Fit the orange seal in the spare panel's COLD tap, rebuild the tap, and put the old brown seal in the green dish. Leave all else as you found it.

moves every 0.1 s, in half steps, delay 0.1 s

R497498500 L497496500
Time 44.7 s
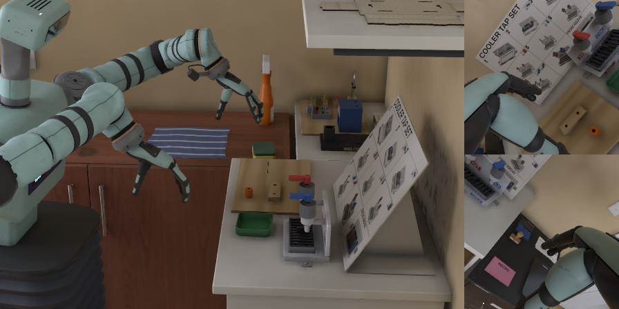C524 R464657578500600500598500481081t513490603i518589604m503589605e402621518 L502659685500600500402500519081t513510603i518411604m503411605e449640753

B504499502
B515495507
B529490513
B540487519
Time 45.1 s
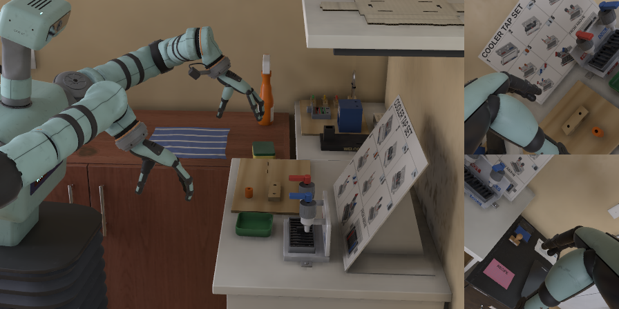C524 R467656578501600500598499483081t513490603i518589604m503589605e406621517 L504658686501600500401501517081t513510603i518411604m503411605e451640753

B548485523
B551484524
B549484523
B543486520
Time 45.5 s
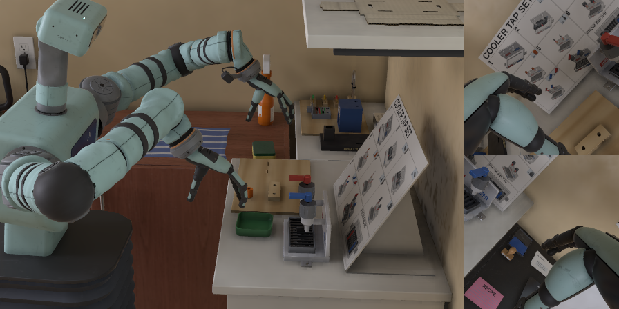C524 R494658573499600500599501490081t513490603i518589604m503589605e433621510 L524660683499600500401499510081t513510603i518411604m503411605e462640748

B533489515
B520494509
hold
hold
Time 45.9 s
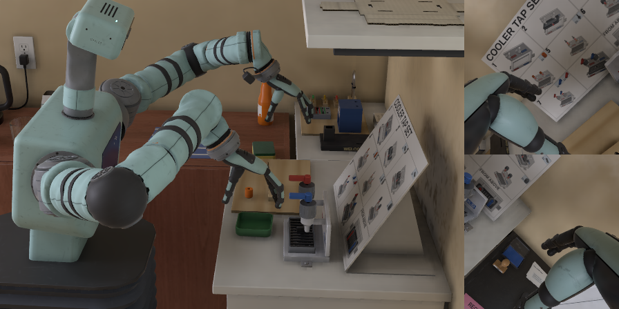C524 R508658572499600500600501494081t513490603i518589604m503589605e452621506 L533659683500600500400500506081t513510603i518411604m503411605e470640745

hold
hold
hold
hold
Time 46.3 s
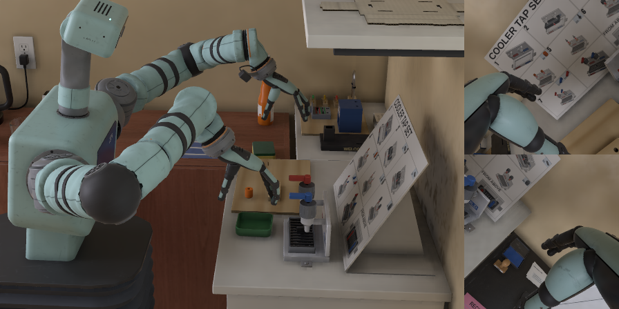C524 R506657573500600500600500494081t513490603i518589604m503589605e453621506 L531659684500600500400500506081t513510603i518411604m503411605e471640745

hold
L494496500
hold
hold
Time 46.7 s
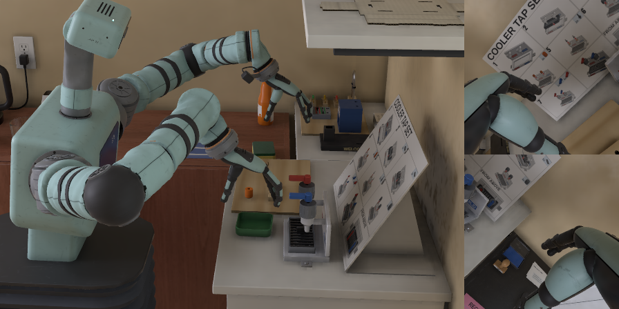C524 R507657573500600500600500493081t513490603i518589604m503589605e453621506 L532659684500600500400500506081t513510603i518411604m503411605e471640745

hold
hold
Li501500500m501500500
Li502500500
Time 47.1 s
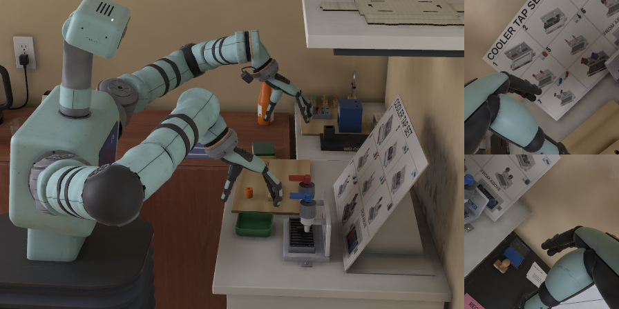C524 R507657573500600500600500493081t513490603i518589604m503589605e453621506 L532659684500600500400500506081t513510603i518411604m503411605e471640745

Lm502500500
hold
hold
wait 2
R519504536t500502500i500499500m500499500 L496500486500516500500t500499500i500503501
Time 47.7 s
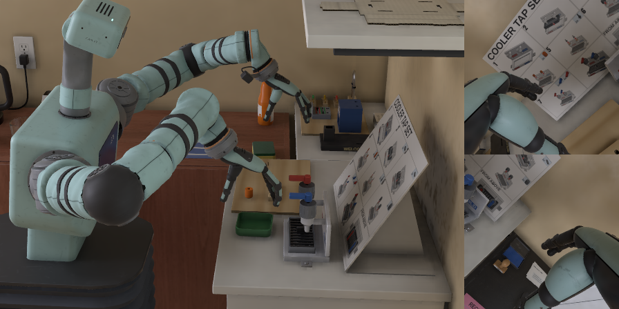C524 R507657573500600500600500493081t513490603i518589604m503589605e453621506 L532659684500600500400500506081t513510603i520411604m505411605e471640745

R542510571t500510503i500494502m500496501 L492504472500532500500t500493502i500506502m500504501
R549512583t500503501i500496501m500497500 L494508471500536500500t500498501i500504501m500502500
R550512586t500502501i500497501 L494508471500536500500t500494501i500505500m500505500
R547512583t500502500m500501499 L491506468498536499500
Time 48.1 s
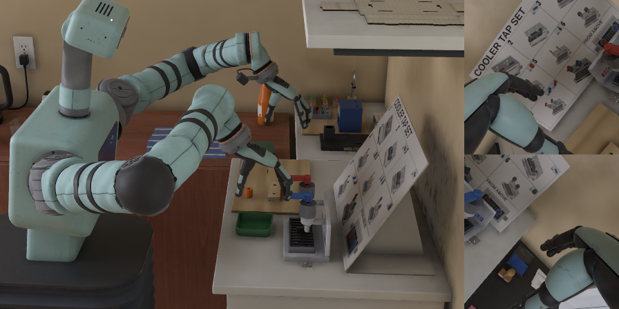C524 R515659585499600500600501493078t513495605i518586605m503587606e467621516 L531660679500600501403500525080t513507604i520415606m506413606e472643744

R545510582t500513502i500495501m500498500 L489504467498538499500i500503499m500504499
R545510582t500502500i500500499m500495500 L489504467500538500500t500497500i500503500m500505500
R546512581t500501499i500501499 L491506468499536502500i500505500m500505500
R548516582i500504498m500495500 L492506469499536502500m500506500
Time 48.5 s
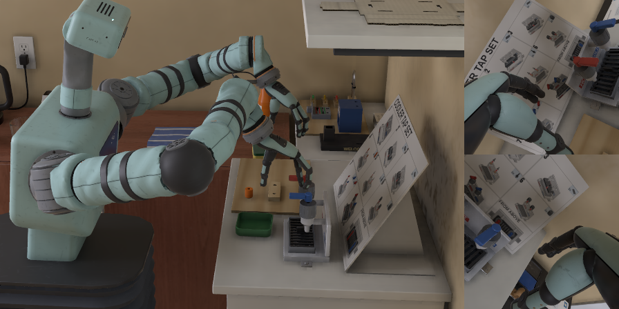C524 R526663603499600500600501493067t513502606i518578607m503585605e481621533 L530662672500600501415500552072t513503605i520420605m505417605e475648742

R545520576i500504498 L494506468500536500500t500498499i500505500m500505500e523532477
R529526552i500504498 L492506467498536499500t500497499m500505500
R511532523i500504498e517532526 L491506468498534499500t500496500m500504500
R502522507t500507501m500498500 L493500478500520500500t500496500
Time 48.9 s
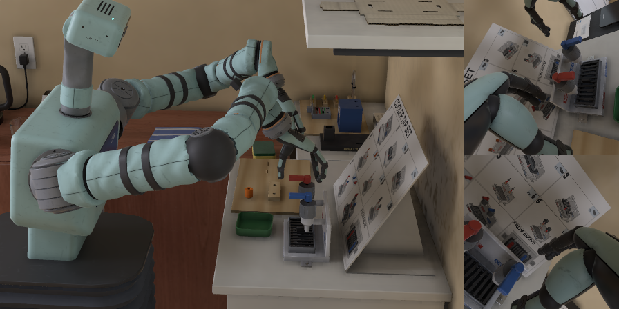C524 R536668619499600499600501493068t513499604i517579607m503580605e488624549 L529665665500600500433500574063t513500605i520425605m505424605e479654738

Rt500499500i500507498m500499500 Lt500492501i500505500m500504500
Rt500499500i500504498 L497496497t500483500i500509500m500508499
Rm500501500 Lt500498500i500501500m500501500
Lt500503499i500496500m500497500
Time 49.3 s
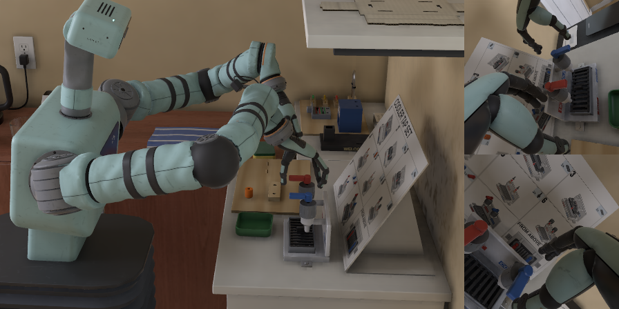C524 R536671620500600500600500493067t513500605i517581607m503579605e489627550 L528665663500600500439500580050t513492605i520430605m505429605e481655737

hold
R498496496i501503498 L497496497
R497494495t500504501i501505499m500498500 L497494497t500502500
Rt501516501i500498501m500494500 L497494497
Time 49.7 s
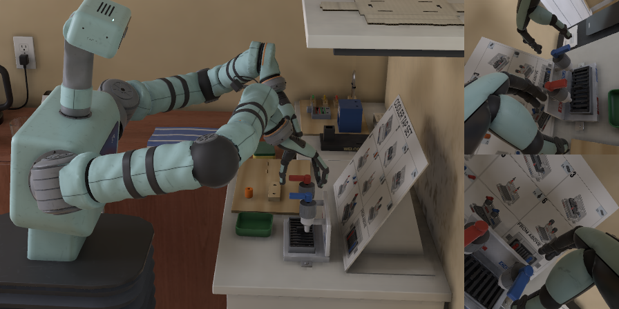C524 R536671620500600500600500493068t513499605i517579607m503580605e489627550 L528665663500600500439500579055t513494604i520426605m505426605e481655737

Rt501527498i500489501m500491499
Rt502530496i499483502m500490499
Rt499487499i500504498m500505500
Ri500509497
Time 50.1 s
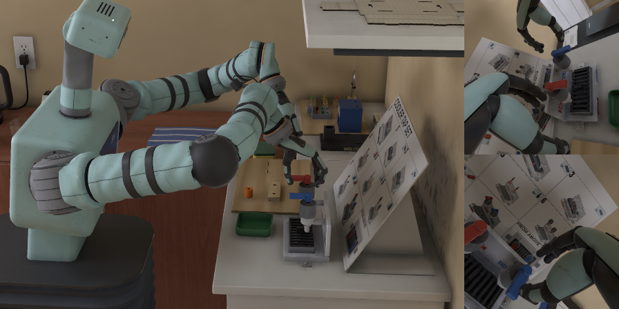C524 R536671620500600500600500493037t514522604i517571608m504572605e489627550 L528665663500600500439500579056t513495604i520426605m505426605e481655737

Rt499475501
hold
R497508497t500499499i500499499m500498500
R495530496t500502500i500498500m500498500
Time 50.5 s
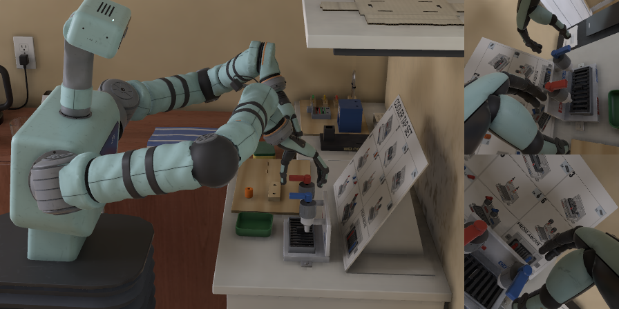C524 R536671620500600500600500493066t513501605i517579605m503579605e489627550 L528665663500600500439500579056t513495604i520426605m505426605e481655737

R494540498500498500500t500509500i500494501m500496500
R496532499t500502500i500497500m500499500
R497518497t500499500i500499500
Ri500502500
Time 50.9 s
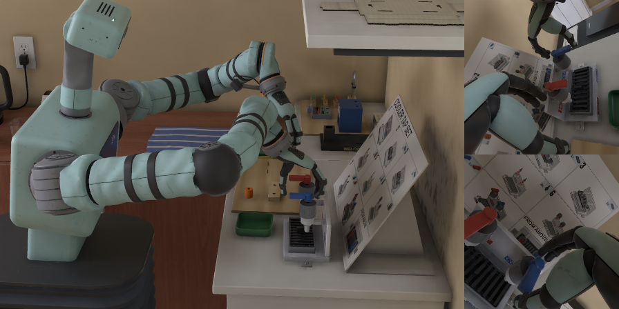C524 R536678620500600500600500494058t513506605i517575606m504576605e490631549 L528665663500600500439500579056t513495604i520426605m505426605e481655737

R497498497
Rt500502500i500497500m500497500
Rt500508500i500490500m500491500
Rt500510500i500489500m500489500
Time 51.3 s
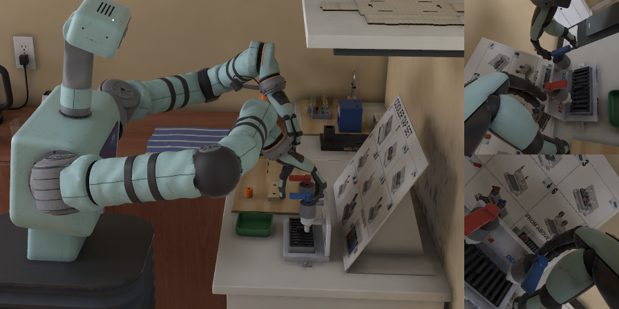C524 R535679620500600500600500494059t513503605i517575606m504575605e490631549 L528665663500600500439500579056t513495604i520426605m505426605e481655737

Rt500501500i501500500m500499500
Rt500505500i500498500m500500499
Rt501511499i500493500m500499500
Rt501519497i499487498m500493499
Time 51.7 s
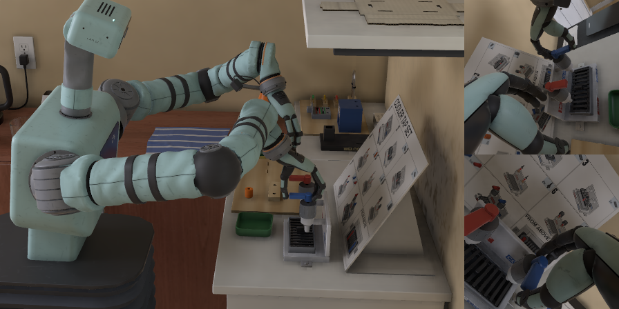C524 R536679620500600500600500494048t513510605i518570606m503570605e490631549 L528665663500600500439500579056t513495604i520426605m505426605e481655737

hold
Rt501518497i499485498m500492499
Rt501519496i499485498
hold
Rt502519496
hold
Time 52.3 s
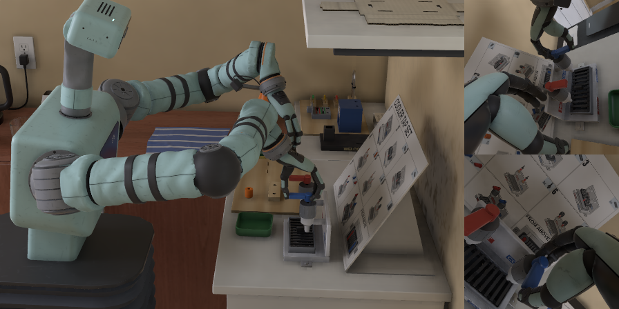C524 R536679620500600500600500495042t512512605i518568605m503566605e490631549 L528665663500600500439500579056t513495604i520426605m505426605e481655737

hold
R497496497t501518497i499487498
hold
Rt501516497i499488498m501494499
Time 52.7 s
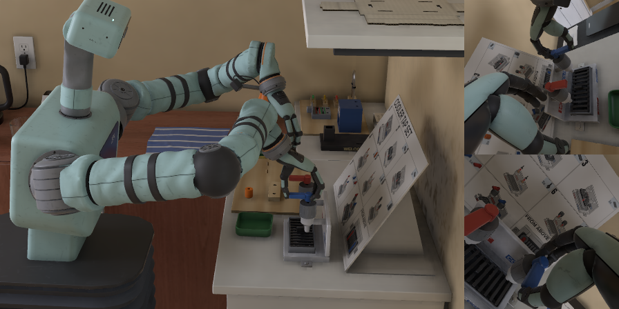C524 R535679620500600500600500494042t513513604i518568605m503567605e490631549 L528665663500600500439500579056t513495604i520426605m505426605e481655737

Rt501515498
Rt501514498i499489499m501495499
R497494497i499490499
R497488497
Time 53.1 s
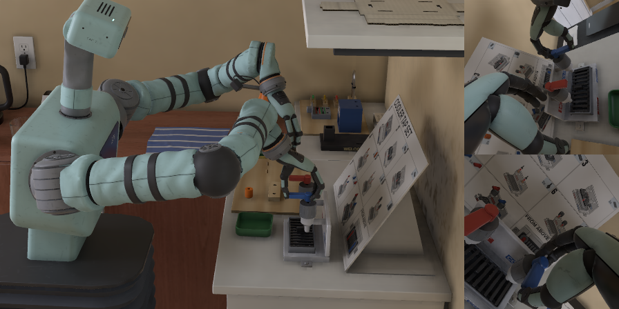C524 R536679620500600500600500494042t513512605i519567605m503566605e490631549 L528665663500600500439500579056t513495604i520426605m505426605e481655737

R497478497
R497466497
R497468497
hold
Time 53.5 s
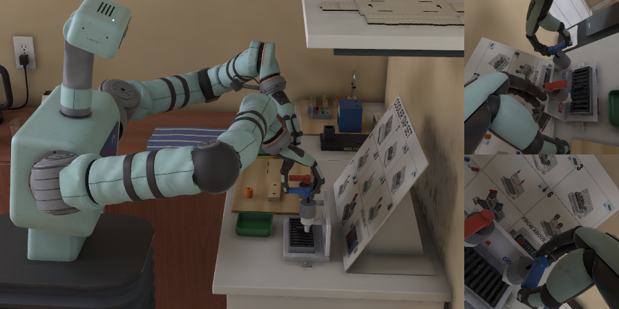C524 R535675619500600500600500494042t513512605i519567605m503566605e489628549 L528665663500600500439500579056t513495604i520426605m505426605e481655737

R498494499
hold
Rt500513498i498491499
hold
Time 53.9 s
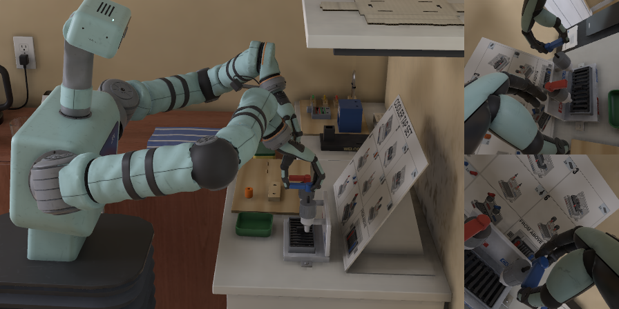C524 R536673619500600500600500494042t513512605i519567605m503566605e489627549 L528665663500600500439500579056t513495604i520426605m505426605e481655737

hold
R497498500m502495499
R497498500t500514498
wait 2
R490484481501492493500t501512498i498492499m501495499
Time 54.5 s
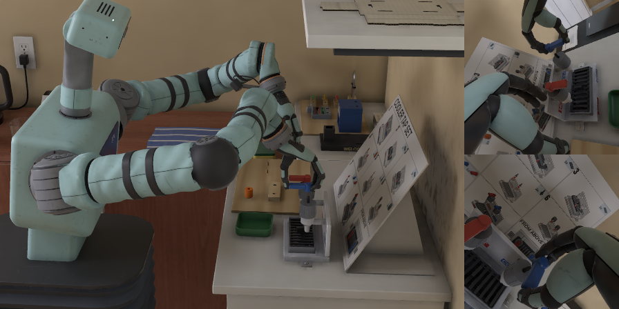C524 R535673620500600500600500494042t512512604i518567605m503567605e489627549 L528665663500600500439500579056t513495604i520426605m505426605e481655737

R482474463502482486500t501510499i498493499m501496499
R480482450503476481500t501508499i498494499
R479496445503472479500t501508499i498495499m501497499e470530416 L498496493501504498500
R479508445503472479500t500507500e464538413 L502500480501516498500
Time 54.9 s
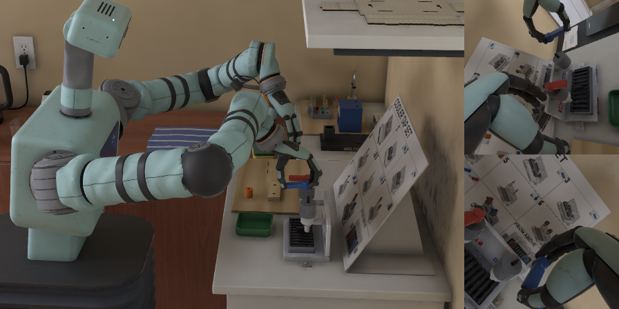C524 R533670613509600502599491506043t513511604i518567605m503567605e485627538 L528665663500600500439500579056t513495604i520426605m505426605e481655737

R480514447504472480500i499496500m501498500 L506502466500528500500
R481522454504472480500t500507500 L511502460500534500500
R483528461506472478500t500507499 L511502460500536500500i500501500
R484538467509472481500t500506499 L509502460500536500500
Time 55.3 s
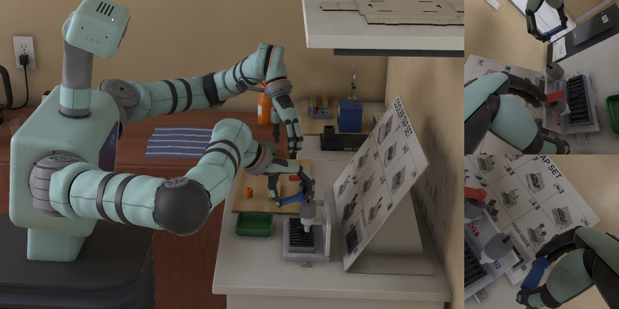C524 R529673602525596508593474527044t513511605i518568605m503567605e476635520 L530665657500600500455500589056t513495604i520426605m505426605e486657731

R487548473510472482500 L507502461500534500500
R489554479511472481500 L507502461500534500500
R489560485510472482500i499496500e452602463 L507502461498534499500t500499500m500501500
R491562486510472482500e446624471 L509502463498534499500
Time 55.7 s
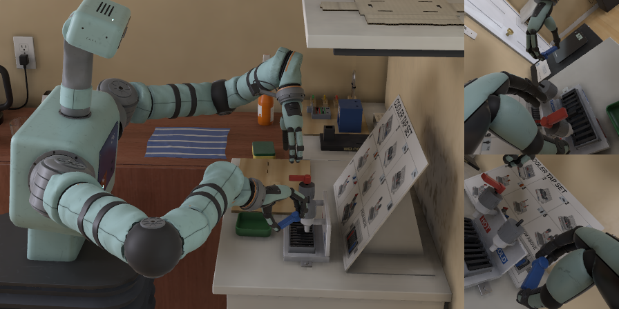C524 R527684597537591521580458543044t512511604i518567605m503567605e465647508 L532667648500600500481500598056t513495604i520427605m505426605e492659721

R493560483511474481500e445600478 L510502461501534498500
R495538488508484488500e465554488 L509502460501534498500
R497510497504494495500e489518498 L507502461498534499500
L510502464498534499500
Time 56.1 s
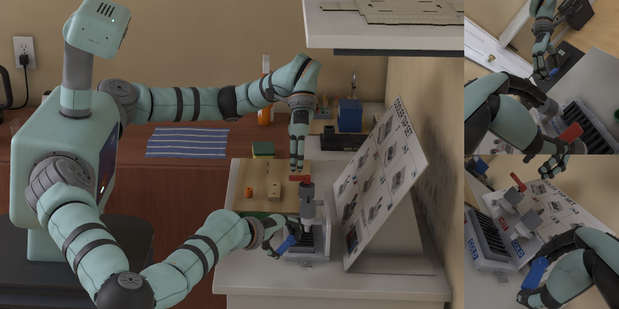C524 R526696594542584534565446553044t512511604i518568606m503567605e455667503 L535668638500600500508500600055t513495604i520427605m505427605e497659709

R497498503 L510502464500534500500
L509502463501536498500
L509502463500536497500
L510502461498534499500
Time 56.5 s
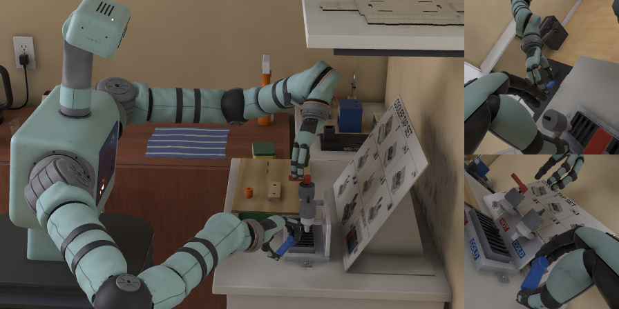C524 R526696594542584535564445553044t512511604i518568606m503567605e454668503 L538669630500600500536500593055t513494604i520427605m505427605e501655695

L509502463500534500500
L506504466501534498500
L506506468500532497500
L504516477500522497500
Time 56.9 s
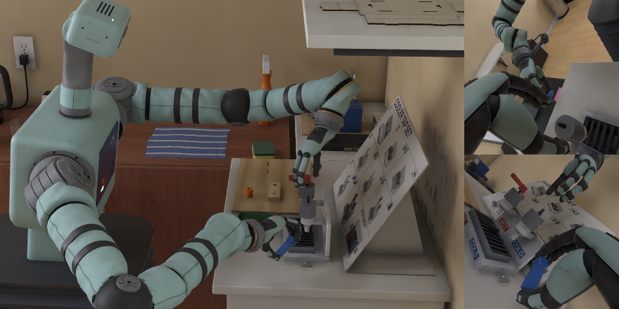C524 R526696594542584535565445553044t512511604i518568606m503567605e454668503 L540670621499600500560501580055t513494604i520427605m505427605e502649679

L499526486501512498500
L498518496
hold
hold
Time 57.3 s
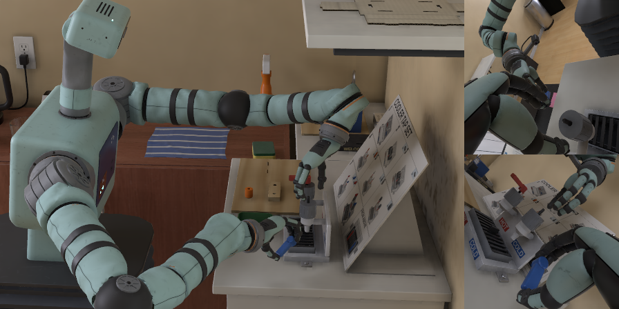C524 R526696594542584535565445553044t512511604i518568606m503567605e454668503 L541675617499600500569500573055t513494604i520427605m505427605e500648670

hold
L496496502
hold
R499496504
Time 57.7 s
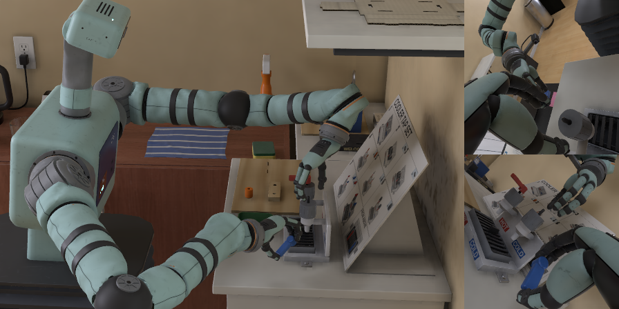C524 R526696594542584535564445553044t512511604i518568606m503567605e454668503 L541675617500600500568500573055t513494604i520427605m505427605e500648670

hold
hold
hold
L492522512
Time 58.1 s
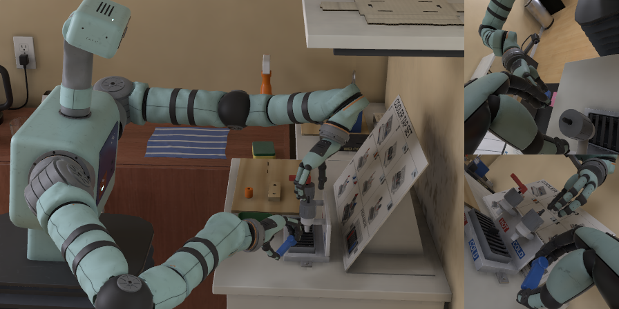C524 R526696594542584535565445553044t512511604i518568606m503567605e454668503 L541675617500600500568500573055t513494604i520427605m505427605e500648670

L489546519t500497500i500503500m500503500
L490550518t500495500i500505500m500505500
L494542510t500495500
L495522503t500494500
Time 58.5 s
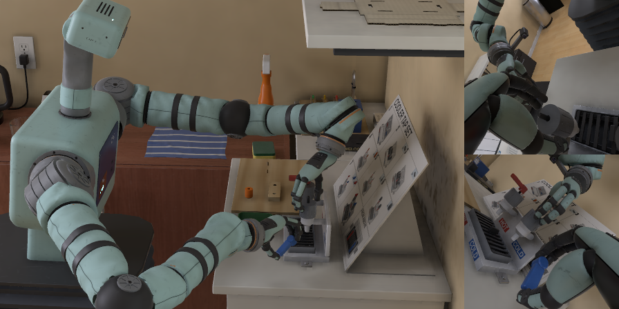C524 R526696594542584535565445553044t512511604i518568606m503567605e454668503 L540684620500600500568500573049t513492604i520430605m505430605e501655675

Lt500499500
Lt500494500i500504500m500503500
Lt500487498i500508499m500507499
Lt500496500i500504500m500504500
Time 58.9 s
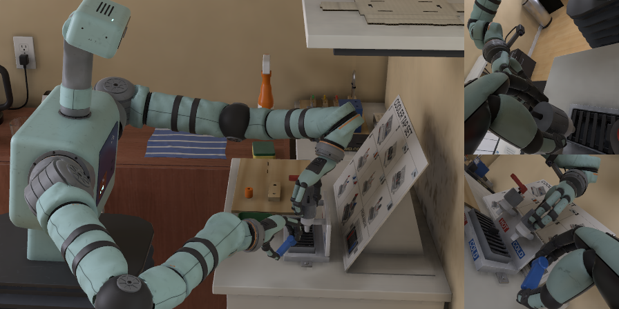C524 R526696594542584535564445553044t512511604i518568606m503567605e454668503 L540686619500600500568500573041t513487605i520433605m505433605e501658675

Lt500498500i500507500m500508500
Lt500503501i500504501m500506501
Lm500504500
Lt500494499i500501499m500501499
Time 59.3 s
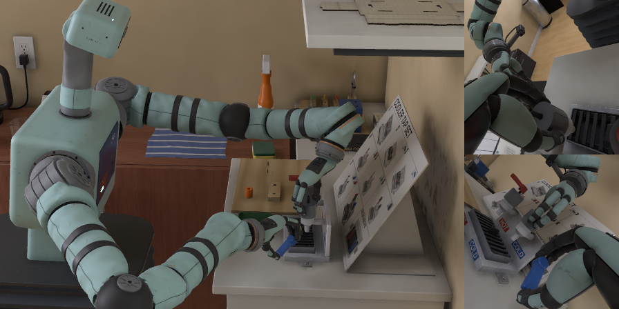C524 R526696594542584535564445553044t512511604i518568606m503567605e454668503 L540686619500600500568500573033t513485605i520439606m505440606e501658675

Lt501484497i500506498m500505498
Lt502475493i499510497m500509496
Li499511497m500510496
Lt502477493i498513497m499513496
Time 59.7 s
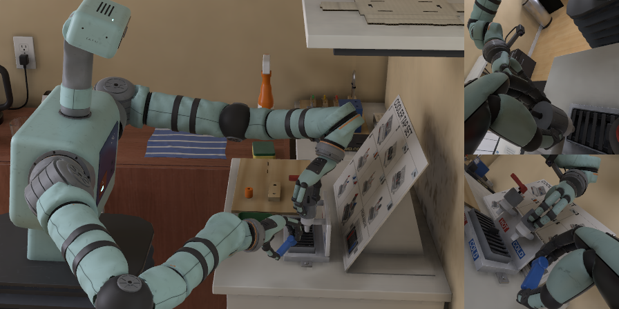C524 R526696594542584535565445553044t512511604i518568606m503567605e455668503 L540687620500600500568500573029t513481604i520440605m506440605e501658675

hold
L495496503
L495496506
hold
hold
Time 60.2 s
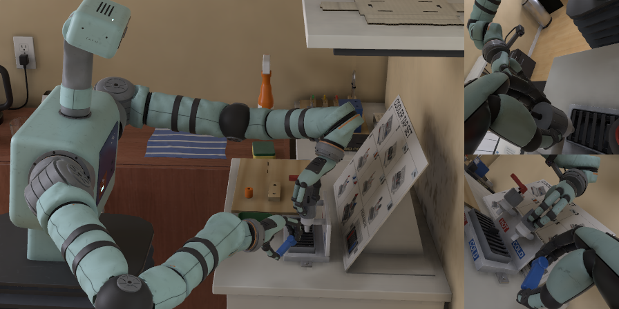C524 R526696594542584535565445553044t512511604i518568606m503567605e454668503 L540686620500600500568500573028t512482604i520441605m504441605e501658676

hold
L496496505500454500500
L497496503500406500500
L498496506498392499500t507476493e486558586
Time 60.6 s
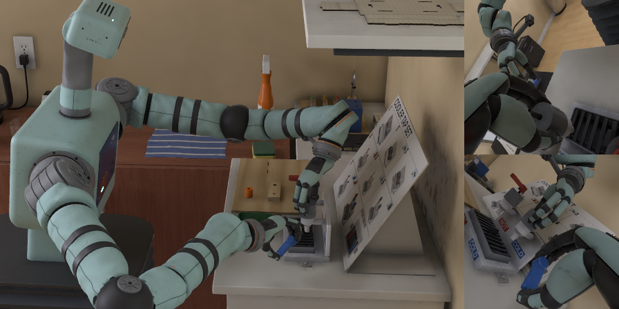C524 R526696594542584535564445553044t512511604i518568606m503567605e455668503 L540686620500600501549499587028t508481604i520441605m505440605e501661681

L499496504498390499500
R499498502 L500496503498390499500
L499496504498392499500e492506546
L496496505498392499500
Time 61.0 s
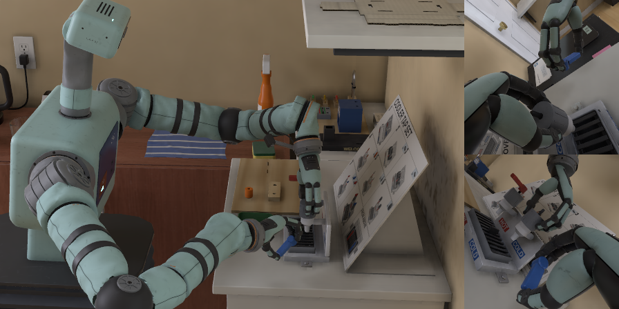C524 R526696594542584535565445553044t512511604i518568606m503567605e454668503 L540686620500600501468499595028t513481604i520440605m504441605e498669698

L496496505497390500500
L497496503497390500500e510472482
L497498503500392500500t502478493i498515496
L496498502501390498500
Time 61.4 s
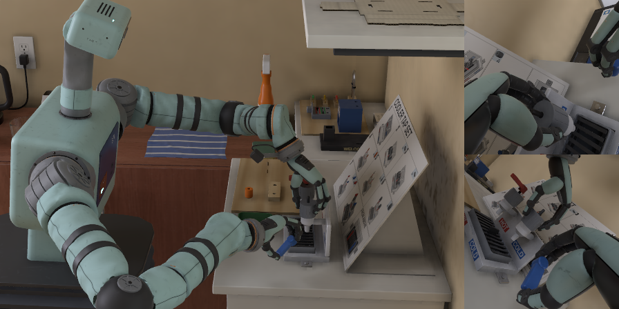C524 R526696594542584535564445553044t512511604i518568606m503567605e455668503 L540686620499600500408499540028t514480604i520439605m504441605e499665699

L496496502501390498500
L497496503500392500500
L496498502502394501500e502398416
L496498502503402500500e490378409
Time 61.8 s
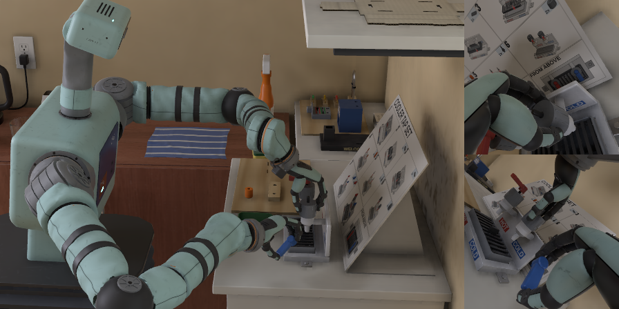C524 R526696594542584535565445553044t512511604i518568606m503567605e455668503 L540686620499600499409499459028t514481604i520440605m504441605e502651686

L494500500503412500500e469370401
L497498503500430500500t500487497i499508498m500506498e460392409
L499494504498464499500t500499500i500501500m500501500
L499494504t500501500i500499500m500499500
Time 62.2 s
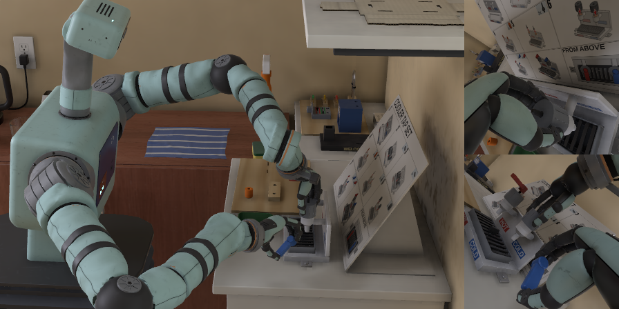C524 R526696594542584535564445553044t512511604i518568606m503567605e455668503 L540686620500600500447500415028t514481604i520439605m504441605e496625666

L499496504500498500500t500501500i500498500m500498500
Lt500501500i500498500m500498500
Lt500501500i500497500m500497500
Lt500506500i500494500m500494500
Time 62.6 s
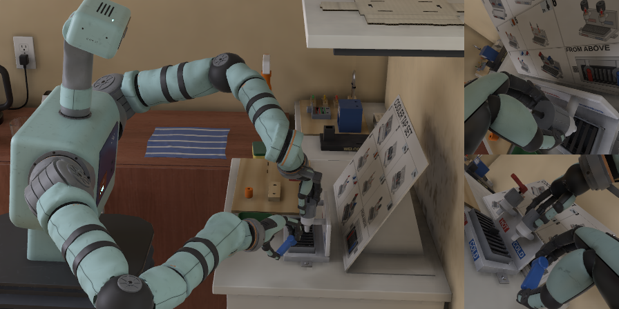C524 R526696594542584535565445553044t512511604i518568606m503567605e455668503 L540686620500600500448500414034t514484605i520437605m504439605e495623665

Lt499506500i500496500m501494500
Lt499504500
Lt499501500
L497496503500522500500e501488511
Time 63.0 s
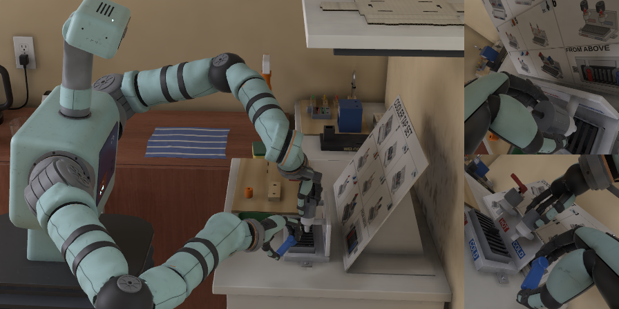C524 R526696594542584535565445553044t512511604i518568606m503567605e455668503 L540686620500600500448500414044t514489605i520433605m505433605e495623665

L497498503500566500500
L497498503500596500500
L497496503498606499500
L499496502497608500500
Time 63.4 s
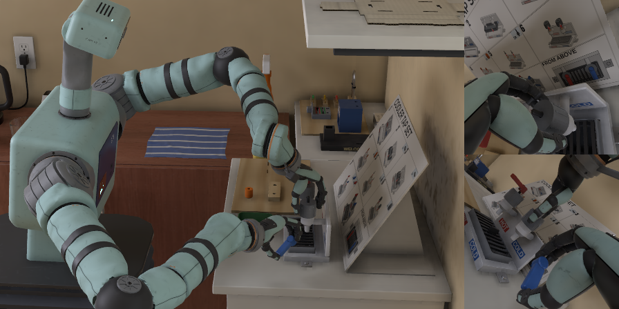C524 R526696594542584535564445553044t512511604i518568606m503567605e455668503 L540686620500600501412500453044t513489605i520433605m505433605e497623676

L499498502499608502500
L499498502498608499500
L499496502498610499500
L497496503497610500500
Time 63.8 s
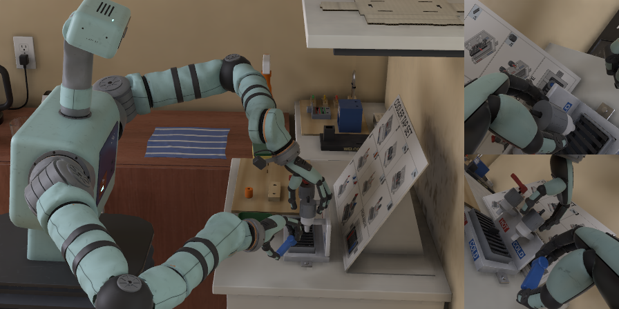C524 R526696594542584535565445553044t512511604i518568606m503567605e455668503 L540686620500600501406499534044t513489605i520433605m505433605e499634698

L500496503497608500500
L500498503497608500500
L499498502499608502500
L500496500499608502500
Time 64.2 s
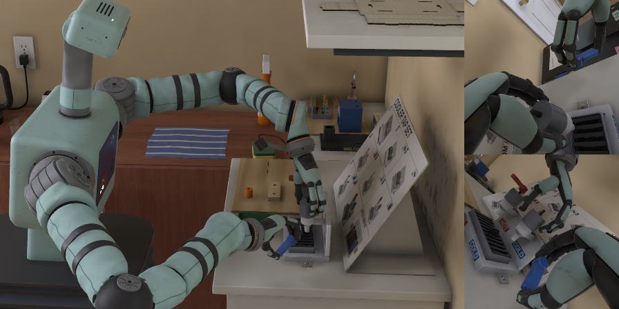C524 R526696594542584535565445553044t512511604i518568606m503567605e455668503 L540686620501600501463499593044t513489605i520433605m505433605e498645707

L498496499499608502500
L496498499499608502500
L496496499499608502500
L496496499499588502500e504498386
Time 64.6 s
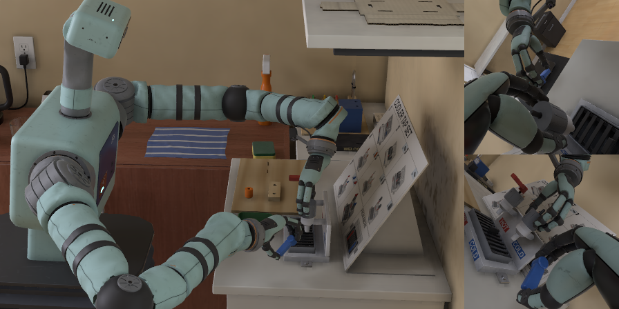C524 R526696594542584535565445553044t512511604i518568606m503567605e455668503 L540686620501600500543500590044t513489605i520433605m505433605e501652693

L494498500500544500500
hold
hold
Lt499494500i500505500m500505500
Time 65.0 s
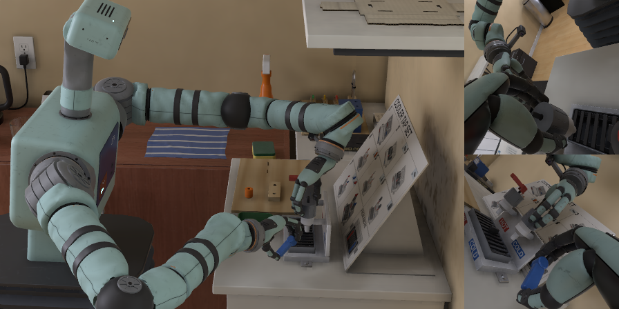C524 R526696594542584535564445553044t512511604i518568606m503567605e455668503 L540686619500600499568500573044t513489605i520433605m505433605e502652680

L497498503500502500500t499489500i500511500m500510500
L497498500t500488500i500512500m500512500
Lt500494499i500503500m500502500
Lt501486497i499503499m500504498
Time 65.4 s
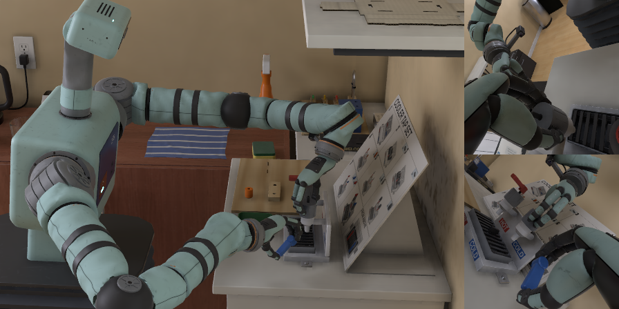C524 R526696594542584535565445553044t512511604i518568606m503567605e455668503 L540686619500600500569500573030t513483605i520441606m505440606e502652679

Lt502477492i499507497m500508496
L497496503500478500500t502476492i499509497m499510496
L497496500502434501500t502475492i499512497m499513496
L497496500500402500500
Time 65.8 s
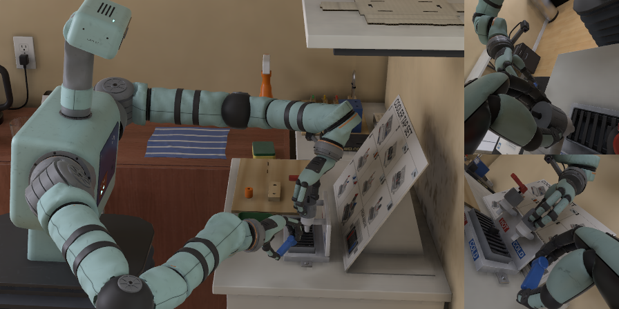C524 R526696594542584535565445553044t512511604i518568606m503567605e455668503 L540686620500600501557499582028t514481604i520441605m505439605e502653682

L497494503498394499500
L497496503498392499500t501475492m500512496
L499496502498392499500
L500496503497392500500
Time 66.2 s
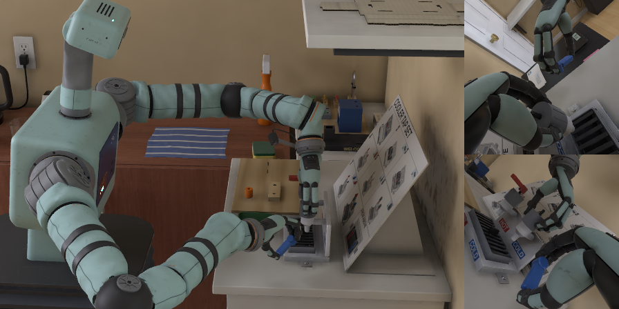C524 R526696594542584535564445553044t512511604i518568606m503567605e454668503 L540686620500600501479499598028t513480604i521441605m505439605e500653702

L499496504497392500500
L499496504500392500500
L499496504500392500500
L499496504500390500500
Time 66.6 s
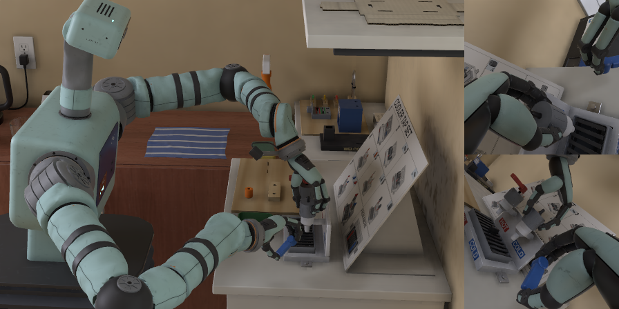C524 R526696594542584535565445553044t512511604i518568606m503567605e455668503 L540686619499600500414500551028t513480604i521441605m505439605e499643705

L499496504503390500500
L499496504503392500500
L498496506503392500500
L498498506503390500500
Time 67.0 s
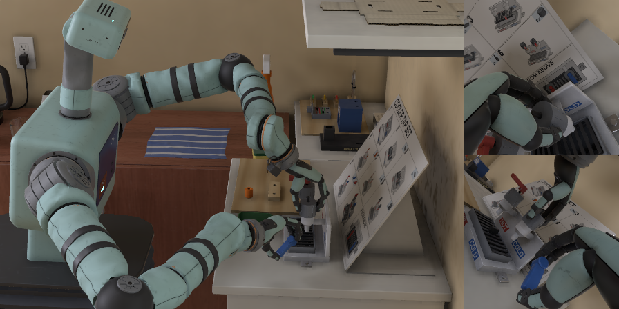C524 R526696594542584535565445553044t512511604i518568606m503567605e455668503 L540686619499600499405499470028t514480604i521441605m505439605e500631688

L498498506503390500500t500477493
L496496507503412500500t499487497i498507499m500507498
L498496506503458500500t499498500i500501500m500501500
Lt499500500i500499500m500499500
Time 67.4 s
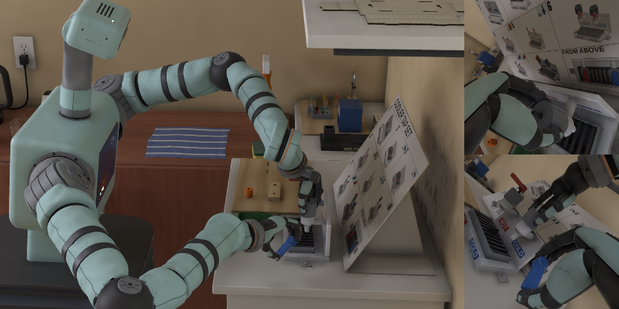C524 R526696594542584535565445553044t512511604i518568606m503567605e455668503 L540686619500600500447500415029t514481605i521441605m506440605e496623666

L495496506500498500500t500501500i500498500m500498500
L496498505500500500500t500500499i500497500m500497500
L497498503t499501499i500497500m500496500
Lt499506499i500494500m500493500
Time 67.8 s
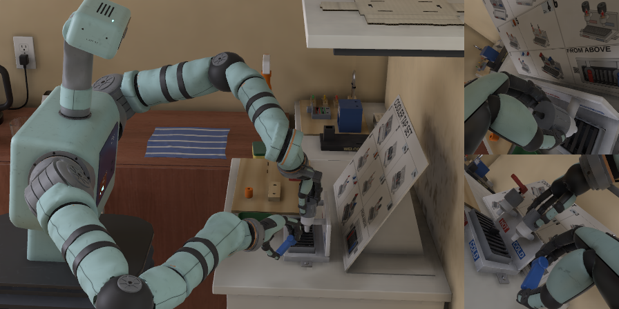C524 R526696594542584535564445553044t512511604i518568606m503567605e455668503 L540686620500600500448500414034t515485605i521438605m506437605e495623665

Lt498506500i499495500m500496500
Lt498504500
Lt499501500
L496496502500520500500t499499500e501494511
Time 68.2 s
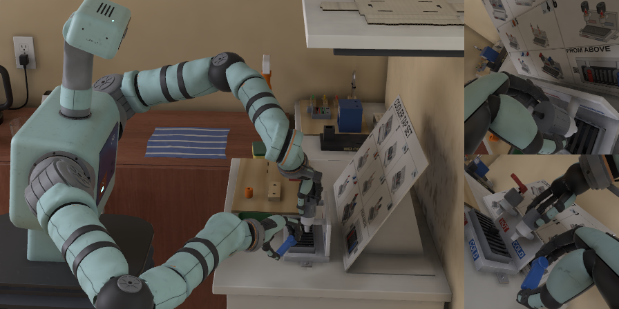C524 R526696594542584535565445553044t512511604i518568606m503567605e455668503 L540686620500600500448500415044t513490604i520433605m506433605e495623665

L499496502500564500500t500499500e509490550
L499498502500598500500
L497498503499608502500e524544612
L497496503497608500500
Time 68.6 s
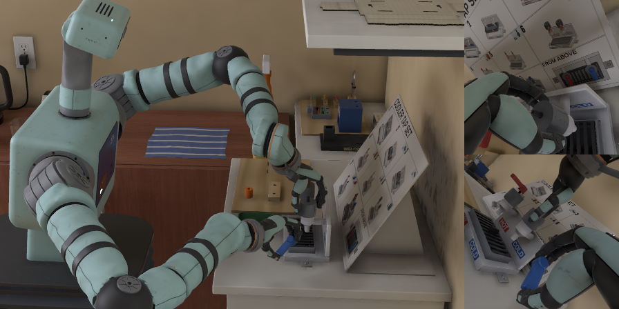C524 R526696594542584535564445553044t512511604i518568606m503567605e455668503 L540686619500600501412500453043t513489604i520433605m506433605e497622675

L499498504498608499500
L499498502498608499500
L497496500497610500500
L497496503497610500500
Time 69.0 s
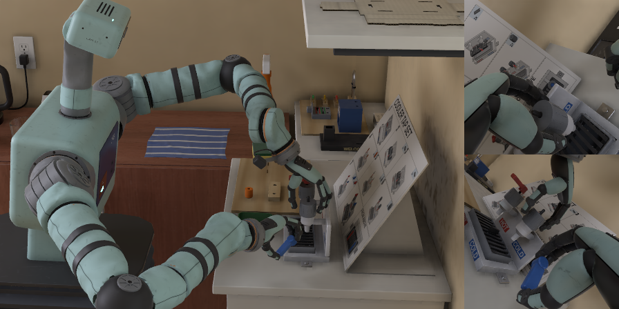C524 R526696594542584535565445553044t512511604i518568606m503567605e455668503 L540686619500600501406499534043t513489604i520433605m506433605e500635698

L500498503498608499500
L500498503497608500500
L500496503499608502500
L500496500499608502500
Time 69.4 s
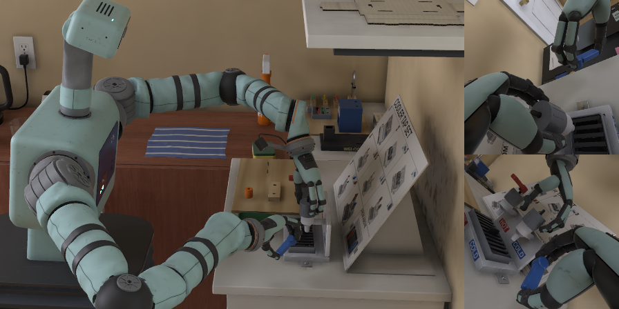C524 R526696594542584535565445553044t512511604i518568606m503567605e455668503 L540686620500600501462499593043t513489604i520433605m506433605e498646707

L498498499499610502500
L496498499499610502500
L496496499499608502500
L497496500500586500500e503496388
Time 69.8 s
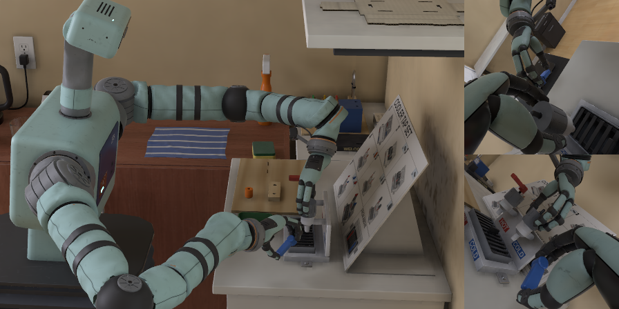C524 R526696594542584535565445553044t512511604i518568606m503567605e455668503 L540686620500600500544500590043t513489604i520433605m506433605e501652693

L494496500500544500500
hold
L496498505501502498500
Lt500495500i500505500m500505500
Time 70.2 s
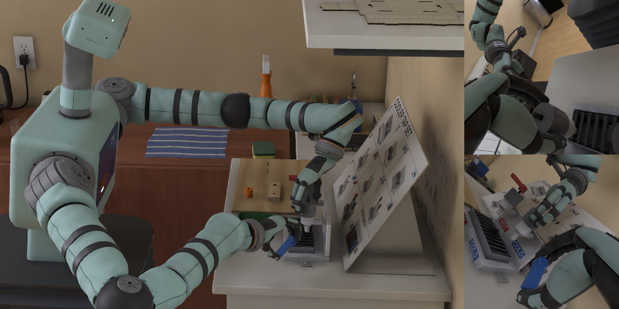C524 R526696594542584535565445553044t512511604i518568606m503567605e455668503 L540686619500600500568500573043t513489604i520433605m506433605e502652679

Lt500489500i500511500m500510500
Lt500488500i500512500m500512500
Lt500495499i500502499m500502499
Lt501487497i499504498m500503498
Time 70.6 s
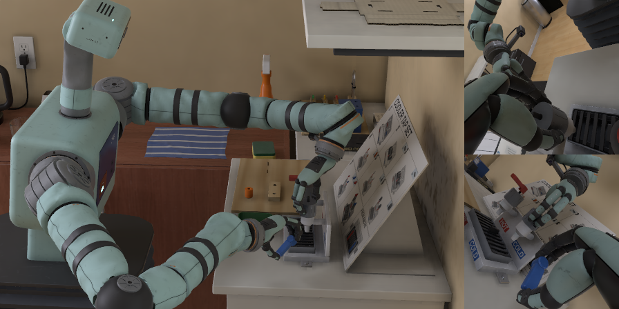C524 R526696594542584535565445553044t512511604i518568606m503567605e455668503 L540686620500600500569500573031t513483605i521441606m506440606e502652679

Lt502478493i498508497m499507496
Lt502477493i498510498m499509497
Lt501477493i499512497m499511497
Lm500511497
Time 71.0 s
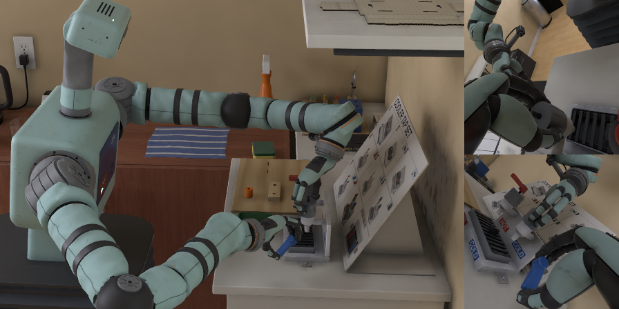C524 R526696594542584535565445553044t512511604i518568606m503567605e455668503 L540686620500600500568500573029t514481604i520440605m505440605e502652679

Lt500480494i499511497m500510497
Lt500483496i499508499m500508498
L497496500500478500500t500482495i498508498
L497496500500436500500
L499496502500404500500t499488498i499506499m500505499
L499496502497392500500t499488497i499505499
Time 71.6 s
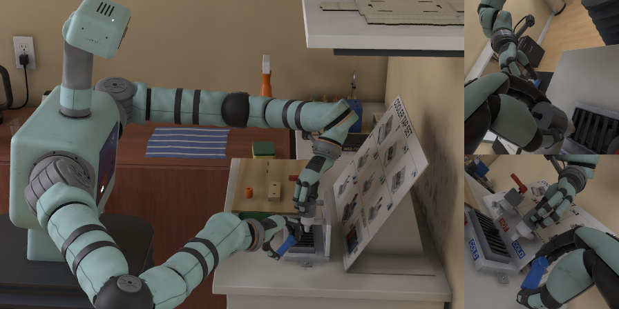C524 R526696594542584535564445553044t512511604i518568606m503567605e455668503 L540686620500600501550499587029t513482604i520441605m505440605e502654687

L499496502497392500500t499487497i499506499m500506498
L499496502498392499500t500486497i499507499
L499496502500392500500
L500496503499392502500
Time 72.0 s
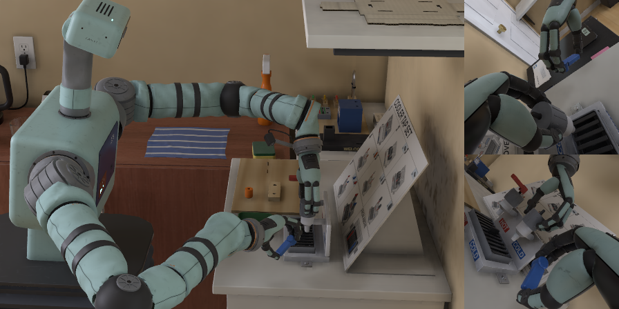C524 R526696594542584535564445553044t512511604i518568606m503567605e454668503 L540686619500600501470499595029t512481604i520440605m505439605e499652705

L500496503498392499500t501487497
L499498504498392499500
L499498504500392500500
L499496504500390500500
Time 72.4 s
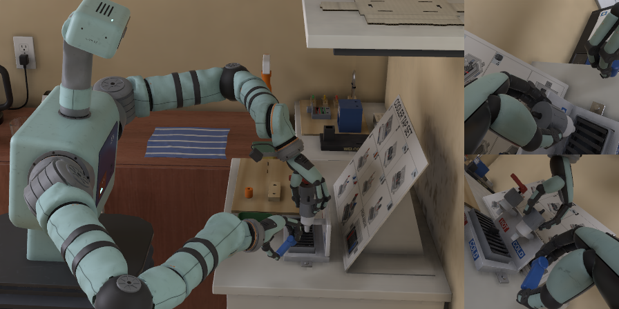C524 R526696594542584535565445553044t512511604i518568606m503567605e455668503 L540686619500600500409500542029t513481604i521440606m505439605e499640702

L499496504500390500500
L499496504500392500500
L497496503501392498500
L496498505503392500500
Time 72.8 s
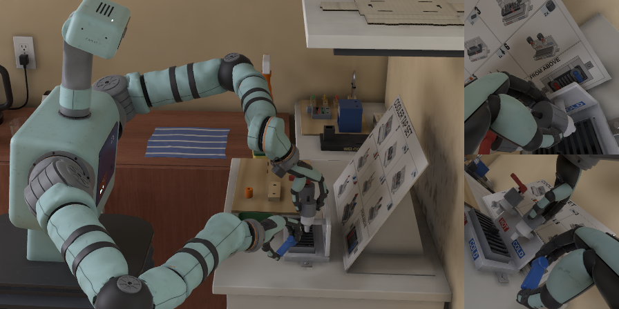C524 R526696594542584535565445553044t512511604i518568606m503567605e455668503 L540685619499600499408499460029t514481604i521440606m505440605e499628682

L496496505501412498500t499493499i499503499m500503499e472470404
L496496505498456499500t500499500i500501500m500500501
L496496505t500501500i500499500m500499500
L496496505500500500500t500501500i500498500m500498500
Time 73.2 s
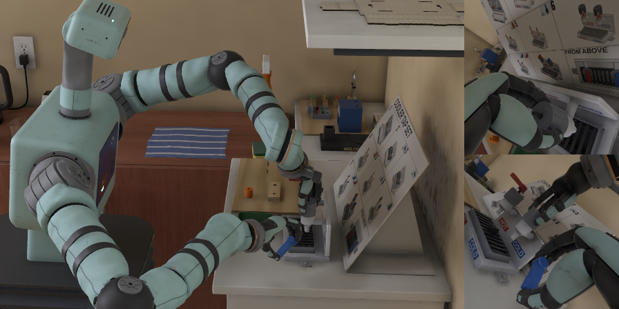C524 R526696594542584535565445553044t512511604i518568606m503567605e455668503 L540685619500600500448500415030t513482604i521440605m505439605e495622664

Lt500501500i500497500m500497500
Lt499501500i500497500m500496500
Lt499505500i500494500m500495500
hold
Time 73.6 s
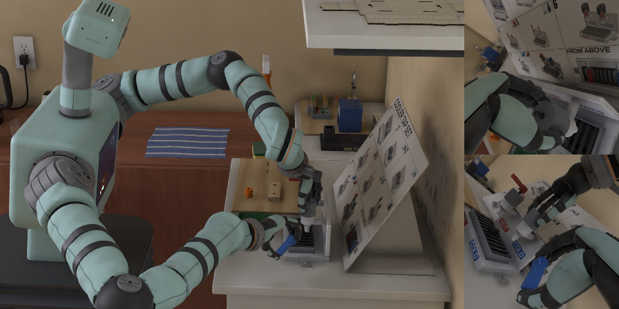C524 R526696594542584535564445553044t512511604i518568606m503567605e455668503 L540685620500600500448500414035t514485605i521437606m505436605e495622664

Lt499503500i499497500
hold
L497498503500522500500
L497498503500564500500
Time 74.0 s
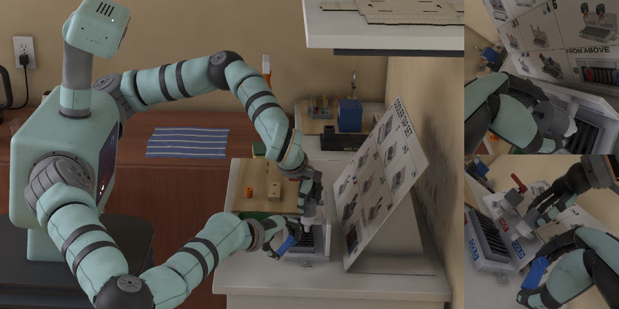C524 R526696594542584535565445553044t512511604i518568606m503567605e455668503 L540685620500600500448500415043t513489605i520433606m505433605e495622664

L497498503500596500500
L497498503497606500500
L499496502497608500500
L499496502500608500500
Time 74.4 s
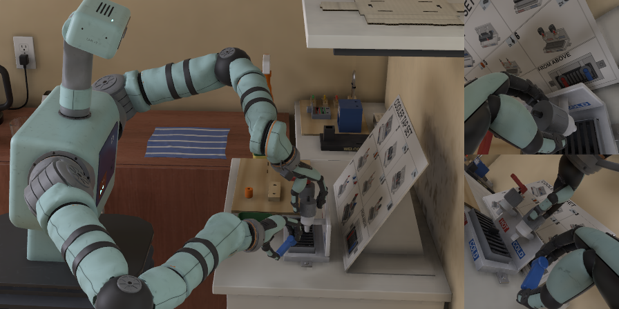C524 R526696594542584535564445553044t512511604i518568606m503567605e455668503 L540685619500600500407500463043t513489605i520433606m505433605e499625682

L499498502500610500500
L499498502497610500500
L497498503497608500500
L497498503497608500500
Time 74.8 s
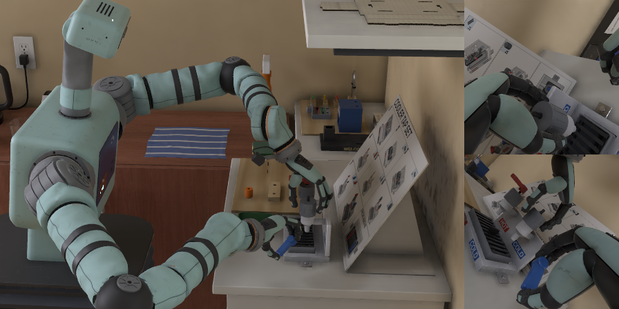C524 R526696594542584535565445553044t512511604i518568606m503567605e455668503 L540685619500600501410499544043t513489605i520433606m505433605e499638702

L499498502497608500500
L500496500497608500500
L500496500499608502500
L497498500499610502500
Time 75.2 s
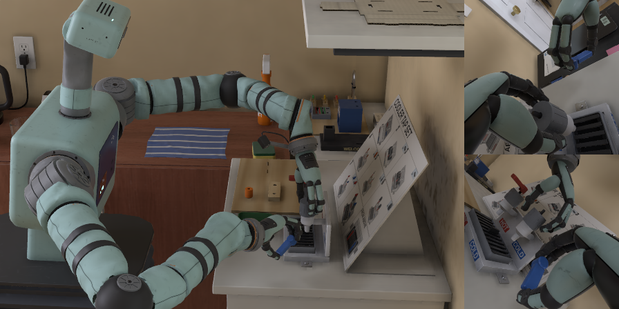C524 R526696594542584535565445553044t512511604i518568606m503567605e455668503 L540685620501600501472499596043t513489605i520433606m505433605e499649705

L496498499499610502500
L496496499499608502500
L496496499500588500500e504492386
L496496499500544500500
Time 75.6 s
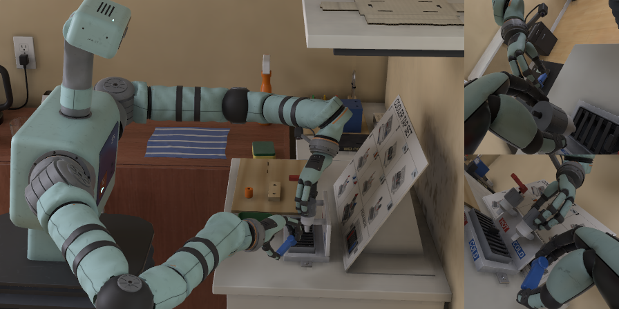C524 R526696594542584535565445553044t512511604i518568606m503567605e455668503 L540685620500600500553500585043t513489605i520433606m505433605e502652687

L494498500
hold
Lt500494500i500505500m500505500
Lt500488500i500511500m500510500
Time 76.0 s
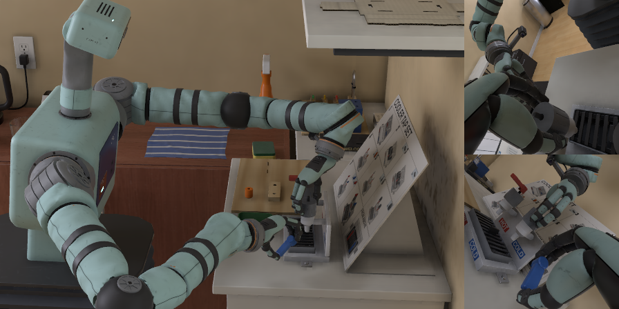C524 R526696594542584535564445553044t512511604i518568606m503567605e455668503 L540685619500600499568500573043t513489605i520433606m505433605e502652679

Lt500488500i500512500m500512500
Lt500496499i500501499m500500499
Lt500492498i499501499m500499499
Lt501486496i499503498m500501498
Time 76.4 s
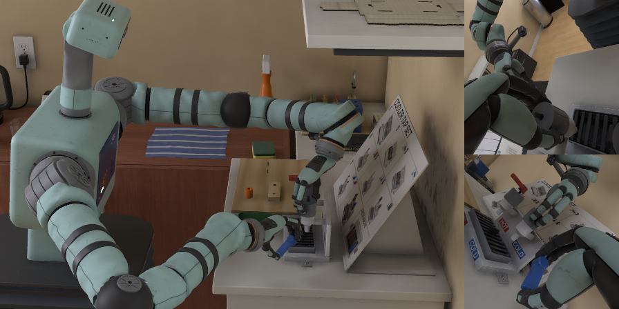C524 R526696594542584535565445553044t512511604i518568606m503567605e455668503 L540685619500600500568500573031t513484605i520440606m505440606e502651679

L496496502500480500500m500504499
L496496502500436500500t501486497i500507499m500506499
L496496502500404500500
L496496502500394500500i499507499
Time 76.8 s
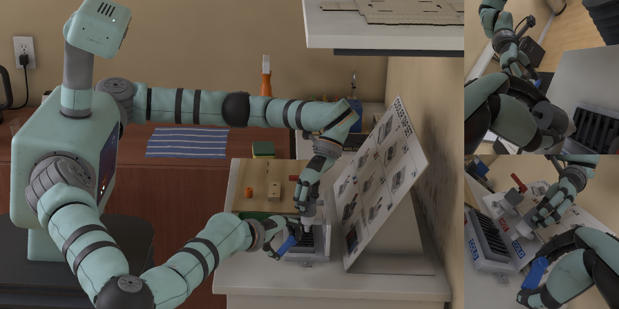C524 R526696594542584535565445553044t512511604i518568606m503567605e455668503 L540686619500600500549499587030t513482604i520439605m505440604e502654687

L496496502498392499500
L497496500498392499500
L497496500497392500500
L497496500497392500500
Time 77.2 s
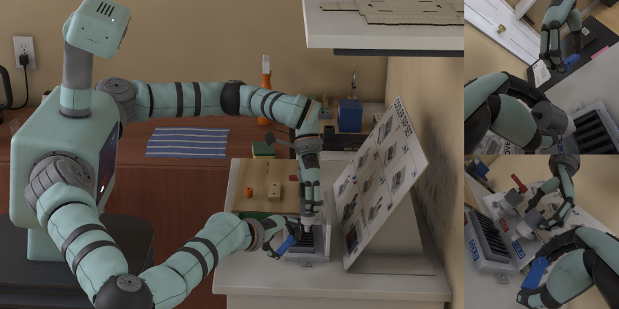C524 R526696594542584535564445553044t512511604i518568606m503567605e454668503 L540685619500600501470499595029t512481604i520440605m505440605e499651705

L499496502500392500500
L499496502500390500500t504487497
L499496502501390498500
L497496503501390498500
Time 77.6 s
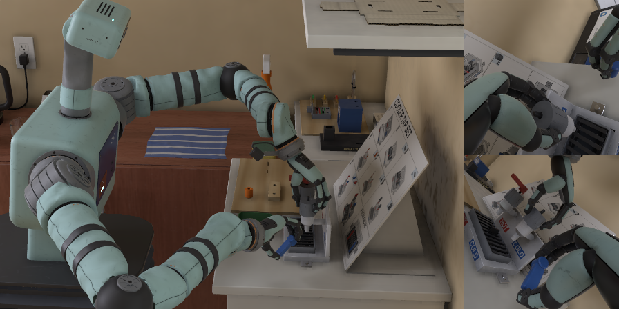C524 R526696594542584535565445553044t512511604i518568606m503567605e455668503 L540685619499600500409499542029t512481604i520439605m505439605e499639702

L497496503501390498500
L499496502503392500500
L499496502503390500500
L497498503503390500500
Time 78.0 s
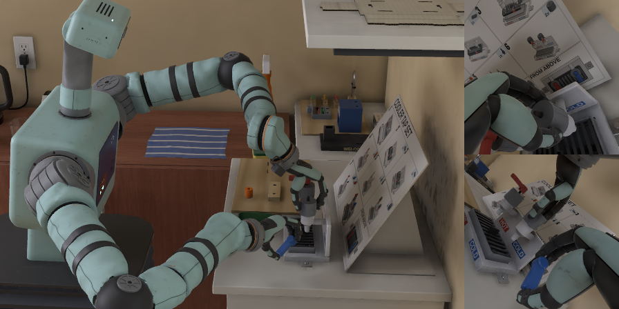C524 R526696594542584535565445553044t512511604i518568606m503567605e455668503 L540685620499600499408499461029t514481604i520439605m505440605e499628682

L497492503503412500500e474472403
L499484502503456500500e478480443
L497484503
Lt500490498i499507499m500504499
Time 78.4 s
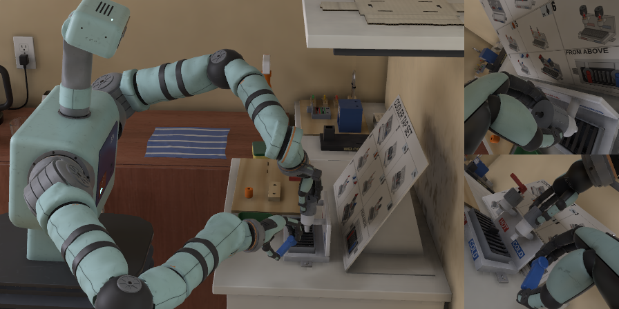C524 R526696594542584535565445553044t512511604i518568606m503567605e455668503 L540684619500600500448499415029t514481604i520439605m505440605e494620664

L499492504t500492499i499506499m500503499
hold
L497496500
Lt500491498i500505499
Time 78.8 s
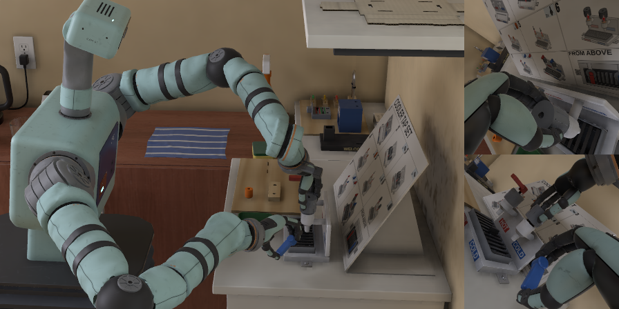C524 R526696594542584535564445553044t512511604i518568606m503567605e455668503 L540683620500600500448500415030t514482605i520439605m505440605e494620664

hold
L500498503
hold
hold
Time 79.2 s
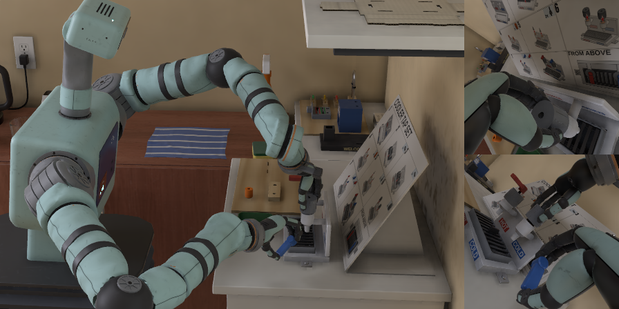C524 R526696594542584535565445553044t512511604i518568606m503567605e455668503 L540683620500600500448500415030t513482604i520439605m505440605e494620663

hold
hold
hold
L497476503
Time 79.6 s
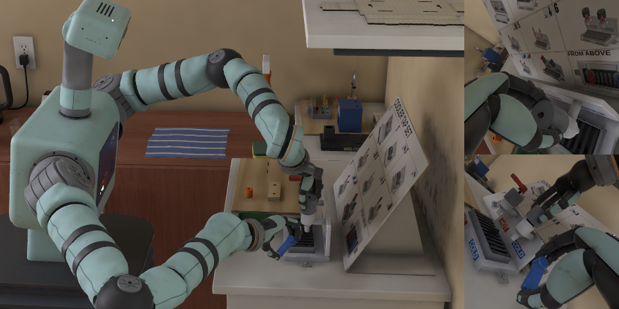C524 R526696594542584535564445553044t512511604i518568606m503567605e455668503 L540683619500600500448500415030t513482604i520439605m505440605e494620663

L497454503
L497446503
L496450502
L497468503
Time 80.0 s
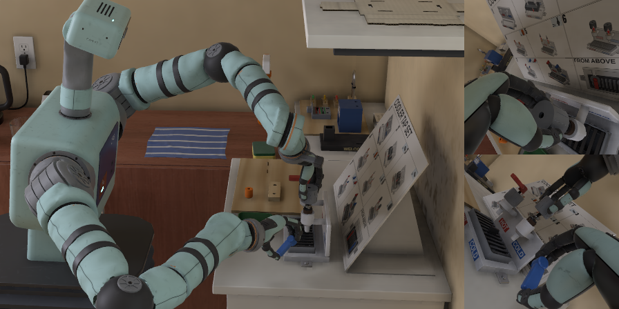C524 R526696594542584535564445553044t512511604i518568606m503567605e455668503 L540676620500600500448500415030t513482604i520439605m505440605e492616664

hold
hold
hold
L485480527500510497500e496474531
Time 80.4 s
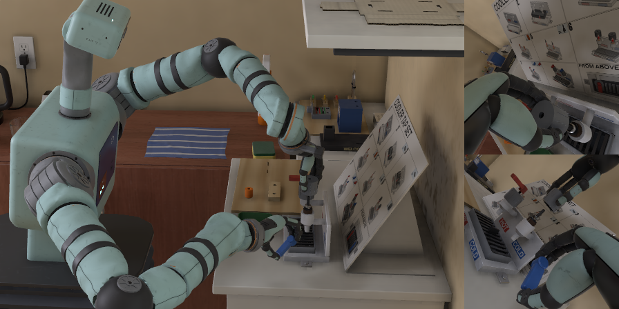C524 R526696594542584535565445553044t512511604i518568606m503567605e455668503 L540672620500600500448500415030t513482604i520439605m505440605e491614664

L472466553498522499500e492452570
L465474570500530500500
L461488581502536501500t501489498i499506499m500505498
L460494582500538503500t501488497i499507498
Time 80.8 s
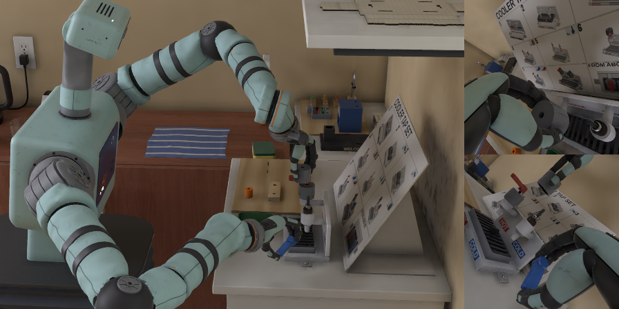C524 R526696594542584535564445553044t512511604i518568606m503567605e455668503 L536668629501600500436501423030t513482604i520439605m505440605e490606678

L461498581500538503500t501487497m500506498
L464502580502536501500
L464510583500536500500i499507499e479532618
L463520587500534500500
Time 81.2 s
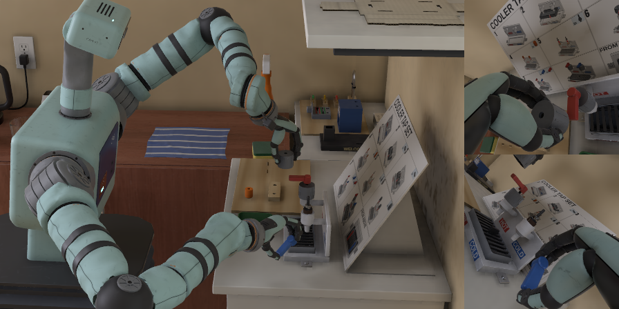C524 R526696594542584535564445553044t512511604i518568606m503567605e455668503 L528668647501600500417501445029t513481604i520439605m505440604e487606703

L465528594500530503500
L467536596500528503500e451560614
L468542594502528501500
L469546593502528501500
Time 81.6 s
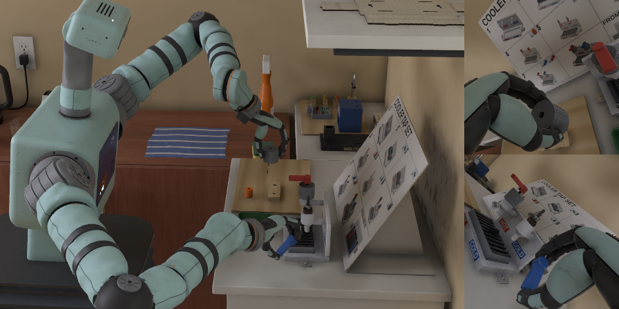C524 R526696594542584535564445553044t512511604i518568606m503567605e455668503 L521675667500600499406500467029t513481604i520439605m505440604e478616730

L471548591500526500500
L472546590500526500500
L472546590502528501500
L473552585502528501500
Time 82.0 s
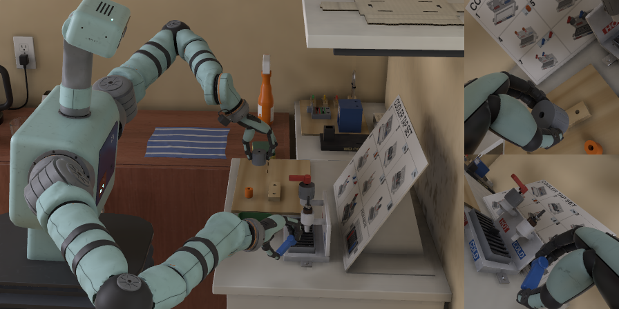C524 R526696594542584535564445553044t512511604i518568606m503567605e455668503 L515686687500600500401500488029t513481604i520439605m505440604e457626750

L477558575500526500500
L483568549
L492574522500504500500
L498558506
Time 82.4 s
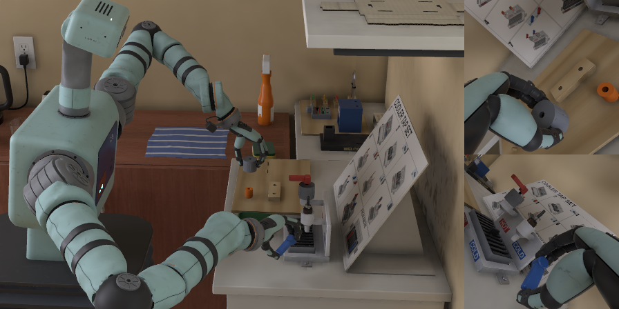C524 R526696595542584535564445554044t512511604i518568606m503567605e455668503 L510700703500600500400500505029t513481604i520439605m505440604e440628756

L498532499
L497510497t501489498i499506499m500504499
L496500499t500492499i499505499m500503499
Lt501490498i499506499m500504499
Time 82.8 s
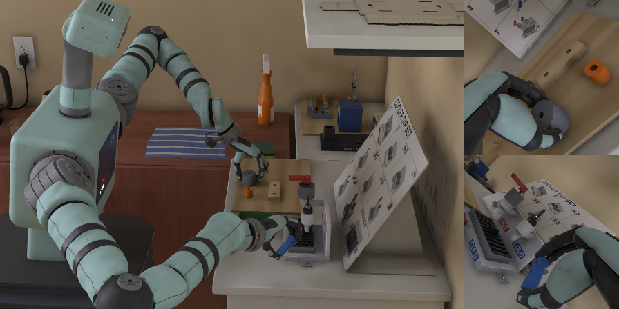C524 R526696594542584535565445554044t512511604i518568606m503567605e455668503 L510709704500600500400500506029t513481604i520439605m505440604e443631756

Lt501489498i499507499
Lt501491498i499505499
Lt500497500i500502500m500501500
Lt500501500i500499500m500499500
Lt500501500i500498500m500498500
Lt500502500i500498500m500498500
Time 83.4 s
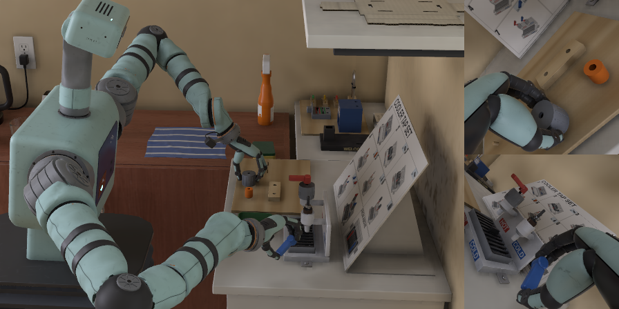C524 R526696594542584535565445553044t512511604i518568606m503567605e455668503 L510709704500600500400500506032t513483605i520438605m506439604e443631756

Lt500502500i500497500m500497500
Lt500506500i500495500m500494500
Lt500508500i500493500m500492501
Li500494500
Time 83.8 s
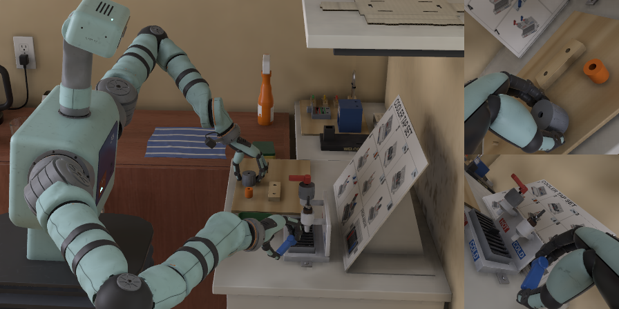C524 R526696594542584535565445553044t512511604i518568606m503567605e455668503 L510709704500600500400500505040t513487605i520434605m506435605e443631756

hold
hold
hold
L497490500
L497454500
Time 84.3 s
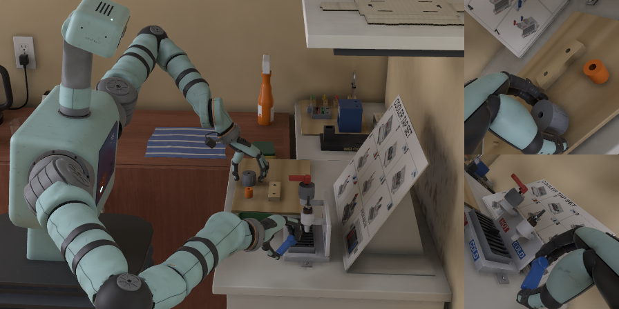C524 R526696594542584535565445553044t512511604i518568606m503567605e455668503 L510709704500600500400500505050t513492605i520430605m506430605e443631756

L501416496
L510410474
L519424451
L528440432
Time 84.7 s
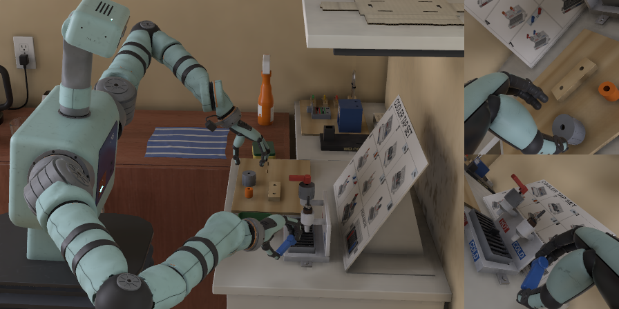C524 R526696594542584535564445553044t512511604i518568606m503567605e455668503 L511695702500600500400500505050t513492605i520430605m506430605e440627756

L534450421e585494473
L536454417e591486460
L534454416
L533454414
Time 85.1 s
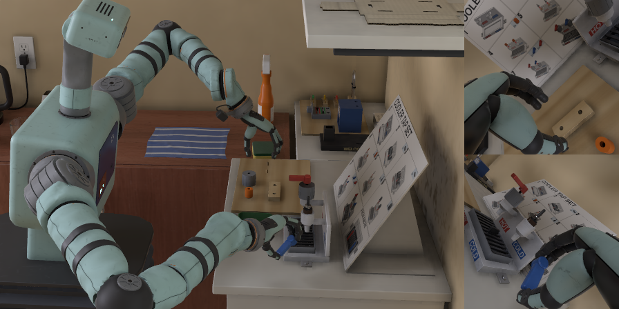C524 R526696594542584535565446554044t512511604i518568606m503567605e455668503 L518683685500600500400500505050t513492605i520430605m506430605e457626750

L533454414
L534458416
L533462417498502499500
L529470424498508499500
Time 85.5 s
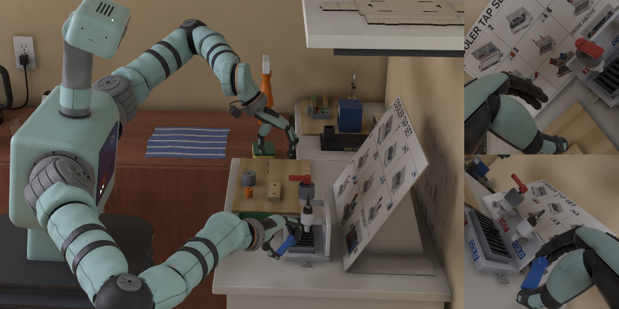C524 R526696594542584535565445553044t512511604i518568606m503567605e455668503 L526674666499600500400499505050t513492605i520430605m506430605e474622737

L524480433498516499500t500499500
L516486448500526497500i500501500m500501500
L513492461500534497500t500498500i500502500m500502500
L512496465498536499500t500494500i500503500m500503500
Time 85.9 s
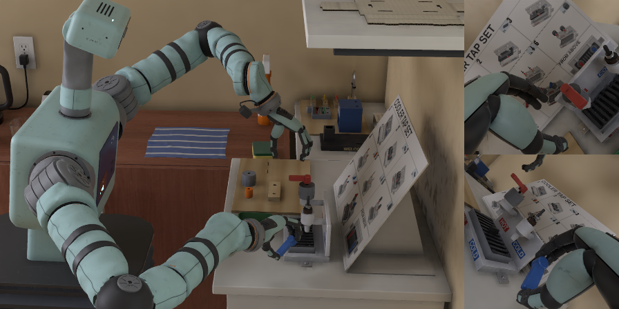C524 R526696594542584535565445553044t512511604i518568606m503567605e455668503 L532669651500600501401500517049t513491605i520430605m506430605e484620726

L510498464497534500500t500498500i500502500
L512498462498534499500t500496500i500502500m500503500
L513500461498536499500t500491499i499505500m500505499
L511502460498536499500t499500500i500501500m500501500
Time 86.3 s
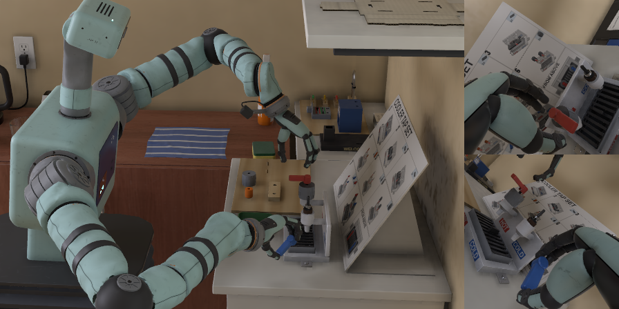C524 R526696594542584535565445553044t512511604i518568606m503567605e455668503 L535669642500600501410500543043t513488605i520432605m506433606e487625722

L510502461498534499500t500501500m500501500
L509500463498534499500i500499500m500499500
L512500462498534499500t500501500i500501500m500501500
L510502461500534500500
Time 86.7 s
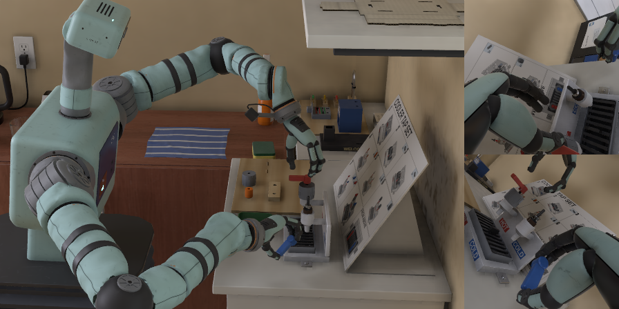C524 R526696594542584535565445553044t512511604i518568606m503567605e455668503 L538670634500600500423500563039t512486604i520434605m506435605e492629717

L510502461500536500500t500499500i500502500
L510504464498536499500t500495500i500502500m500502500
L508508470498532499500t500499500m500501500
L504518477498522499500
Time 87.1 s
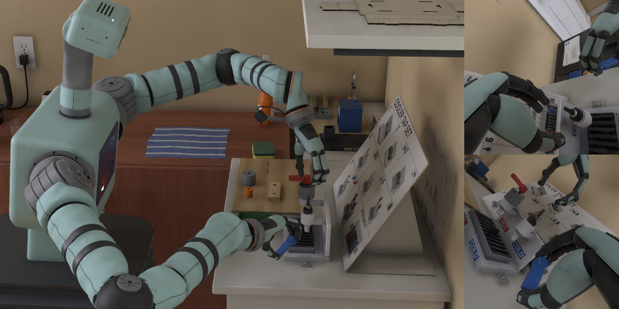C524 R526696594542584535565445553044t512511604i518568606m503567605e455668503 L541671624500600500446500584037t513486604i520435605m506436605e496635710

L502526486500510500500t500501500
L500516494500504500500
hold
hold
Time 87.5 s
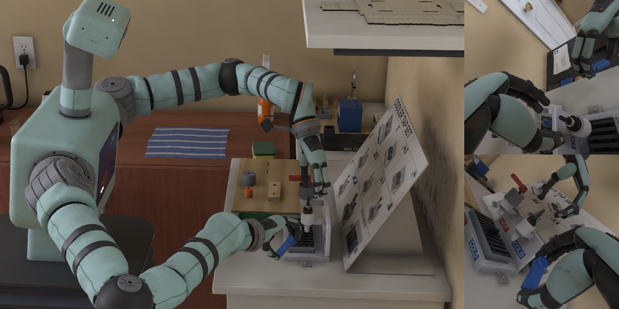C524 R526696594542584535565445553044t512511604i518568606m503567605e455668503 L542676620500600500455500590036t513485605i520436605m506437605e498639706

hold
L491522498e501508498
L487546494t500497500i500503500m500503500e502518501
L490548496t500496500i500502500m500502500
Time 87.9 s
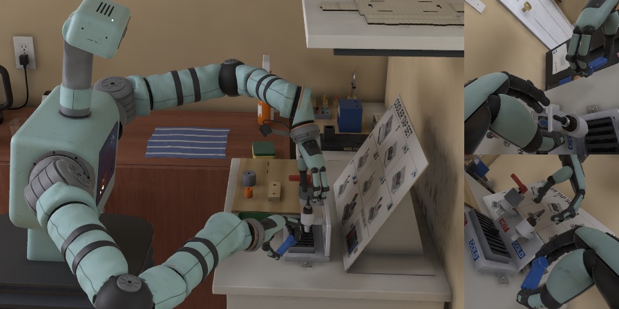C524 R526696594542584535565445553044t512511604i518568606m503567605e455668503 L541680620500600500455500589036t513485605i520436605m506437605e498640706

L494538500t500498500i500502500
L496520502t500497500i500502500m500501500
Lt500499500i500501500
hold
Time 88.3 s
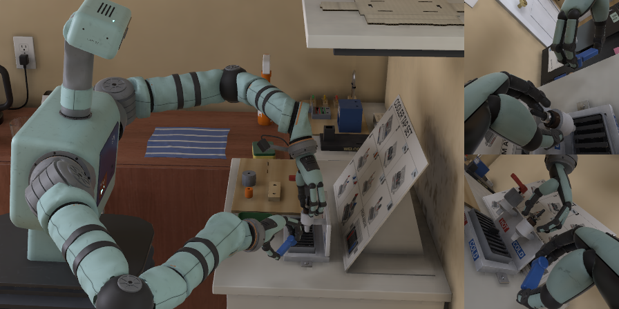C524 R526696594542584535565445553044t512511604i518568606m503567605e455668503 L541687620500600500455500589030t513482605i520439605m505439605e499644706

Lt500498500i500503500m500503500
Lt500495500i500505500m500505500
Li500506500m500505500
Lt500495500i500506500m500505500
Lt500496500i500506500m500505500
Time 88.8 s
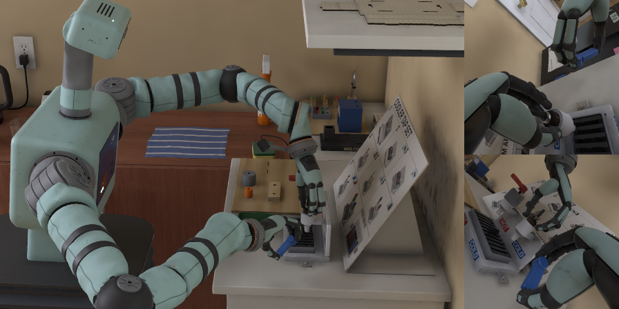C524 R526696594542584535565445553044t512511604i518568606m503567605e455668503 L541687620500600500455500589022t513478605i520444606m505443605e498644707

Lt500496500i500506500m500505500
Lt500499500i500501500m500501500
Lt501495499i499503499m500502499
Lt501491497i499504498m500504498
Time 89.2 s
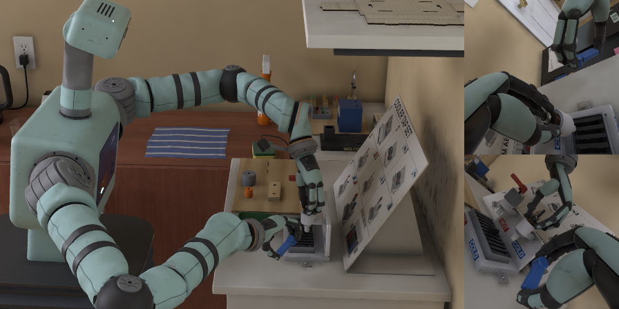C524 R526696594542584535565445553044t512511604i518568606m503567605e455668503 L541687619500600500455500589017t513476605i520448606m505446606e499644706

hold
Lt501491498i499506498m500506498
hold
L496494502
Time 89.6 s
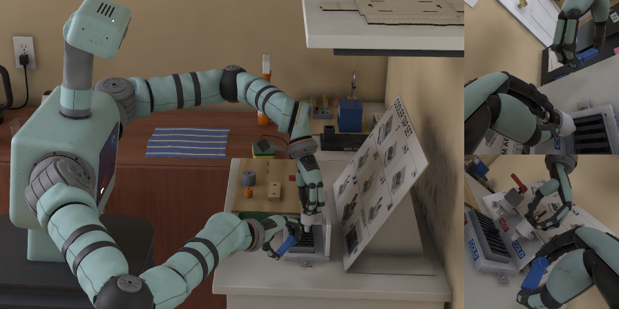C524 R526696594542584535565445553044t512511604i518568606m503567605e455668503 L541687619500600500455500589015t513474604i520447606m506446606e499644706

L496490502
L499482502
L499474502
L497470500
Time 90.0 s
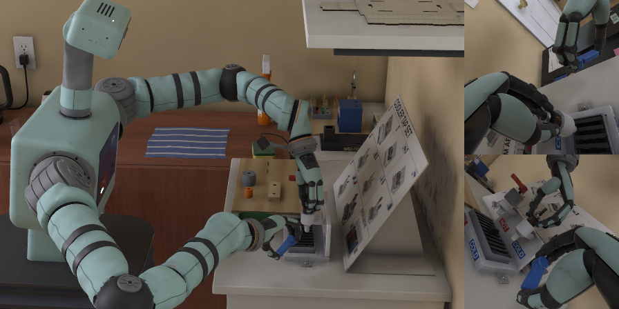C524 R526696594542584535565445553044t512511604i518568606m503567605e455668503 L541685619500600500455500589014t512475605i520448605m506449605e498643706

L497472500t501494498i500505499m500501499
L497482503
L497492503
hold
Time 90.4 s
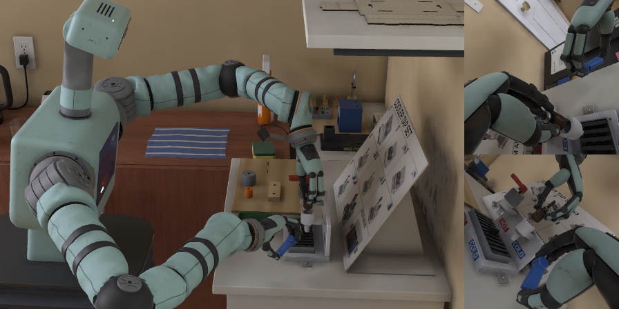C524 R526696594542584535564445553044t512511604i518568606m503567605e455668503 L540680619500600500455500589014t512475604i521448606m506448605e498640706

hold
L496454510
L492418525t502493499
L481440555t502492498i498505498
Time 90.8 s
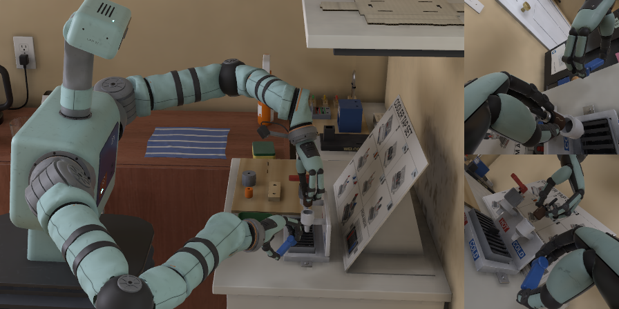C524 R526696594542584535565445553044t512511604i518568606m503567605e455668503 L541676620500600500455500589014t512475604i521448606m506448605e498638707

L475474587i498506498m499503499
L473490601t502491497
L474500605
L479510603t502491498
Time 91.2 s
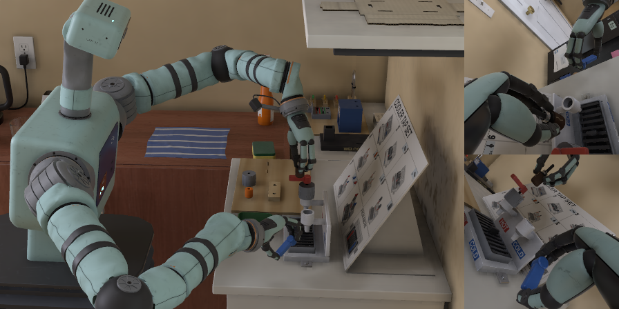C524 R526696594542584535564445553044t512511604i518568606m503567605e455668503 L536668636501600500455501589014t513475604i520448606m505448605e491635721

L485522599m500502500
L496538592
L507554586
L515566580e467524535
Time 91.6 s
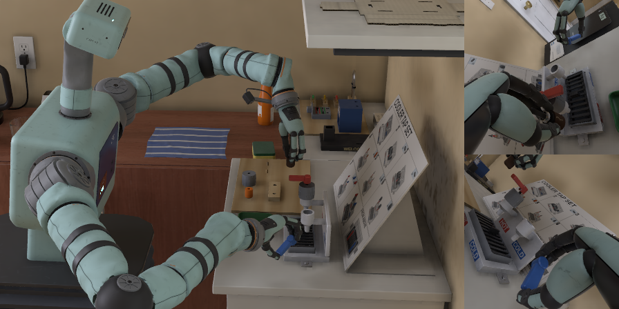C524 R526696594542584535564445553044t512511604i518568606m503567605e455668503 L533673658501600500455501589014t513474604i520448606m505448605e480638737

L517572571t501494498i499505498m500501499e476528524
L515574559e486538517
L513578546t501493498i499506498m500502499e491538511
L506580527t501491498
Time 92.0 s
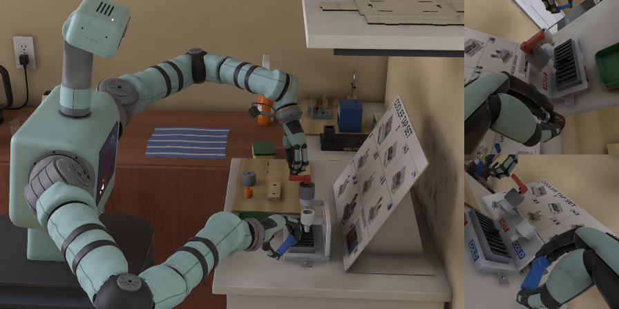C524 R526696594542584535565445554044t512511604i518568606m503567605e455668503 L537689674500600500455500590014t513475604i520448605m505448605e473645744

L501572508
L499552502t501492498
L497528500t501494499i499505499m500501500
hold
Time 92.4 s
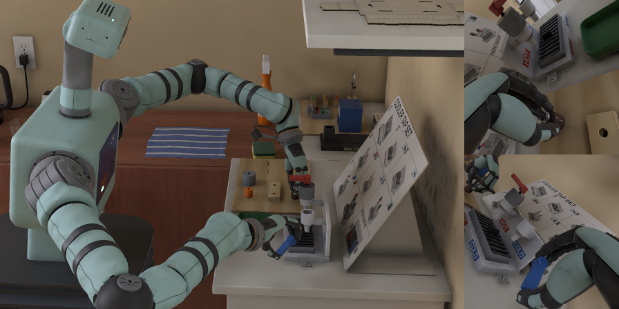C524 R526696594542584535565445553044t512511604i518568606m503567605e455668503 L539705678500600500455500590014t513474604i520448605m505448605e473652744

L497500497
hold
hold
Lt501494498i500504499
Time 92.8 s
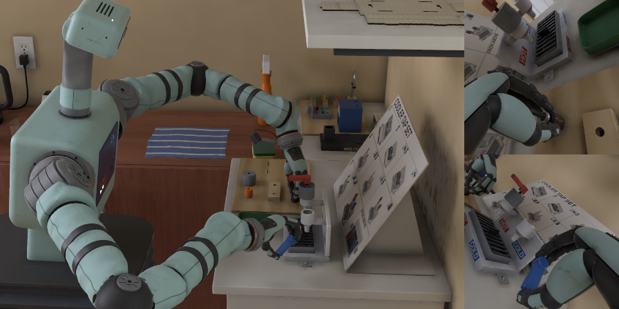C524 R526696594542584535564445553044t512511604i518568606m503567605e455668503 L538707678500600500455500589014t513475605i520448605m505448605e473653744

Lt500498500i500501500
L497498500t500501500i500499500m500499500
Lt500501500i500498500m500498500
Lt500502500i500498500m500497500
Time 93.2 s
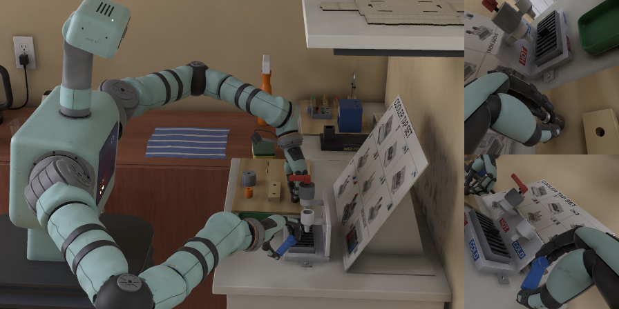C524 R526696594542584535565445553044t512511604i518568606m503567605e455668503 L538707678500600500455500589016t513476605i520448606m505448605e473653744

Lt500502500i500497500m500497500
Lt500505500i500494500m500494500
Lt500506500i500493500m500493500
hold
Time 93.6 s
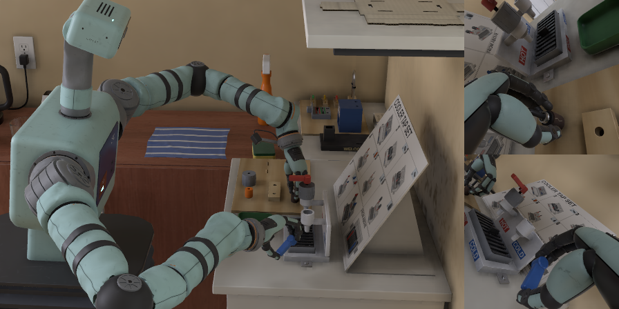C524 R526696594542584535565445553044t512511604i518568606m503567605e455668503 L538707678500600500455500589022t512478605i520444606m505444605e473653744

hold
hold
hold
L498490499
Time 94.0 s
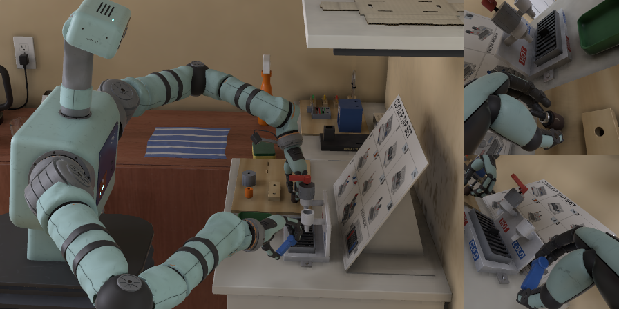C524 R526696594542584535565445553044t512511604i518568606m503567605e455668503 L538707678500600500455500589032t512483605i520439606m505439605e473653744

L498460499
L493430502t500501500i500499500m500499500
L469434508
L443456517i500499500
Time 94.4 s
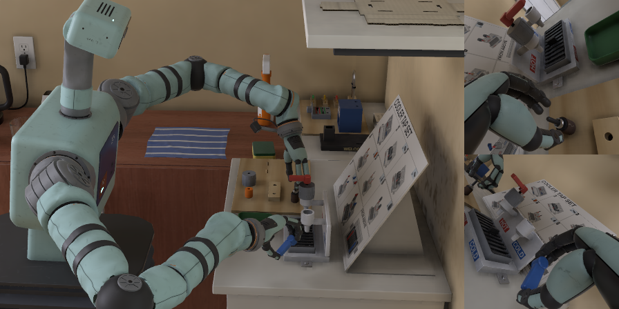C524 R526696594542584535565445553044t512511604i518568606m503567605e455668503 L537697678500600500455500589033t512483605i520438606m505438605e472649745

L425478522t500502500i500498500m500498500
L416492523
L416500523499500502500t500503500i500497500m500497500
L422506522
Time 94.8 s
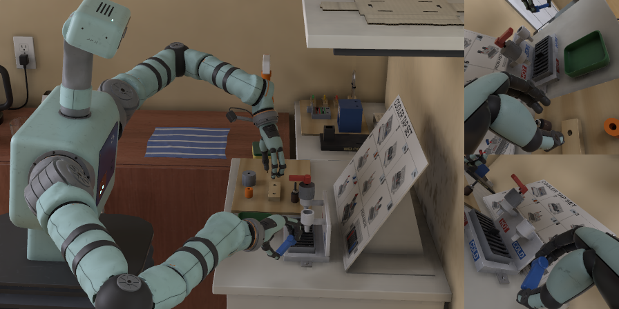C524 R526696594542584535564445553044t512511604i518568606m503567605e455668503 L521694683501600500455500589036t512485605i520436606m505436605e460642752

L446514514
L473518506
L490512502
hold
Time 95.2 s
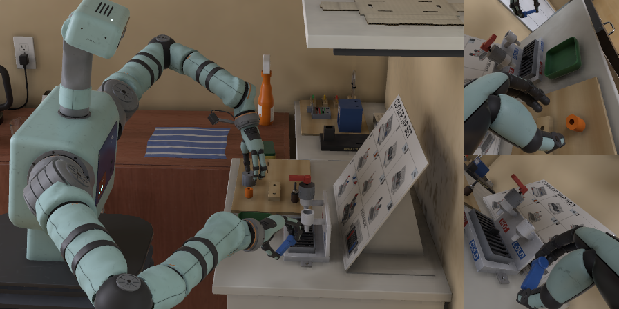C524 R526696594542584535564445553044t512511604i518568606m503567605e455668503 L511697686501600500455500589040t512487605i520435606m505435605e450637755

hold
hold
hold
hold
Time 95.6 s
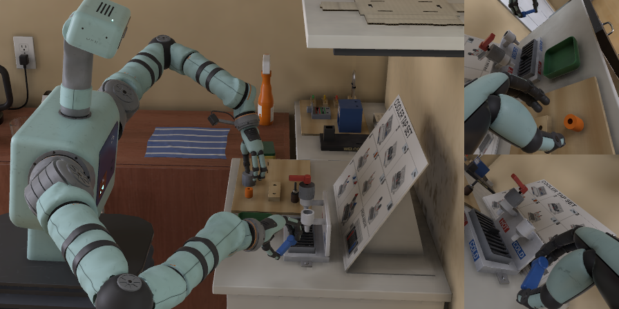C524 R526696594542584535564445553044t512511604i518568606m503567605e455668503 L511697686500600500455500589040t512487605i520435606m505435605e450638756

L498498499
hold
L498498499
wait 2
L490520494t501500500
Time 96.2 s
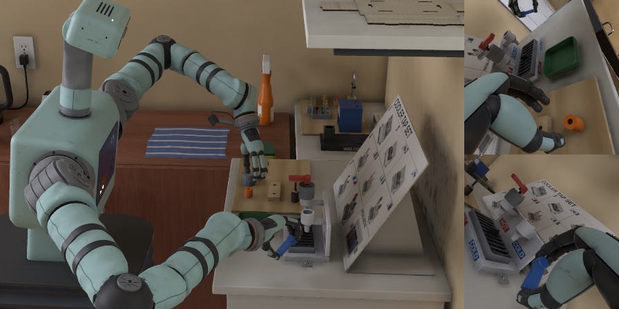C524 R526696594542584535565445553044t512511604i518568606m503567605e455668503 L511697686500600500455500589040t512487605i520435606m505435605e450638756

L484540491t501495500i500504500m500503500
L490542494t501496500i500502500m500501500
L494534498t500493499i499503499m500502499
L496518499t500498500i500503500m500503500
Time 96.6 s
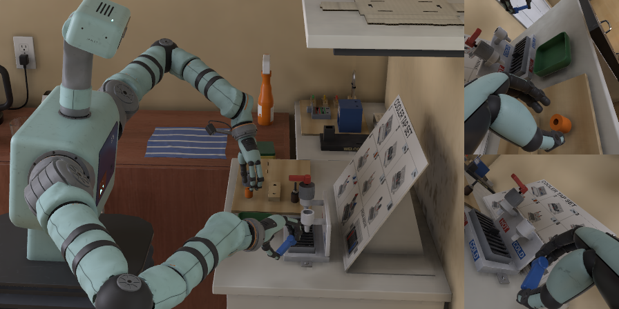C524 R526696594542584535565445553044t512511604i518568606m503567605e455668503 L510705684500600500455500589035t513484605i520437606m505436605e451641756

L497504500t500496499i500503500m500502500
Lt500501500i500501500
Lt500498500i500501500
Lt500495499i500502499m500502499
Lt500496500i500505500m500505500
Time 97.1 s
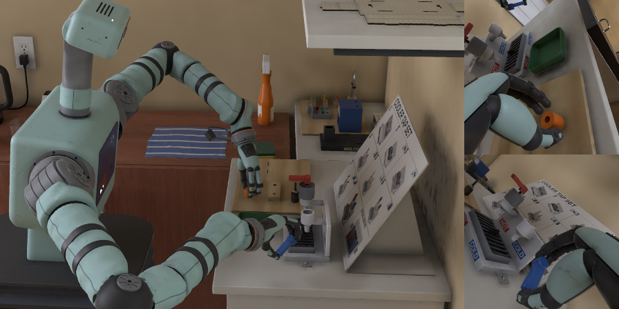C524 R526696594542584535564445553044t512511604i518568606m503567605e455668503 L509707684500600500455500589029t513481604i520440605m505438605e452642756

Lt500496500
Li500504501
Lt500497500i500505500m500504500
Lt500497500i500506500m500504500
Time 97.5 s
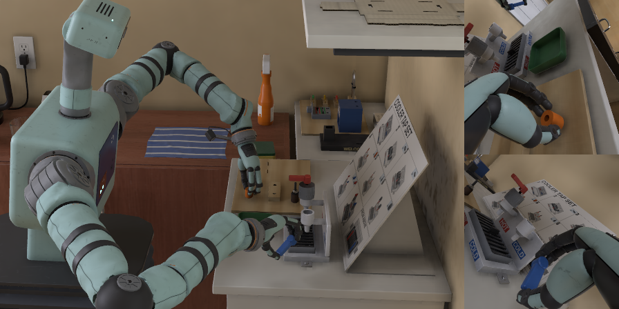C524 R526696594542584535565445553044t512511604i518568606m503567605e455668503 L509707684500600500455500589020t513476604i520444605m505443605e452642756

Lt500497500i500507499m500504500
Lt500501500i500501499m500504500
Lm500505500
Lt500499500i500501500m501500500
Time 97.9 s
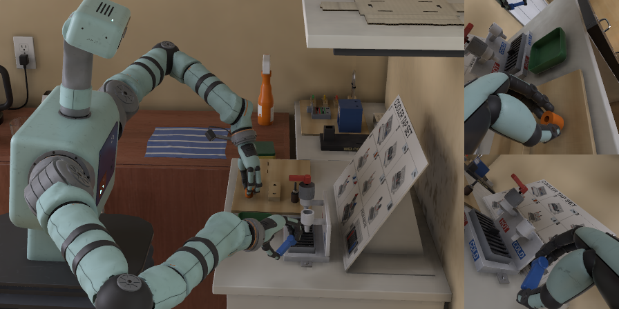C524 R526696594542584535565445553044t512511604i518568606m503567605e455668503 L509707684500600500455500589016t513476605i520449606m505447605e452642756

Lt500493499i499504500m500500499
L498492499
L498472499m500501499
L497456500t501495499
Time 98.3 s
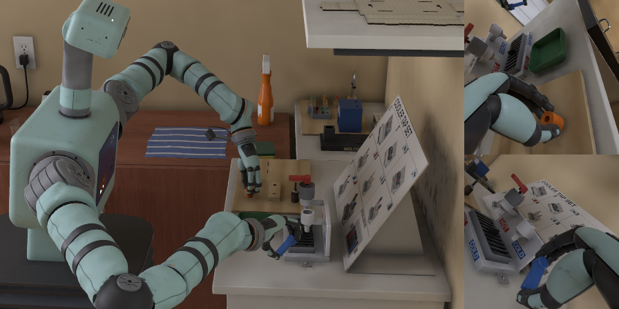C524 R526696594542584535565445553044t512511604i518568606m503567605e455668503 L509707684500600500455500589015t512475605i520449606m505447605e452642756

L497468500m500502500
hold
hold
hold
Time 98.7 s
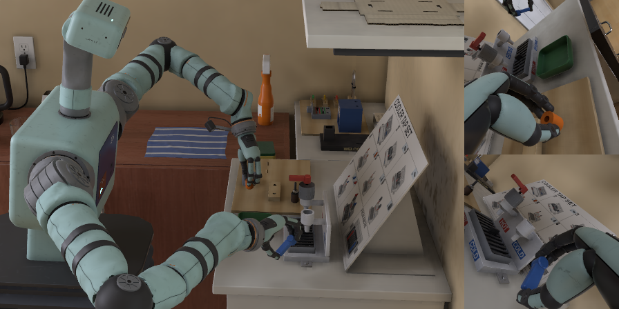C524 R526696594542584535564445553044t512511604i518568606m503567605e455668503 L509701684500600500455500589015t512475605i520449606m505447605e451639756

L501454496
L505412488e504472493
L516408469e523480489
L531420453i500504499m500502499
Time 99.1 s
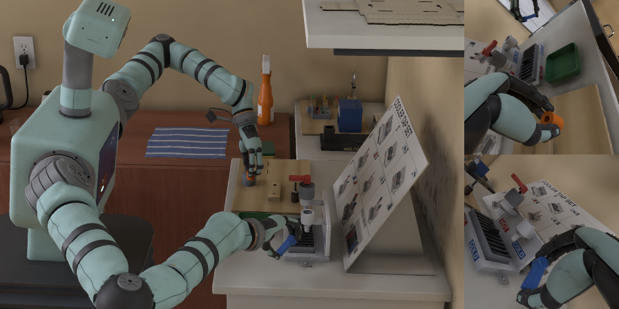C524 R526696595542584535565445554044t512511604i518568606m503567605e455668503 L510692683500600500455500589015t512475605i520449606m505447605e450636755

L544438438
L552448431
L552454429t502494498
L547456425
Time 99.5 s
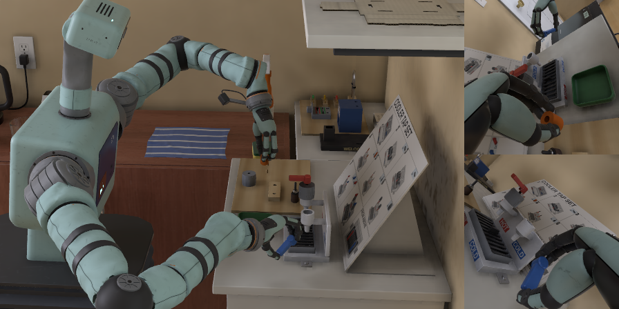C524 R526696594542584535565446553044t512511604i518568606m503567605e455668503 L520677670499600500455500589014t512475605i521449606m505447605e465637748

L544462419
L541470414i499504498
L537480410
L532490406
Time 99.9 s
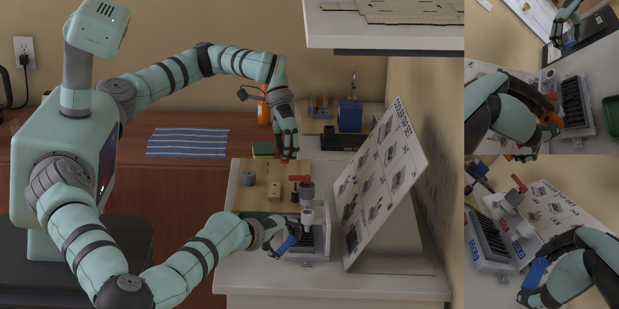C524 R526696594542584535565445553044t512511604i518568606m503567605e455668503 L530669652499600500455499590014t513475604i521449606m505447605e482637734

L526498403
L523502403
L521512409
L517522419
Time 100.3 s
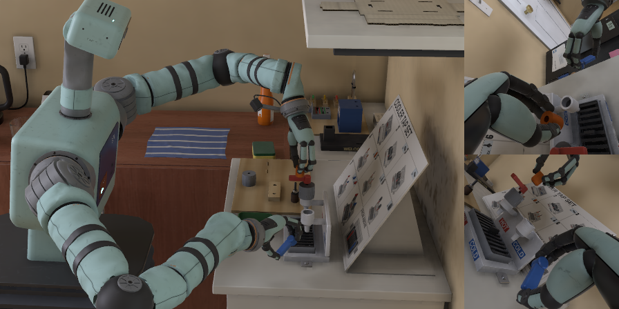C524 R526696594542584535565445553044t512511604i518568606m503567605e455668503 L537669631499600500455499589014t513475604i521449605m505447605e494637716

L511542451
L505558483
L500548500
L497526503
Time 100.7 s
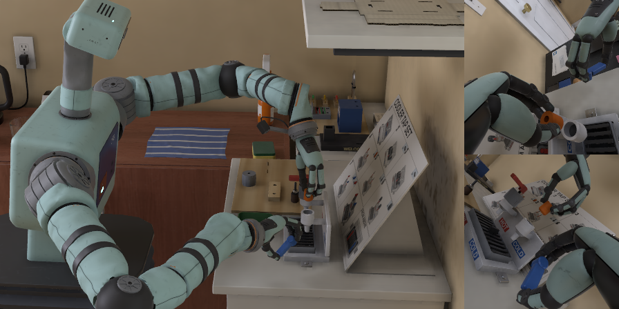C524 R526696594542584535565445553044t512511604i518568606m503567605e455668503 L540678619500600500455499589014t513475604i521449605m505447605e499642706

L497510503
L497502500
hold
hold
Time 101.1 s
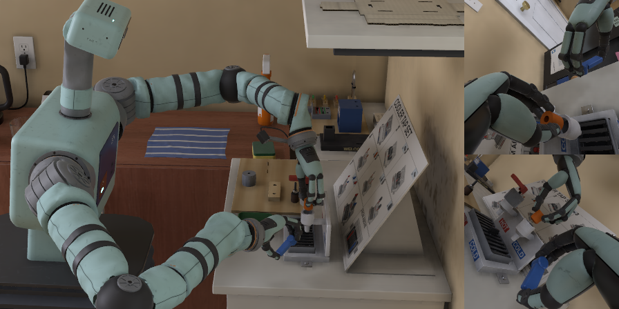C524 R526696594542584535564445553044t512511604i518568606m503567605e455668503 L540682619500600500455500589014t513475604i521449605m505447605e499644706

hold
hold
L497496503t500495499i499504499
L498496506
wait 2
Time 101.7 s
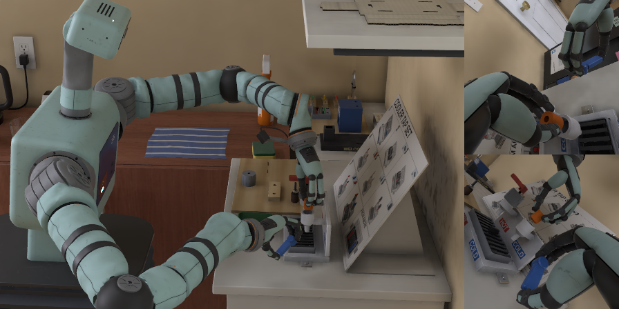C524 R526696594542584535565445553044t512511604i518568606m503567605e455668503 L540682619500600500455500589014t513475604i521449605m505447605e499644706

L497498500
hold
L496498502498500499500
L496502502493500496500e496504510
L496504502493500496500e496508510
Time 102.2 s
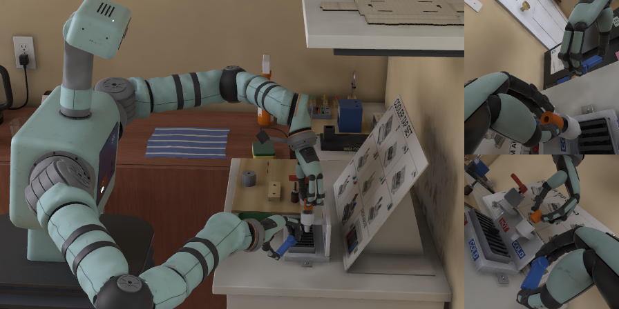C524 R526696594542584535565445553044t512511604i518568606m503567605e455668503 L540682619500600499455501589014t513475604i520449605m505447605e498644707

L496502502496500499500
L496500502
L499500502
hold
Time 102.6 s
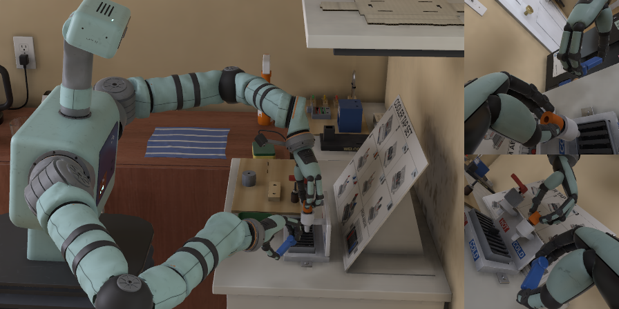C524 R526696594542584535565445553044t512511604i518568606m503567605e455668503 L540683619502600495455505589014t513475604i520450605m505447605e498645708

hold
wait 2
L496498505
L497502503
L497506500
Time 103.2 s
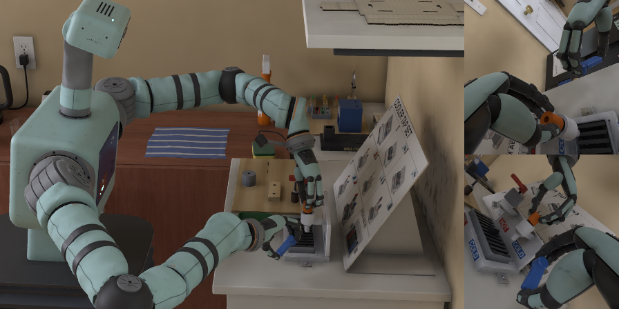C524 R526696594542584535565445553044t512511604i518568606m503567605e455668503 L540683619502600496455505589014t513475604i520450605m505447605e498646709

L497504500
hold
L497498503
hold
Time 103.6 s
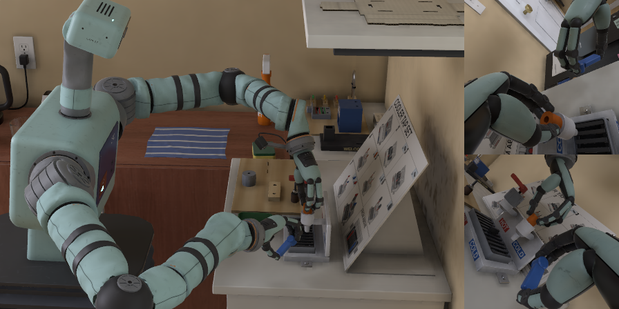C524 R526696594542584535565445553044t512511604i518568606m503567605e455668503 L540685619502600496455505589014t513475604i520450605m505447605e498646708

hold
L497500500
L497504500
L499506502
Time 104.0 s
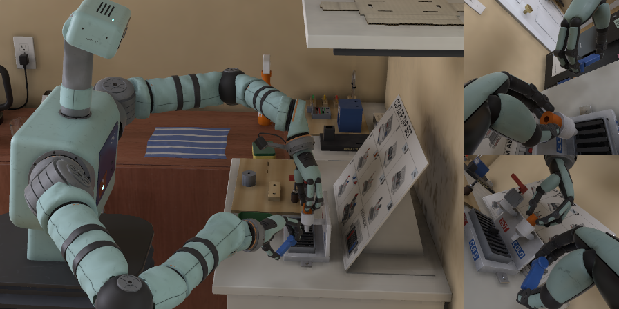C524 R526696594542584535565445553044t512511604i518568606m503567605e455668503 L540685619502600496455505589014t513475604i520450605m505447605e498647709

L497506503
hold
hold
hold
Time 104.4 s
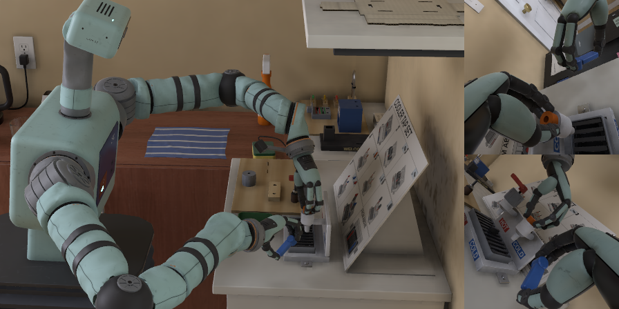C524 R526696594542584535565445553044t512511604i518568606m503567605e455668503 L540687619502600496455505589014t513475604i520449605m505447605e498647709

Lt501497500i499502500m500501500
Lt501500500i500501500m500501500
Lt500501500i500499500m500499500
Lt500502500i500498500m500498500
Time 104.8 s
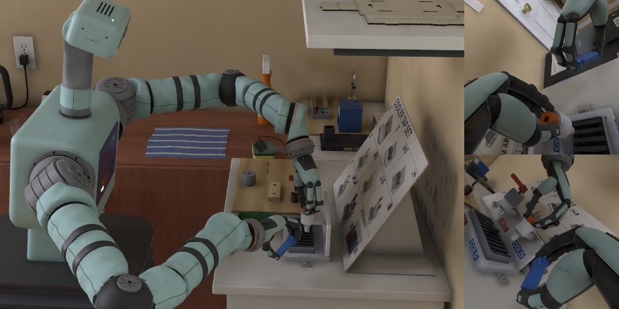C524 R526696594542584535565445553044t512511604i518568606m503567605e455668503 L540687619502600496455505589015t513475605i520449606m505447605e498647709

Lt500502500i500498500m500497500
Lt500503500i500497500m500497500
Lt500507500i500491500m500493500
Lt500505500
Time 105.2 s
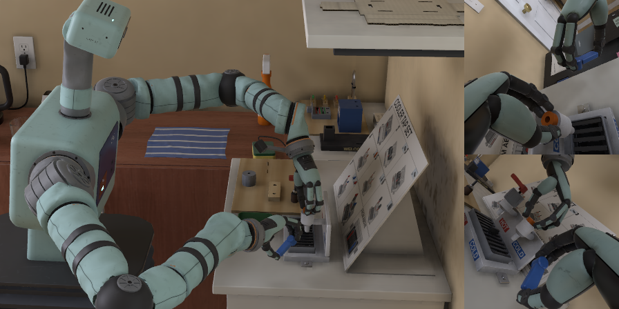C524 R526696594542584535565445553044t512511604i518568606m503567605e455668503 L540687619502600496455505589020t513478605i521447606m505444605e498647709

Lt500504500
hold
hold
hold
L497482500
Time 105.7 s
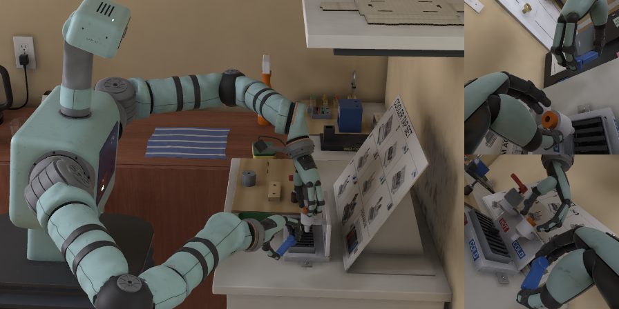C524 R526696594542584535565445553044t512511604i518568606m503567605e455668503 L540687619502600496455505589032t512483605i521438606m505438605e498647709

L497456500
L499454502
L499476502
hold
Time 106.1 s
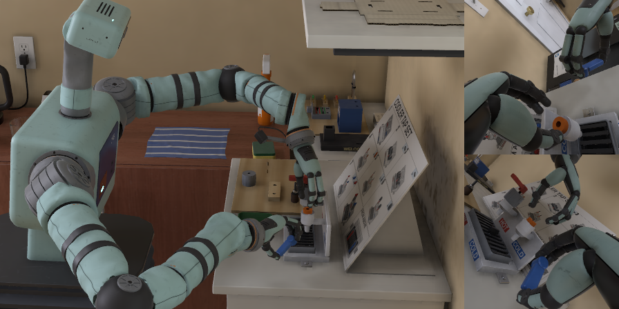C524 R526696594542584535564445553044t512511604i518568606m503567605e455668503 L540680619502600496455505589032t512483605i521438606m505438605e498644708

hold
L497460513504500501500
L493426529509500502500
L484444558506500502500
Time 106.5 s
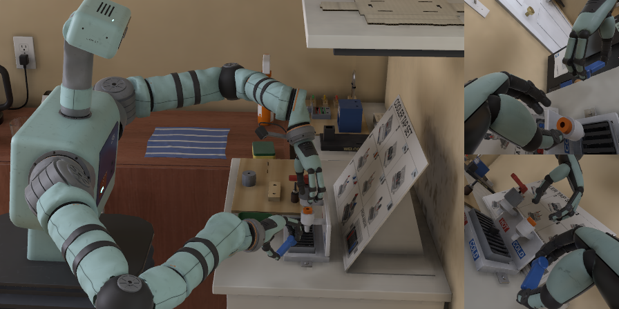C524 R526696594542584535565445553044t512511604i518568606m503567605e455668503 L540676620501600497455503589032t512483605i521438606m505438605e498641709

L475474587
L473490601
L474496602
L481506600
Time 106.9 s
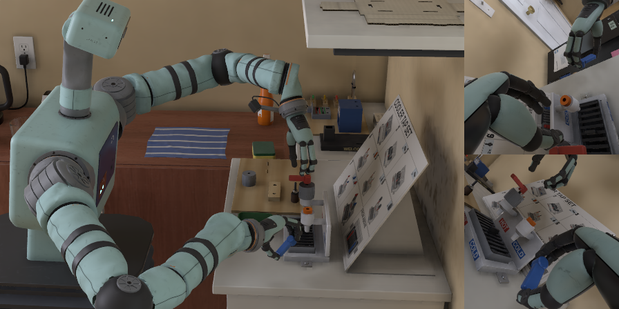C524 R526696594542584535564445553044t512511604i518568606m503567605e455668503 L536669637501600499455501589032t512483605i521438606m505438605e491637722

L490516600
L501530594
L511542587t500501500m500499500
L521552582
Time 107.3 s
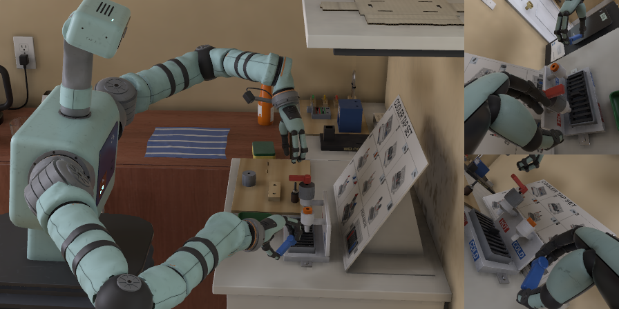C524 R526696594542584535564445553044t512511604i518568606m503567605e455668503 L534673659501600499455501589032t512483605i521438606m505438605e480640737

L523558576e479522521
L521560561
L516558543
L507552525
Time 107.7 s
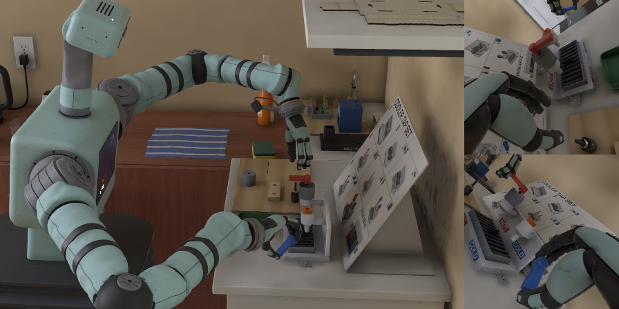C524 R526696594542584535565445553044t512511604i518568606m503567605e455668503 L539686675500600499455501589033t512484605i521438606m505437605e474645743

L502542510
L499522502
hold
hold
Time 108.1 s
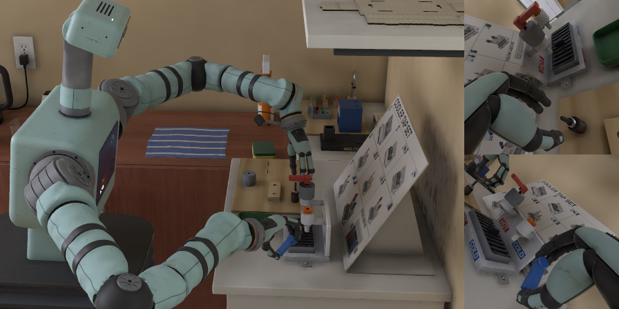C524 R526696594542584535565445553044t512511604i518568606m503567605e455668503 L540695679500600499455501589033t512484605i521438606m505437605e473649744

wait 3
L498498499
hold
L497496497
hold
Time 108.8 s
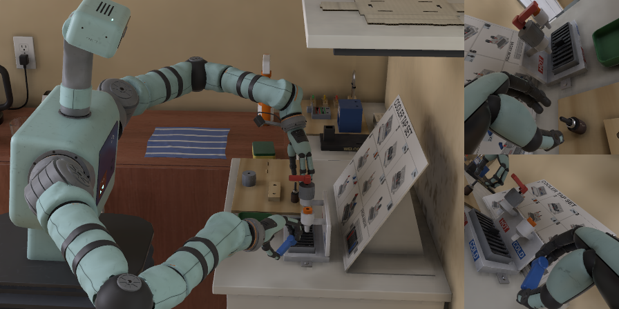C524 R526696594542584535565445553044t512511604i518568606m503567605e455668503 L540695678500600499455500589033t512484605i521438606m505437605e473649744

hold
hold
L491516498t500499500m500501500
L484534497t500496500i499504500m500503500
L489540498t500495500i499505500m500505500
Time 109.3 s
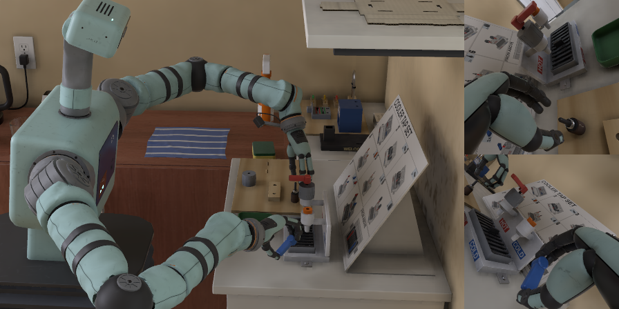C524 R526696594542584535565445553044t512511604i518568606m503567605e455668503 L540697678500600500455500589033t512484605i521438606m505437605e473650744

L496536499t500497499i499503499m500501499
L497520500t500496499i500503499m500502499
Lt500499500m500501500
Lt500497500i500502500m500502500
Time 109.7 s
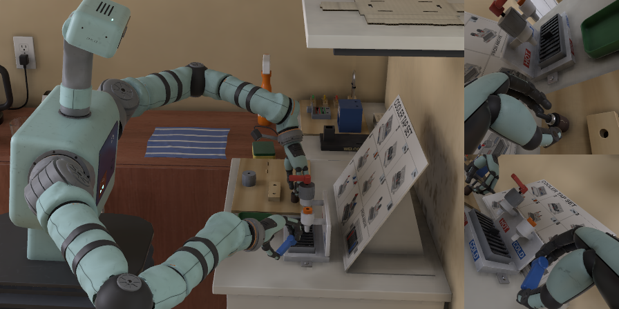C524 R526696594542584535565445553044t512511604i518568606m503567605e455668503 L539705678500600499455500589025t513479604i520443605m505440605e473654744

Lt500500501i500500501m500501501
Lt500496500i500503500m500504500
Lt500496500i500504500m500504500
Lt500495500i500506500m500505500
Lt500496500m500505500
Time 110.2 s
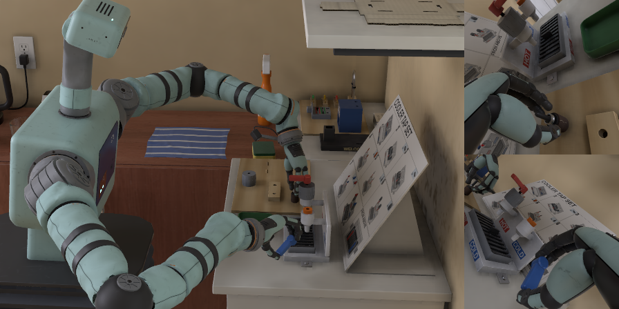C524 R526696594542584535565445553044t512511604i518568606m503567605e455668503 L538705678500600500455500589018t513476604i520446605m505444605e472654744

Lt500496500i500505500m500505500
Lt500496500i500506500m500505500
Lt500501500i500506500m500505500
Lt500501500i500500499m500505500
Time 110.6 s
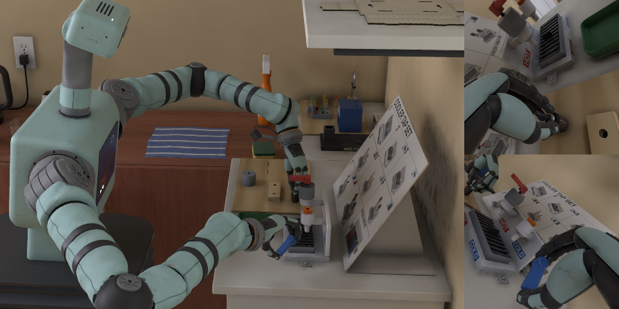C524 R526696594542584535565445553044t512511604i518568606m503567605e455668503 L538705678500600499455501589009t513472605i520451606m505450605e473654744

Lt500497499i500503499m500500499
Lt501493498m500500499
hold
hold
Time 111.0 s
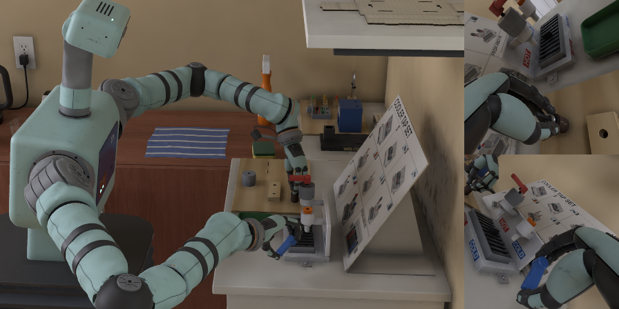C524 R526696594542584535565445553044t512511604i518568606m503567605e455668503 L538705678500600499455501589008t512472605i521453606m505452605e473654744

Li499503499m500502499
Lt500496499
L498494499
L498488499
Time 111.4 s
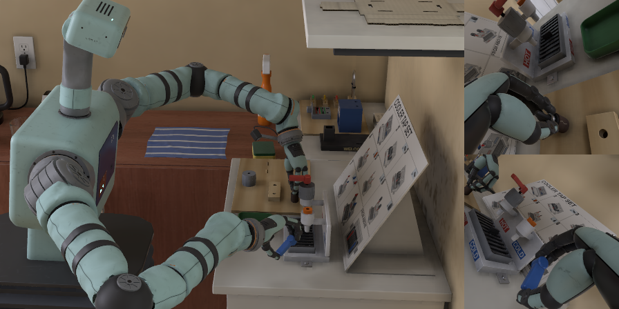C524 R526696594542584535565445553044t512511604i518568606m503567605e455668503 L538704678500600499455501589007t513471604i521452606m505451605e473654744

L497484500
L497482500
L498478499
L500474500
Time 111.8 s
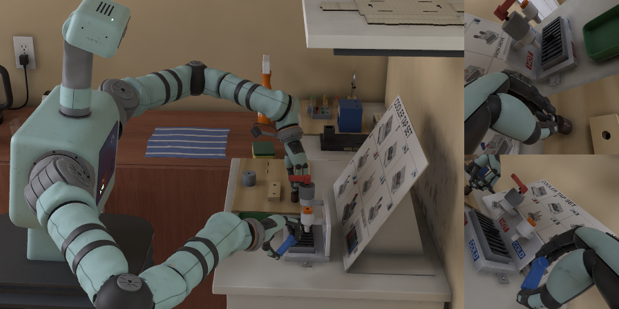C524 R526696594542584535565445553044t512511604i518568606m503567605e455668503 L538702678500600499455501589007t512471604i521453606m505451605e472652744

L499480502
hold
Lt502496499
hold
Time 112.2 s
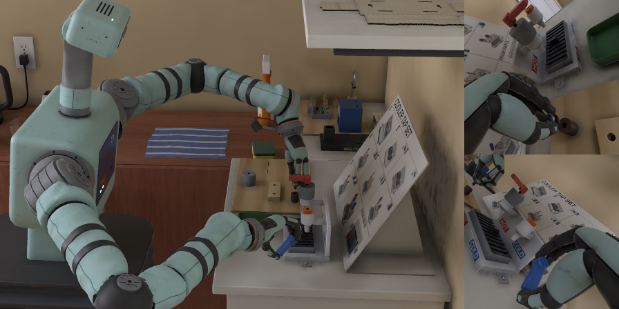C524 R526696594542584535565445553044t512511604i518568606m503567605e455668503 L539699678500600500455501589007t512471604i521453606m505451605e472651745

L497496497
L497466497
L497424497
L492406485
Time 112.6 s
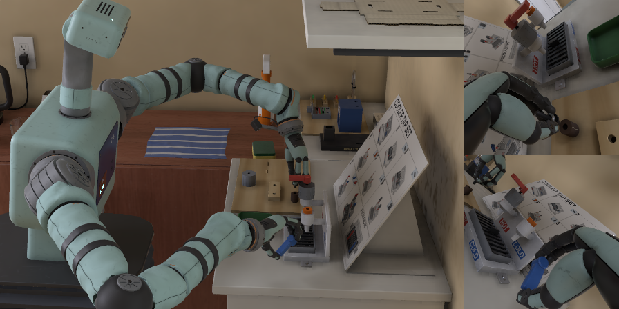C524 R526696594542584535565445553044t512511604i518568606m503567605e455668503 L539696678500600499455500589007t513472604i521453606m505452605e472650745

L485408466
L481422443
L477438424e533470468
L479452415e537472461
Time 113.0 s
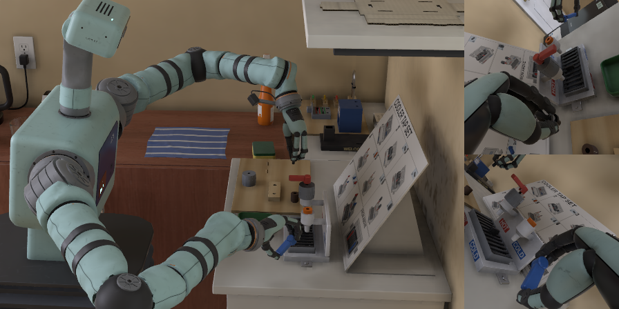C524 R526696594542584535564445553044t512511604i518568606m503567605e455668503 L536677670500600500455501589007t513472604i521453606m505452605e475642742

L487464409500500500500
L496474404
L505486403
L515492404
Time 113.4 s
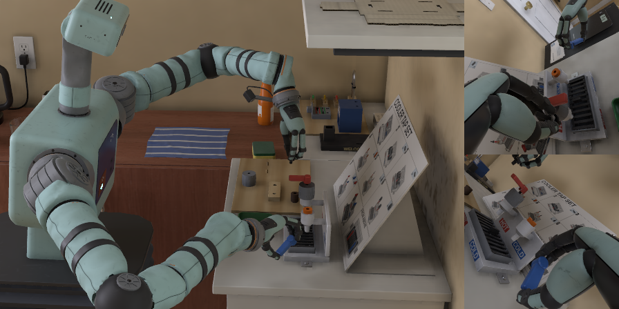C524 R526696594542584535565445553044t512511604i518568606m503567605e454668504 L533669650500600500455500589007t513472604i521453606m505452605e484637731

L522500405
L524504406
L521510409
L514530435i499504499m500500501
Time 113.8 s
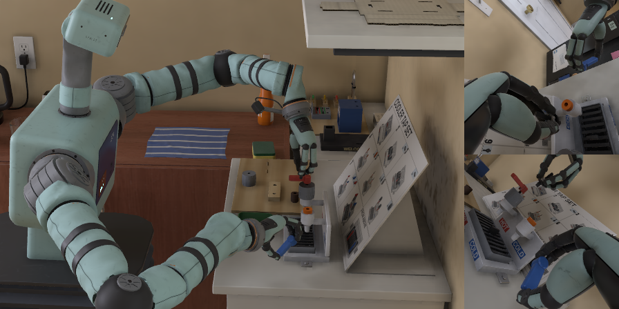C524 R526696594542584535565445553044t512511604i518568606m503567605e454668503 L538669628499600500455499589007t513472604i521453606m505452605e495637714

L507552471
L502548494
L499530502
L497514503
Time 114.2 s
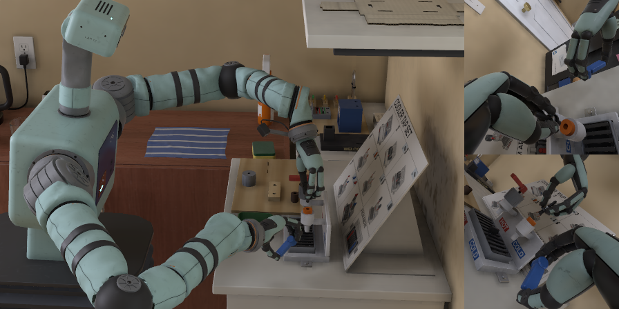C524 R526696594542584535565445553044t512511604i518568606m503567605e454667503 L540678619500600500455500589007t513472604i521453606m505452606e498642706

hold
hold
hold
hold
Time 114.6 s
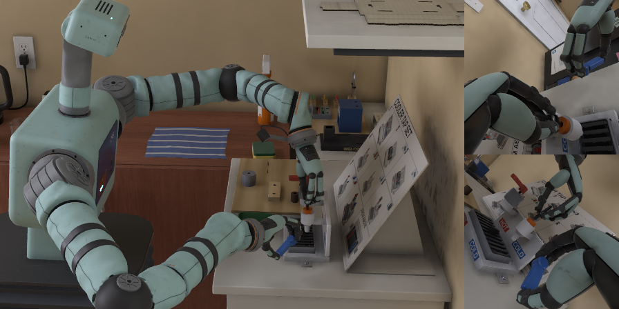C524 R526696594542584535565445553044t512511604i518568606m503567605e454667503 L540681619500600500455500589007t513472604i521453606m505452606e498643706

hold
L497498503m500501499
L498498506
hold
hold
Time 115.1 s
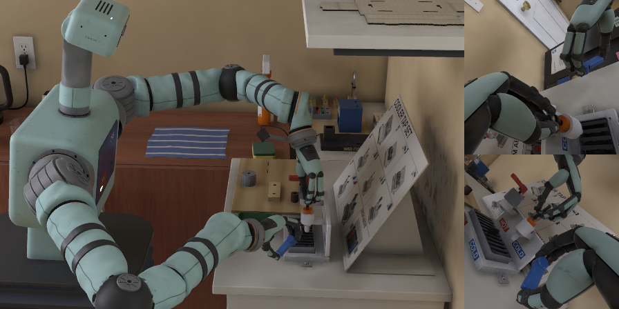C524 R526696594542584535565445553044t512511604i518568606m503567605e454667503 L540681620500600500455500589007t513472604i520453606m505452605e498643706

L494498500494500492500
L494498500490500484500
L496498502494500489500
hold
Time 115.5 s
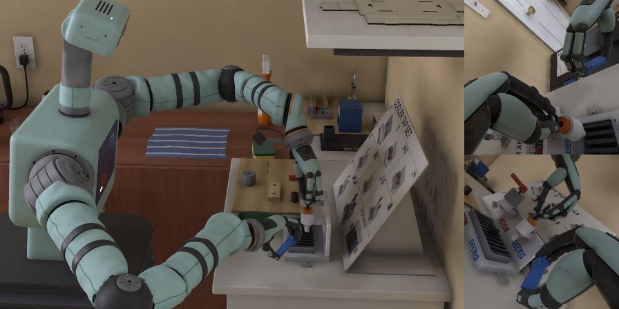C524 R526696594542584535565445553044t512511604i518568606m503567605e454667503 L540681619507600496455507589007t513472604i520453606m505452605e497645709

hold
L497498500
hold
hold
L496496502504500490500
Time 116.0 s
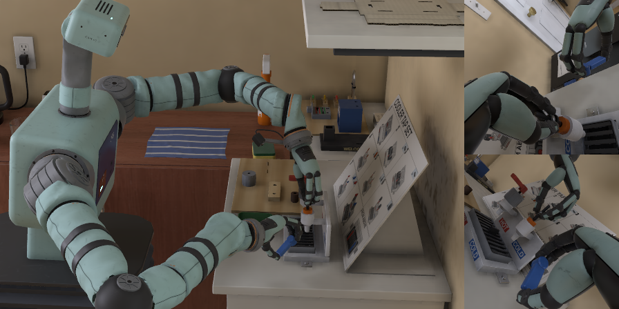C524 R526696594542584535565445553044t512511604i518568606m503567605e454667503 L540681619507600495455508589007t513472604i520453606m505452605e497645709

L496498502509500481500
L496498502506500487500t500496500
hold
hold
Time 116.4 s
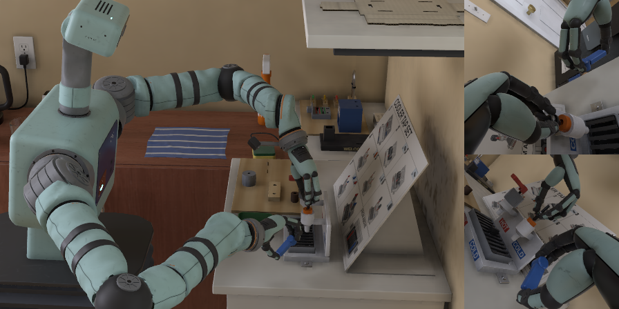C524 R526696594542584535564445553044t512511604i518568606m503567605e454667503 L540681619516599499456508589007t513472605i520453606m505452605e497644710

hold
L500498500501500508500
L500498500501500514500
L498502499
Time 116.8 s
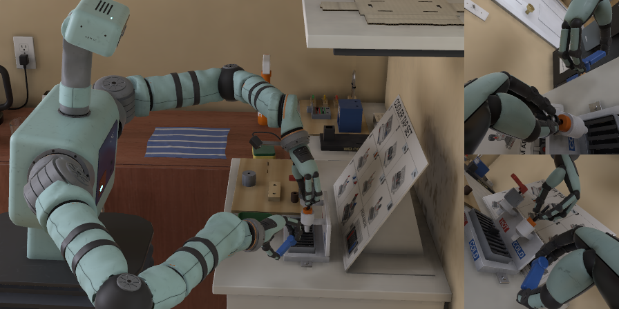C524 R526696594542584535565445553044t512511604i518568606m503567605e454667503 L540681619512599500456506589006t512471605i520453606m505452605e497644709

L497506500
hold
hold
hold
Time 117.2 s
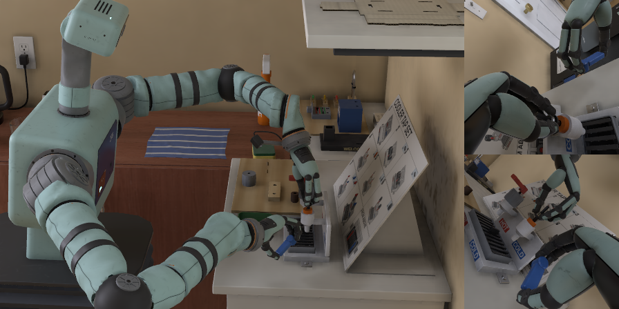C524 R526696594542584535564445553044t512511604i518568606m503567605e454667503 L540682619510599499456505590006t512472605i520454606m505453604e498644708

hold
hold
hold
L499496502
L499490502
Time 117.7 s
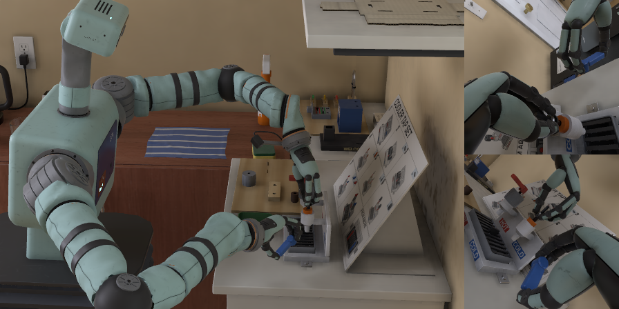C524 R526696594542584535564445553044t512511604i518568606m503567605e454668503 L540682619510599499456505590006t512472605i520454606m505453604e498644708

L499490502
hold
L497494503500500500500
L497496503
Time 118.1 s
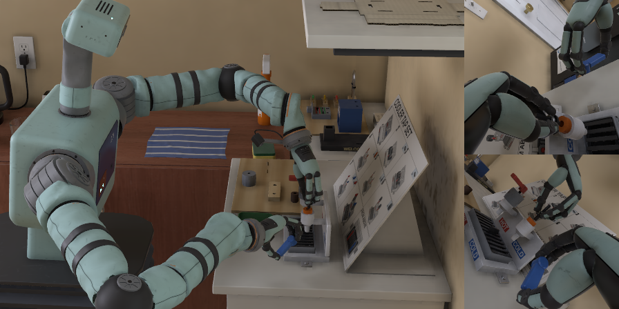C524 R526696594542584535565445553044t512511604i518568606m503567605e454667503 L540681619510600500456505589006t512472605i520454606m505452605e498643708

hold
L499498502500500506500
L499498502501500508500
L496498502500500506500
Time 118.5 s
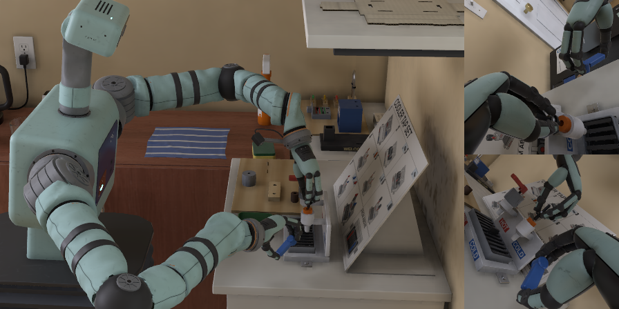C524 R526696594542584535565445553044t512511604i518568606m503567605e454667503 L540681619508600500456504590006t512472605i520454606m505452605e498643708

L496498502t501495498i499502499
hold
hold
hold
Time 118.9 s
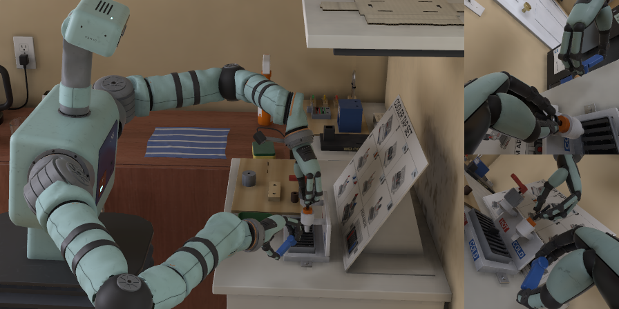C524 R526696594542584535565445553044t512511604i518568606m503567605e454667503 L540681619505600500455502590006t512471605i520453606m505452605e498643707

hold
L499500502497500495500
L496502502495500490500
L496504502495500493500e498504511
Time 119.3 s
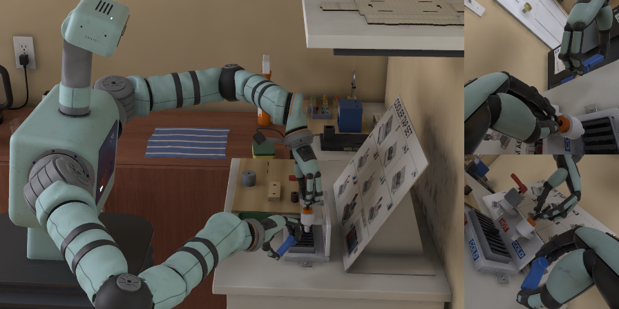C524 R526696594542584535565445553044t512511604i518568606m503567605e454667503 L540681619507600499456504589006t513471604i520453606m505452605e498644708

L497506503
hold
L497498500
hold
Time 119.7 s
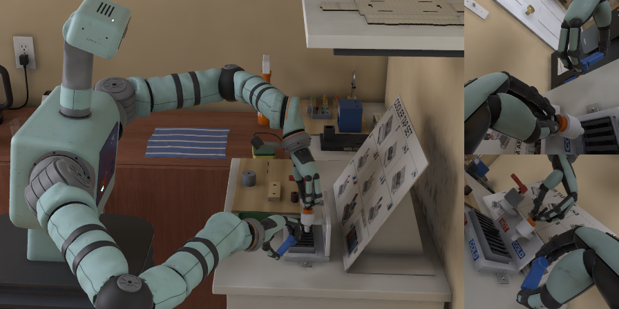C524 R526696594542584535564445553044t512511604i518568606m503567605e455668503 L540683619510599497456507589006t513471604i520453606m505452605e498644709

hold
L499502502
L499508502
L497506503
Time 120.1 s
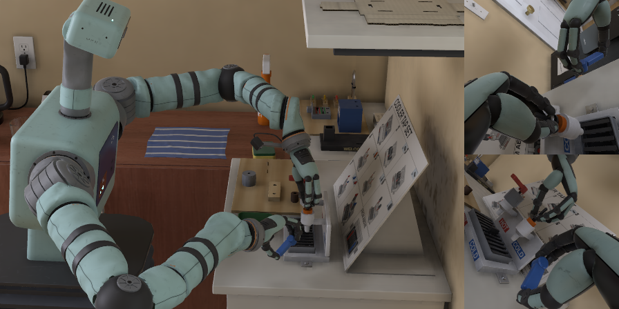C524 R526696594542584535564445553044t512511604i518568606m503567605e455668503 L540683619510599497456507589006t513471604i520453606m505452605e498645709

hold
hold
L497498500t500497499i500502499m500501500
Lt500499500i500501500m500501500
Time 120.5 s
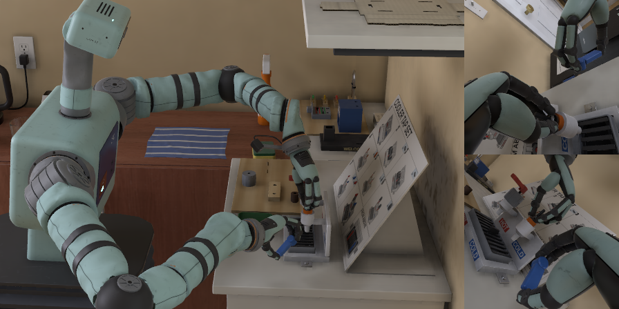C524 R526696594542584535565445553044t512511604i518568606m503567605e455668503 L540684619510599497456507589006t513471604i520453606m505452605e497645710

Lt500501500i500499500m500499500
Lt500501500i500498500m500498500
Lt500502500i500498500m500497500
Lt500503500i500497500m500497500
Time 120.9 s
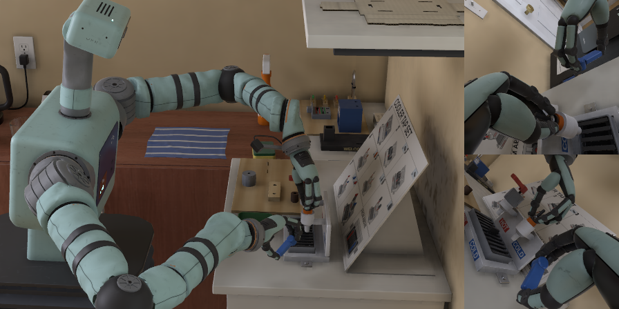C524 R526696594542584535565445553044t512511604i518568606m503567605e455668503 L540684619510599497456507589008t512472605i520452606m505451605e498645709

Lt500506500i500493500m500494500
Lt500507500i500490500m500492500
hold
hold
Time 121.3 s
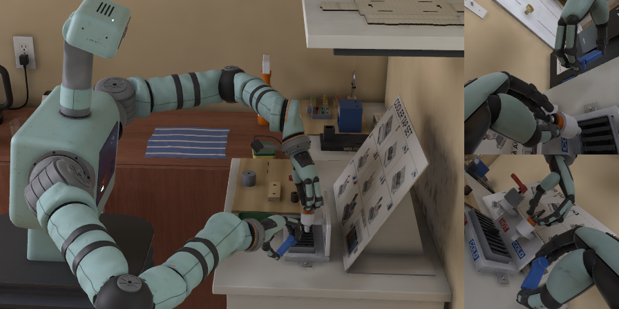C524 R526696594542584535565445553044t512511604i518568606m503567605e455668503 L540684619510599497456507589019t512477605i520446606m505445605e498645709

Li500499500
hold
L499494502t500502500i500499500m500498500
L497480503
L496464502i500498500
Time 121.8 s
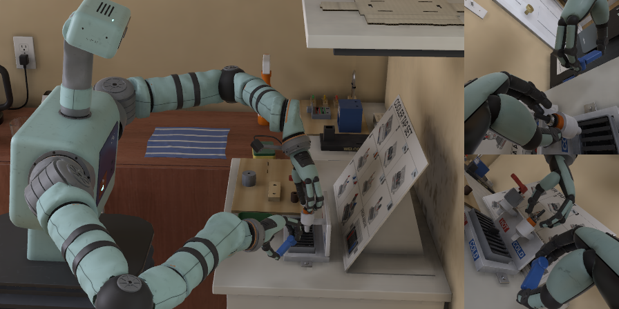C524 R526696594542584535565445553044t512511604i518568606m503567605e455668503 L540684619510599497456507589027t512480605i520441606m505441605e498645709

L497456500t501502500i500498500m500498500
L499458502
L499474502
hold
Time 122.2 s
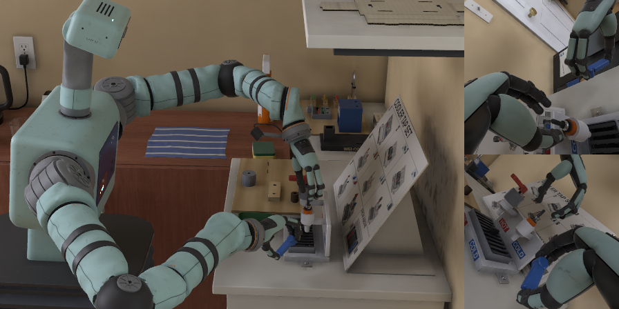C524 R526696594542584535564445553044t512511604i518568606m503567605e455668503 L540676619510599497456507589031t513482605i520439606m505439605e497641709

hold
L495474517504500511500
L491452537507500519500
L483462565504500514500
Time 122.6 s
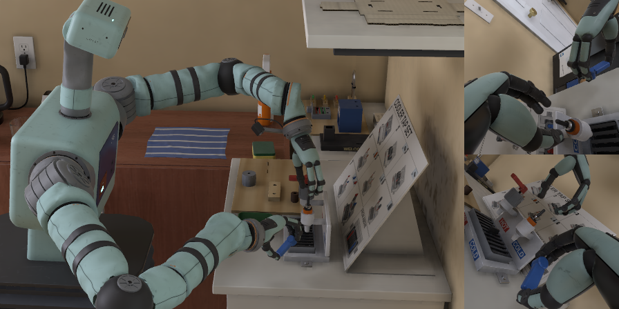C524 R526696594542584535565445553044t512511604i518568606m503567605e455668503 L540673621506600498455504589032t513483605i520439606m505438605e497639709

L475482592
L470492607
L470496607t500501500i500499500
L470502601500496500500
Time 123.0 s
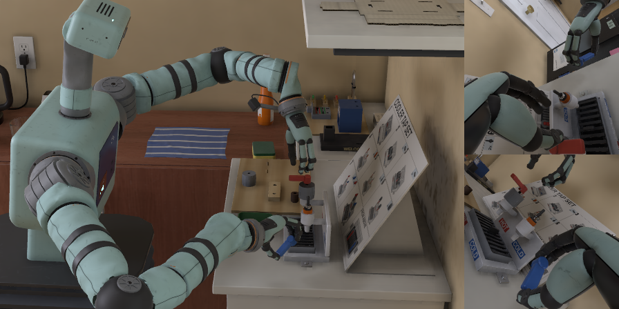C524 R526696594542584535564445553044t512511604i518568606m503567605e455668503 L535668639501600500455501589032t513483605i520439606m505438605e490636723

L468510597502490501500t500502500i500498500m500498500
L468516589502478501500t500502500i500498500
L467520580500468503500t500502500m500498500
L467526577500464503500t500504500i500497500m500497500
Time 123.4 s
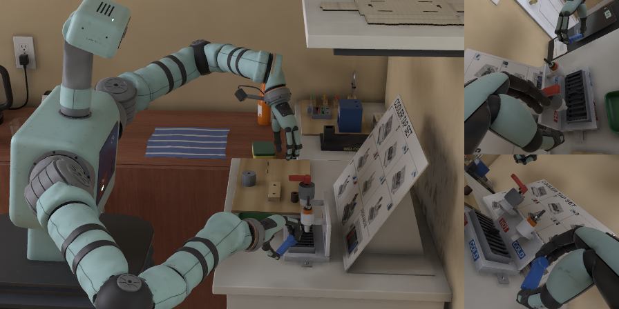C524 R526696594542584535564445553044t512511604i518568606m503567605e455668503 L529671660501600499447501585035t513484605i520437606m505437605e476636740

L468530576502462501500t500502500m500498500
L468530576502462501500t500505500i500495500m500496500
L467530574502464501500t500502500i500498500m500498500
L467530574502464501500t500505500i500495500m500495500
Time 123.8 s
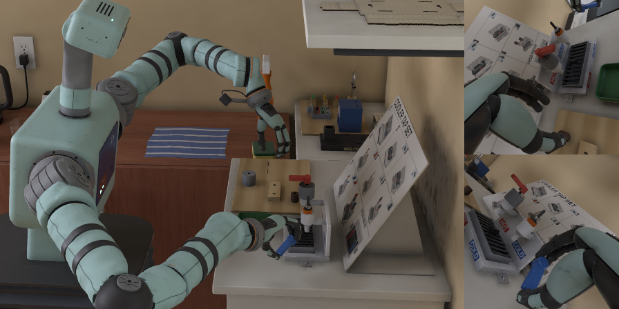C524 R526696594542584535564445553044t512511604i518568606m503567605e455668503 L522677677500600499425501566041t513487605i520434606m505434605e459633751

L467528574500464500500t500502500i500498500m500498500
L468528573500464500500t500505500i500495500m500495500
L468530570502464501500t500502500i500498500m500498500
L472534563502466501500t500505500i500496500m500495500
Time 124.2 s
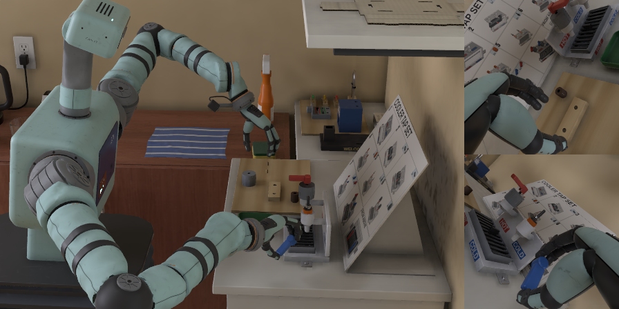C524 R526696594542584535564445553044t512511604i518568606m503567605e455668503 L515685694501600499410501543049t513491605i520430606m505430605e442628756

L478538550502472501500
L485542532502484501500
L492540515
L496524505
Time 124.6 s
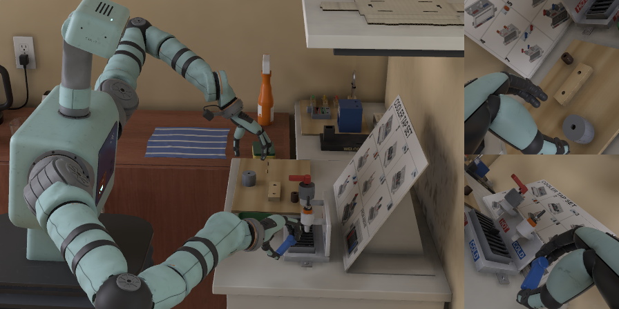C524 R526696594542584535564445553044t512511604i518568606m503567605e455668503 L510694706500600500403500523057t512495605i520426606m505426605e434625756

hold
hold
hold
hold
hold
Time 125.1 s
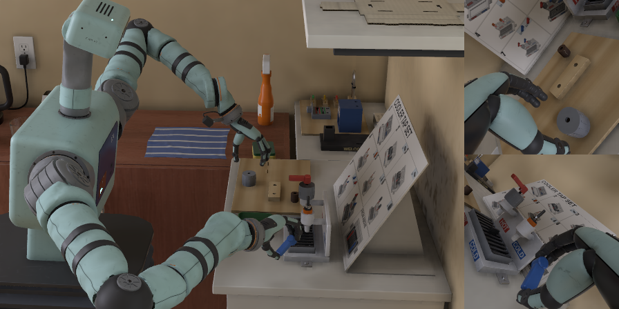C524 R526696594542584535564445553044t512511604i518568606m503567605e455668503 L510697706500600500403500523058t512496605i520426606m505425605e434626756

L500496497
hold
hold
hold
L495522490t500499500i499499500m500501500
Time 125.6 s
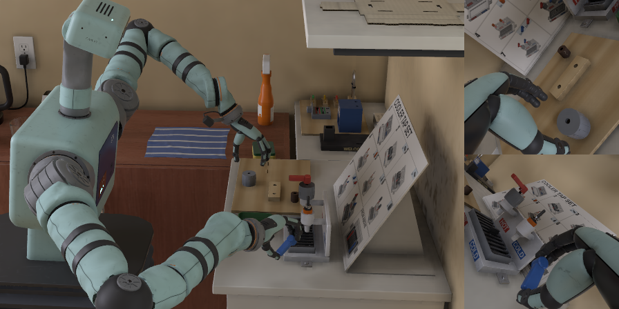C524 R526696594542584535565445553044t512511604i518568606m503567605e455668503 L510697706500600500403500523058t512496605i520426606m505425605e435626756

L495546485t500494500i499501500m500503500
L496550489t500495500i500503500m500505500
L498542496m500505500
L497524497t500498500i500503500
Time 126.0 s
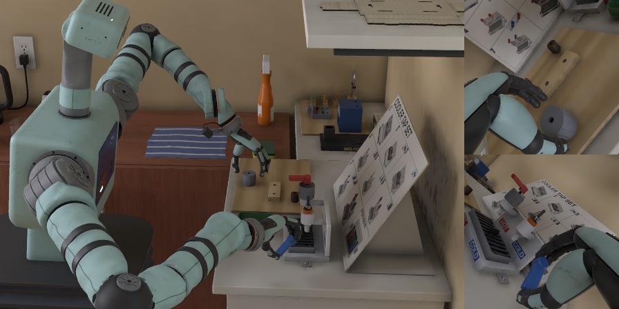C524 R526696594542584535565445553044t512511604i518568606m503567605e455668503 L510705704500600500403500523052t513492605i520427606m505428605e439630757

Li500503500
Lt500497500i500500499m500501500
L497496500t500492499i500502499m500504499
Lt500496500i500503500m500505500
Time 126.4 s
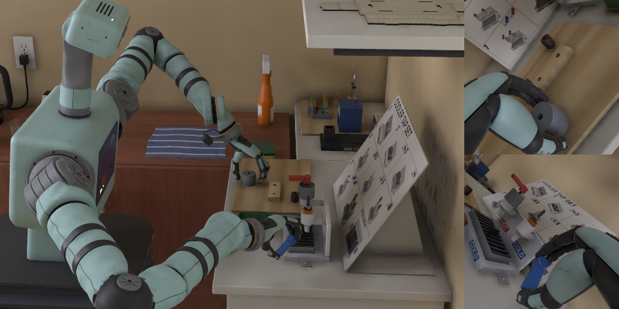C524 R526696594542584535564445554044t512511604i518568606m503567605e455668503 L510709704500600500403500523047t513490605i520430606m505431605e441632757

Lt500493500i500509500m500510500
Lt500490500i500512500m500511500
Lt500491500i500512500m500505500
Lt500502500i500505500m500499500
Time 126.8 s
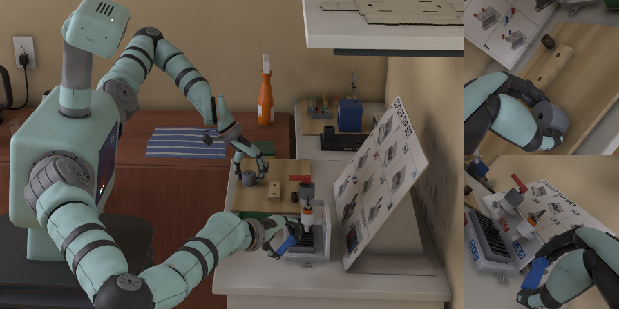C524 R526696594542584535565445553044t512511604i518568606m503567605e455668503 L510709704500600500403500523032t513483605i520438605m505439605e440632757

Lt500496499i499500500m500503499
Lt501489498i499503499m500506498
L498494499t501486497
L498474499i500505498
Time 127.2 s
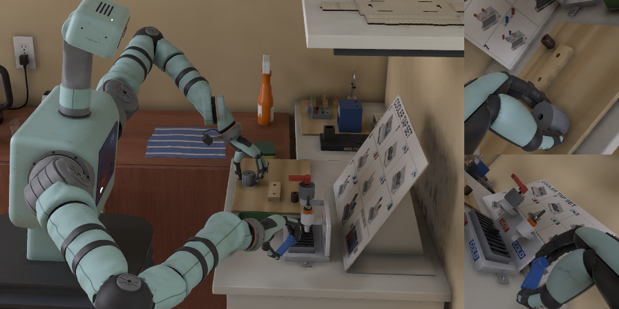C524 R526696594542584535565445553044t512511604i518568606m503567605e455668503 L510708704500600500403500523031t513483605i520440606m505440605e440632757

L497454500t501487497i499506498m500507498
L497464500m500508498
hold
Lt501487497
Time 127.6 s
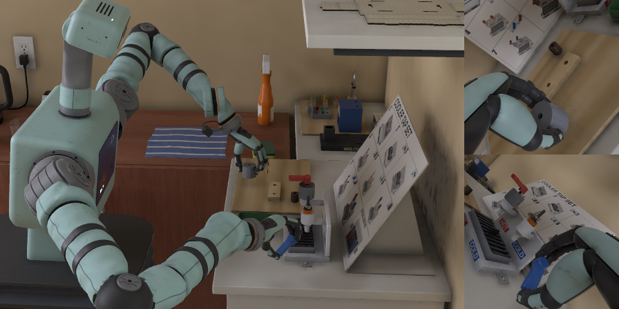C524 R526696594542584535564445553044t512511604i518568606m503567605e455668503 L510702704500600500403500523029t513482604i520440605m506440605e438629757

Lt501486497i499507499
L498492499500496500500
L497466500498484499500m500508498
L498440499498472499500t501485497
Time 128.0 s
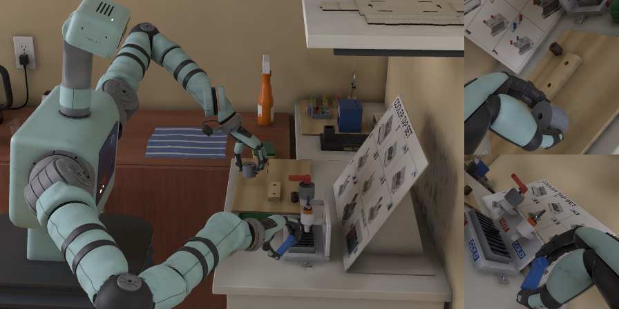C524 R526696594542584535565445554044t512511604i518568606m503567605e455668503 L510702704500600500402500522029t513482604i520440605m506440605e438629757

L499432492500466500500m499509498
L503434484502466501500t501483496i499508498m499509497
L511438470502466501500
L517442451500468500500e578518486
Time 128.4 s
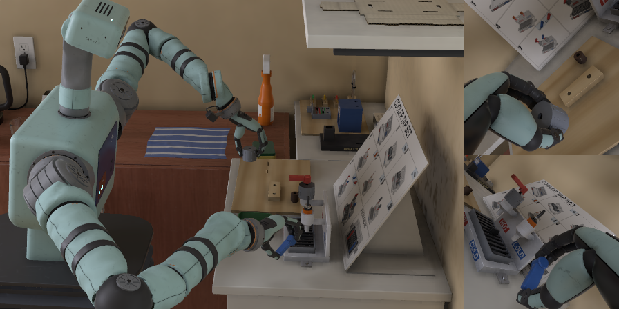C524 R526696594542584535564445553044t512511604i518568606m503567605e455668503 L510688702500600500400500498029t513482605i520440605m505440606e438627756

L524450430500470500500
L528458416501472498500
L531464410501474498500
L531466410501474498500
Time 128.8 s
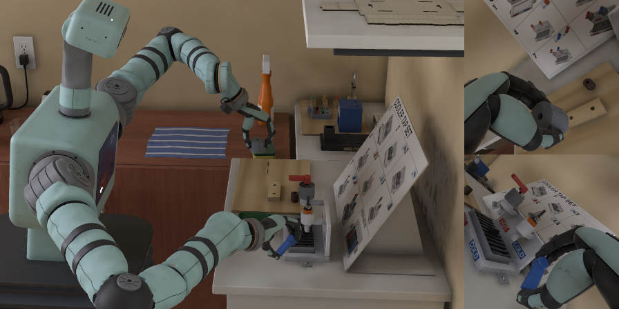C524 R526696595542584535565446554044t512511604i518568606m503567605e455668503 L516678688500600499403500474029t513482605i520441605m504441605e460631750

L528466410500474500500
L528466410500474500500
L529470409501472498500
L529476409501472498500
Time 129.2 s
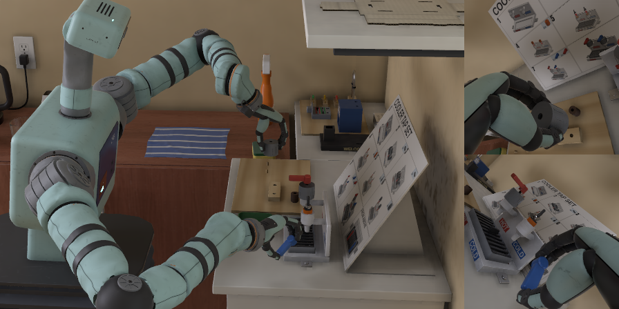C524 R526696594542584535565445553044t512511604i518568606m503567605e455668503 L523671668500600500410499456029t513482605i520441605m504441605e483626730

L531482407498472499500
L532486409498470499500e528454381
L532494409498468499500e511446369
L531498407498468499500e499454361
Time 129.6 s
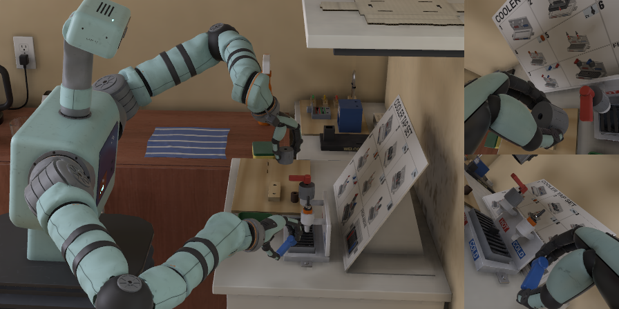C524 R526696594542584535565445553044t512511604i518568606m503567605e455668503 L530667647499600501423500436029t513482605i520441605m504441605e492615703

L532498409498468499500t500483495e491472362
L531500413497468497500
L524514430497476497500
L517526454498484499500
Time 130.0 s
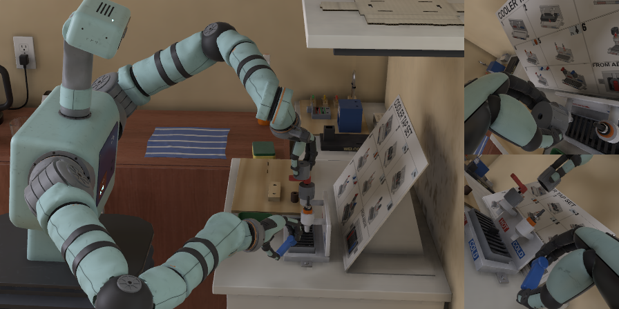C524 R526696594542584535565445553044t512511604i518568606m503567605e455668503 L538667626499600501442500419028t512482604i520441605m504441605e491609672

L509528481498492499500
L501524498
L499512504
hold
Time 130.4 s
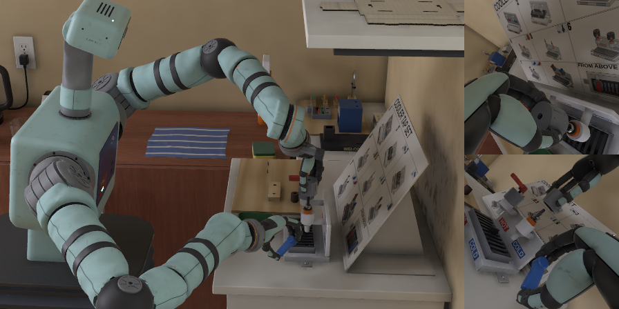C524 R526696594542584535565445553044t512511604i518568606m503567605e455668503 L540673619500600501448500414028t512482604i520441605m504441605e491614662

hold
hold
L497498503
L497502503
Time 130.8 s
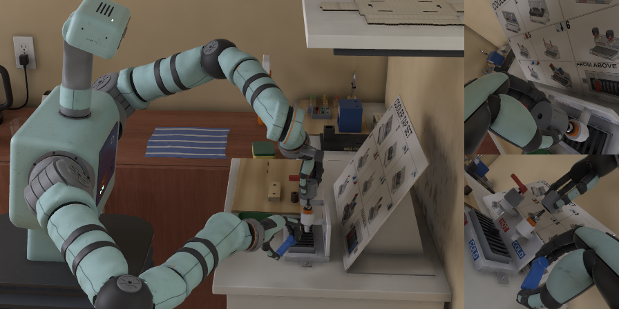C524 R526696594542584535564445553044t512511604i518568606m503567605e455668503 L540674619500600500448500415028t512482604i520441605m504441605e491614663

L497518503503500500500
L497532503504500501500
L499532502503500503500
L499524502502500501500
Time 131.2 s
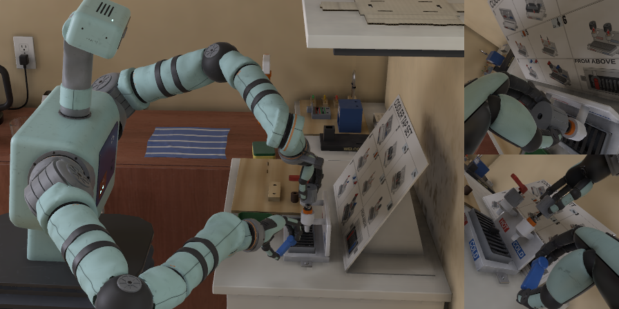C524 R526696594542584535565445553044t512511604i518568606m503567605e455668503 L540678619500600502448502415028t512482604i520441605m504441605e492617662

L497516503
L497512503
L497506503
hold
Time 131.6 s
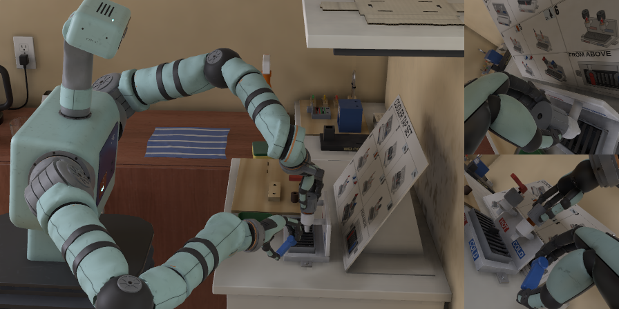C524 R526696594542584535565445553044t512511604i518568606m503567605e455668503 L541683619499600503448502415028t512482604i520441605m504441605e493620661

hold
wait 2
L496496505
L495496506
hold
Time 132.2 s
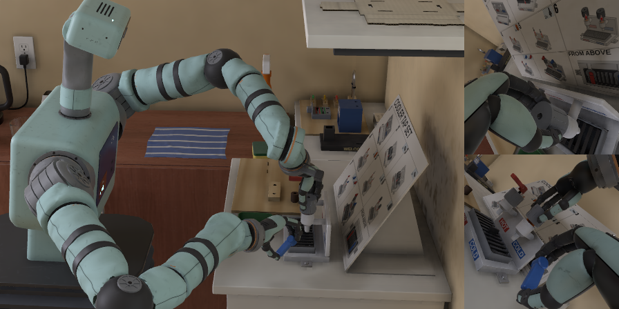C524 R526696594542584535565445553044t512511604i518568606m503567605e455668503 L540683619499600503448502415028t512482604i520441605m504441605e493620661

hold
hold
L497502503
L497508503
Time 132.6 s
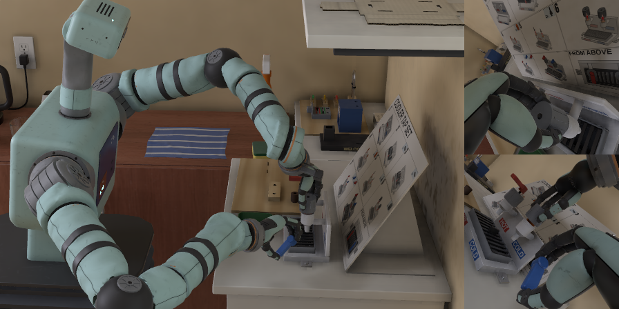C524 R526696594542584535565445553044t512511604i518568606m503567605e455668503 L540683620499600503448502415028t512482604i520441605m504441605e493619661

L499508502
L499506502
L497506503
hold
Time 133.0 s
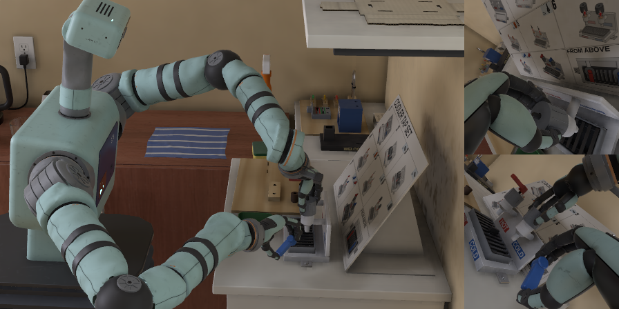C524 R526696594542584535564445553044t512511604i518568606m503567605e455668503 L540685619499600503448502415028t512482604i520441605m504441605e493620661

hold
hold
L499500504497546500500t501479495i498510498m501510497
L499502504493592499500t501478494m501511496
L498502506494608500500t502478494
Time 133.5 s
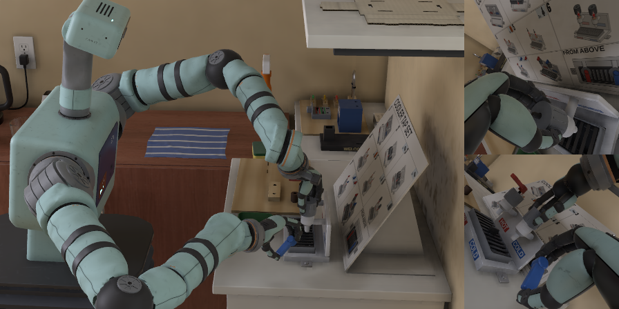C524 R526696594542584535564445553044t512511604i518568606m503567605e455668503 L540685619499600502436501423028t512482604i520441605m504441605e494620665

L497502503497610500500i499510498
L499502502497610500500
L497502503499608502500
L496502502500610500500
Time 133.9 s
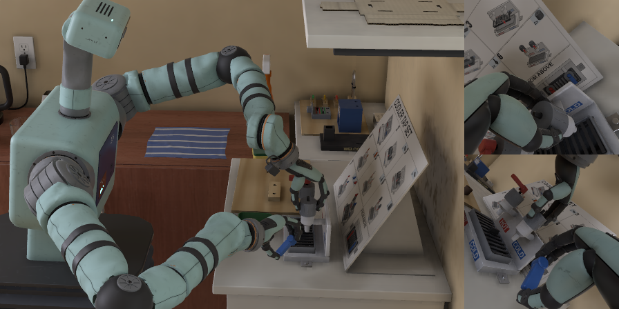C524 R526696594542584535564445553044t512511604i518568606m503567605e455668503 L540686619500600500400500495028t513482604i520441605m505441605e499627690

L496502502498610499500
L497500503497610500500
L497500503499610502500
L497502503500608500500
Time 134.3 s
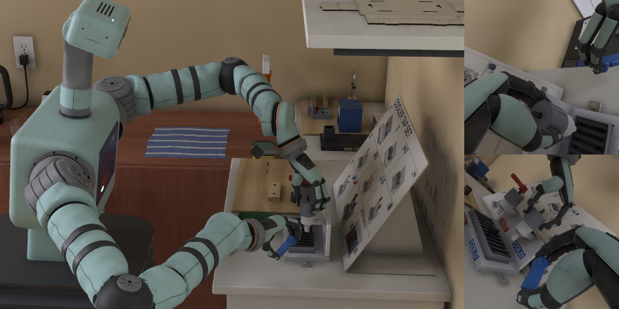C524 R526696594542584535565445553044t512511604i518568606m503567605e455668503 L540686620500600501422499563028t512481604i521441605m505441605e498639706

L499502502498608499500i498511497
L497500503499610502500
L496500502499610502500
L497500500499610502500
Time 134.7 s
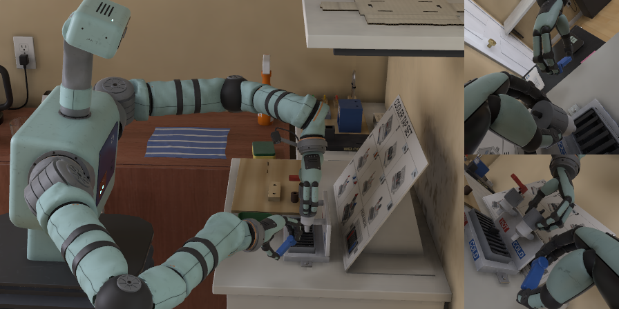C524 R526696594542584535565445553044t512511604i518568606m503567605e455668503 L540686620500600501505499600028t512481604i521440605m505440605e500650700

L496500502500602500500t502484496i498509498m500509498e506502375
L496498505498564499500t500494499i499503499m500503499
L496498505501514498500t500501500i500499500m500499500e498510472
L498498506503458500500t500501500i500499500
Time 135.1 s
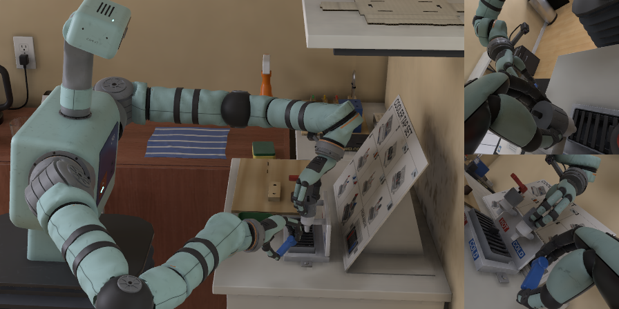C524 R526696594542584535565445553044t512511604i518568606m503567605e455668503 L540686619500600499567501574029t512482604i521440605m505440605e502651680

L498498506501414498500t500501500i500498500m500498500
L498496506498394499500t500502500i500498500m500498500
L499496504497390500500t500506500i500495500m500495500
L499498502498392499500t501506500i499494500m500494500e487492566
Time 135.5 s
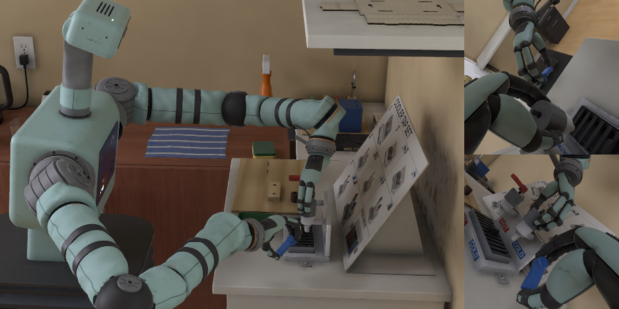C524 R526696594542584535564445553044t512511604i518568606m503567605e455668503 L540686620500600501519499598034t512483604i521437605m506437605e501656696

L497496500498392499500t501504500i499495500
L497496500497392500500i499498500m500499500
L497496500497392500500
L497496500498392499500i500501500
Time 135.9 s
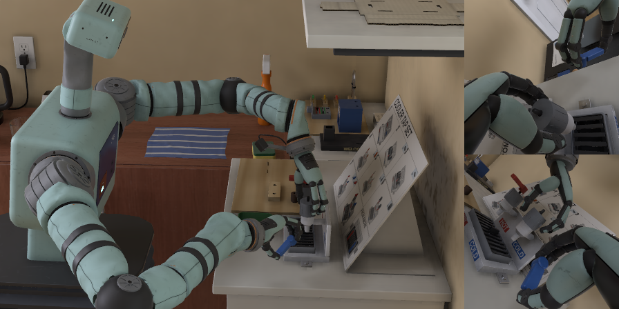C524 R526696594542584535564445553044t512511604i518568606m503567605e455668503 L540686620500600501440499580045t512488604i520432605m506431605e499650706

L497496500500392500500
L497496500500390500500
L499496502501390498500
L499496502503392500500e498438400
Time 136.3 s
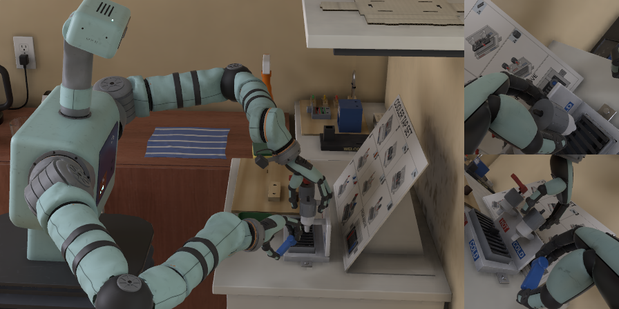C524 R526696594542584535565445553044t512511604i518568606m503567605e455668503 L540686620499600499400499509044t513489604i520432605m506432605e500639696

L496496502503392500500
L496494502503390500500
L497494503503398500500e474464387
L497494503503438500500
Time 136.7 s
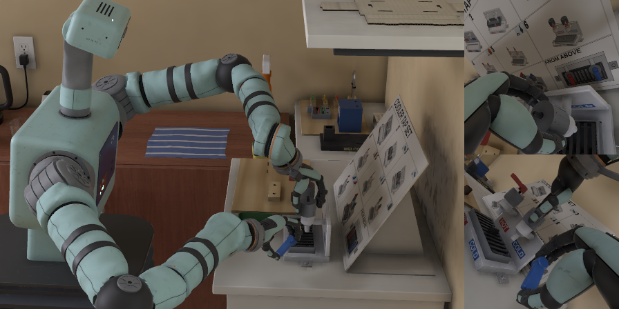C524 R526696594542584535565445553044t512511604i518568606m503567605e455668503 L540686620500600499420499440044t513489604i520432605m506432605e498626674

L496494502500480500500
hold
L497496503t500497500i500503500m500503500
Lt500492500i500508500m500509500
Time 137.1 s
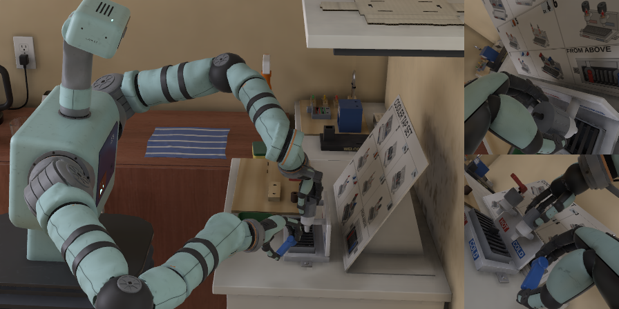C524 R526696594542584535565445553044t512511604i518568606m503567605e455668503 L540686620500600500448500414044t513489604i520432605m506432605e496623665

Lt500488500i500512500m500512500
Lt500499500i500500499m500500499
Lt501494499i500499500m500499499
Lt502486497i499503499m500502498
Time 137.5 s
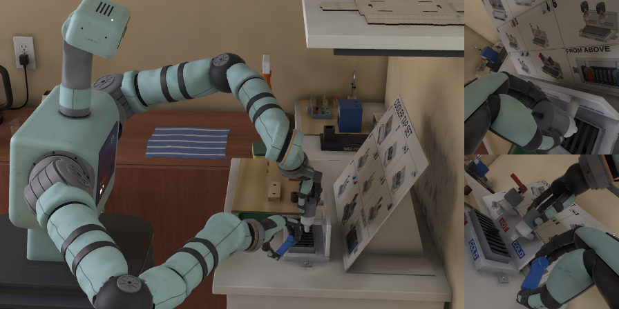C524 R526696594542584535565445553044t512511604i518568606m503567605e455668503 L540686620500600500448500415031t512484605i520440606m506441606e496623665

L499498504500508500500t502480495i499507499m499507498e500498500
L499498504500546500500e504486532
L500498506500586500500t502478494i499510498m500509498
L500498506500606500500i499511498
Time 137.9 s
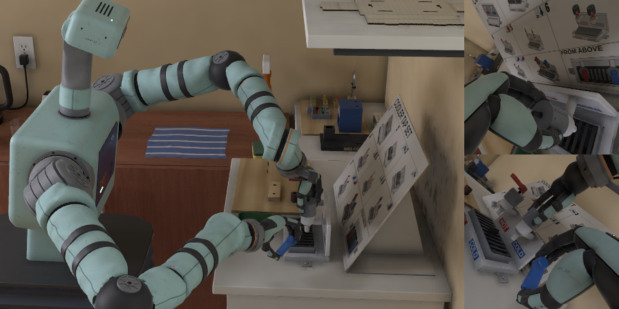C524 R526696594542584535564445553044t512511604i518568606m503567605e455668503 L540686620500600500435500424029t513482604i520439605m505441604e496622668

L500498506498610499500e522556612
L499498504497610500500
L499498502499608502500
L499498502500608500500t501479494
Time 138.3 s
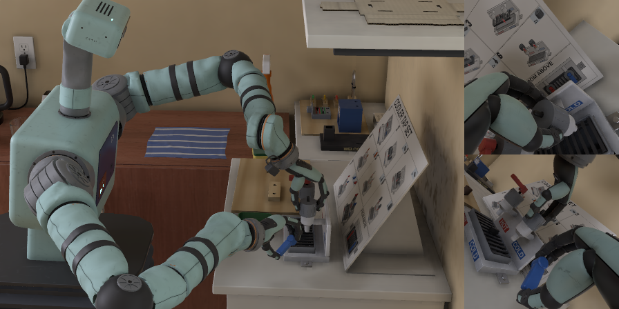C524 R526696594542584535564445553044t512511604i518568606m503567605e455668503 L540686620500600500400500495028t513482604i520440605m506442605e500631691

L496498502498610499500
L496498502497610500500
L497498503497610500500
L497498503497610500500
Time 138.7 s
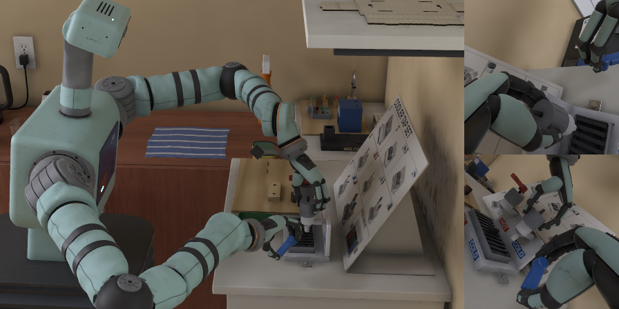C524 R526696594542584535565445553044t512511604i518568606m503567605e454668503 L540686620500600501429499571028t513481604i520439606m506441605e498643706

L496498502500608500500
L496498502500610500500
L495498503499610502500
L495498503499608502500
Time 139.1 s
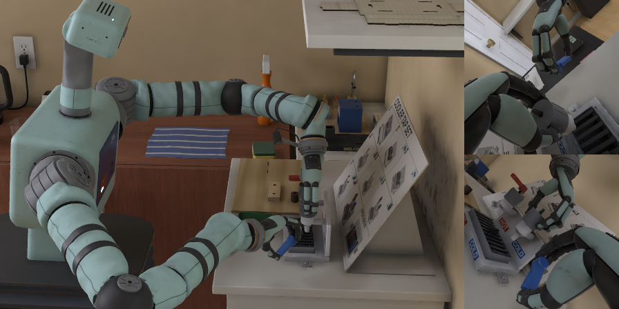C524 R526696594542584535565445553044t512511604i518568606m503567605e454668503 L541686620500600501506499600028t512480604i520439606m506440605e500652700

L495496503498600499500t502486497i499509498m500508498e506496381
L495498503500562497500t501495499i500503499m500503499
L495498503501520498500t501500500i500499500m500499500
Lt501501500i500498500
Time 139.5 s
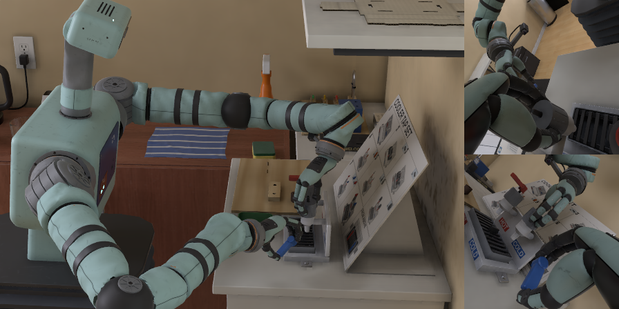C524 R526696594542584535565445553044t512511604i518568606m503567605e455668503 L540686619500600499568501574029t511481604i520439605m505440605e501652680

Lt501501500i500497500m500498500
Lt501501500i500497500m500498500
Lt501506500i500495500m500494500
Lt501506500m500494500
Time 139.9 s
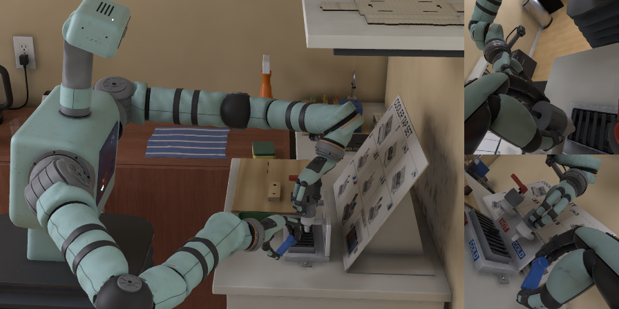C524 R526696594542584535564445553044t512511604i518568606m503567605e455668503 L540686620500600499568500573034t511483604i520436605m505437605e501652679

Li500498500m500496500
Lm500499500
L496496505500492500500
L497496503500454500500m500501500
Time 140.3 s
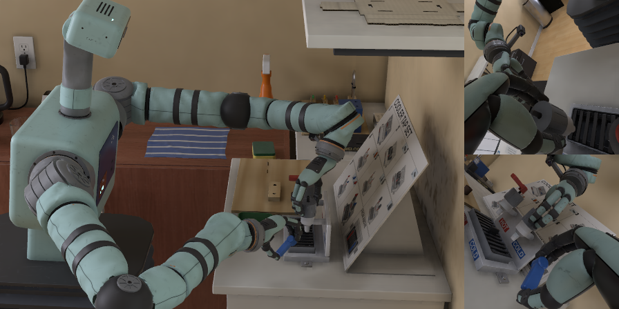C524 R526696594542584535565445553044t512511604i518568606m503567605e454668503 L540686620500600500568500573044t512488604i520433605m505432605e501652679

L497498503500414500500
L498498506500396500500
L496496505497390500500
L496496502497390500500
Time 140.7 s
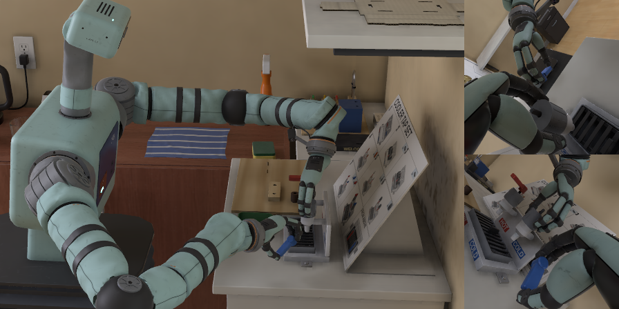C524 R526696594542584535564445553044t512511604i518568606m503567605e455668503 L540686620500600501520499598044t512489604i520433605m505433605e501655696

L497498500497392500500
L498496499498392499500
L497496500498392499500
L497496500498392499500
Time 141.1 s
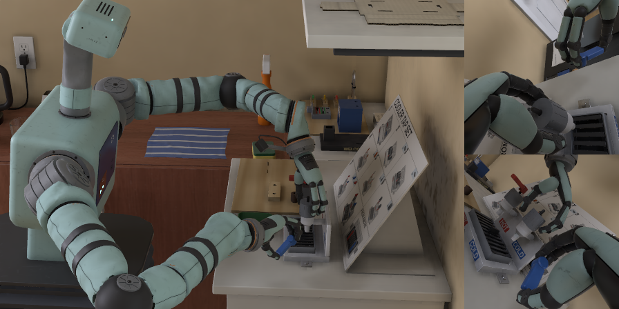C524 R526696594542584535564445553044t512511604i518568606m503567605e454668503 L540686620500600501440499580044t512489604i520433605m505433605e499647706

L497496500498392499500
L499496502500392500500
L499496502501392498500
L499496502503390500500
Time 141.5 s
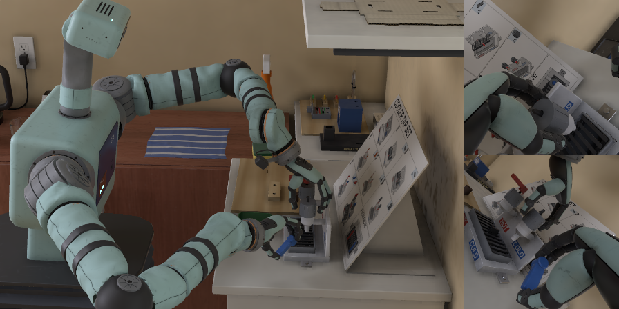C524 R526696594542584535565445553044t512511604i518568606m503567605e455668503 L540686620499600499400499510044t512489604i520433605m505433605e500636696

L497496500503390500500
L496494502504392498500
L496494502503400500500e473464388
L496494502501438498500
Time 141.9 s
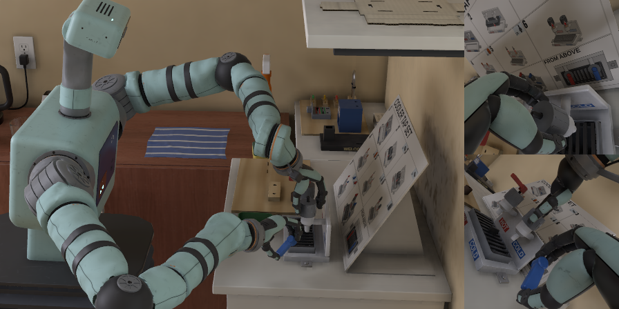C524 R526696594542584535565445553044t512511604i518568606m503567605e455668503 L540687620500600499426499432044t512489604i520433605m505433605e498625673

L497492500501478498500
L497494503
Lt500497500i500503500m500503500
Lt500492500i500509500m500509500
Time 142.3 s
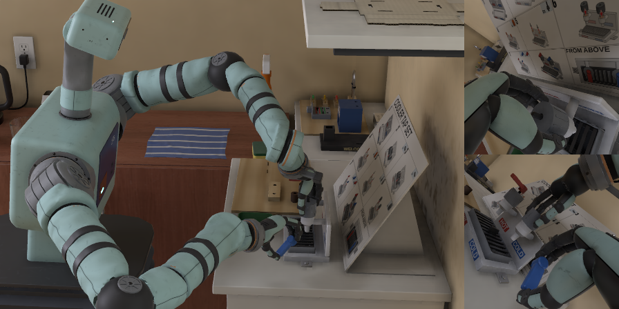C524 R526696594542584535565445553044t512511604i518568606m503567605e455668503 L540686620500600500448500414044t512489604i520433605m505433605e495622664

Lt500488500i500512500m500512500
Lt500498500i500500499m500500499
Lt501493499i500499499m500499499
Lt502485496i499503498m500503497
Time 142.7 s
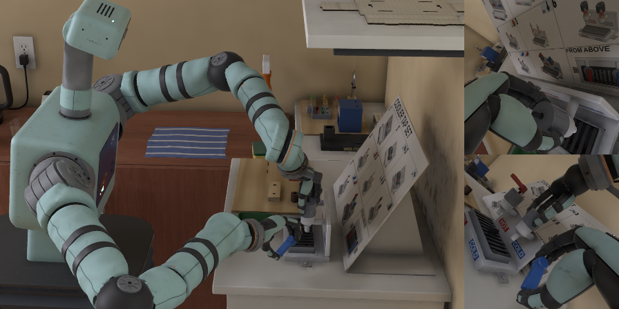C524 R526696594542584535564445553044t512511604i518568606m503567605e455668503 L540686620500600500448500414032t512484605i520440606m505441606e495622664

Lt502480495i499508499m500507498
Li499507499
Lt502479494i499510498m499509498
hold
Lt502478494
L499496504500508500500
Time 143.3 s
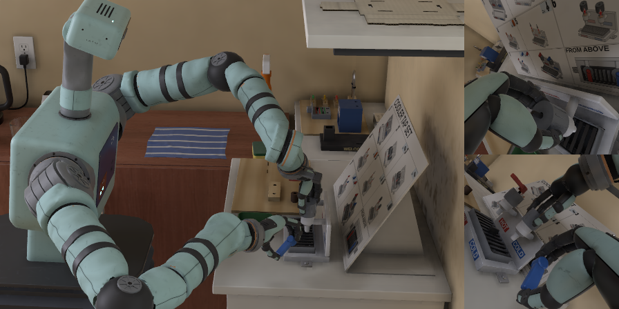C524 R526696594542584535565445553044t512511604i518568606m503567605e455668503 L540686620500600500448500415029t513483604i520441605m505441604e495622664

L498498506500546500500
L500498506500588500500
L500498506499606502500
L499498504497608500500
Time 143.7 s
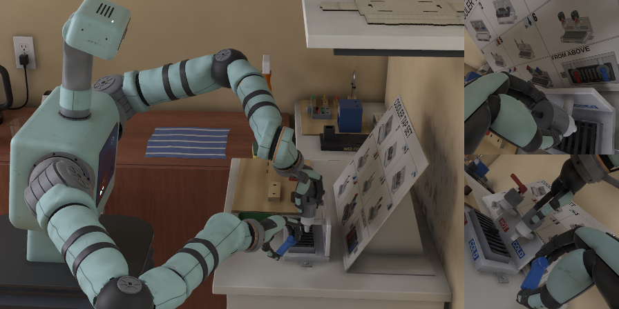C524 R526696594542584535564445553044t512511604i518568606m503567605e455668503 L540686620500600500422500438029t513482604i520441605m505442604e497623674

L499498502498608499500
L499498502498610499500
L497498503500610500500
L497498503500610500500t500479494
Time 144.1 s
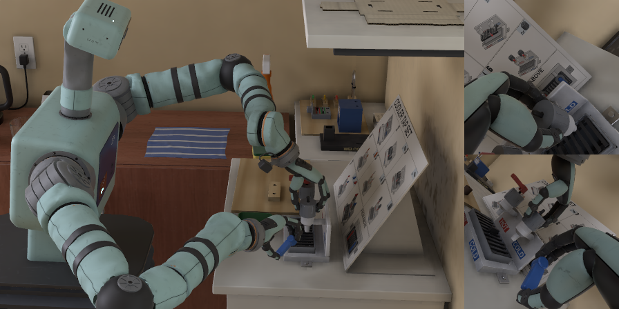C524 R526696594542584535564445553044t512511604i518568606m503567605e455668503 L540686620500600500401500516028t513482604i520440605m504442604e500634696

L496498502497610500500
L497498503497610500500
L497498503497610500500
L496498502499610502500t500481495i499512498m501510497
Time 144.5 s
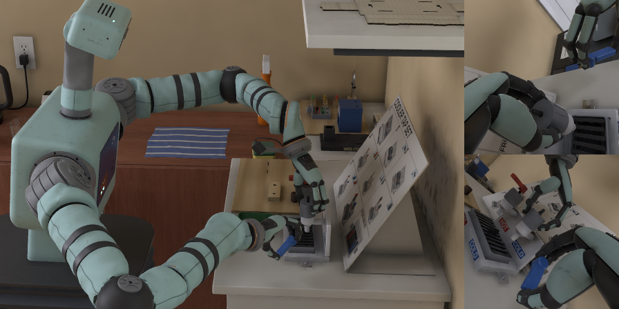C524 R526696594542584535565445553044t512511604i518568606m503567605e455668503 L540686620500600501446499584028t513480604i520439605m504440605e499646707

L496498502500610500500
L496498502497608500500
L495498503499608502500
L496498505500602500500t502486497i499509498m500508498
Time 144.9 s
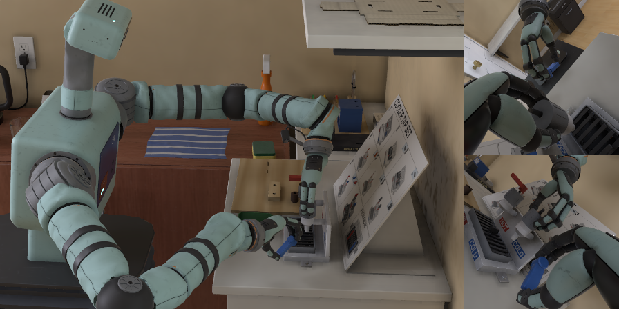C524 R526696594542584535565445553044t512511604i518568606m503567605e455668503 L540686620500600500526500597028t510480604i520439605m506440605e501653695

L495498503501562498500t502495499i500503499m500503499e499494414
L495498503501520498500t501500500i500499500m500499500
L495498506501502498500t501500500i500498500m500498500
Lt501501500i500497500m500497500
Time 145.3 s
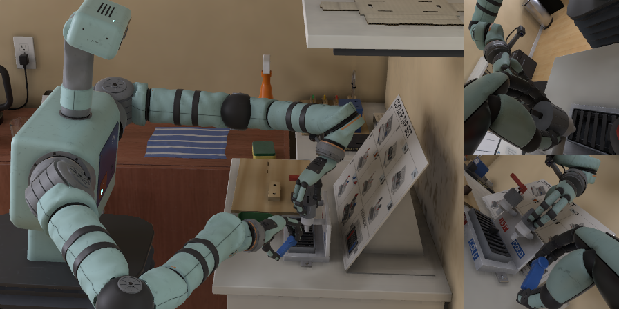C524 R526696594542584535565445553044t512511604i518568606m503567605e455668503 L540686619500600499569501573030t510483604i520440605m506439605e502652679

Lt501501500i500497500m500498500
Lt501506500i500494500m500495500
Lt502506500i500496500m500495500
Lt502504500m500497500
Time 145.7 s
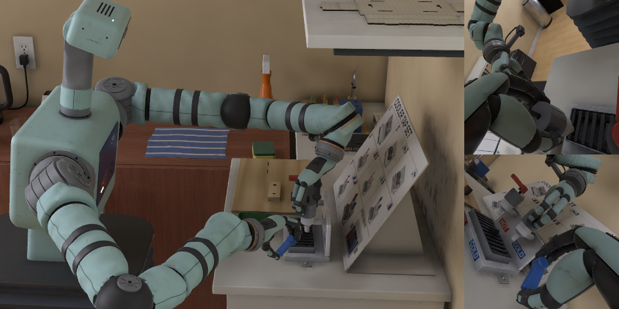C524 R526696594542584535564445553044t512511604i518568606m503567605e455668503 L540686620500600500568500573036t510484604i520436605m506436605e502652679

hold
L497496503500492500500
L497498503500454500500
L497498503500414500500
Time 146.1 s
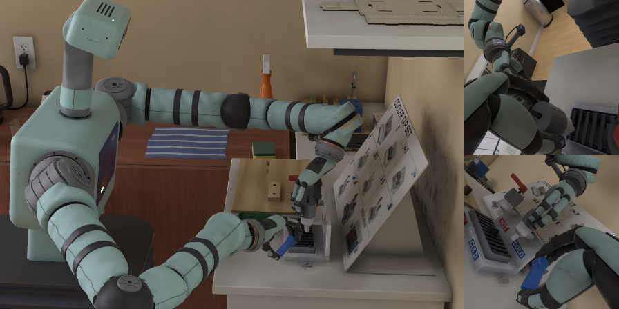C524 R526696594542584535565445553044t512511604i518568606m503567605e455668503 L540686620500600500566500575043t512488604i520433605m506432605e502652680

L499496504500394500500
L497496503498390499500
L496498502497392500500
L496498502497392500500
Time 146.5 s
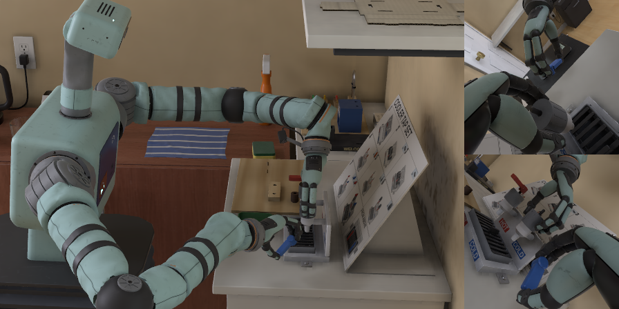C524 R526696594542584535564445553044t512511604i518568606m503567605e455668503 L540686620500600502498498600043t512488604i520433605m506432605e500655700

L497496500498392499500
L497496500498392499500
L497496500498392499500
L499496502498392499500
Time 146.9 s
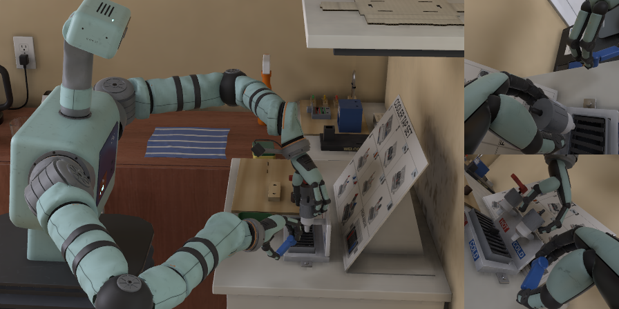C524 R526696594542584535564445553044t512511604i518568606m503567605e455668503 L540687620499600501425499566043t512488604i520433605m506432605e499645706

L499496502501392498500
L497496500501392498500
L497496500501390498500
L496496502503390500500
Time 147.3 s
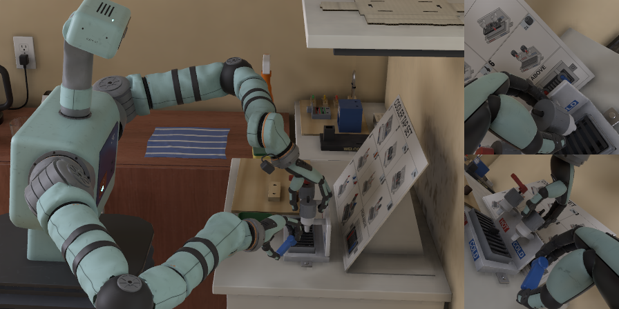C524 R526696594542584535565445553044t512511604i518568606m503567605e455668503 L540687620500600499401499488043t512488604i520433605m506432605e500633691

L497496503503392500500
L496494502503400500500e473464386
L496494502503438500500
L497492500500480500500
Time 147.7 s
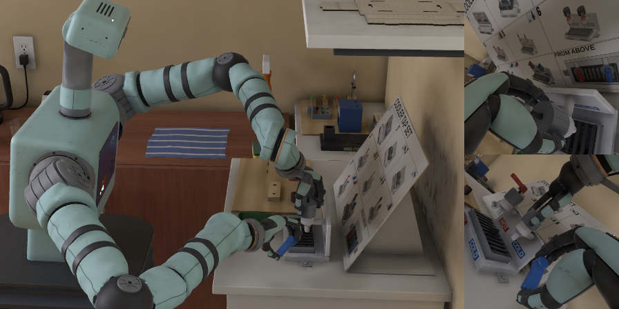C524 R526696594542584535565445553044t512511604i518568606m503567605e455668503 L540687620500600500441500420043t512488604i520433605m506432605e496623668

hold
L499496504500500500500t501496500i500503500m500503500
L497498503t501491500i500508500m500508500
Lt501488500i500512500m500512500
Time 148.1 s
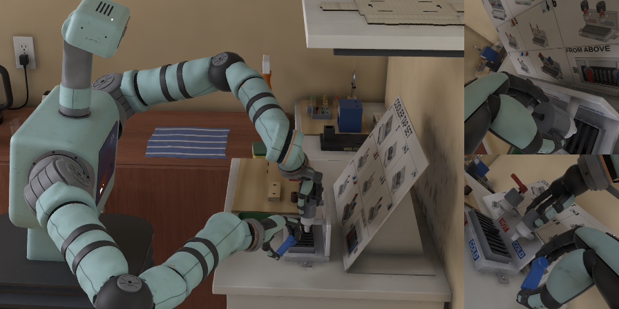C524 R526696594542584535565445553044t512511604i518568606m503567605e455668503 L540686620500600500448500415042t512488604i520434605m506433605e495623665

Lt500498500i499500500m499500500
Lt501492498i499499499m500499499
Lt501485496i499503498m500502498
L499498504500508500500t502480494i499507498m500506497
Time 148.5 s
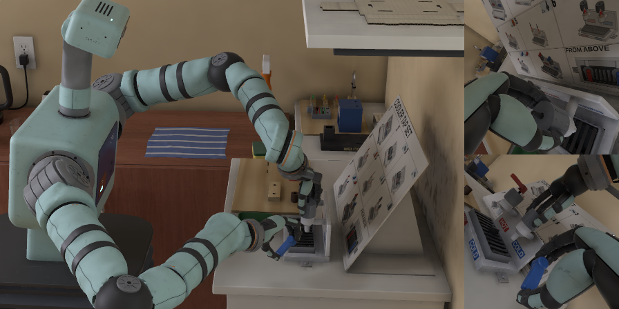C524 R526696594542584535565445553044t512511604i518568606m503567605e455668503 L540686620500600500448500415033t513484605i520438605m505438605e495623664

L499498504500546500500t502481495
L500498506500586500500t502479494i499510498m499508498
L500498506500606500500
L500498506500610500500
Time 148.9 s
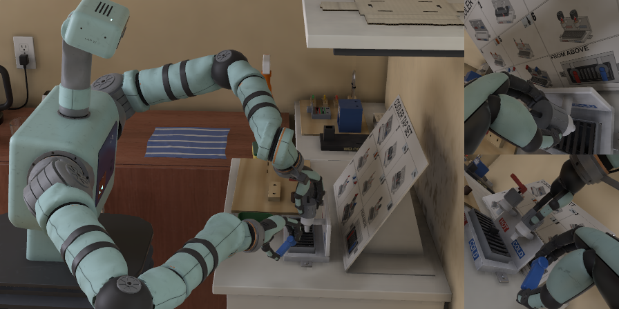C524 R526696594542584535564445553044t512511604i518568606m503567605e455668503 L540687620500600500422500437029t513481604i520439604m505440604e497624674

L499498504497610500500
L500498503497608500500t500479494m501506498
L497498503500608500500
L497498503500610500500
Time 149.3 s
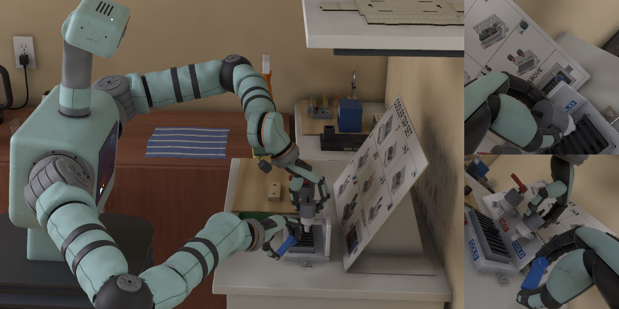C524 R526696594542584535565445553044t512511604i518568606m503567605e455668503 L540687620499600500401499515028t514481604i520440605m505441604e500635696

L497498503497610500500
L497498503497610500500
L499498502498610499500
L499498502498610499500t501482495i498512498m500509498
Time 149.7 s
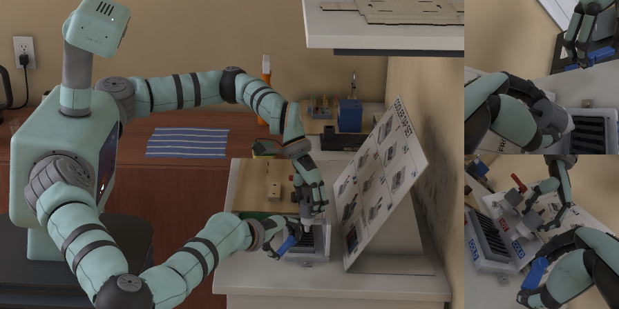C524 R526696594542584535565445553044t512511604i518568606m503567605e454668503 L540687620500600501446499584028t513480604i520438605m505439604e498646707

L497498503499610502500
L496498502499610502500
L494498500500608500500
L493496502500602500500t497483495i499513497m501510497e506492378
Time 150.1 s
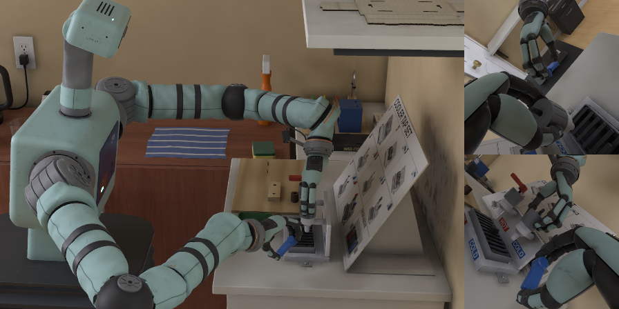C524 R526696594542584535565445553044t512511604i518568606m503567605e454668503 L541687620500600500526500597028t516479604i520438605m504439605e501653695

L495498503500564500500t493483495
L499498502501522498500
Lt490483495i499508498
hold
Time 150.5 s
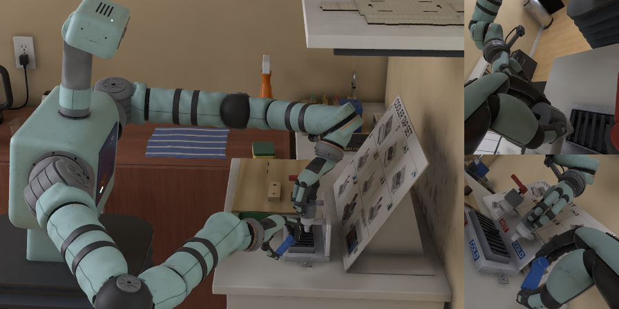C524 R526696594542584535564445553044t512511604i518568606m503567605e455668503 L540687620500600499569501573026t520479604i519441605m505439605e501652679

Lt492487497i500506499m500507498
Lt497496499i500503499m500503499
Lt501500500i501500500m500499500
L499498502t500501500i500499500m500499500
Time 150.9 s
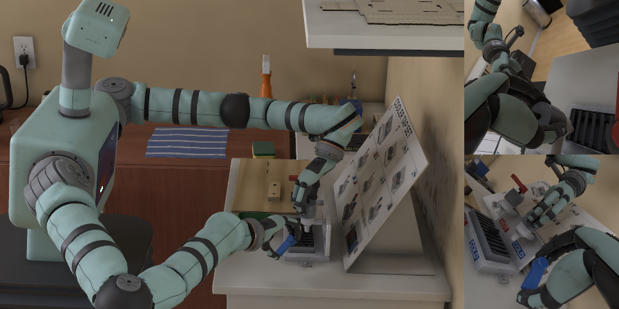C524 R526696594542584535564445553044t512511604i518568606m503567605e455668503 L540687620500600500569500573028t520480604i520440605m505439605e501652679

Lt500502500i500499500m500498500
Lt499502500i499498500m500498500
Lt498507500i499495500m500494500
Lt495510500i499490500m500492500
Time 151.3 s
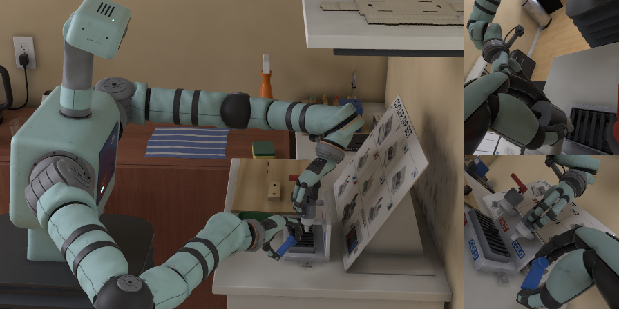C524 R526696594542584535565445553044t512511604i518568606m503567605e455668503 L540687620500600500569500573032t521482604i520438605m505437605e502652679

Lt494509500i500492500m500494500
Lt495506500
Lt496503500i501499500
Lt498501500
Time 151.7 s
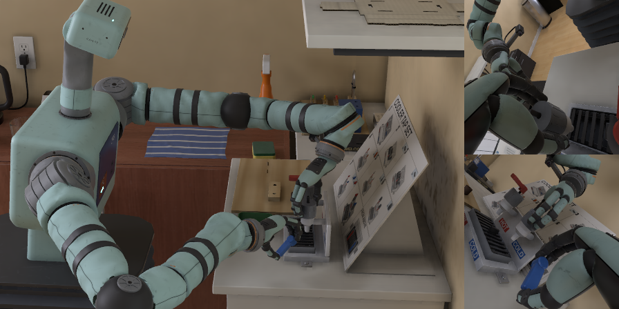C524 R526696594542584535565445553044t512511604i518568606m503567605e455668503 L540687620500600500569500573049t515491604i519429605m505430605e502652679

L497494503
L497476503t499500500e499496489
L496456502e499488486
L496450502
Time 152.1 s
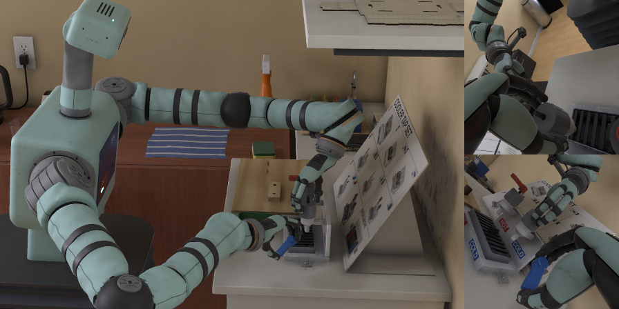C524 R526696594542584535565445553044t512511604i518568606m503567605e455668503 L540683620500600500568500573050t513492604i520429605m505430605e502651678

L496452502
L496470502
L497488503
hold
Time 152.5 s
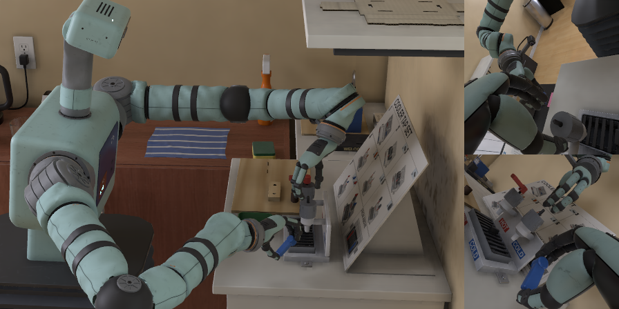C524 R526696594542584535564445553044t512511604i518568606m503567605e455668503 L540676620500600500569500573050t513492604i520429605m505430605e501647677

hold
Rt501508499i499495499m500497499 L492474515500492500500
Rt501513499i499492499m500496499 L488452526500482500500t500499500i500501500m500501500
Rt502517498i499490498m500495499 L485464538500472500500
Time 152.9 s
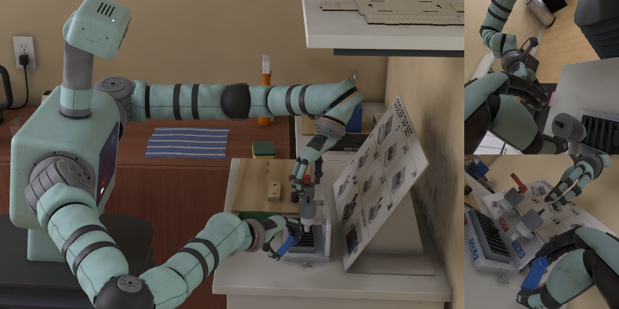C524 R526696594542584535565445553044t513511604i518567606m503567605e455668503 L540672621500600500565500576050t513492604i520429605m505430605e502646679

L485484545499466502500m500500501
Rt501516498m501494499 L485490548499464502500t500499500i500501500m500501500
Ri499490499 L485492548500464500500t500499500
L486494546499464502500t500494500i500503500m500503499
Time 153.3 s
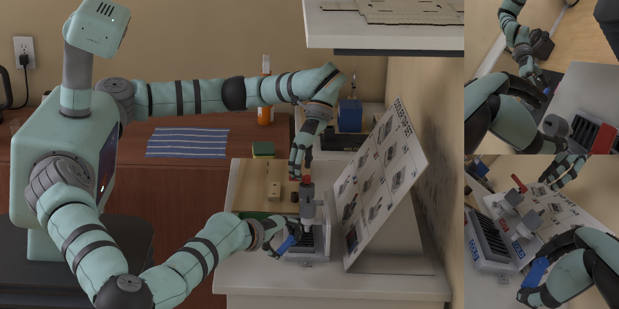C524 R526696594542584535564445553042t513512605i518567605m503567605e455668503 L537668631501600500543499590049t513491604i520430605m505430606e501647696

L485492545499464502500t500498500i500502500m500501500
L483492546500464500500t500495500i500503500m500503500
R497492503499502502500 L485494548500464500500t499500500i500501500m500500501
R502470510495512509500 L486492546499464502500t500501500
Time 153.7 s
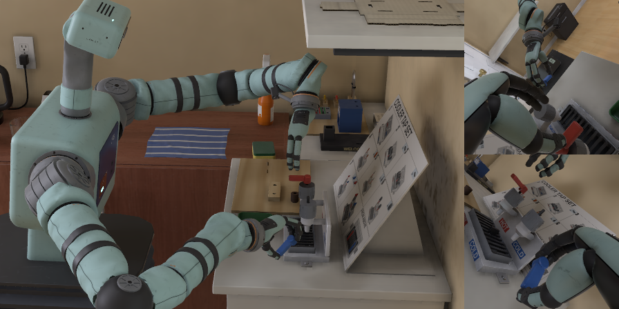C524 R526696594542584535565446553042t513512605i518567605m503567605e455668503 L534667641501600500516500599042t513487604i520433605m505433605e496649713

R505446515491522513500 L486492546499464502500t500501500m500501500
R505438518490526518500 L485494548499464502500m500501499
R505436518489528519500 L485492548500464500500t500499500
R507438519489528519500t499515498 L483492546500464500500i500501500
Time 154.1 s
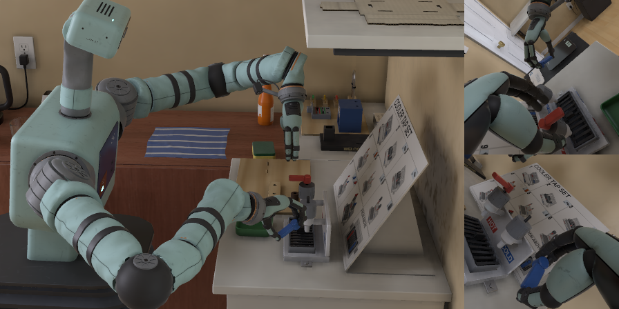C524 R528685597537590523578457544042t513512605i518567605m503567605e462660507 L531667651501600500487500599042t513488604i520433605m505433605e489648727

R507442522490528518500 L485492545499464502500i500500501
R510450528490526518500 L485492545500464503500t500495500i500502500m500502500
R511460533491526519500 L486494541502468501500t500499500i500501500m500501500
R511470539494526522500 L490496526500480500500
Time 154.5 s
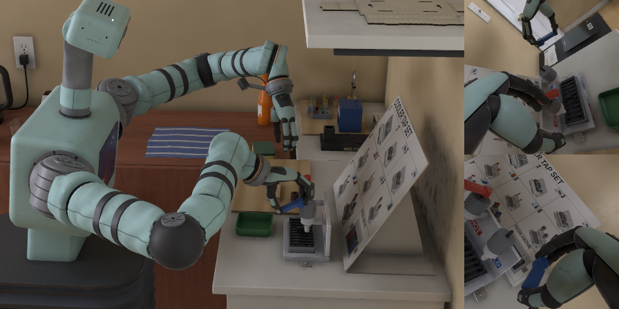C524 R530674602526596509591472529042t512512605i518566605m503567605e475648517 L528665662500600500460500592039t513486604i520434606m505434605e480645738

R513478543496526520500 Lt500502500
R516484546496528520500e539448580
R517488547497528521500e531442580
R514492547498526520500e525452583
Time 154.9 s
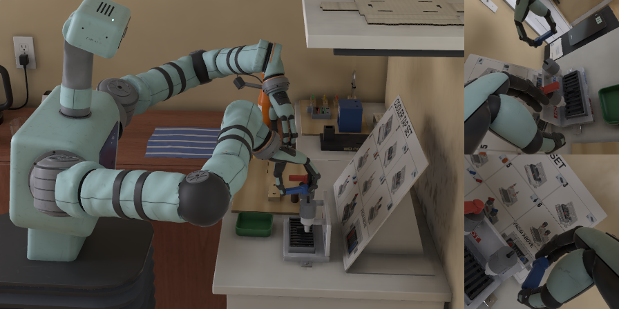C524 R533671612511599502599489510042t512512605i518566605m503567605e485637534 L528665664500600499455501589040t513487604i520435605m505434605e477643741

R513498543497524519500
R506512527498514511500
R501522511
R499516502
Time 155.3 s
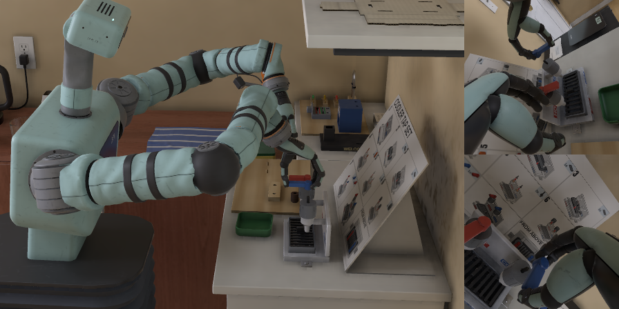C524 R535673620499600500600501496042t512512605i518566605m503567605e490630548 L528665664500600499455501589040t513487604i520435605m505434605e477643741

hold
hold
L497496500
Rt502516498
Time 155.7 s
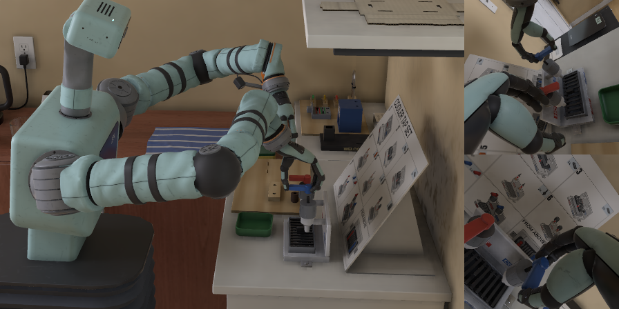C524 R535674620499600500600501496042t512512605i518566605m503567605e490631549 L528665664500600499455501589040t513487604i520435605m505434605e477643741

hold
R498496496 L498496496
R498496493 L498496493
hold
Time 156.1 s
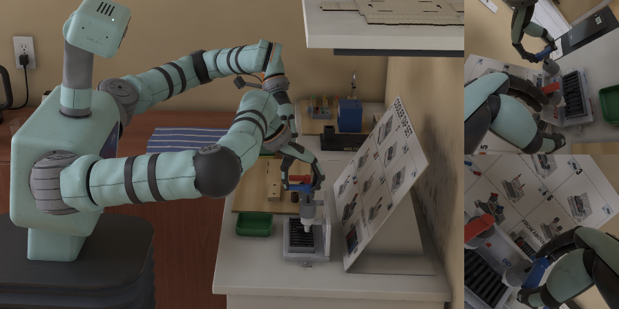C524 R536674620500600500600500496042t513512605i518566605m503567605e490631549 L528665664500600499455501589040t513487604i520435605m505434605e477643741

Rt501514498
hold
hold
R498504499500498497500
R498510499501496496500t500515497m502494498e500502497
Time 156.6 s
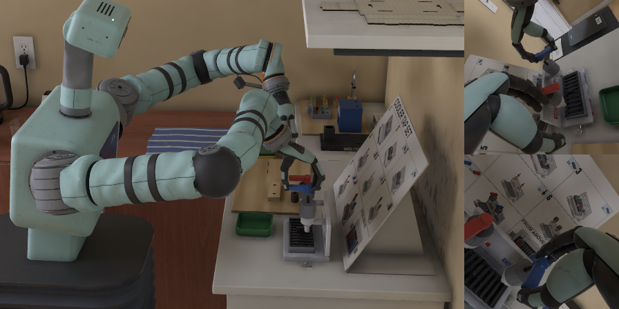C524 R536674620500600500600500496042t513512605i518566605m503567605e490631548 L528665663500600499455501589040t513487604i520435605m505434605e477643740

R498510499e500500500
R497506500501498498500e500498503
R497506500t501517497i499490498m501493498e500500500
R497506497t501519497i498489498e502506501
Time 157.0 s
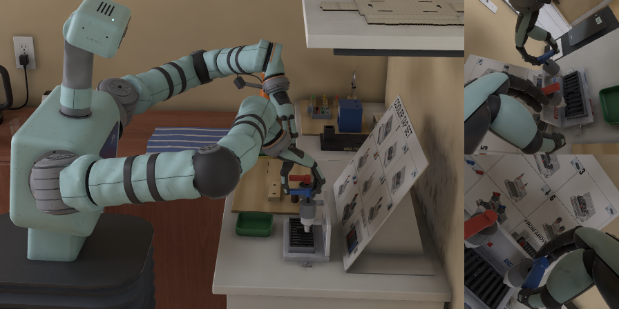C524 R536677620502600500600498498042t512512604i518566605m503567605e490631548 L528665663500600499455501589040t513487604i520435605m505434605e477643740

Ri498488498m501492498e502506501
hold
hold
hold
R498502499t502518497i499490498
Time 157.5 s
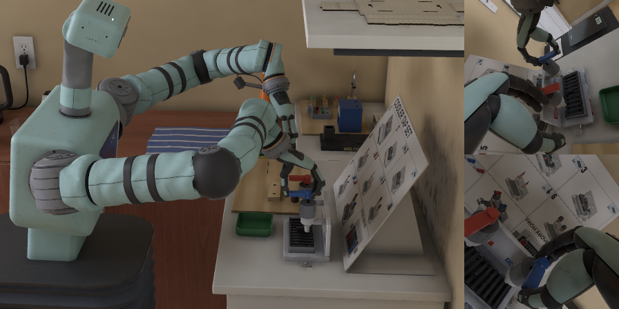C524 R536678620502600500600498498042t512512604i518566605m503566604e490631548 L528665663500600499455501589040t513487604i520435605m505434605e477643740

R498508499
R497510497
R497508497
hold
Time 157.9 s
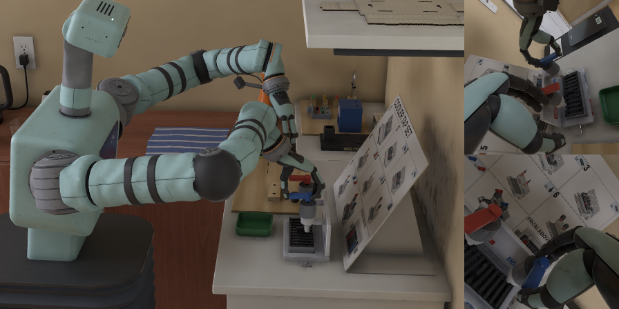C524 R536680620502600501600498498042t513512604i518566605m503566604e490632548 L528665663500600499455501589040t513487604i520435605m505434605e477643740

hold
R498500499t501519497i498489499m501493499
R498498499
R498494499
R498494499
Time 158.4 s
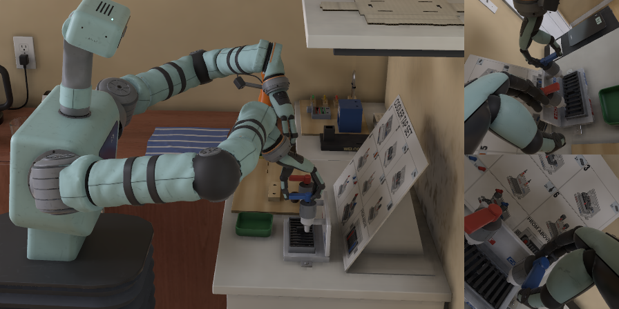C524 R536680620502600501600498498042t513512604i518566605m503566604e490632548 L528665663500600499455501589040t513487604i520435605m505434605e477643740

R498494499
R497494497498500499500t501517497i499490498
Rt501517498
Rt501516498i498491499m502494499
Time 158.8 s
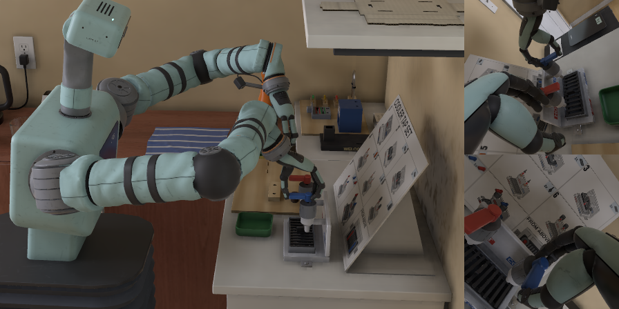C524 R536679620502600500600498498042t512511604i518566605m503566605e490632548 L528665663500600499455501589040t513487604i520435605m505434605e477643740

Rt501512499i499493499m501495499
R497496497t500504500i500498500m500498500
R498498499t500499500i501500500m499500500
Rt500499500i500501500m500501500
R497496497t500499500i499502500m500502500
R497482497t500498500i499503500m501503500
R498468499t500494500i499506500m501506500
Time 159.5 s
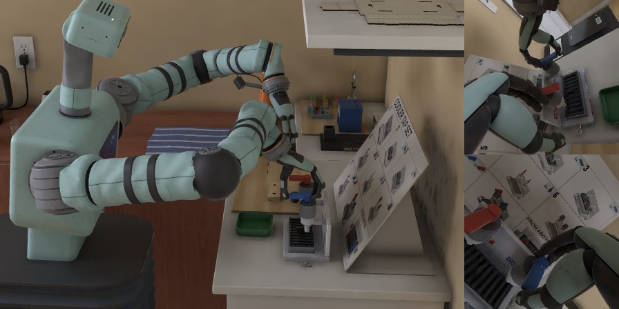C524 R536679620502600500600498498046t513509605i519568605m502568605e490632548 L528665663500600499455501589040t513487604i520435605m505434605e477643740

R497462500t500491500i500509500m501508500
R496462499t500494500i500507500
R497476497
hold
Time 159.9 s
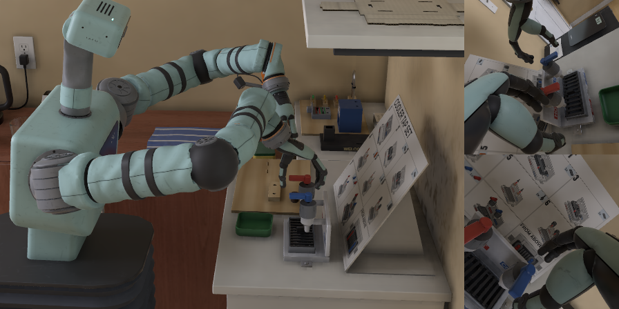C524 R536672620502600500600498498062t512502605i518577606m503576605e489627548 L528665663500600499455501589040t513487604i520435605m505434605e477643740

hold
hold
R490470475 L514532520
R481446449e480482456 L533566542
R473458428 L539576550
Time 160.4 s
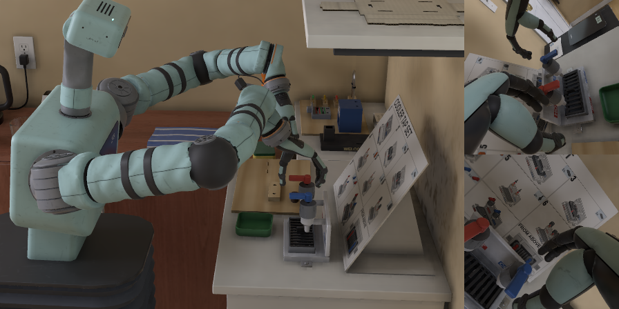C524 R535669618502600500600498498063t512502605i518577605m503577605e488625546 L530668665500600499455500589040t513487604i520435605m505434605e476645741

R470478413 L537576549
R468486406 L533574542
R467488404 L525572532
R465488406 L514564518
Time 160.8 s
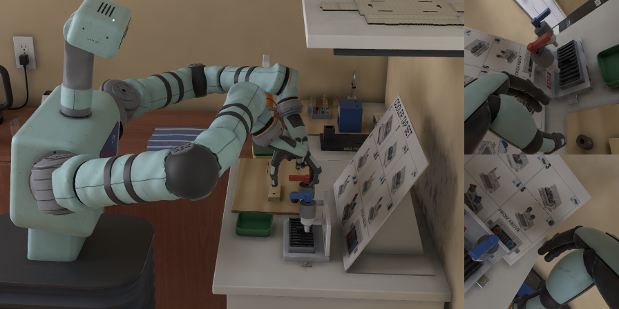C524 R529663600503600500600497498063t512502605i518577605m503577605e479623529 L538686676500600499455501590040t513487604i520435605m505434605e474655743

R467488407 L503552508
R468486406 L499528502
R469488411
R478492446
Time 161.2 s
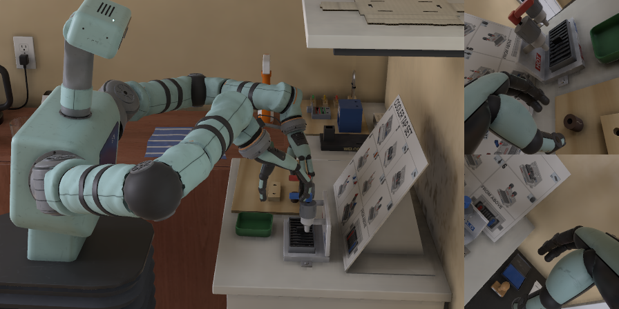C524 R523660580503600500600497498063t512502605i518577605m503577605e465624513 L540698679500600499455501589040t513487604i520435605m505434605e473661743

R492498482
hold
hold
hold
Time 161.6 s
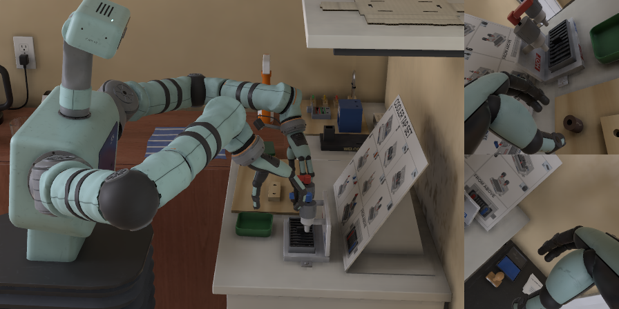C524 R520660573502600500600498498063t512502605i518577605m503577605e459624508 L540698679500600500455500589040t513487604i520435605m505434605e473661743

R496496499
hold
R496496499 L496496499
L497496500
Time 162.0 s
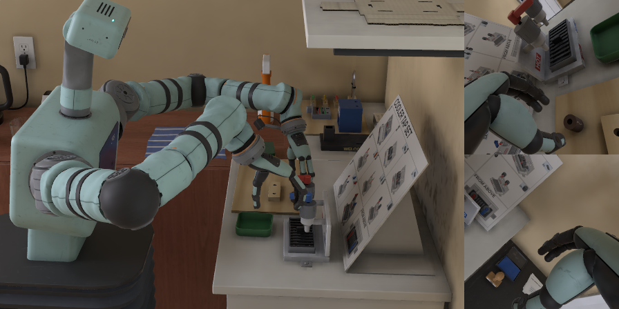C524 R520660573502600500600498498063t512502605i518577605m503577605e459624508 L540698679500600500455500589040t513487604i520435605m505434605e473661743

hold
hold
hold
L491518495t500499500i500501500
L484540491t500497500i500503500m500502500
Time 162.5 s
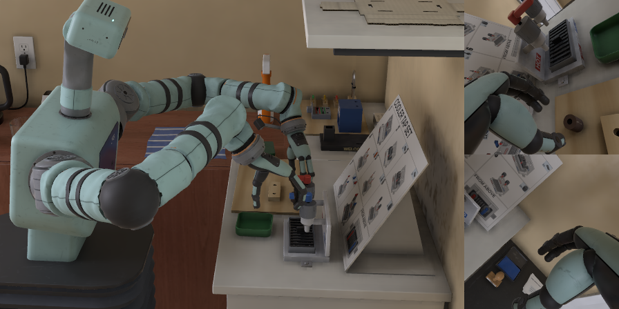C524 R520660573502600500600498498063t512502605i518577605m503577605e459624508 L540698679500600499455501589040t513487604i520435605m505434605e473661743

L487544494t500495500i500505500m500504500
L493536499
L497520500i500501500m500501500
Lt500494499i500503499m500502500
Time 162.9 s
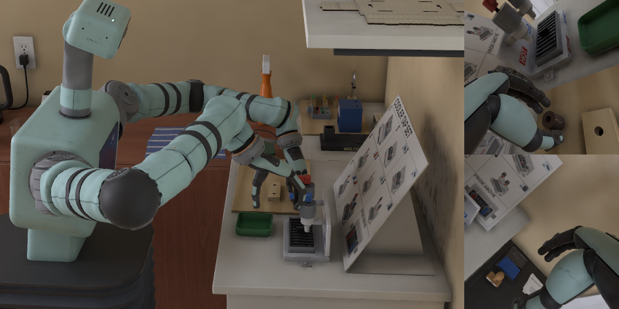C524 R520660573502600500600498498063t512502605i518577605m503577605e459624508 L538708678500600500455500589032t513483604i520439605m505438605e471665743

Lt500501500i500501500m500500501
Lt500497500i500503500m500502500
Lt500500501i500501500
Lt500496500i500505500m500505500
Lt500496500
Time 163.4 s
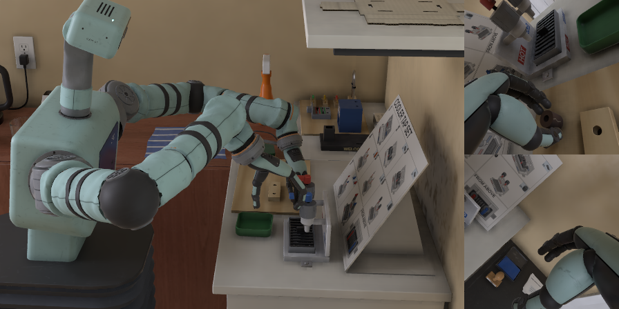C524 R520660573502600500600498498063t512502605i518577605m503577605e459624508 L538708678500600500455500589027t513480605i520441605m505440605e471666743

Lt500495500i500504500m500504500
Lt500496500i500505500m500505500
Lt500496500m500505500
Lt500496500i500505500m500505500
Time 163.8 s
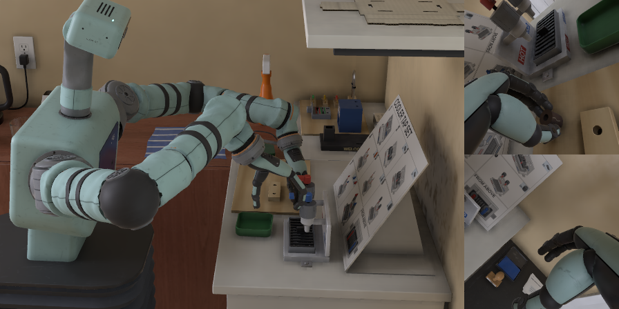C524 R520660573502600500600498498063t512502605i518577605m503577605e459624508 L538708678500600500455500589017t513476605i520447605m505445605e471666743

Lt500501500i500499500m500505500
Lt500498499i500501499m500501499
L498492499t500493498i499503499m500502499
L498468499m500501499
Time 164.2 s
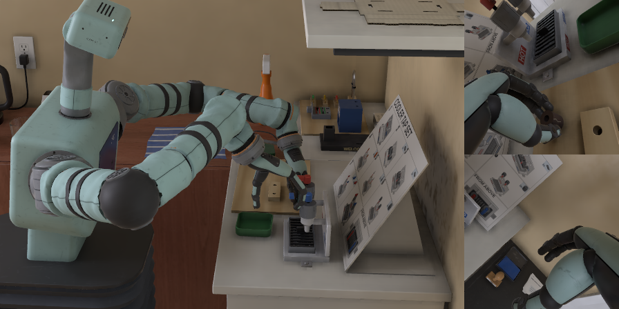C524 R520660573502600500600498498063t512502605i518577605m503577605e459624508 L538708678500600500455500589016t513476605i520448605m505448605e471666743

L497446500t500494499
L497460500t501494499
hold
hold
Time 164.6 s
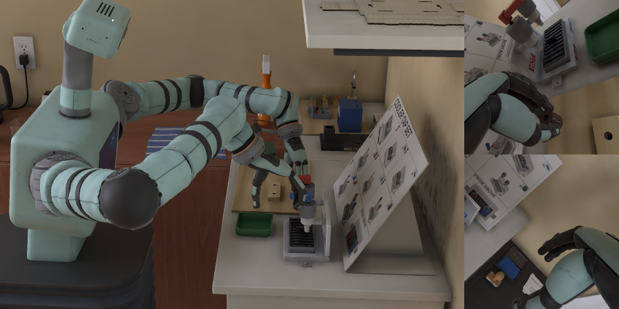C524 R520660573502600500600498498063t512502605i518577605m503577605e459624508 L538700678500600500455500589014t512475605i520448605m505448605e472662744

hold
hold
Lm500503499
hold
Li500504499
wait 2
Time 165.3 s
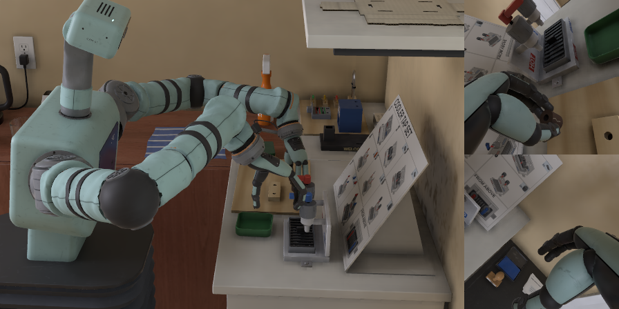C524 R520660573502600500600498498063t512502605i518577605m503577605e459624508 L538700678500600500455500589014t513475605i520448605m505448605e472662744

L482466487
L463438473t501493498
R496496499 L442452457
L426480445t501492498i499504499
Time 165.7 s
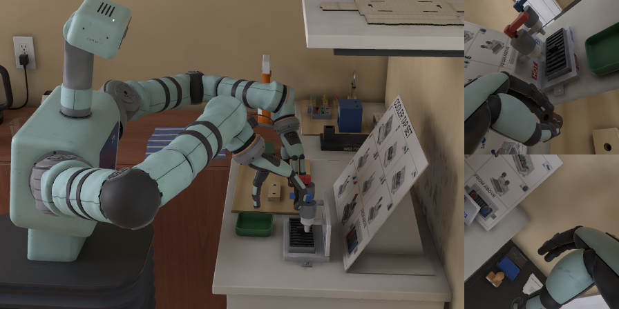C524 R520660573502600500600498498063t512502605i518577605m503577605e459624508 L535694675500600500455501589014t513475605i521448605m505448605e471658745

L421494439
L425498437500498500500
L444500446500488500500
L462500456499478502500
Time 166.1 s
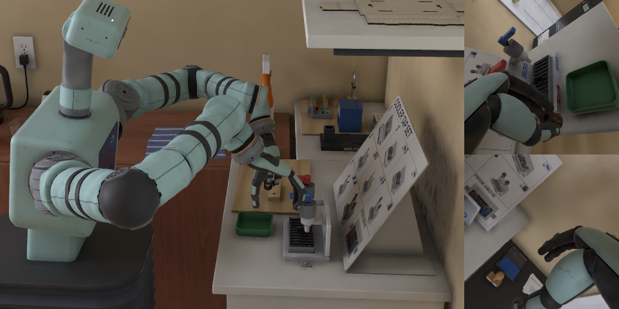C524 R520660573502600500600498498063t512502605i518577605m503577605e459624508 L518692662501600500454500589014t513474604i521448606m505448605e471656745

L475502462499472502500
L484502467499468502500
L491502471499466502500
L497504473500466500500
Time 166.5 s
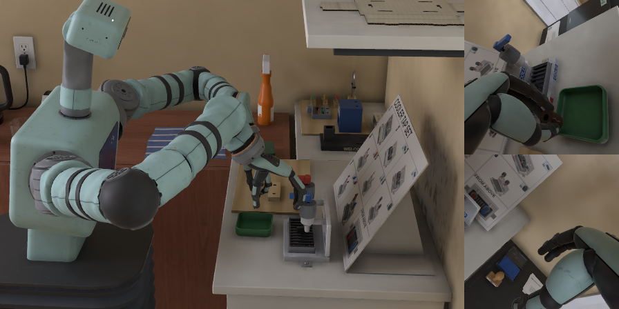C524 R520660573502600500600498498063t512502605i518577605m503577605e459624508 L513693653500600500437500578014t513474604i521448606m505448605e475656742

L497506476500466500500
L496508480500468500500
L496518483500478500500
L498526485498490499500
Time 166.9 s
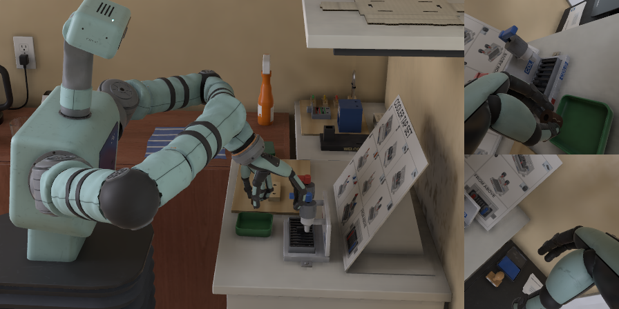C524 R520660573502600500600498498063t512502605i518577605m503577605e459624508 L512695648500600500419500559014t513474604i521448606m505448605e482657736

L497516492
L497502497
hold
hold
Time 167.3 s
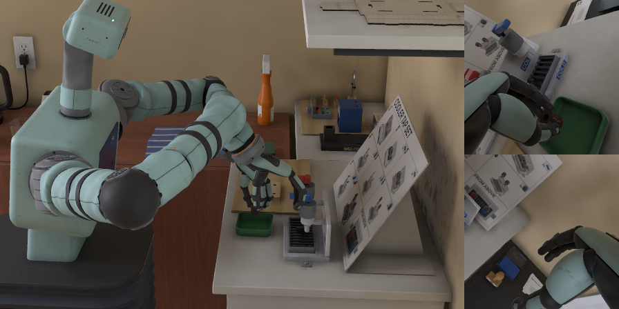C524 R520660573502600500600498498063t512502605i518577605m503577605e459624508 L512699646500600500417500555014t513474604i521448606m505448605e483660733

L499518504
L500536506
L500536503
L499532502
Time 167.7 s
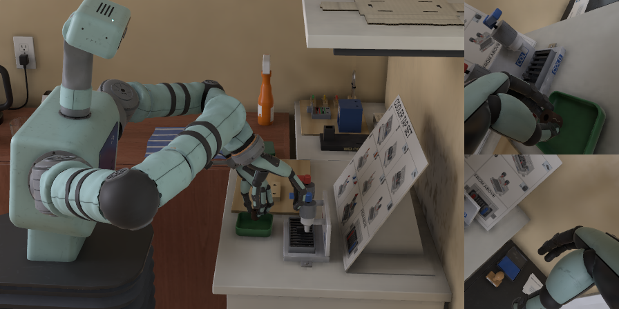C524 R520660573502600500600498498063t512502605i518577605m503577605e459624508 L512704647500600500417500555014t513474604i521448606m505448605e482663734

L499522502
L497512500
L497506500
hold
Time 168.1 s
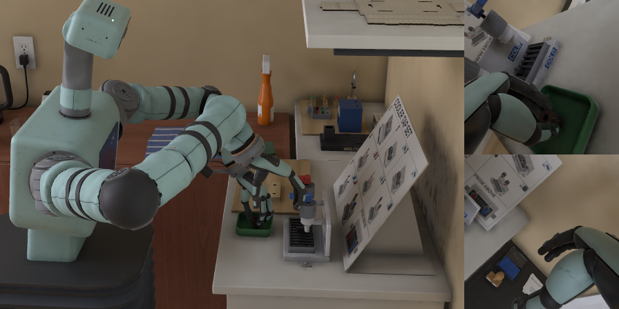C524 R520660573502600500600498498063t512502605i518577605m503577605e459624508 L512709647500600499417500555014t513474604i521448605m505448605e481667734

hold
hold
Lt500496499i499502499m500502499
Lt500499500i500500501m500500501
Lt500501500i500499500m500499500
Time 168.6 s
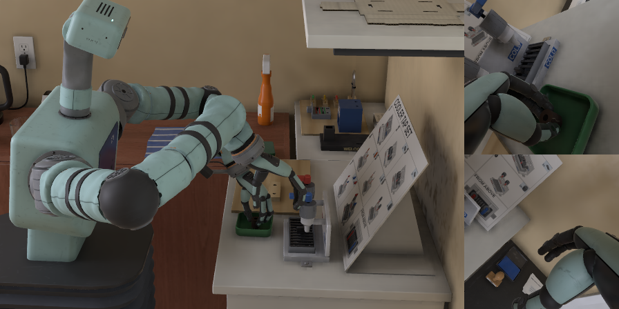C524 R520660573502600500600498498063t512502605i518577605m503577605e459624508 L512709647500600499417501555014t513474605i520448605m505448605e481667734

Lt500501500i500498500m500498500
Lt500502500i500498500m500497500
Lt500503500i500497500m500497500
Lt500508500i500491500m500492500
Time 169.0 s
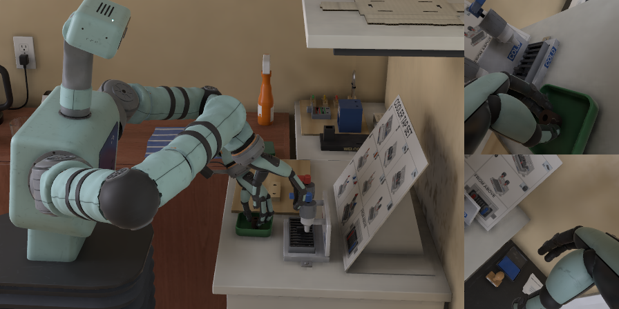C524 R520660573502600500600498498063t512502605i518577605m503577605e459624508 L512709647500600500417500555018t513476605i520446606m505446605e481667734

Lt500508500i500491500m500492500
Lm500493500
hold
hold
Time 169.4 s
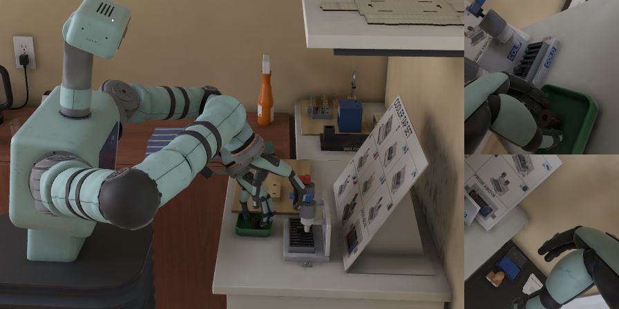C524 R520660573502600500600498498063t512502605i518577605m503577605e459624508 L512709647500600500417500555033t512484605i520438606m505438605e481667734

hold
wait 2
L497476500
L497442500
L496422507
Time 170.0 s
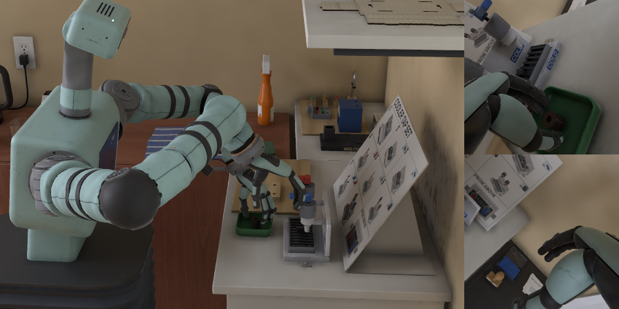C524 R520660573502600500600498498063t512502605i518577605m503577605e459624508 L512706647500600500417500555036t512485605i520437606m505436605e481666734

L491420519
L484428536
L478438552
L476446564
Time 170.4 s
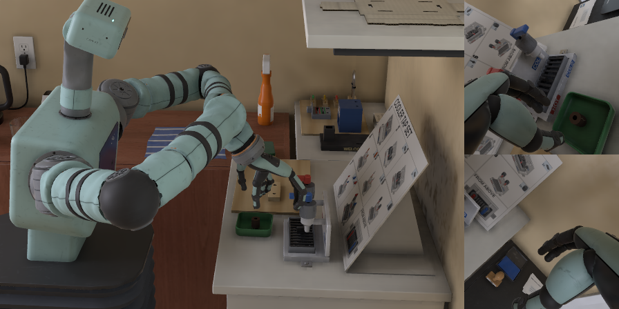C524 R520660573502600500600498498063t512502605i518577605m503577605e459624508 L510689653501600499417501555036t512485605i520437606m505436605e480653738

L475448565
L479460551
L490480523
hold
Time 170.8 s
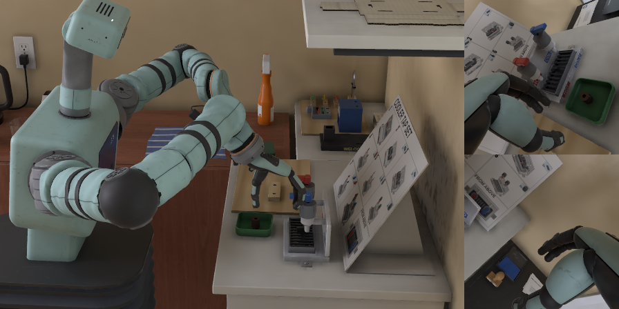C524 R520660573502600500600498498063t512502605i518577605m503577605e459624508 L506680665501600499417501555036t512485605i520437606m505436605e466642749

hold
hold
hold
hold
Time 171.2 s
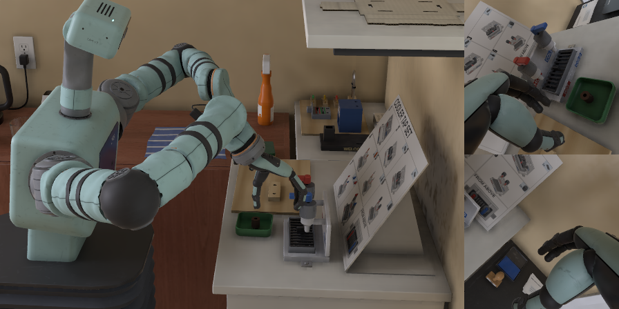C524 R520660573502600500600498498063t512502605i518577605m503577605e459624508 L506680665500600499417500555036t512485605i520437606m505436605e465641749

hold
L497498500
hold
hold
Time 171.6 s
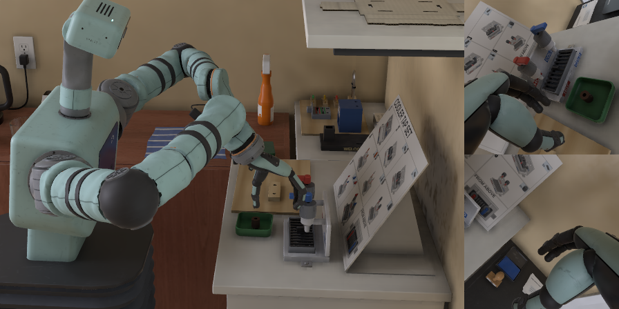C524 R520660573502600500600498498063t512502605i518577605m503577605e459624508 L506680665500600499417500555036t512485605i520437606m505436605e465641749

hold
hold
hold
hold
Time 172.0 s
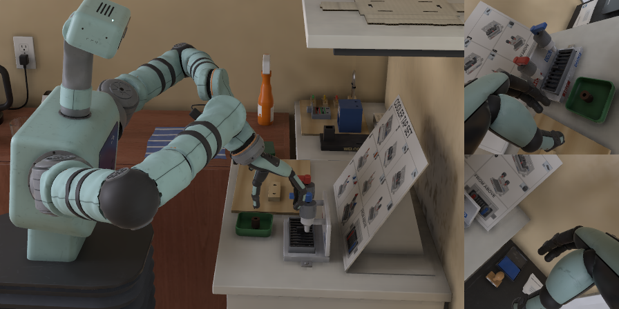C524 R520660573502600500600498498063t512502605i518577605m503577605e459624508 L506680665500600499417500555036t512485605i520437606m505436605e465641749

hold
hold
hold
hold
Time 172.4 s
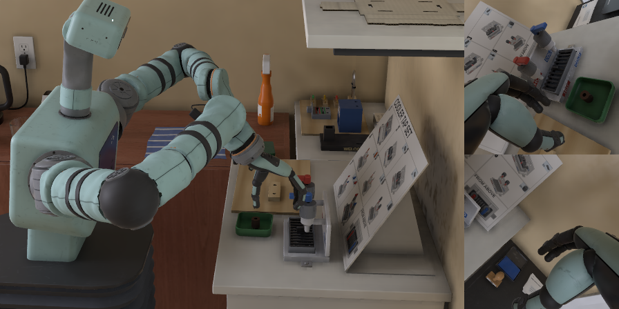C524 R520660573502600500600498498063t512502605i518577605m503577605e459624508 L506680665500600499417500555036t512485605i520437606m505436605e465641749

done
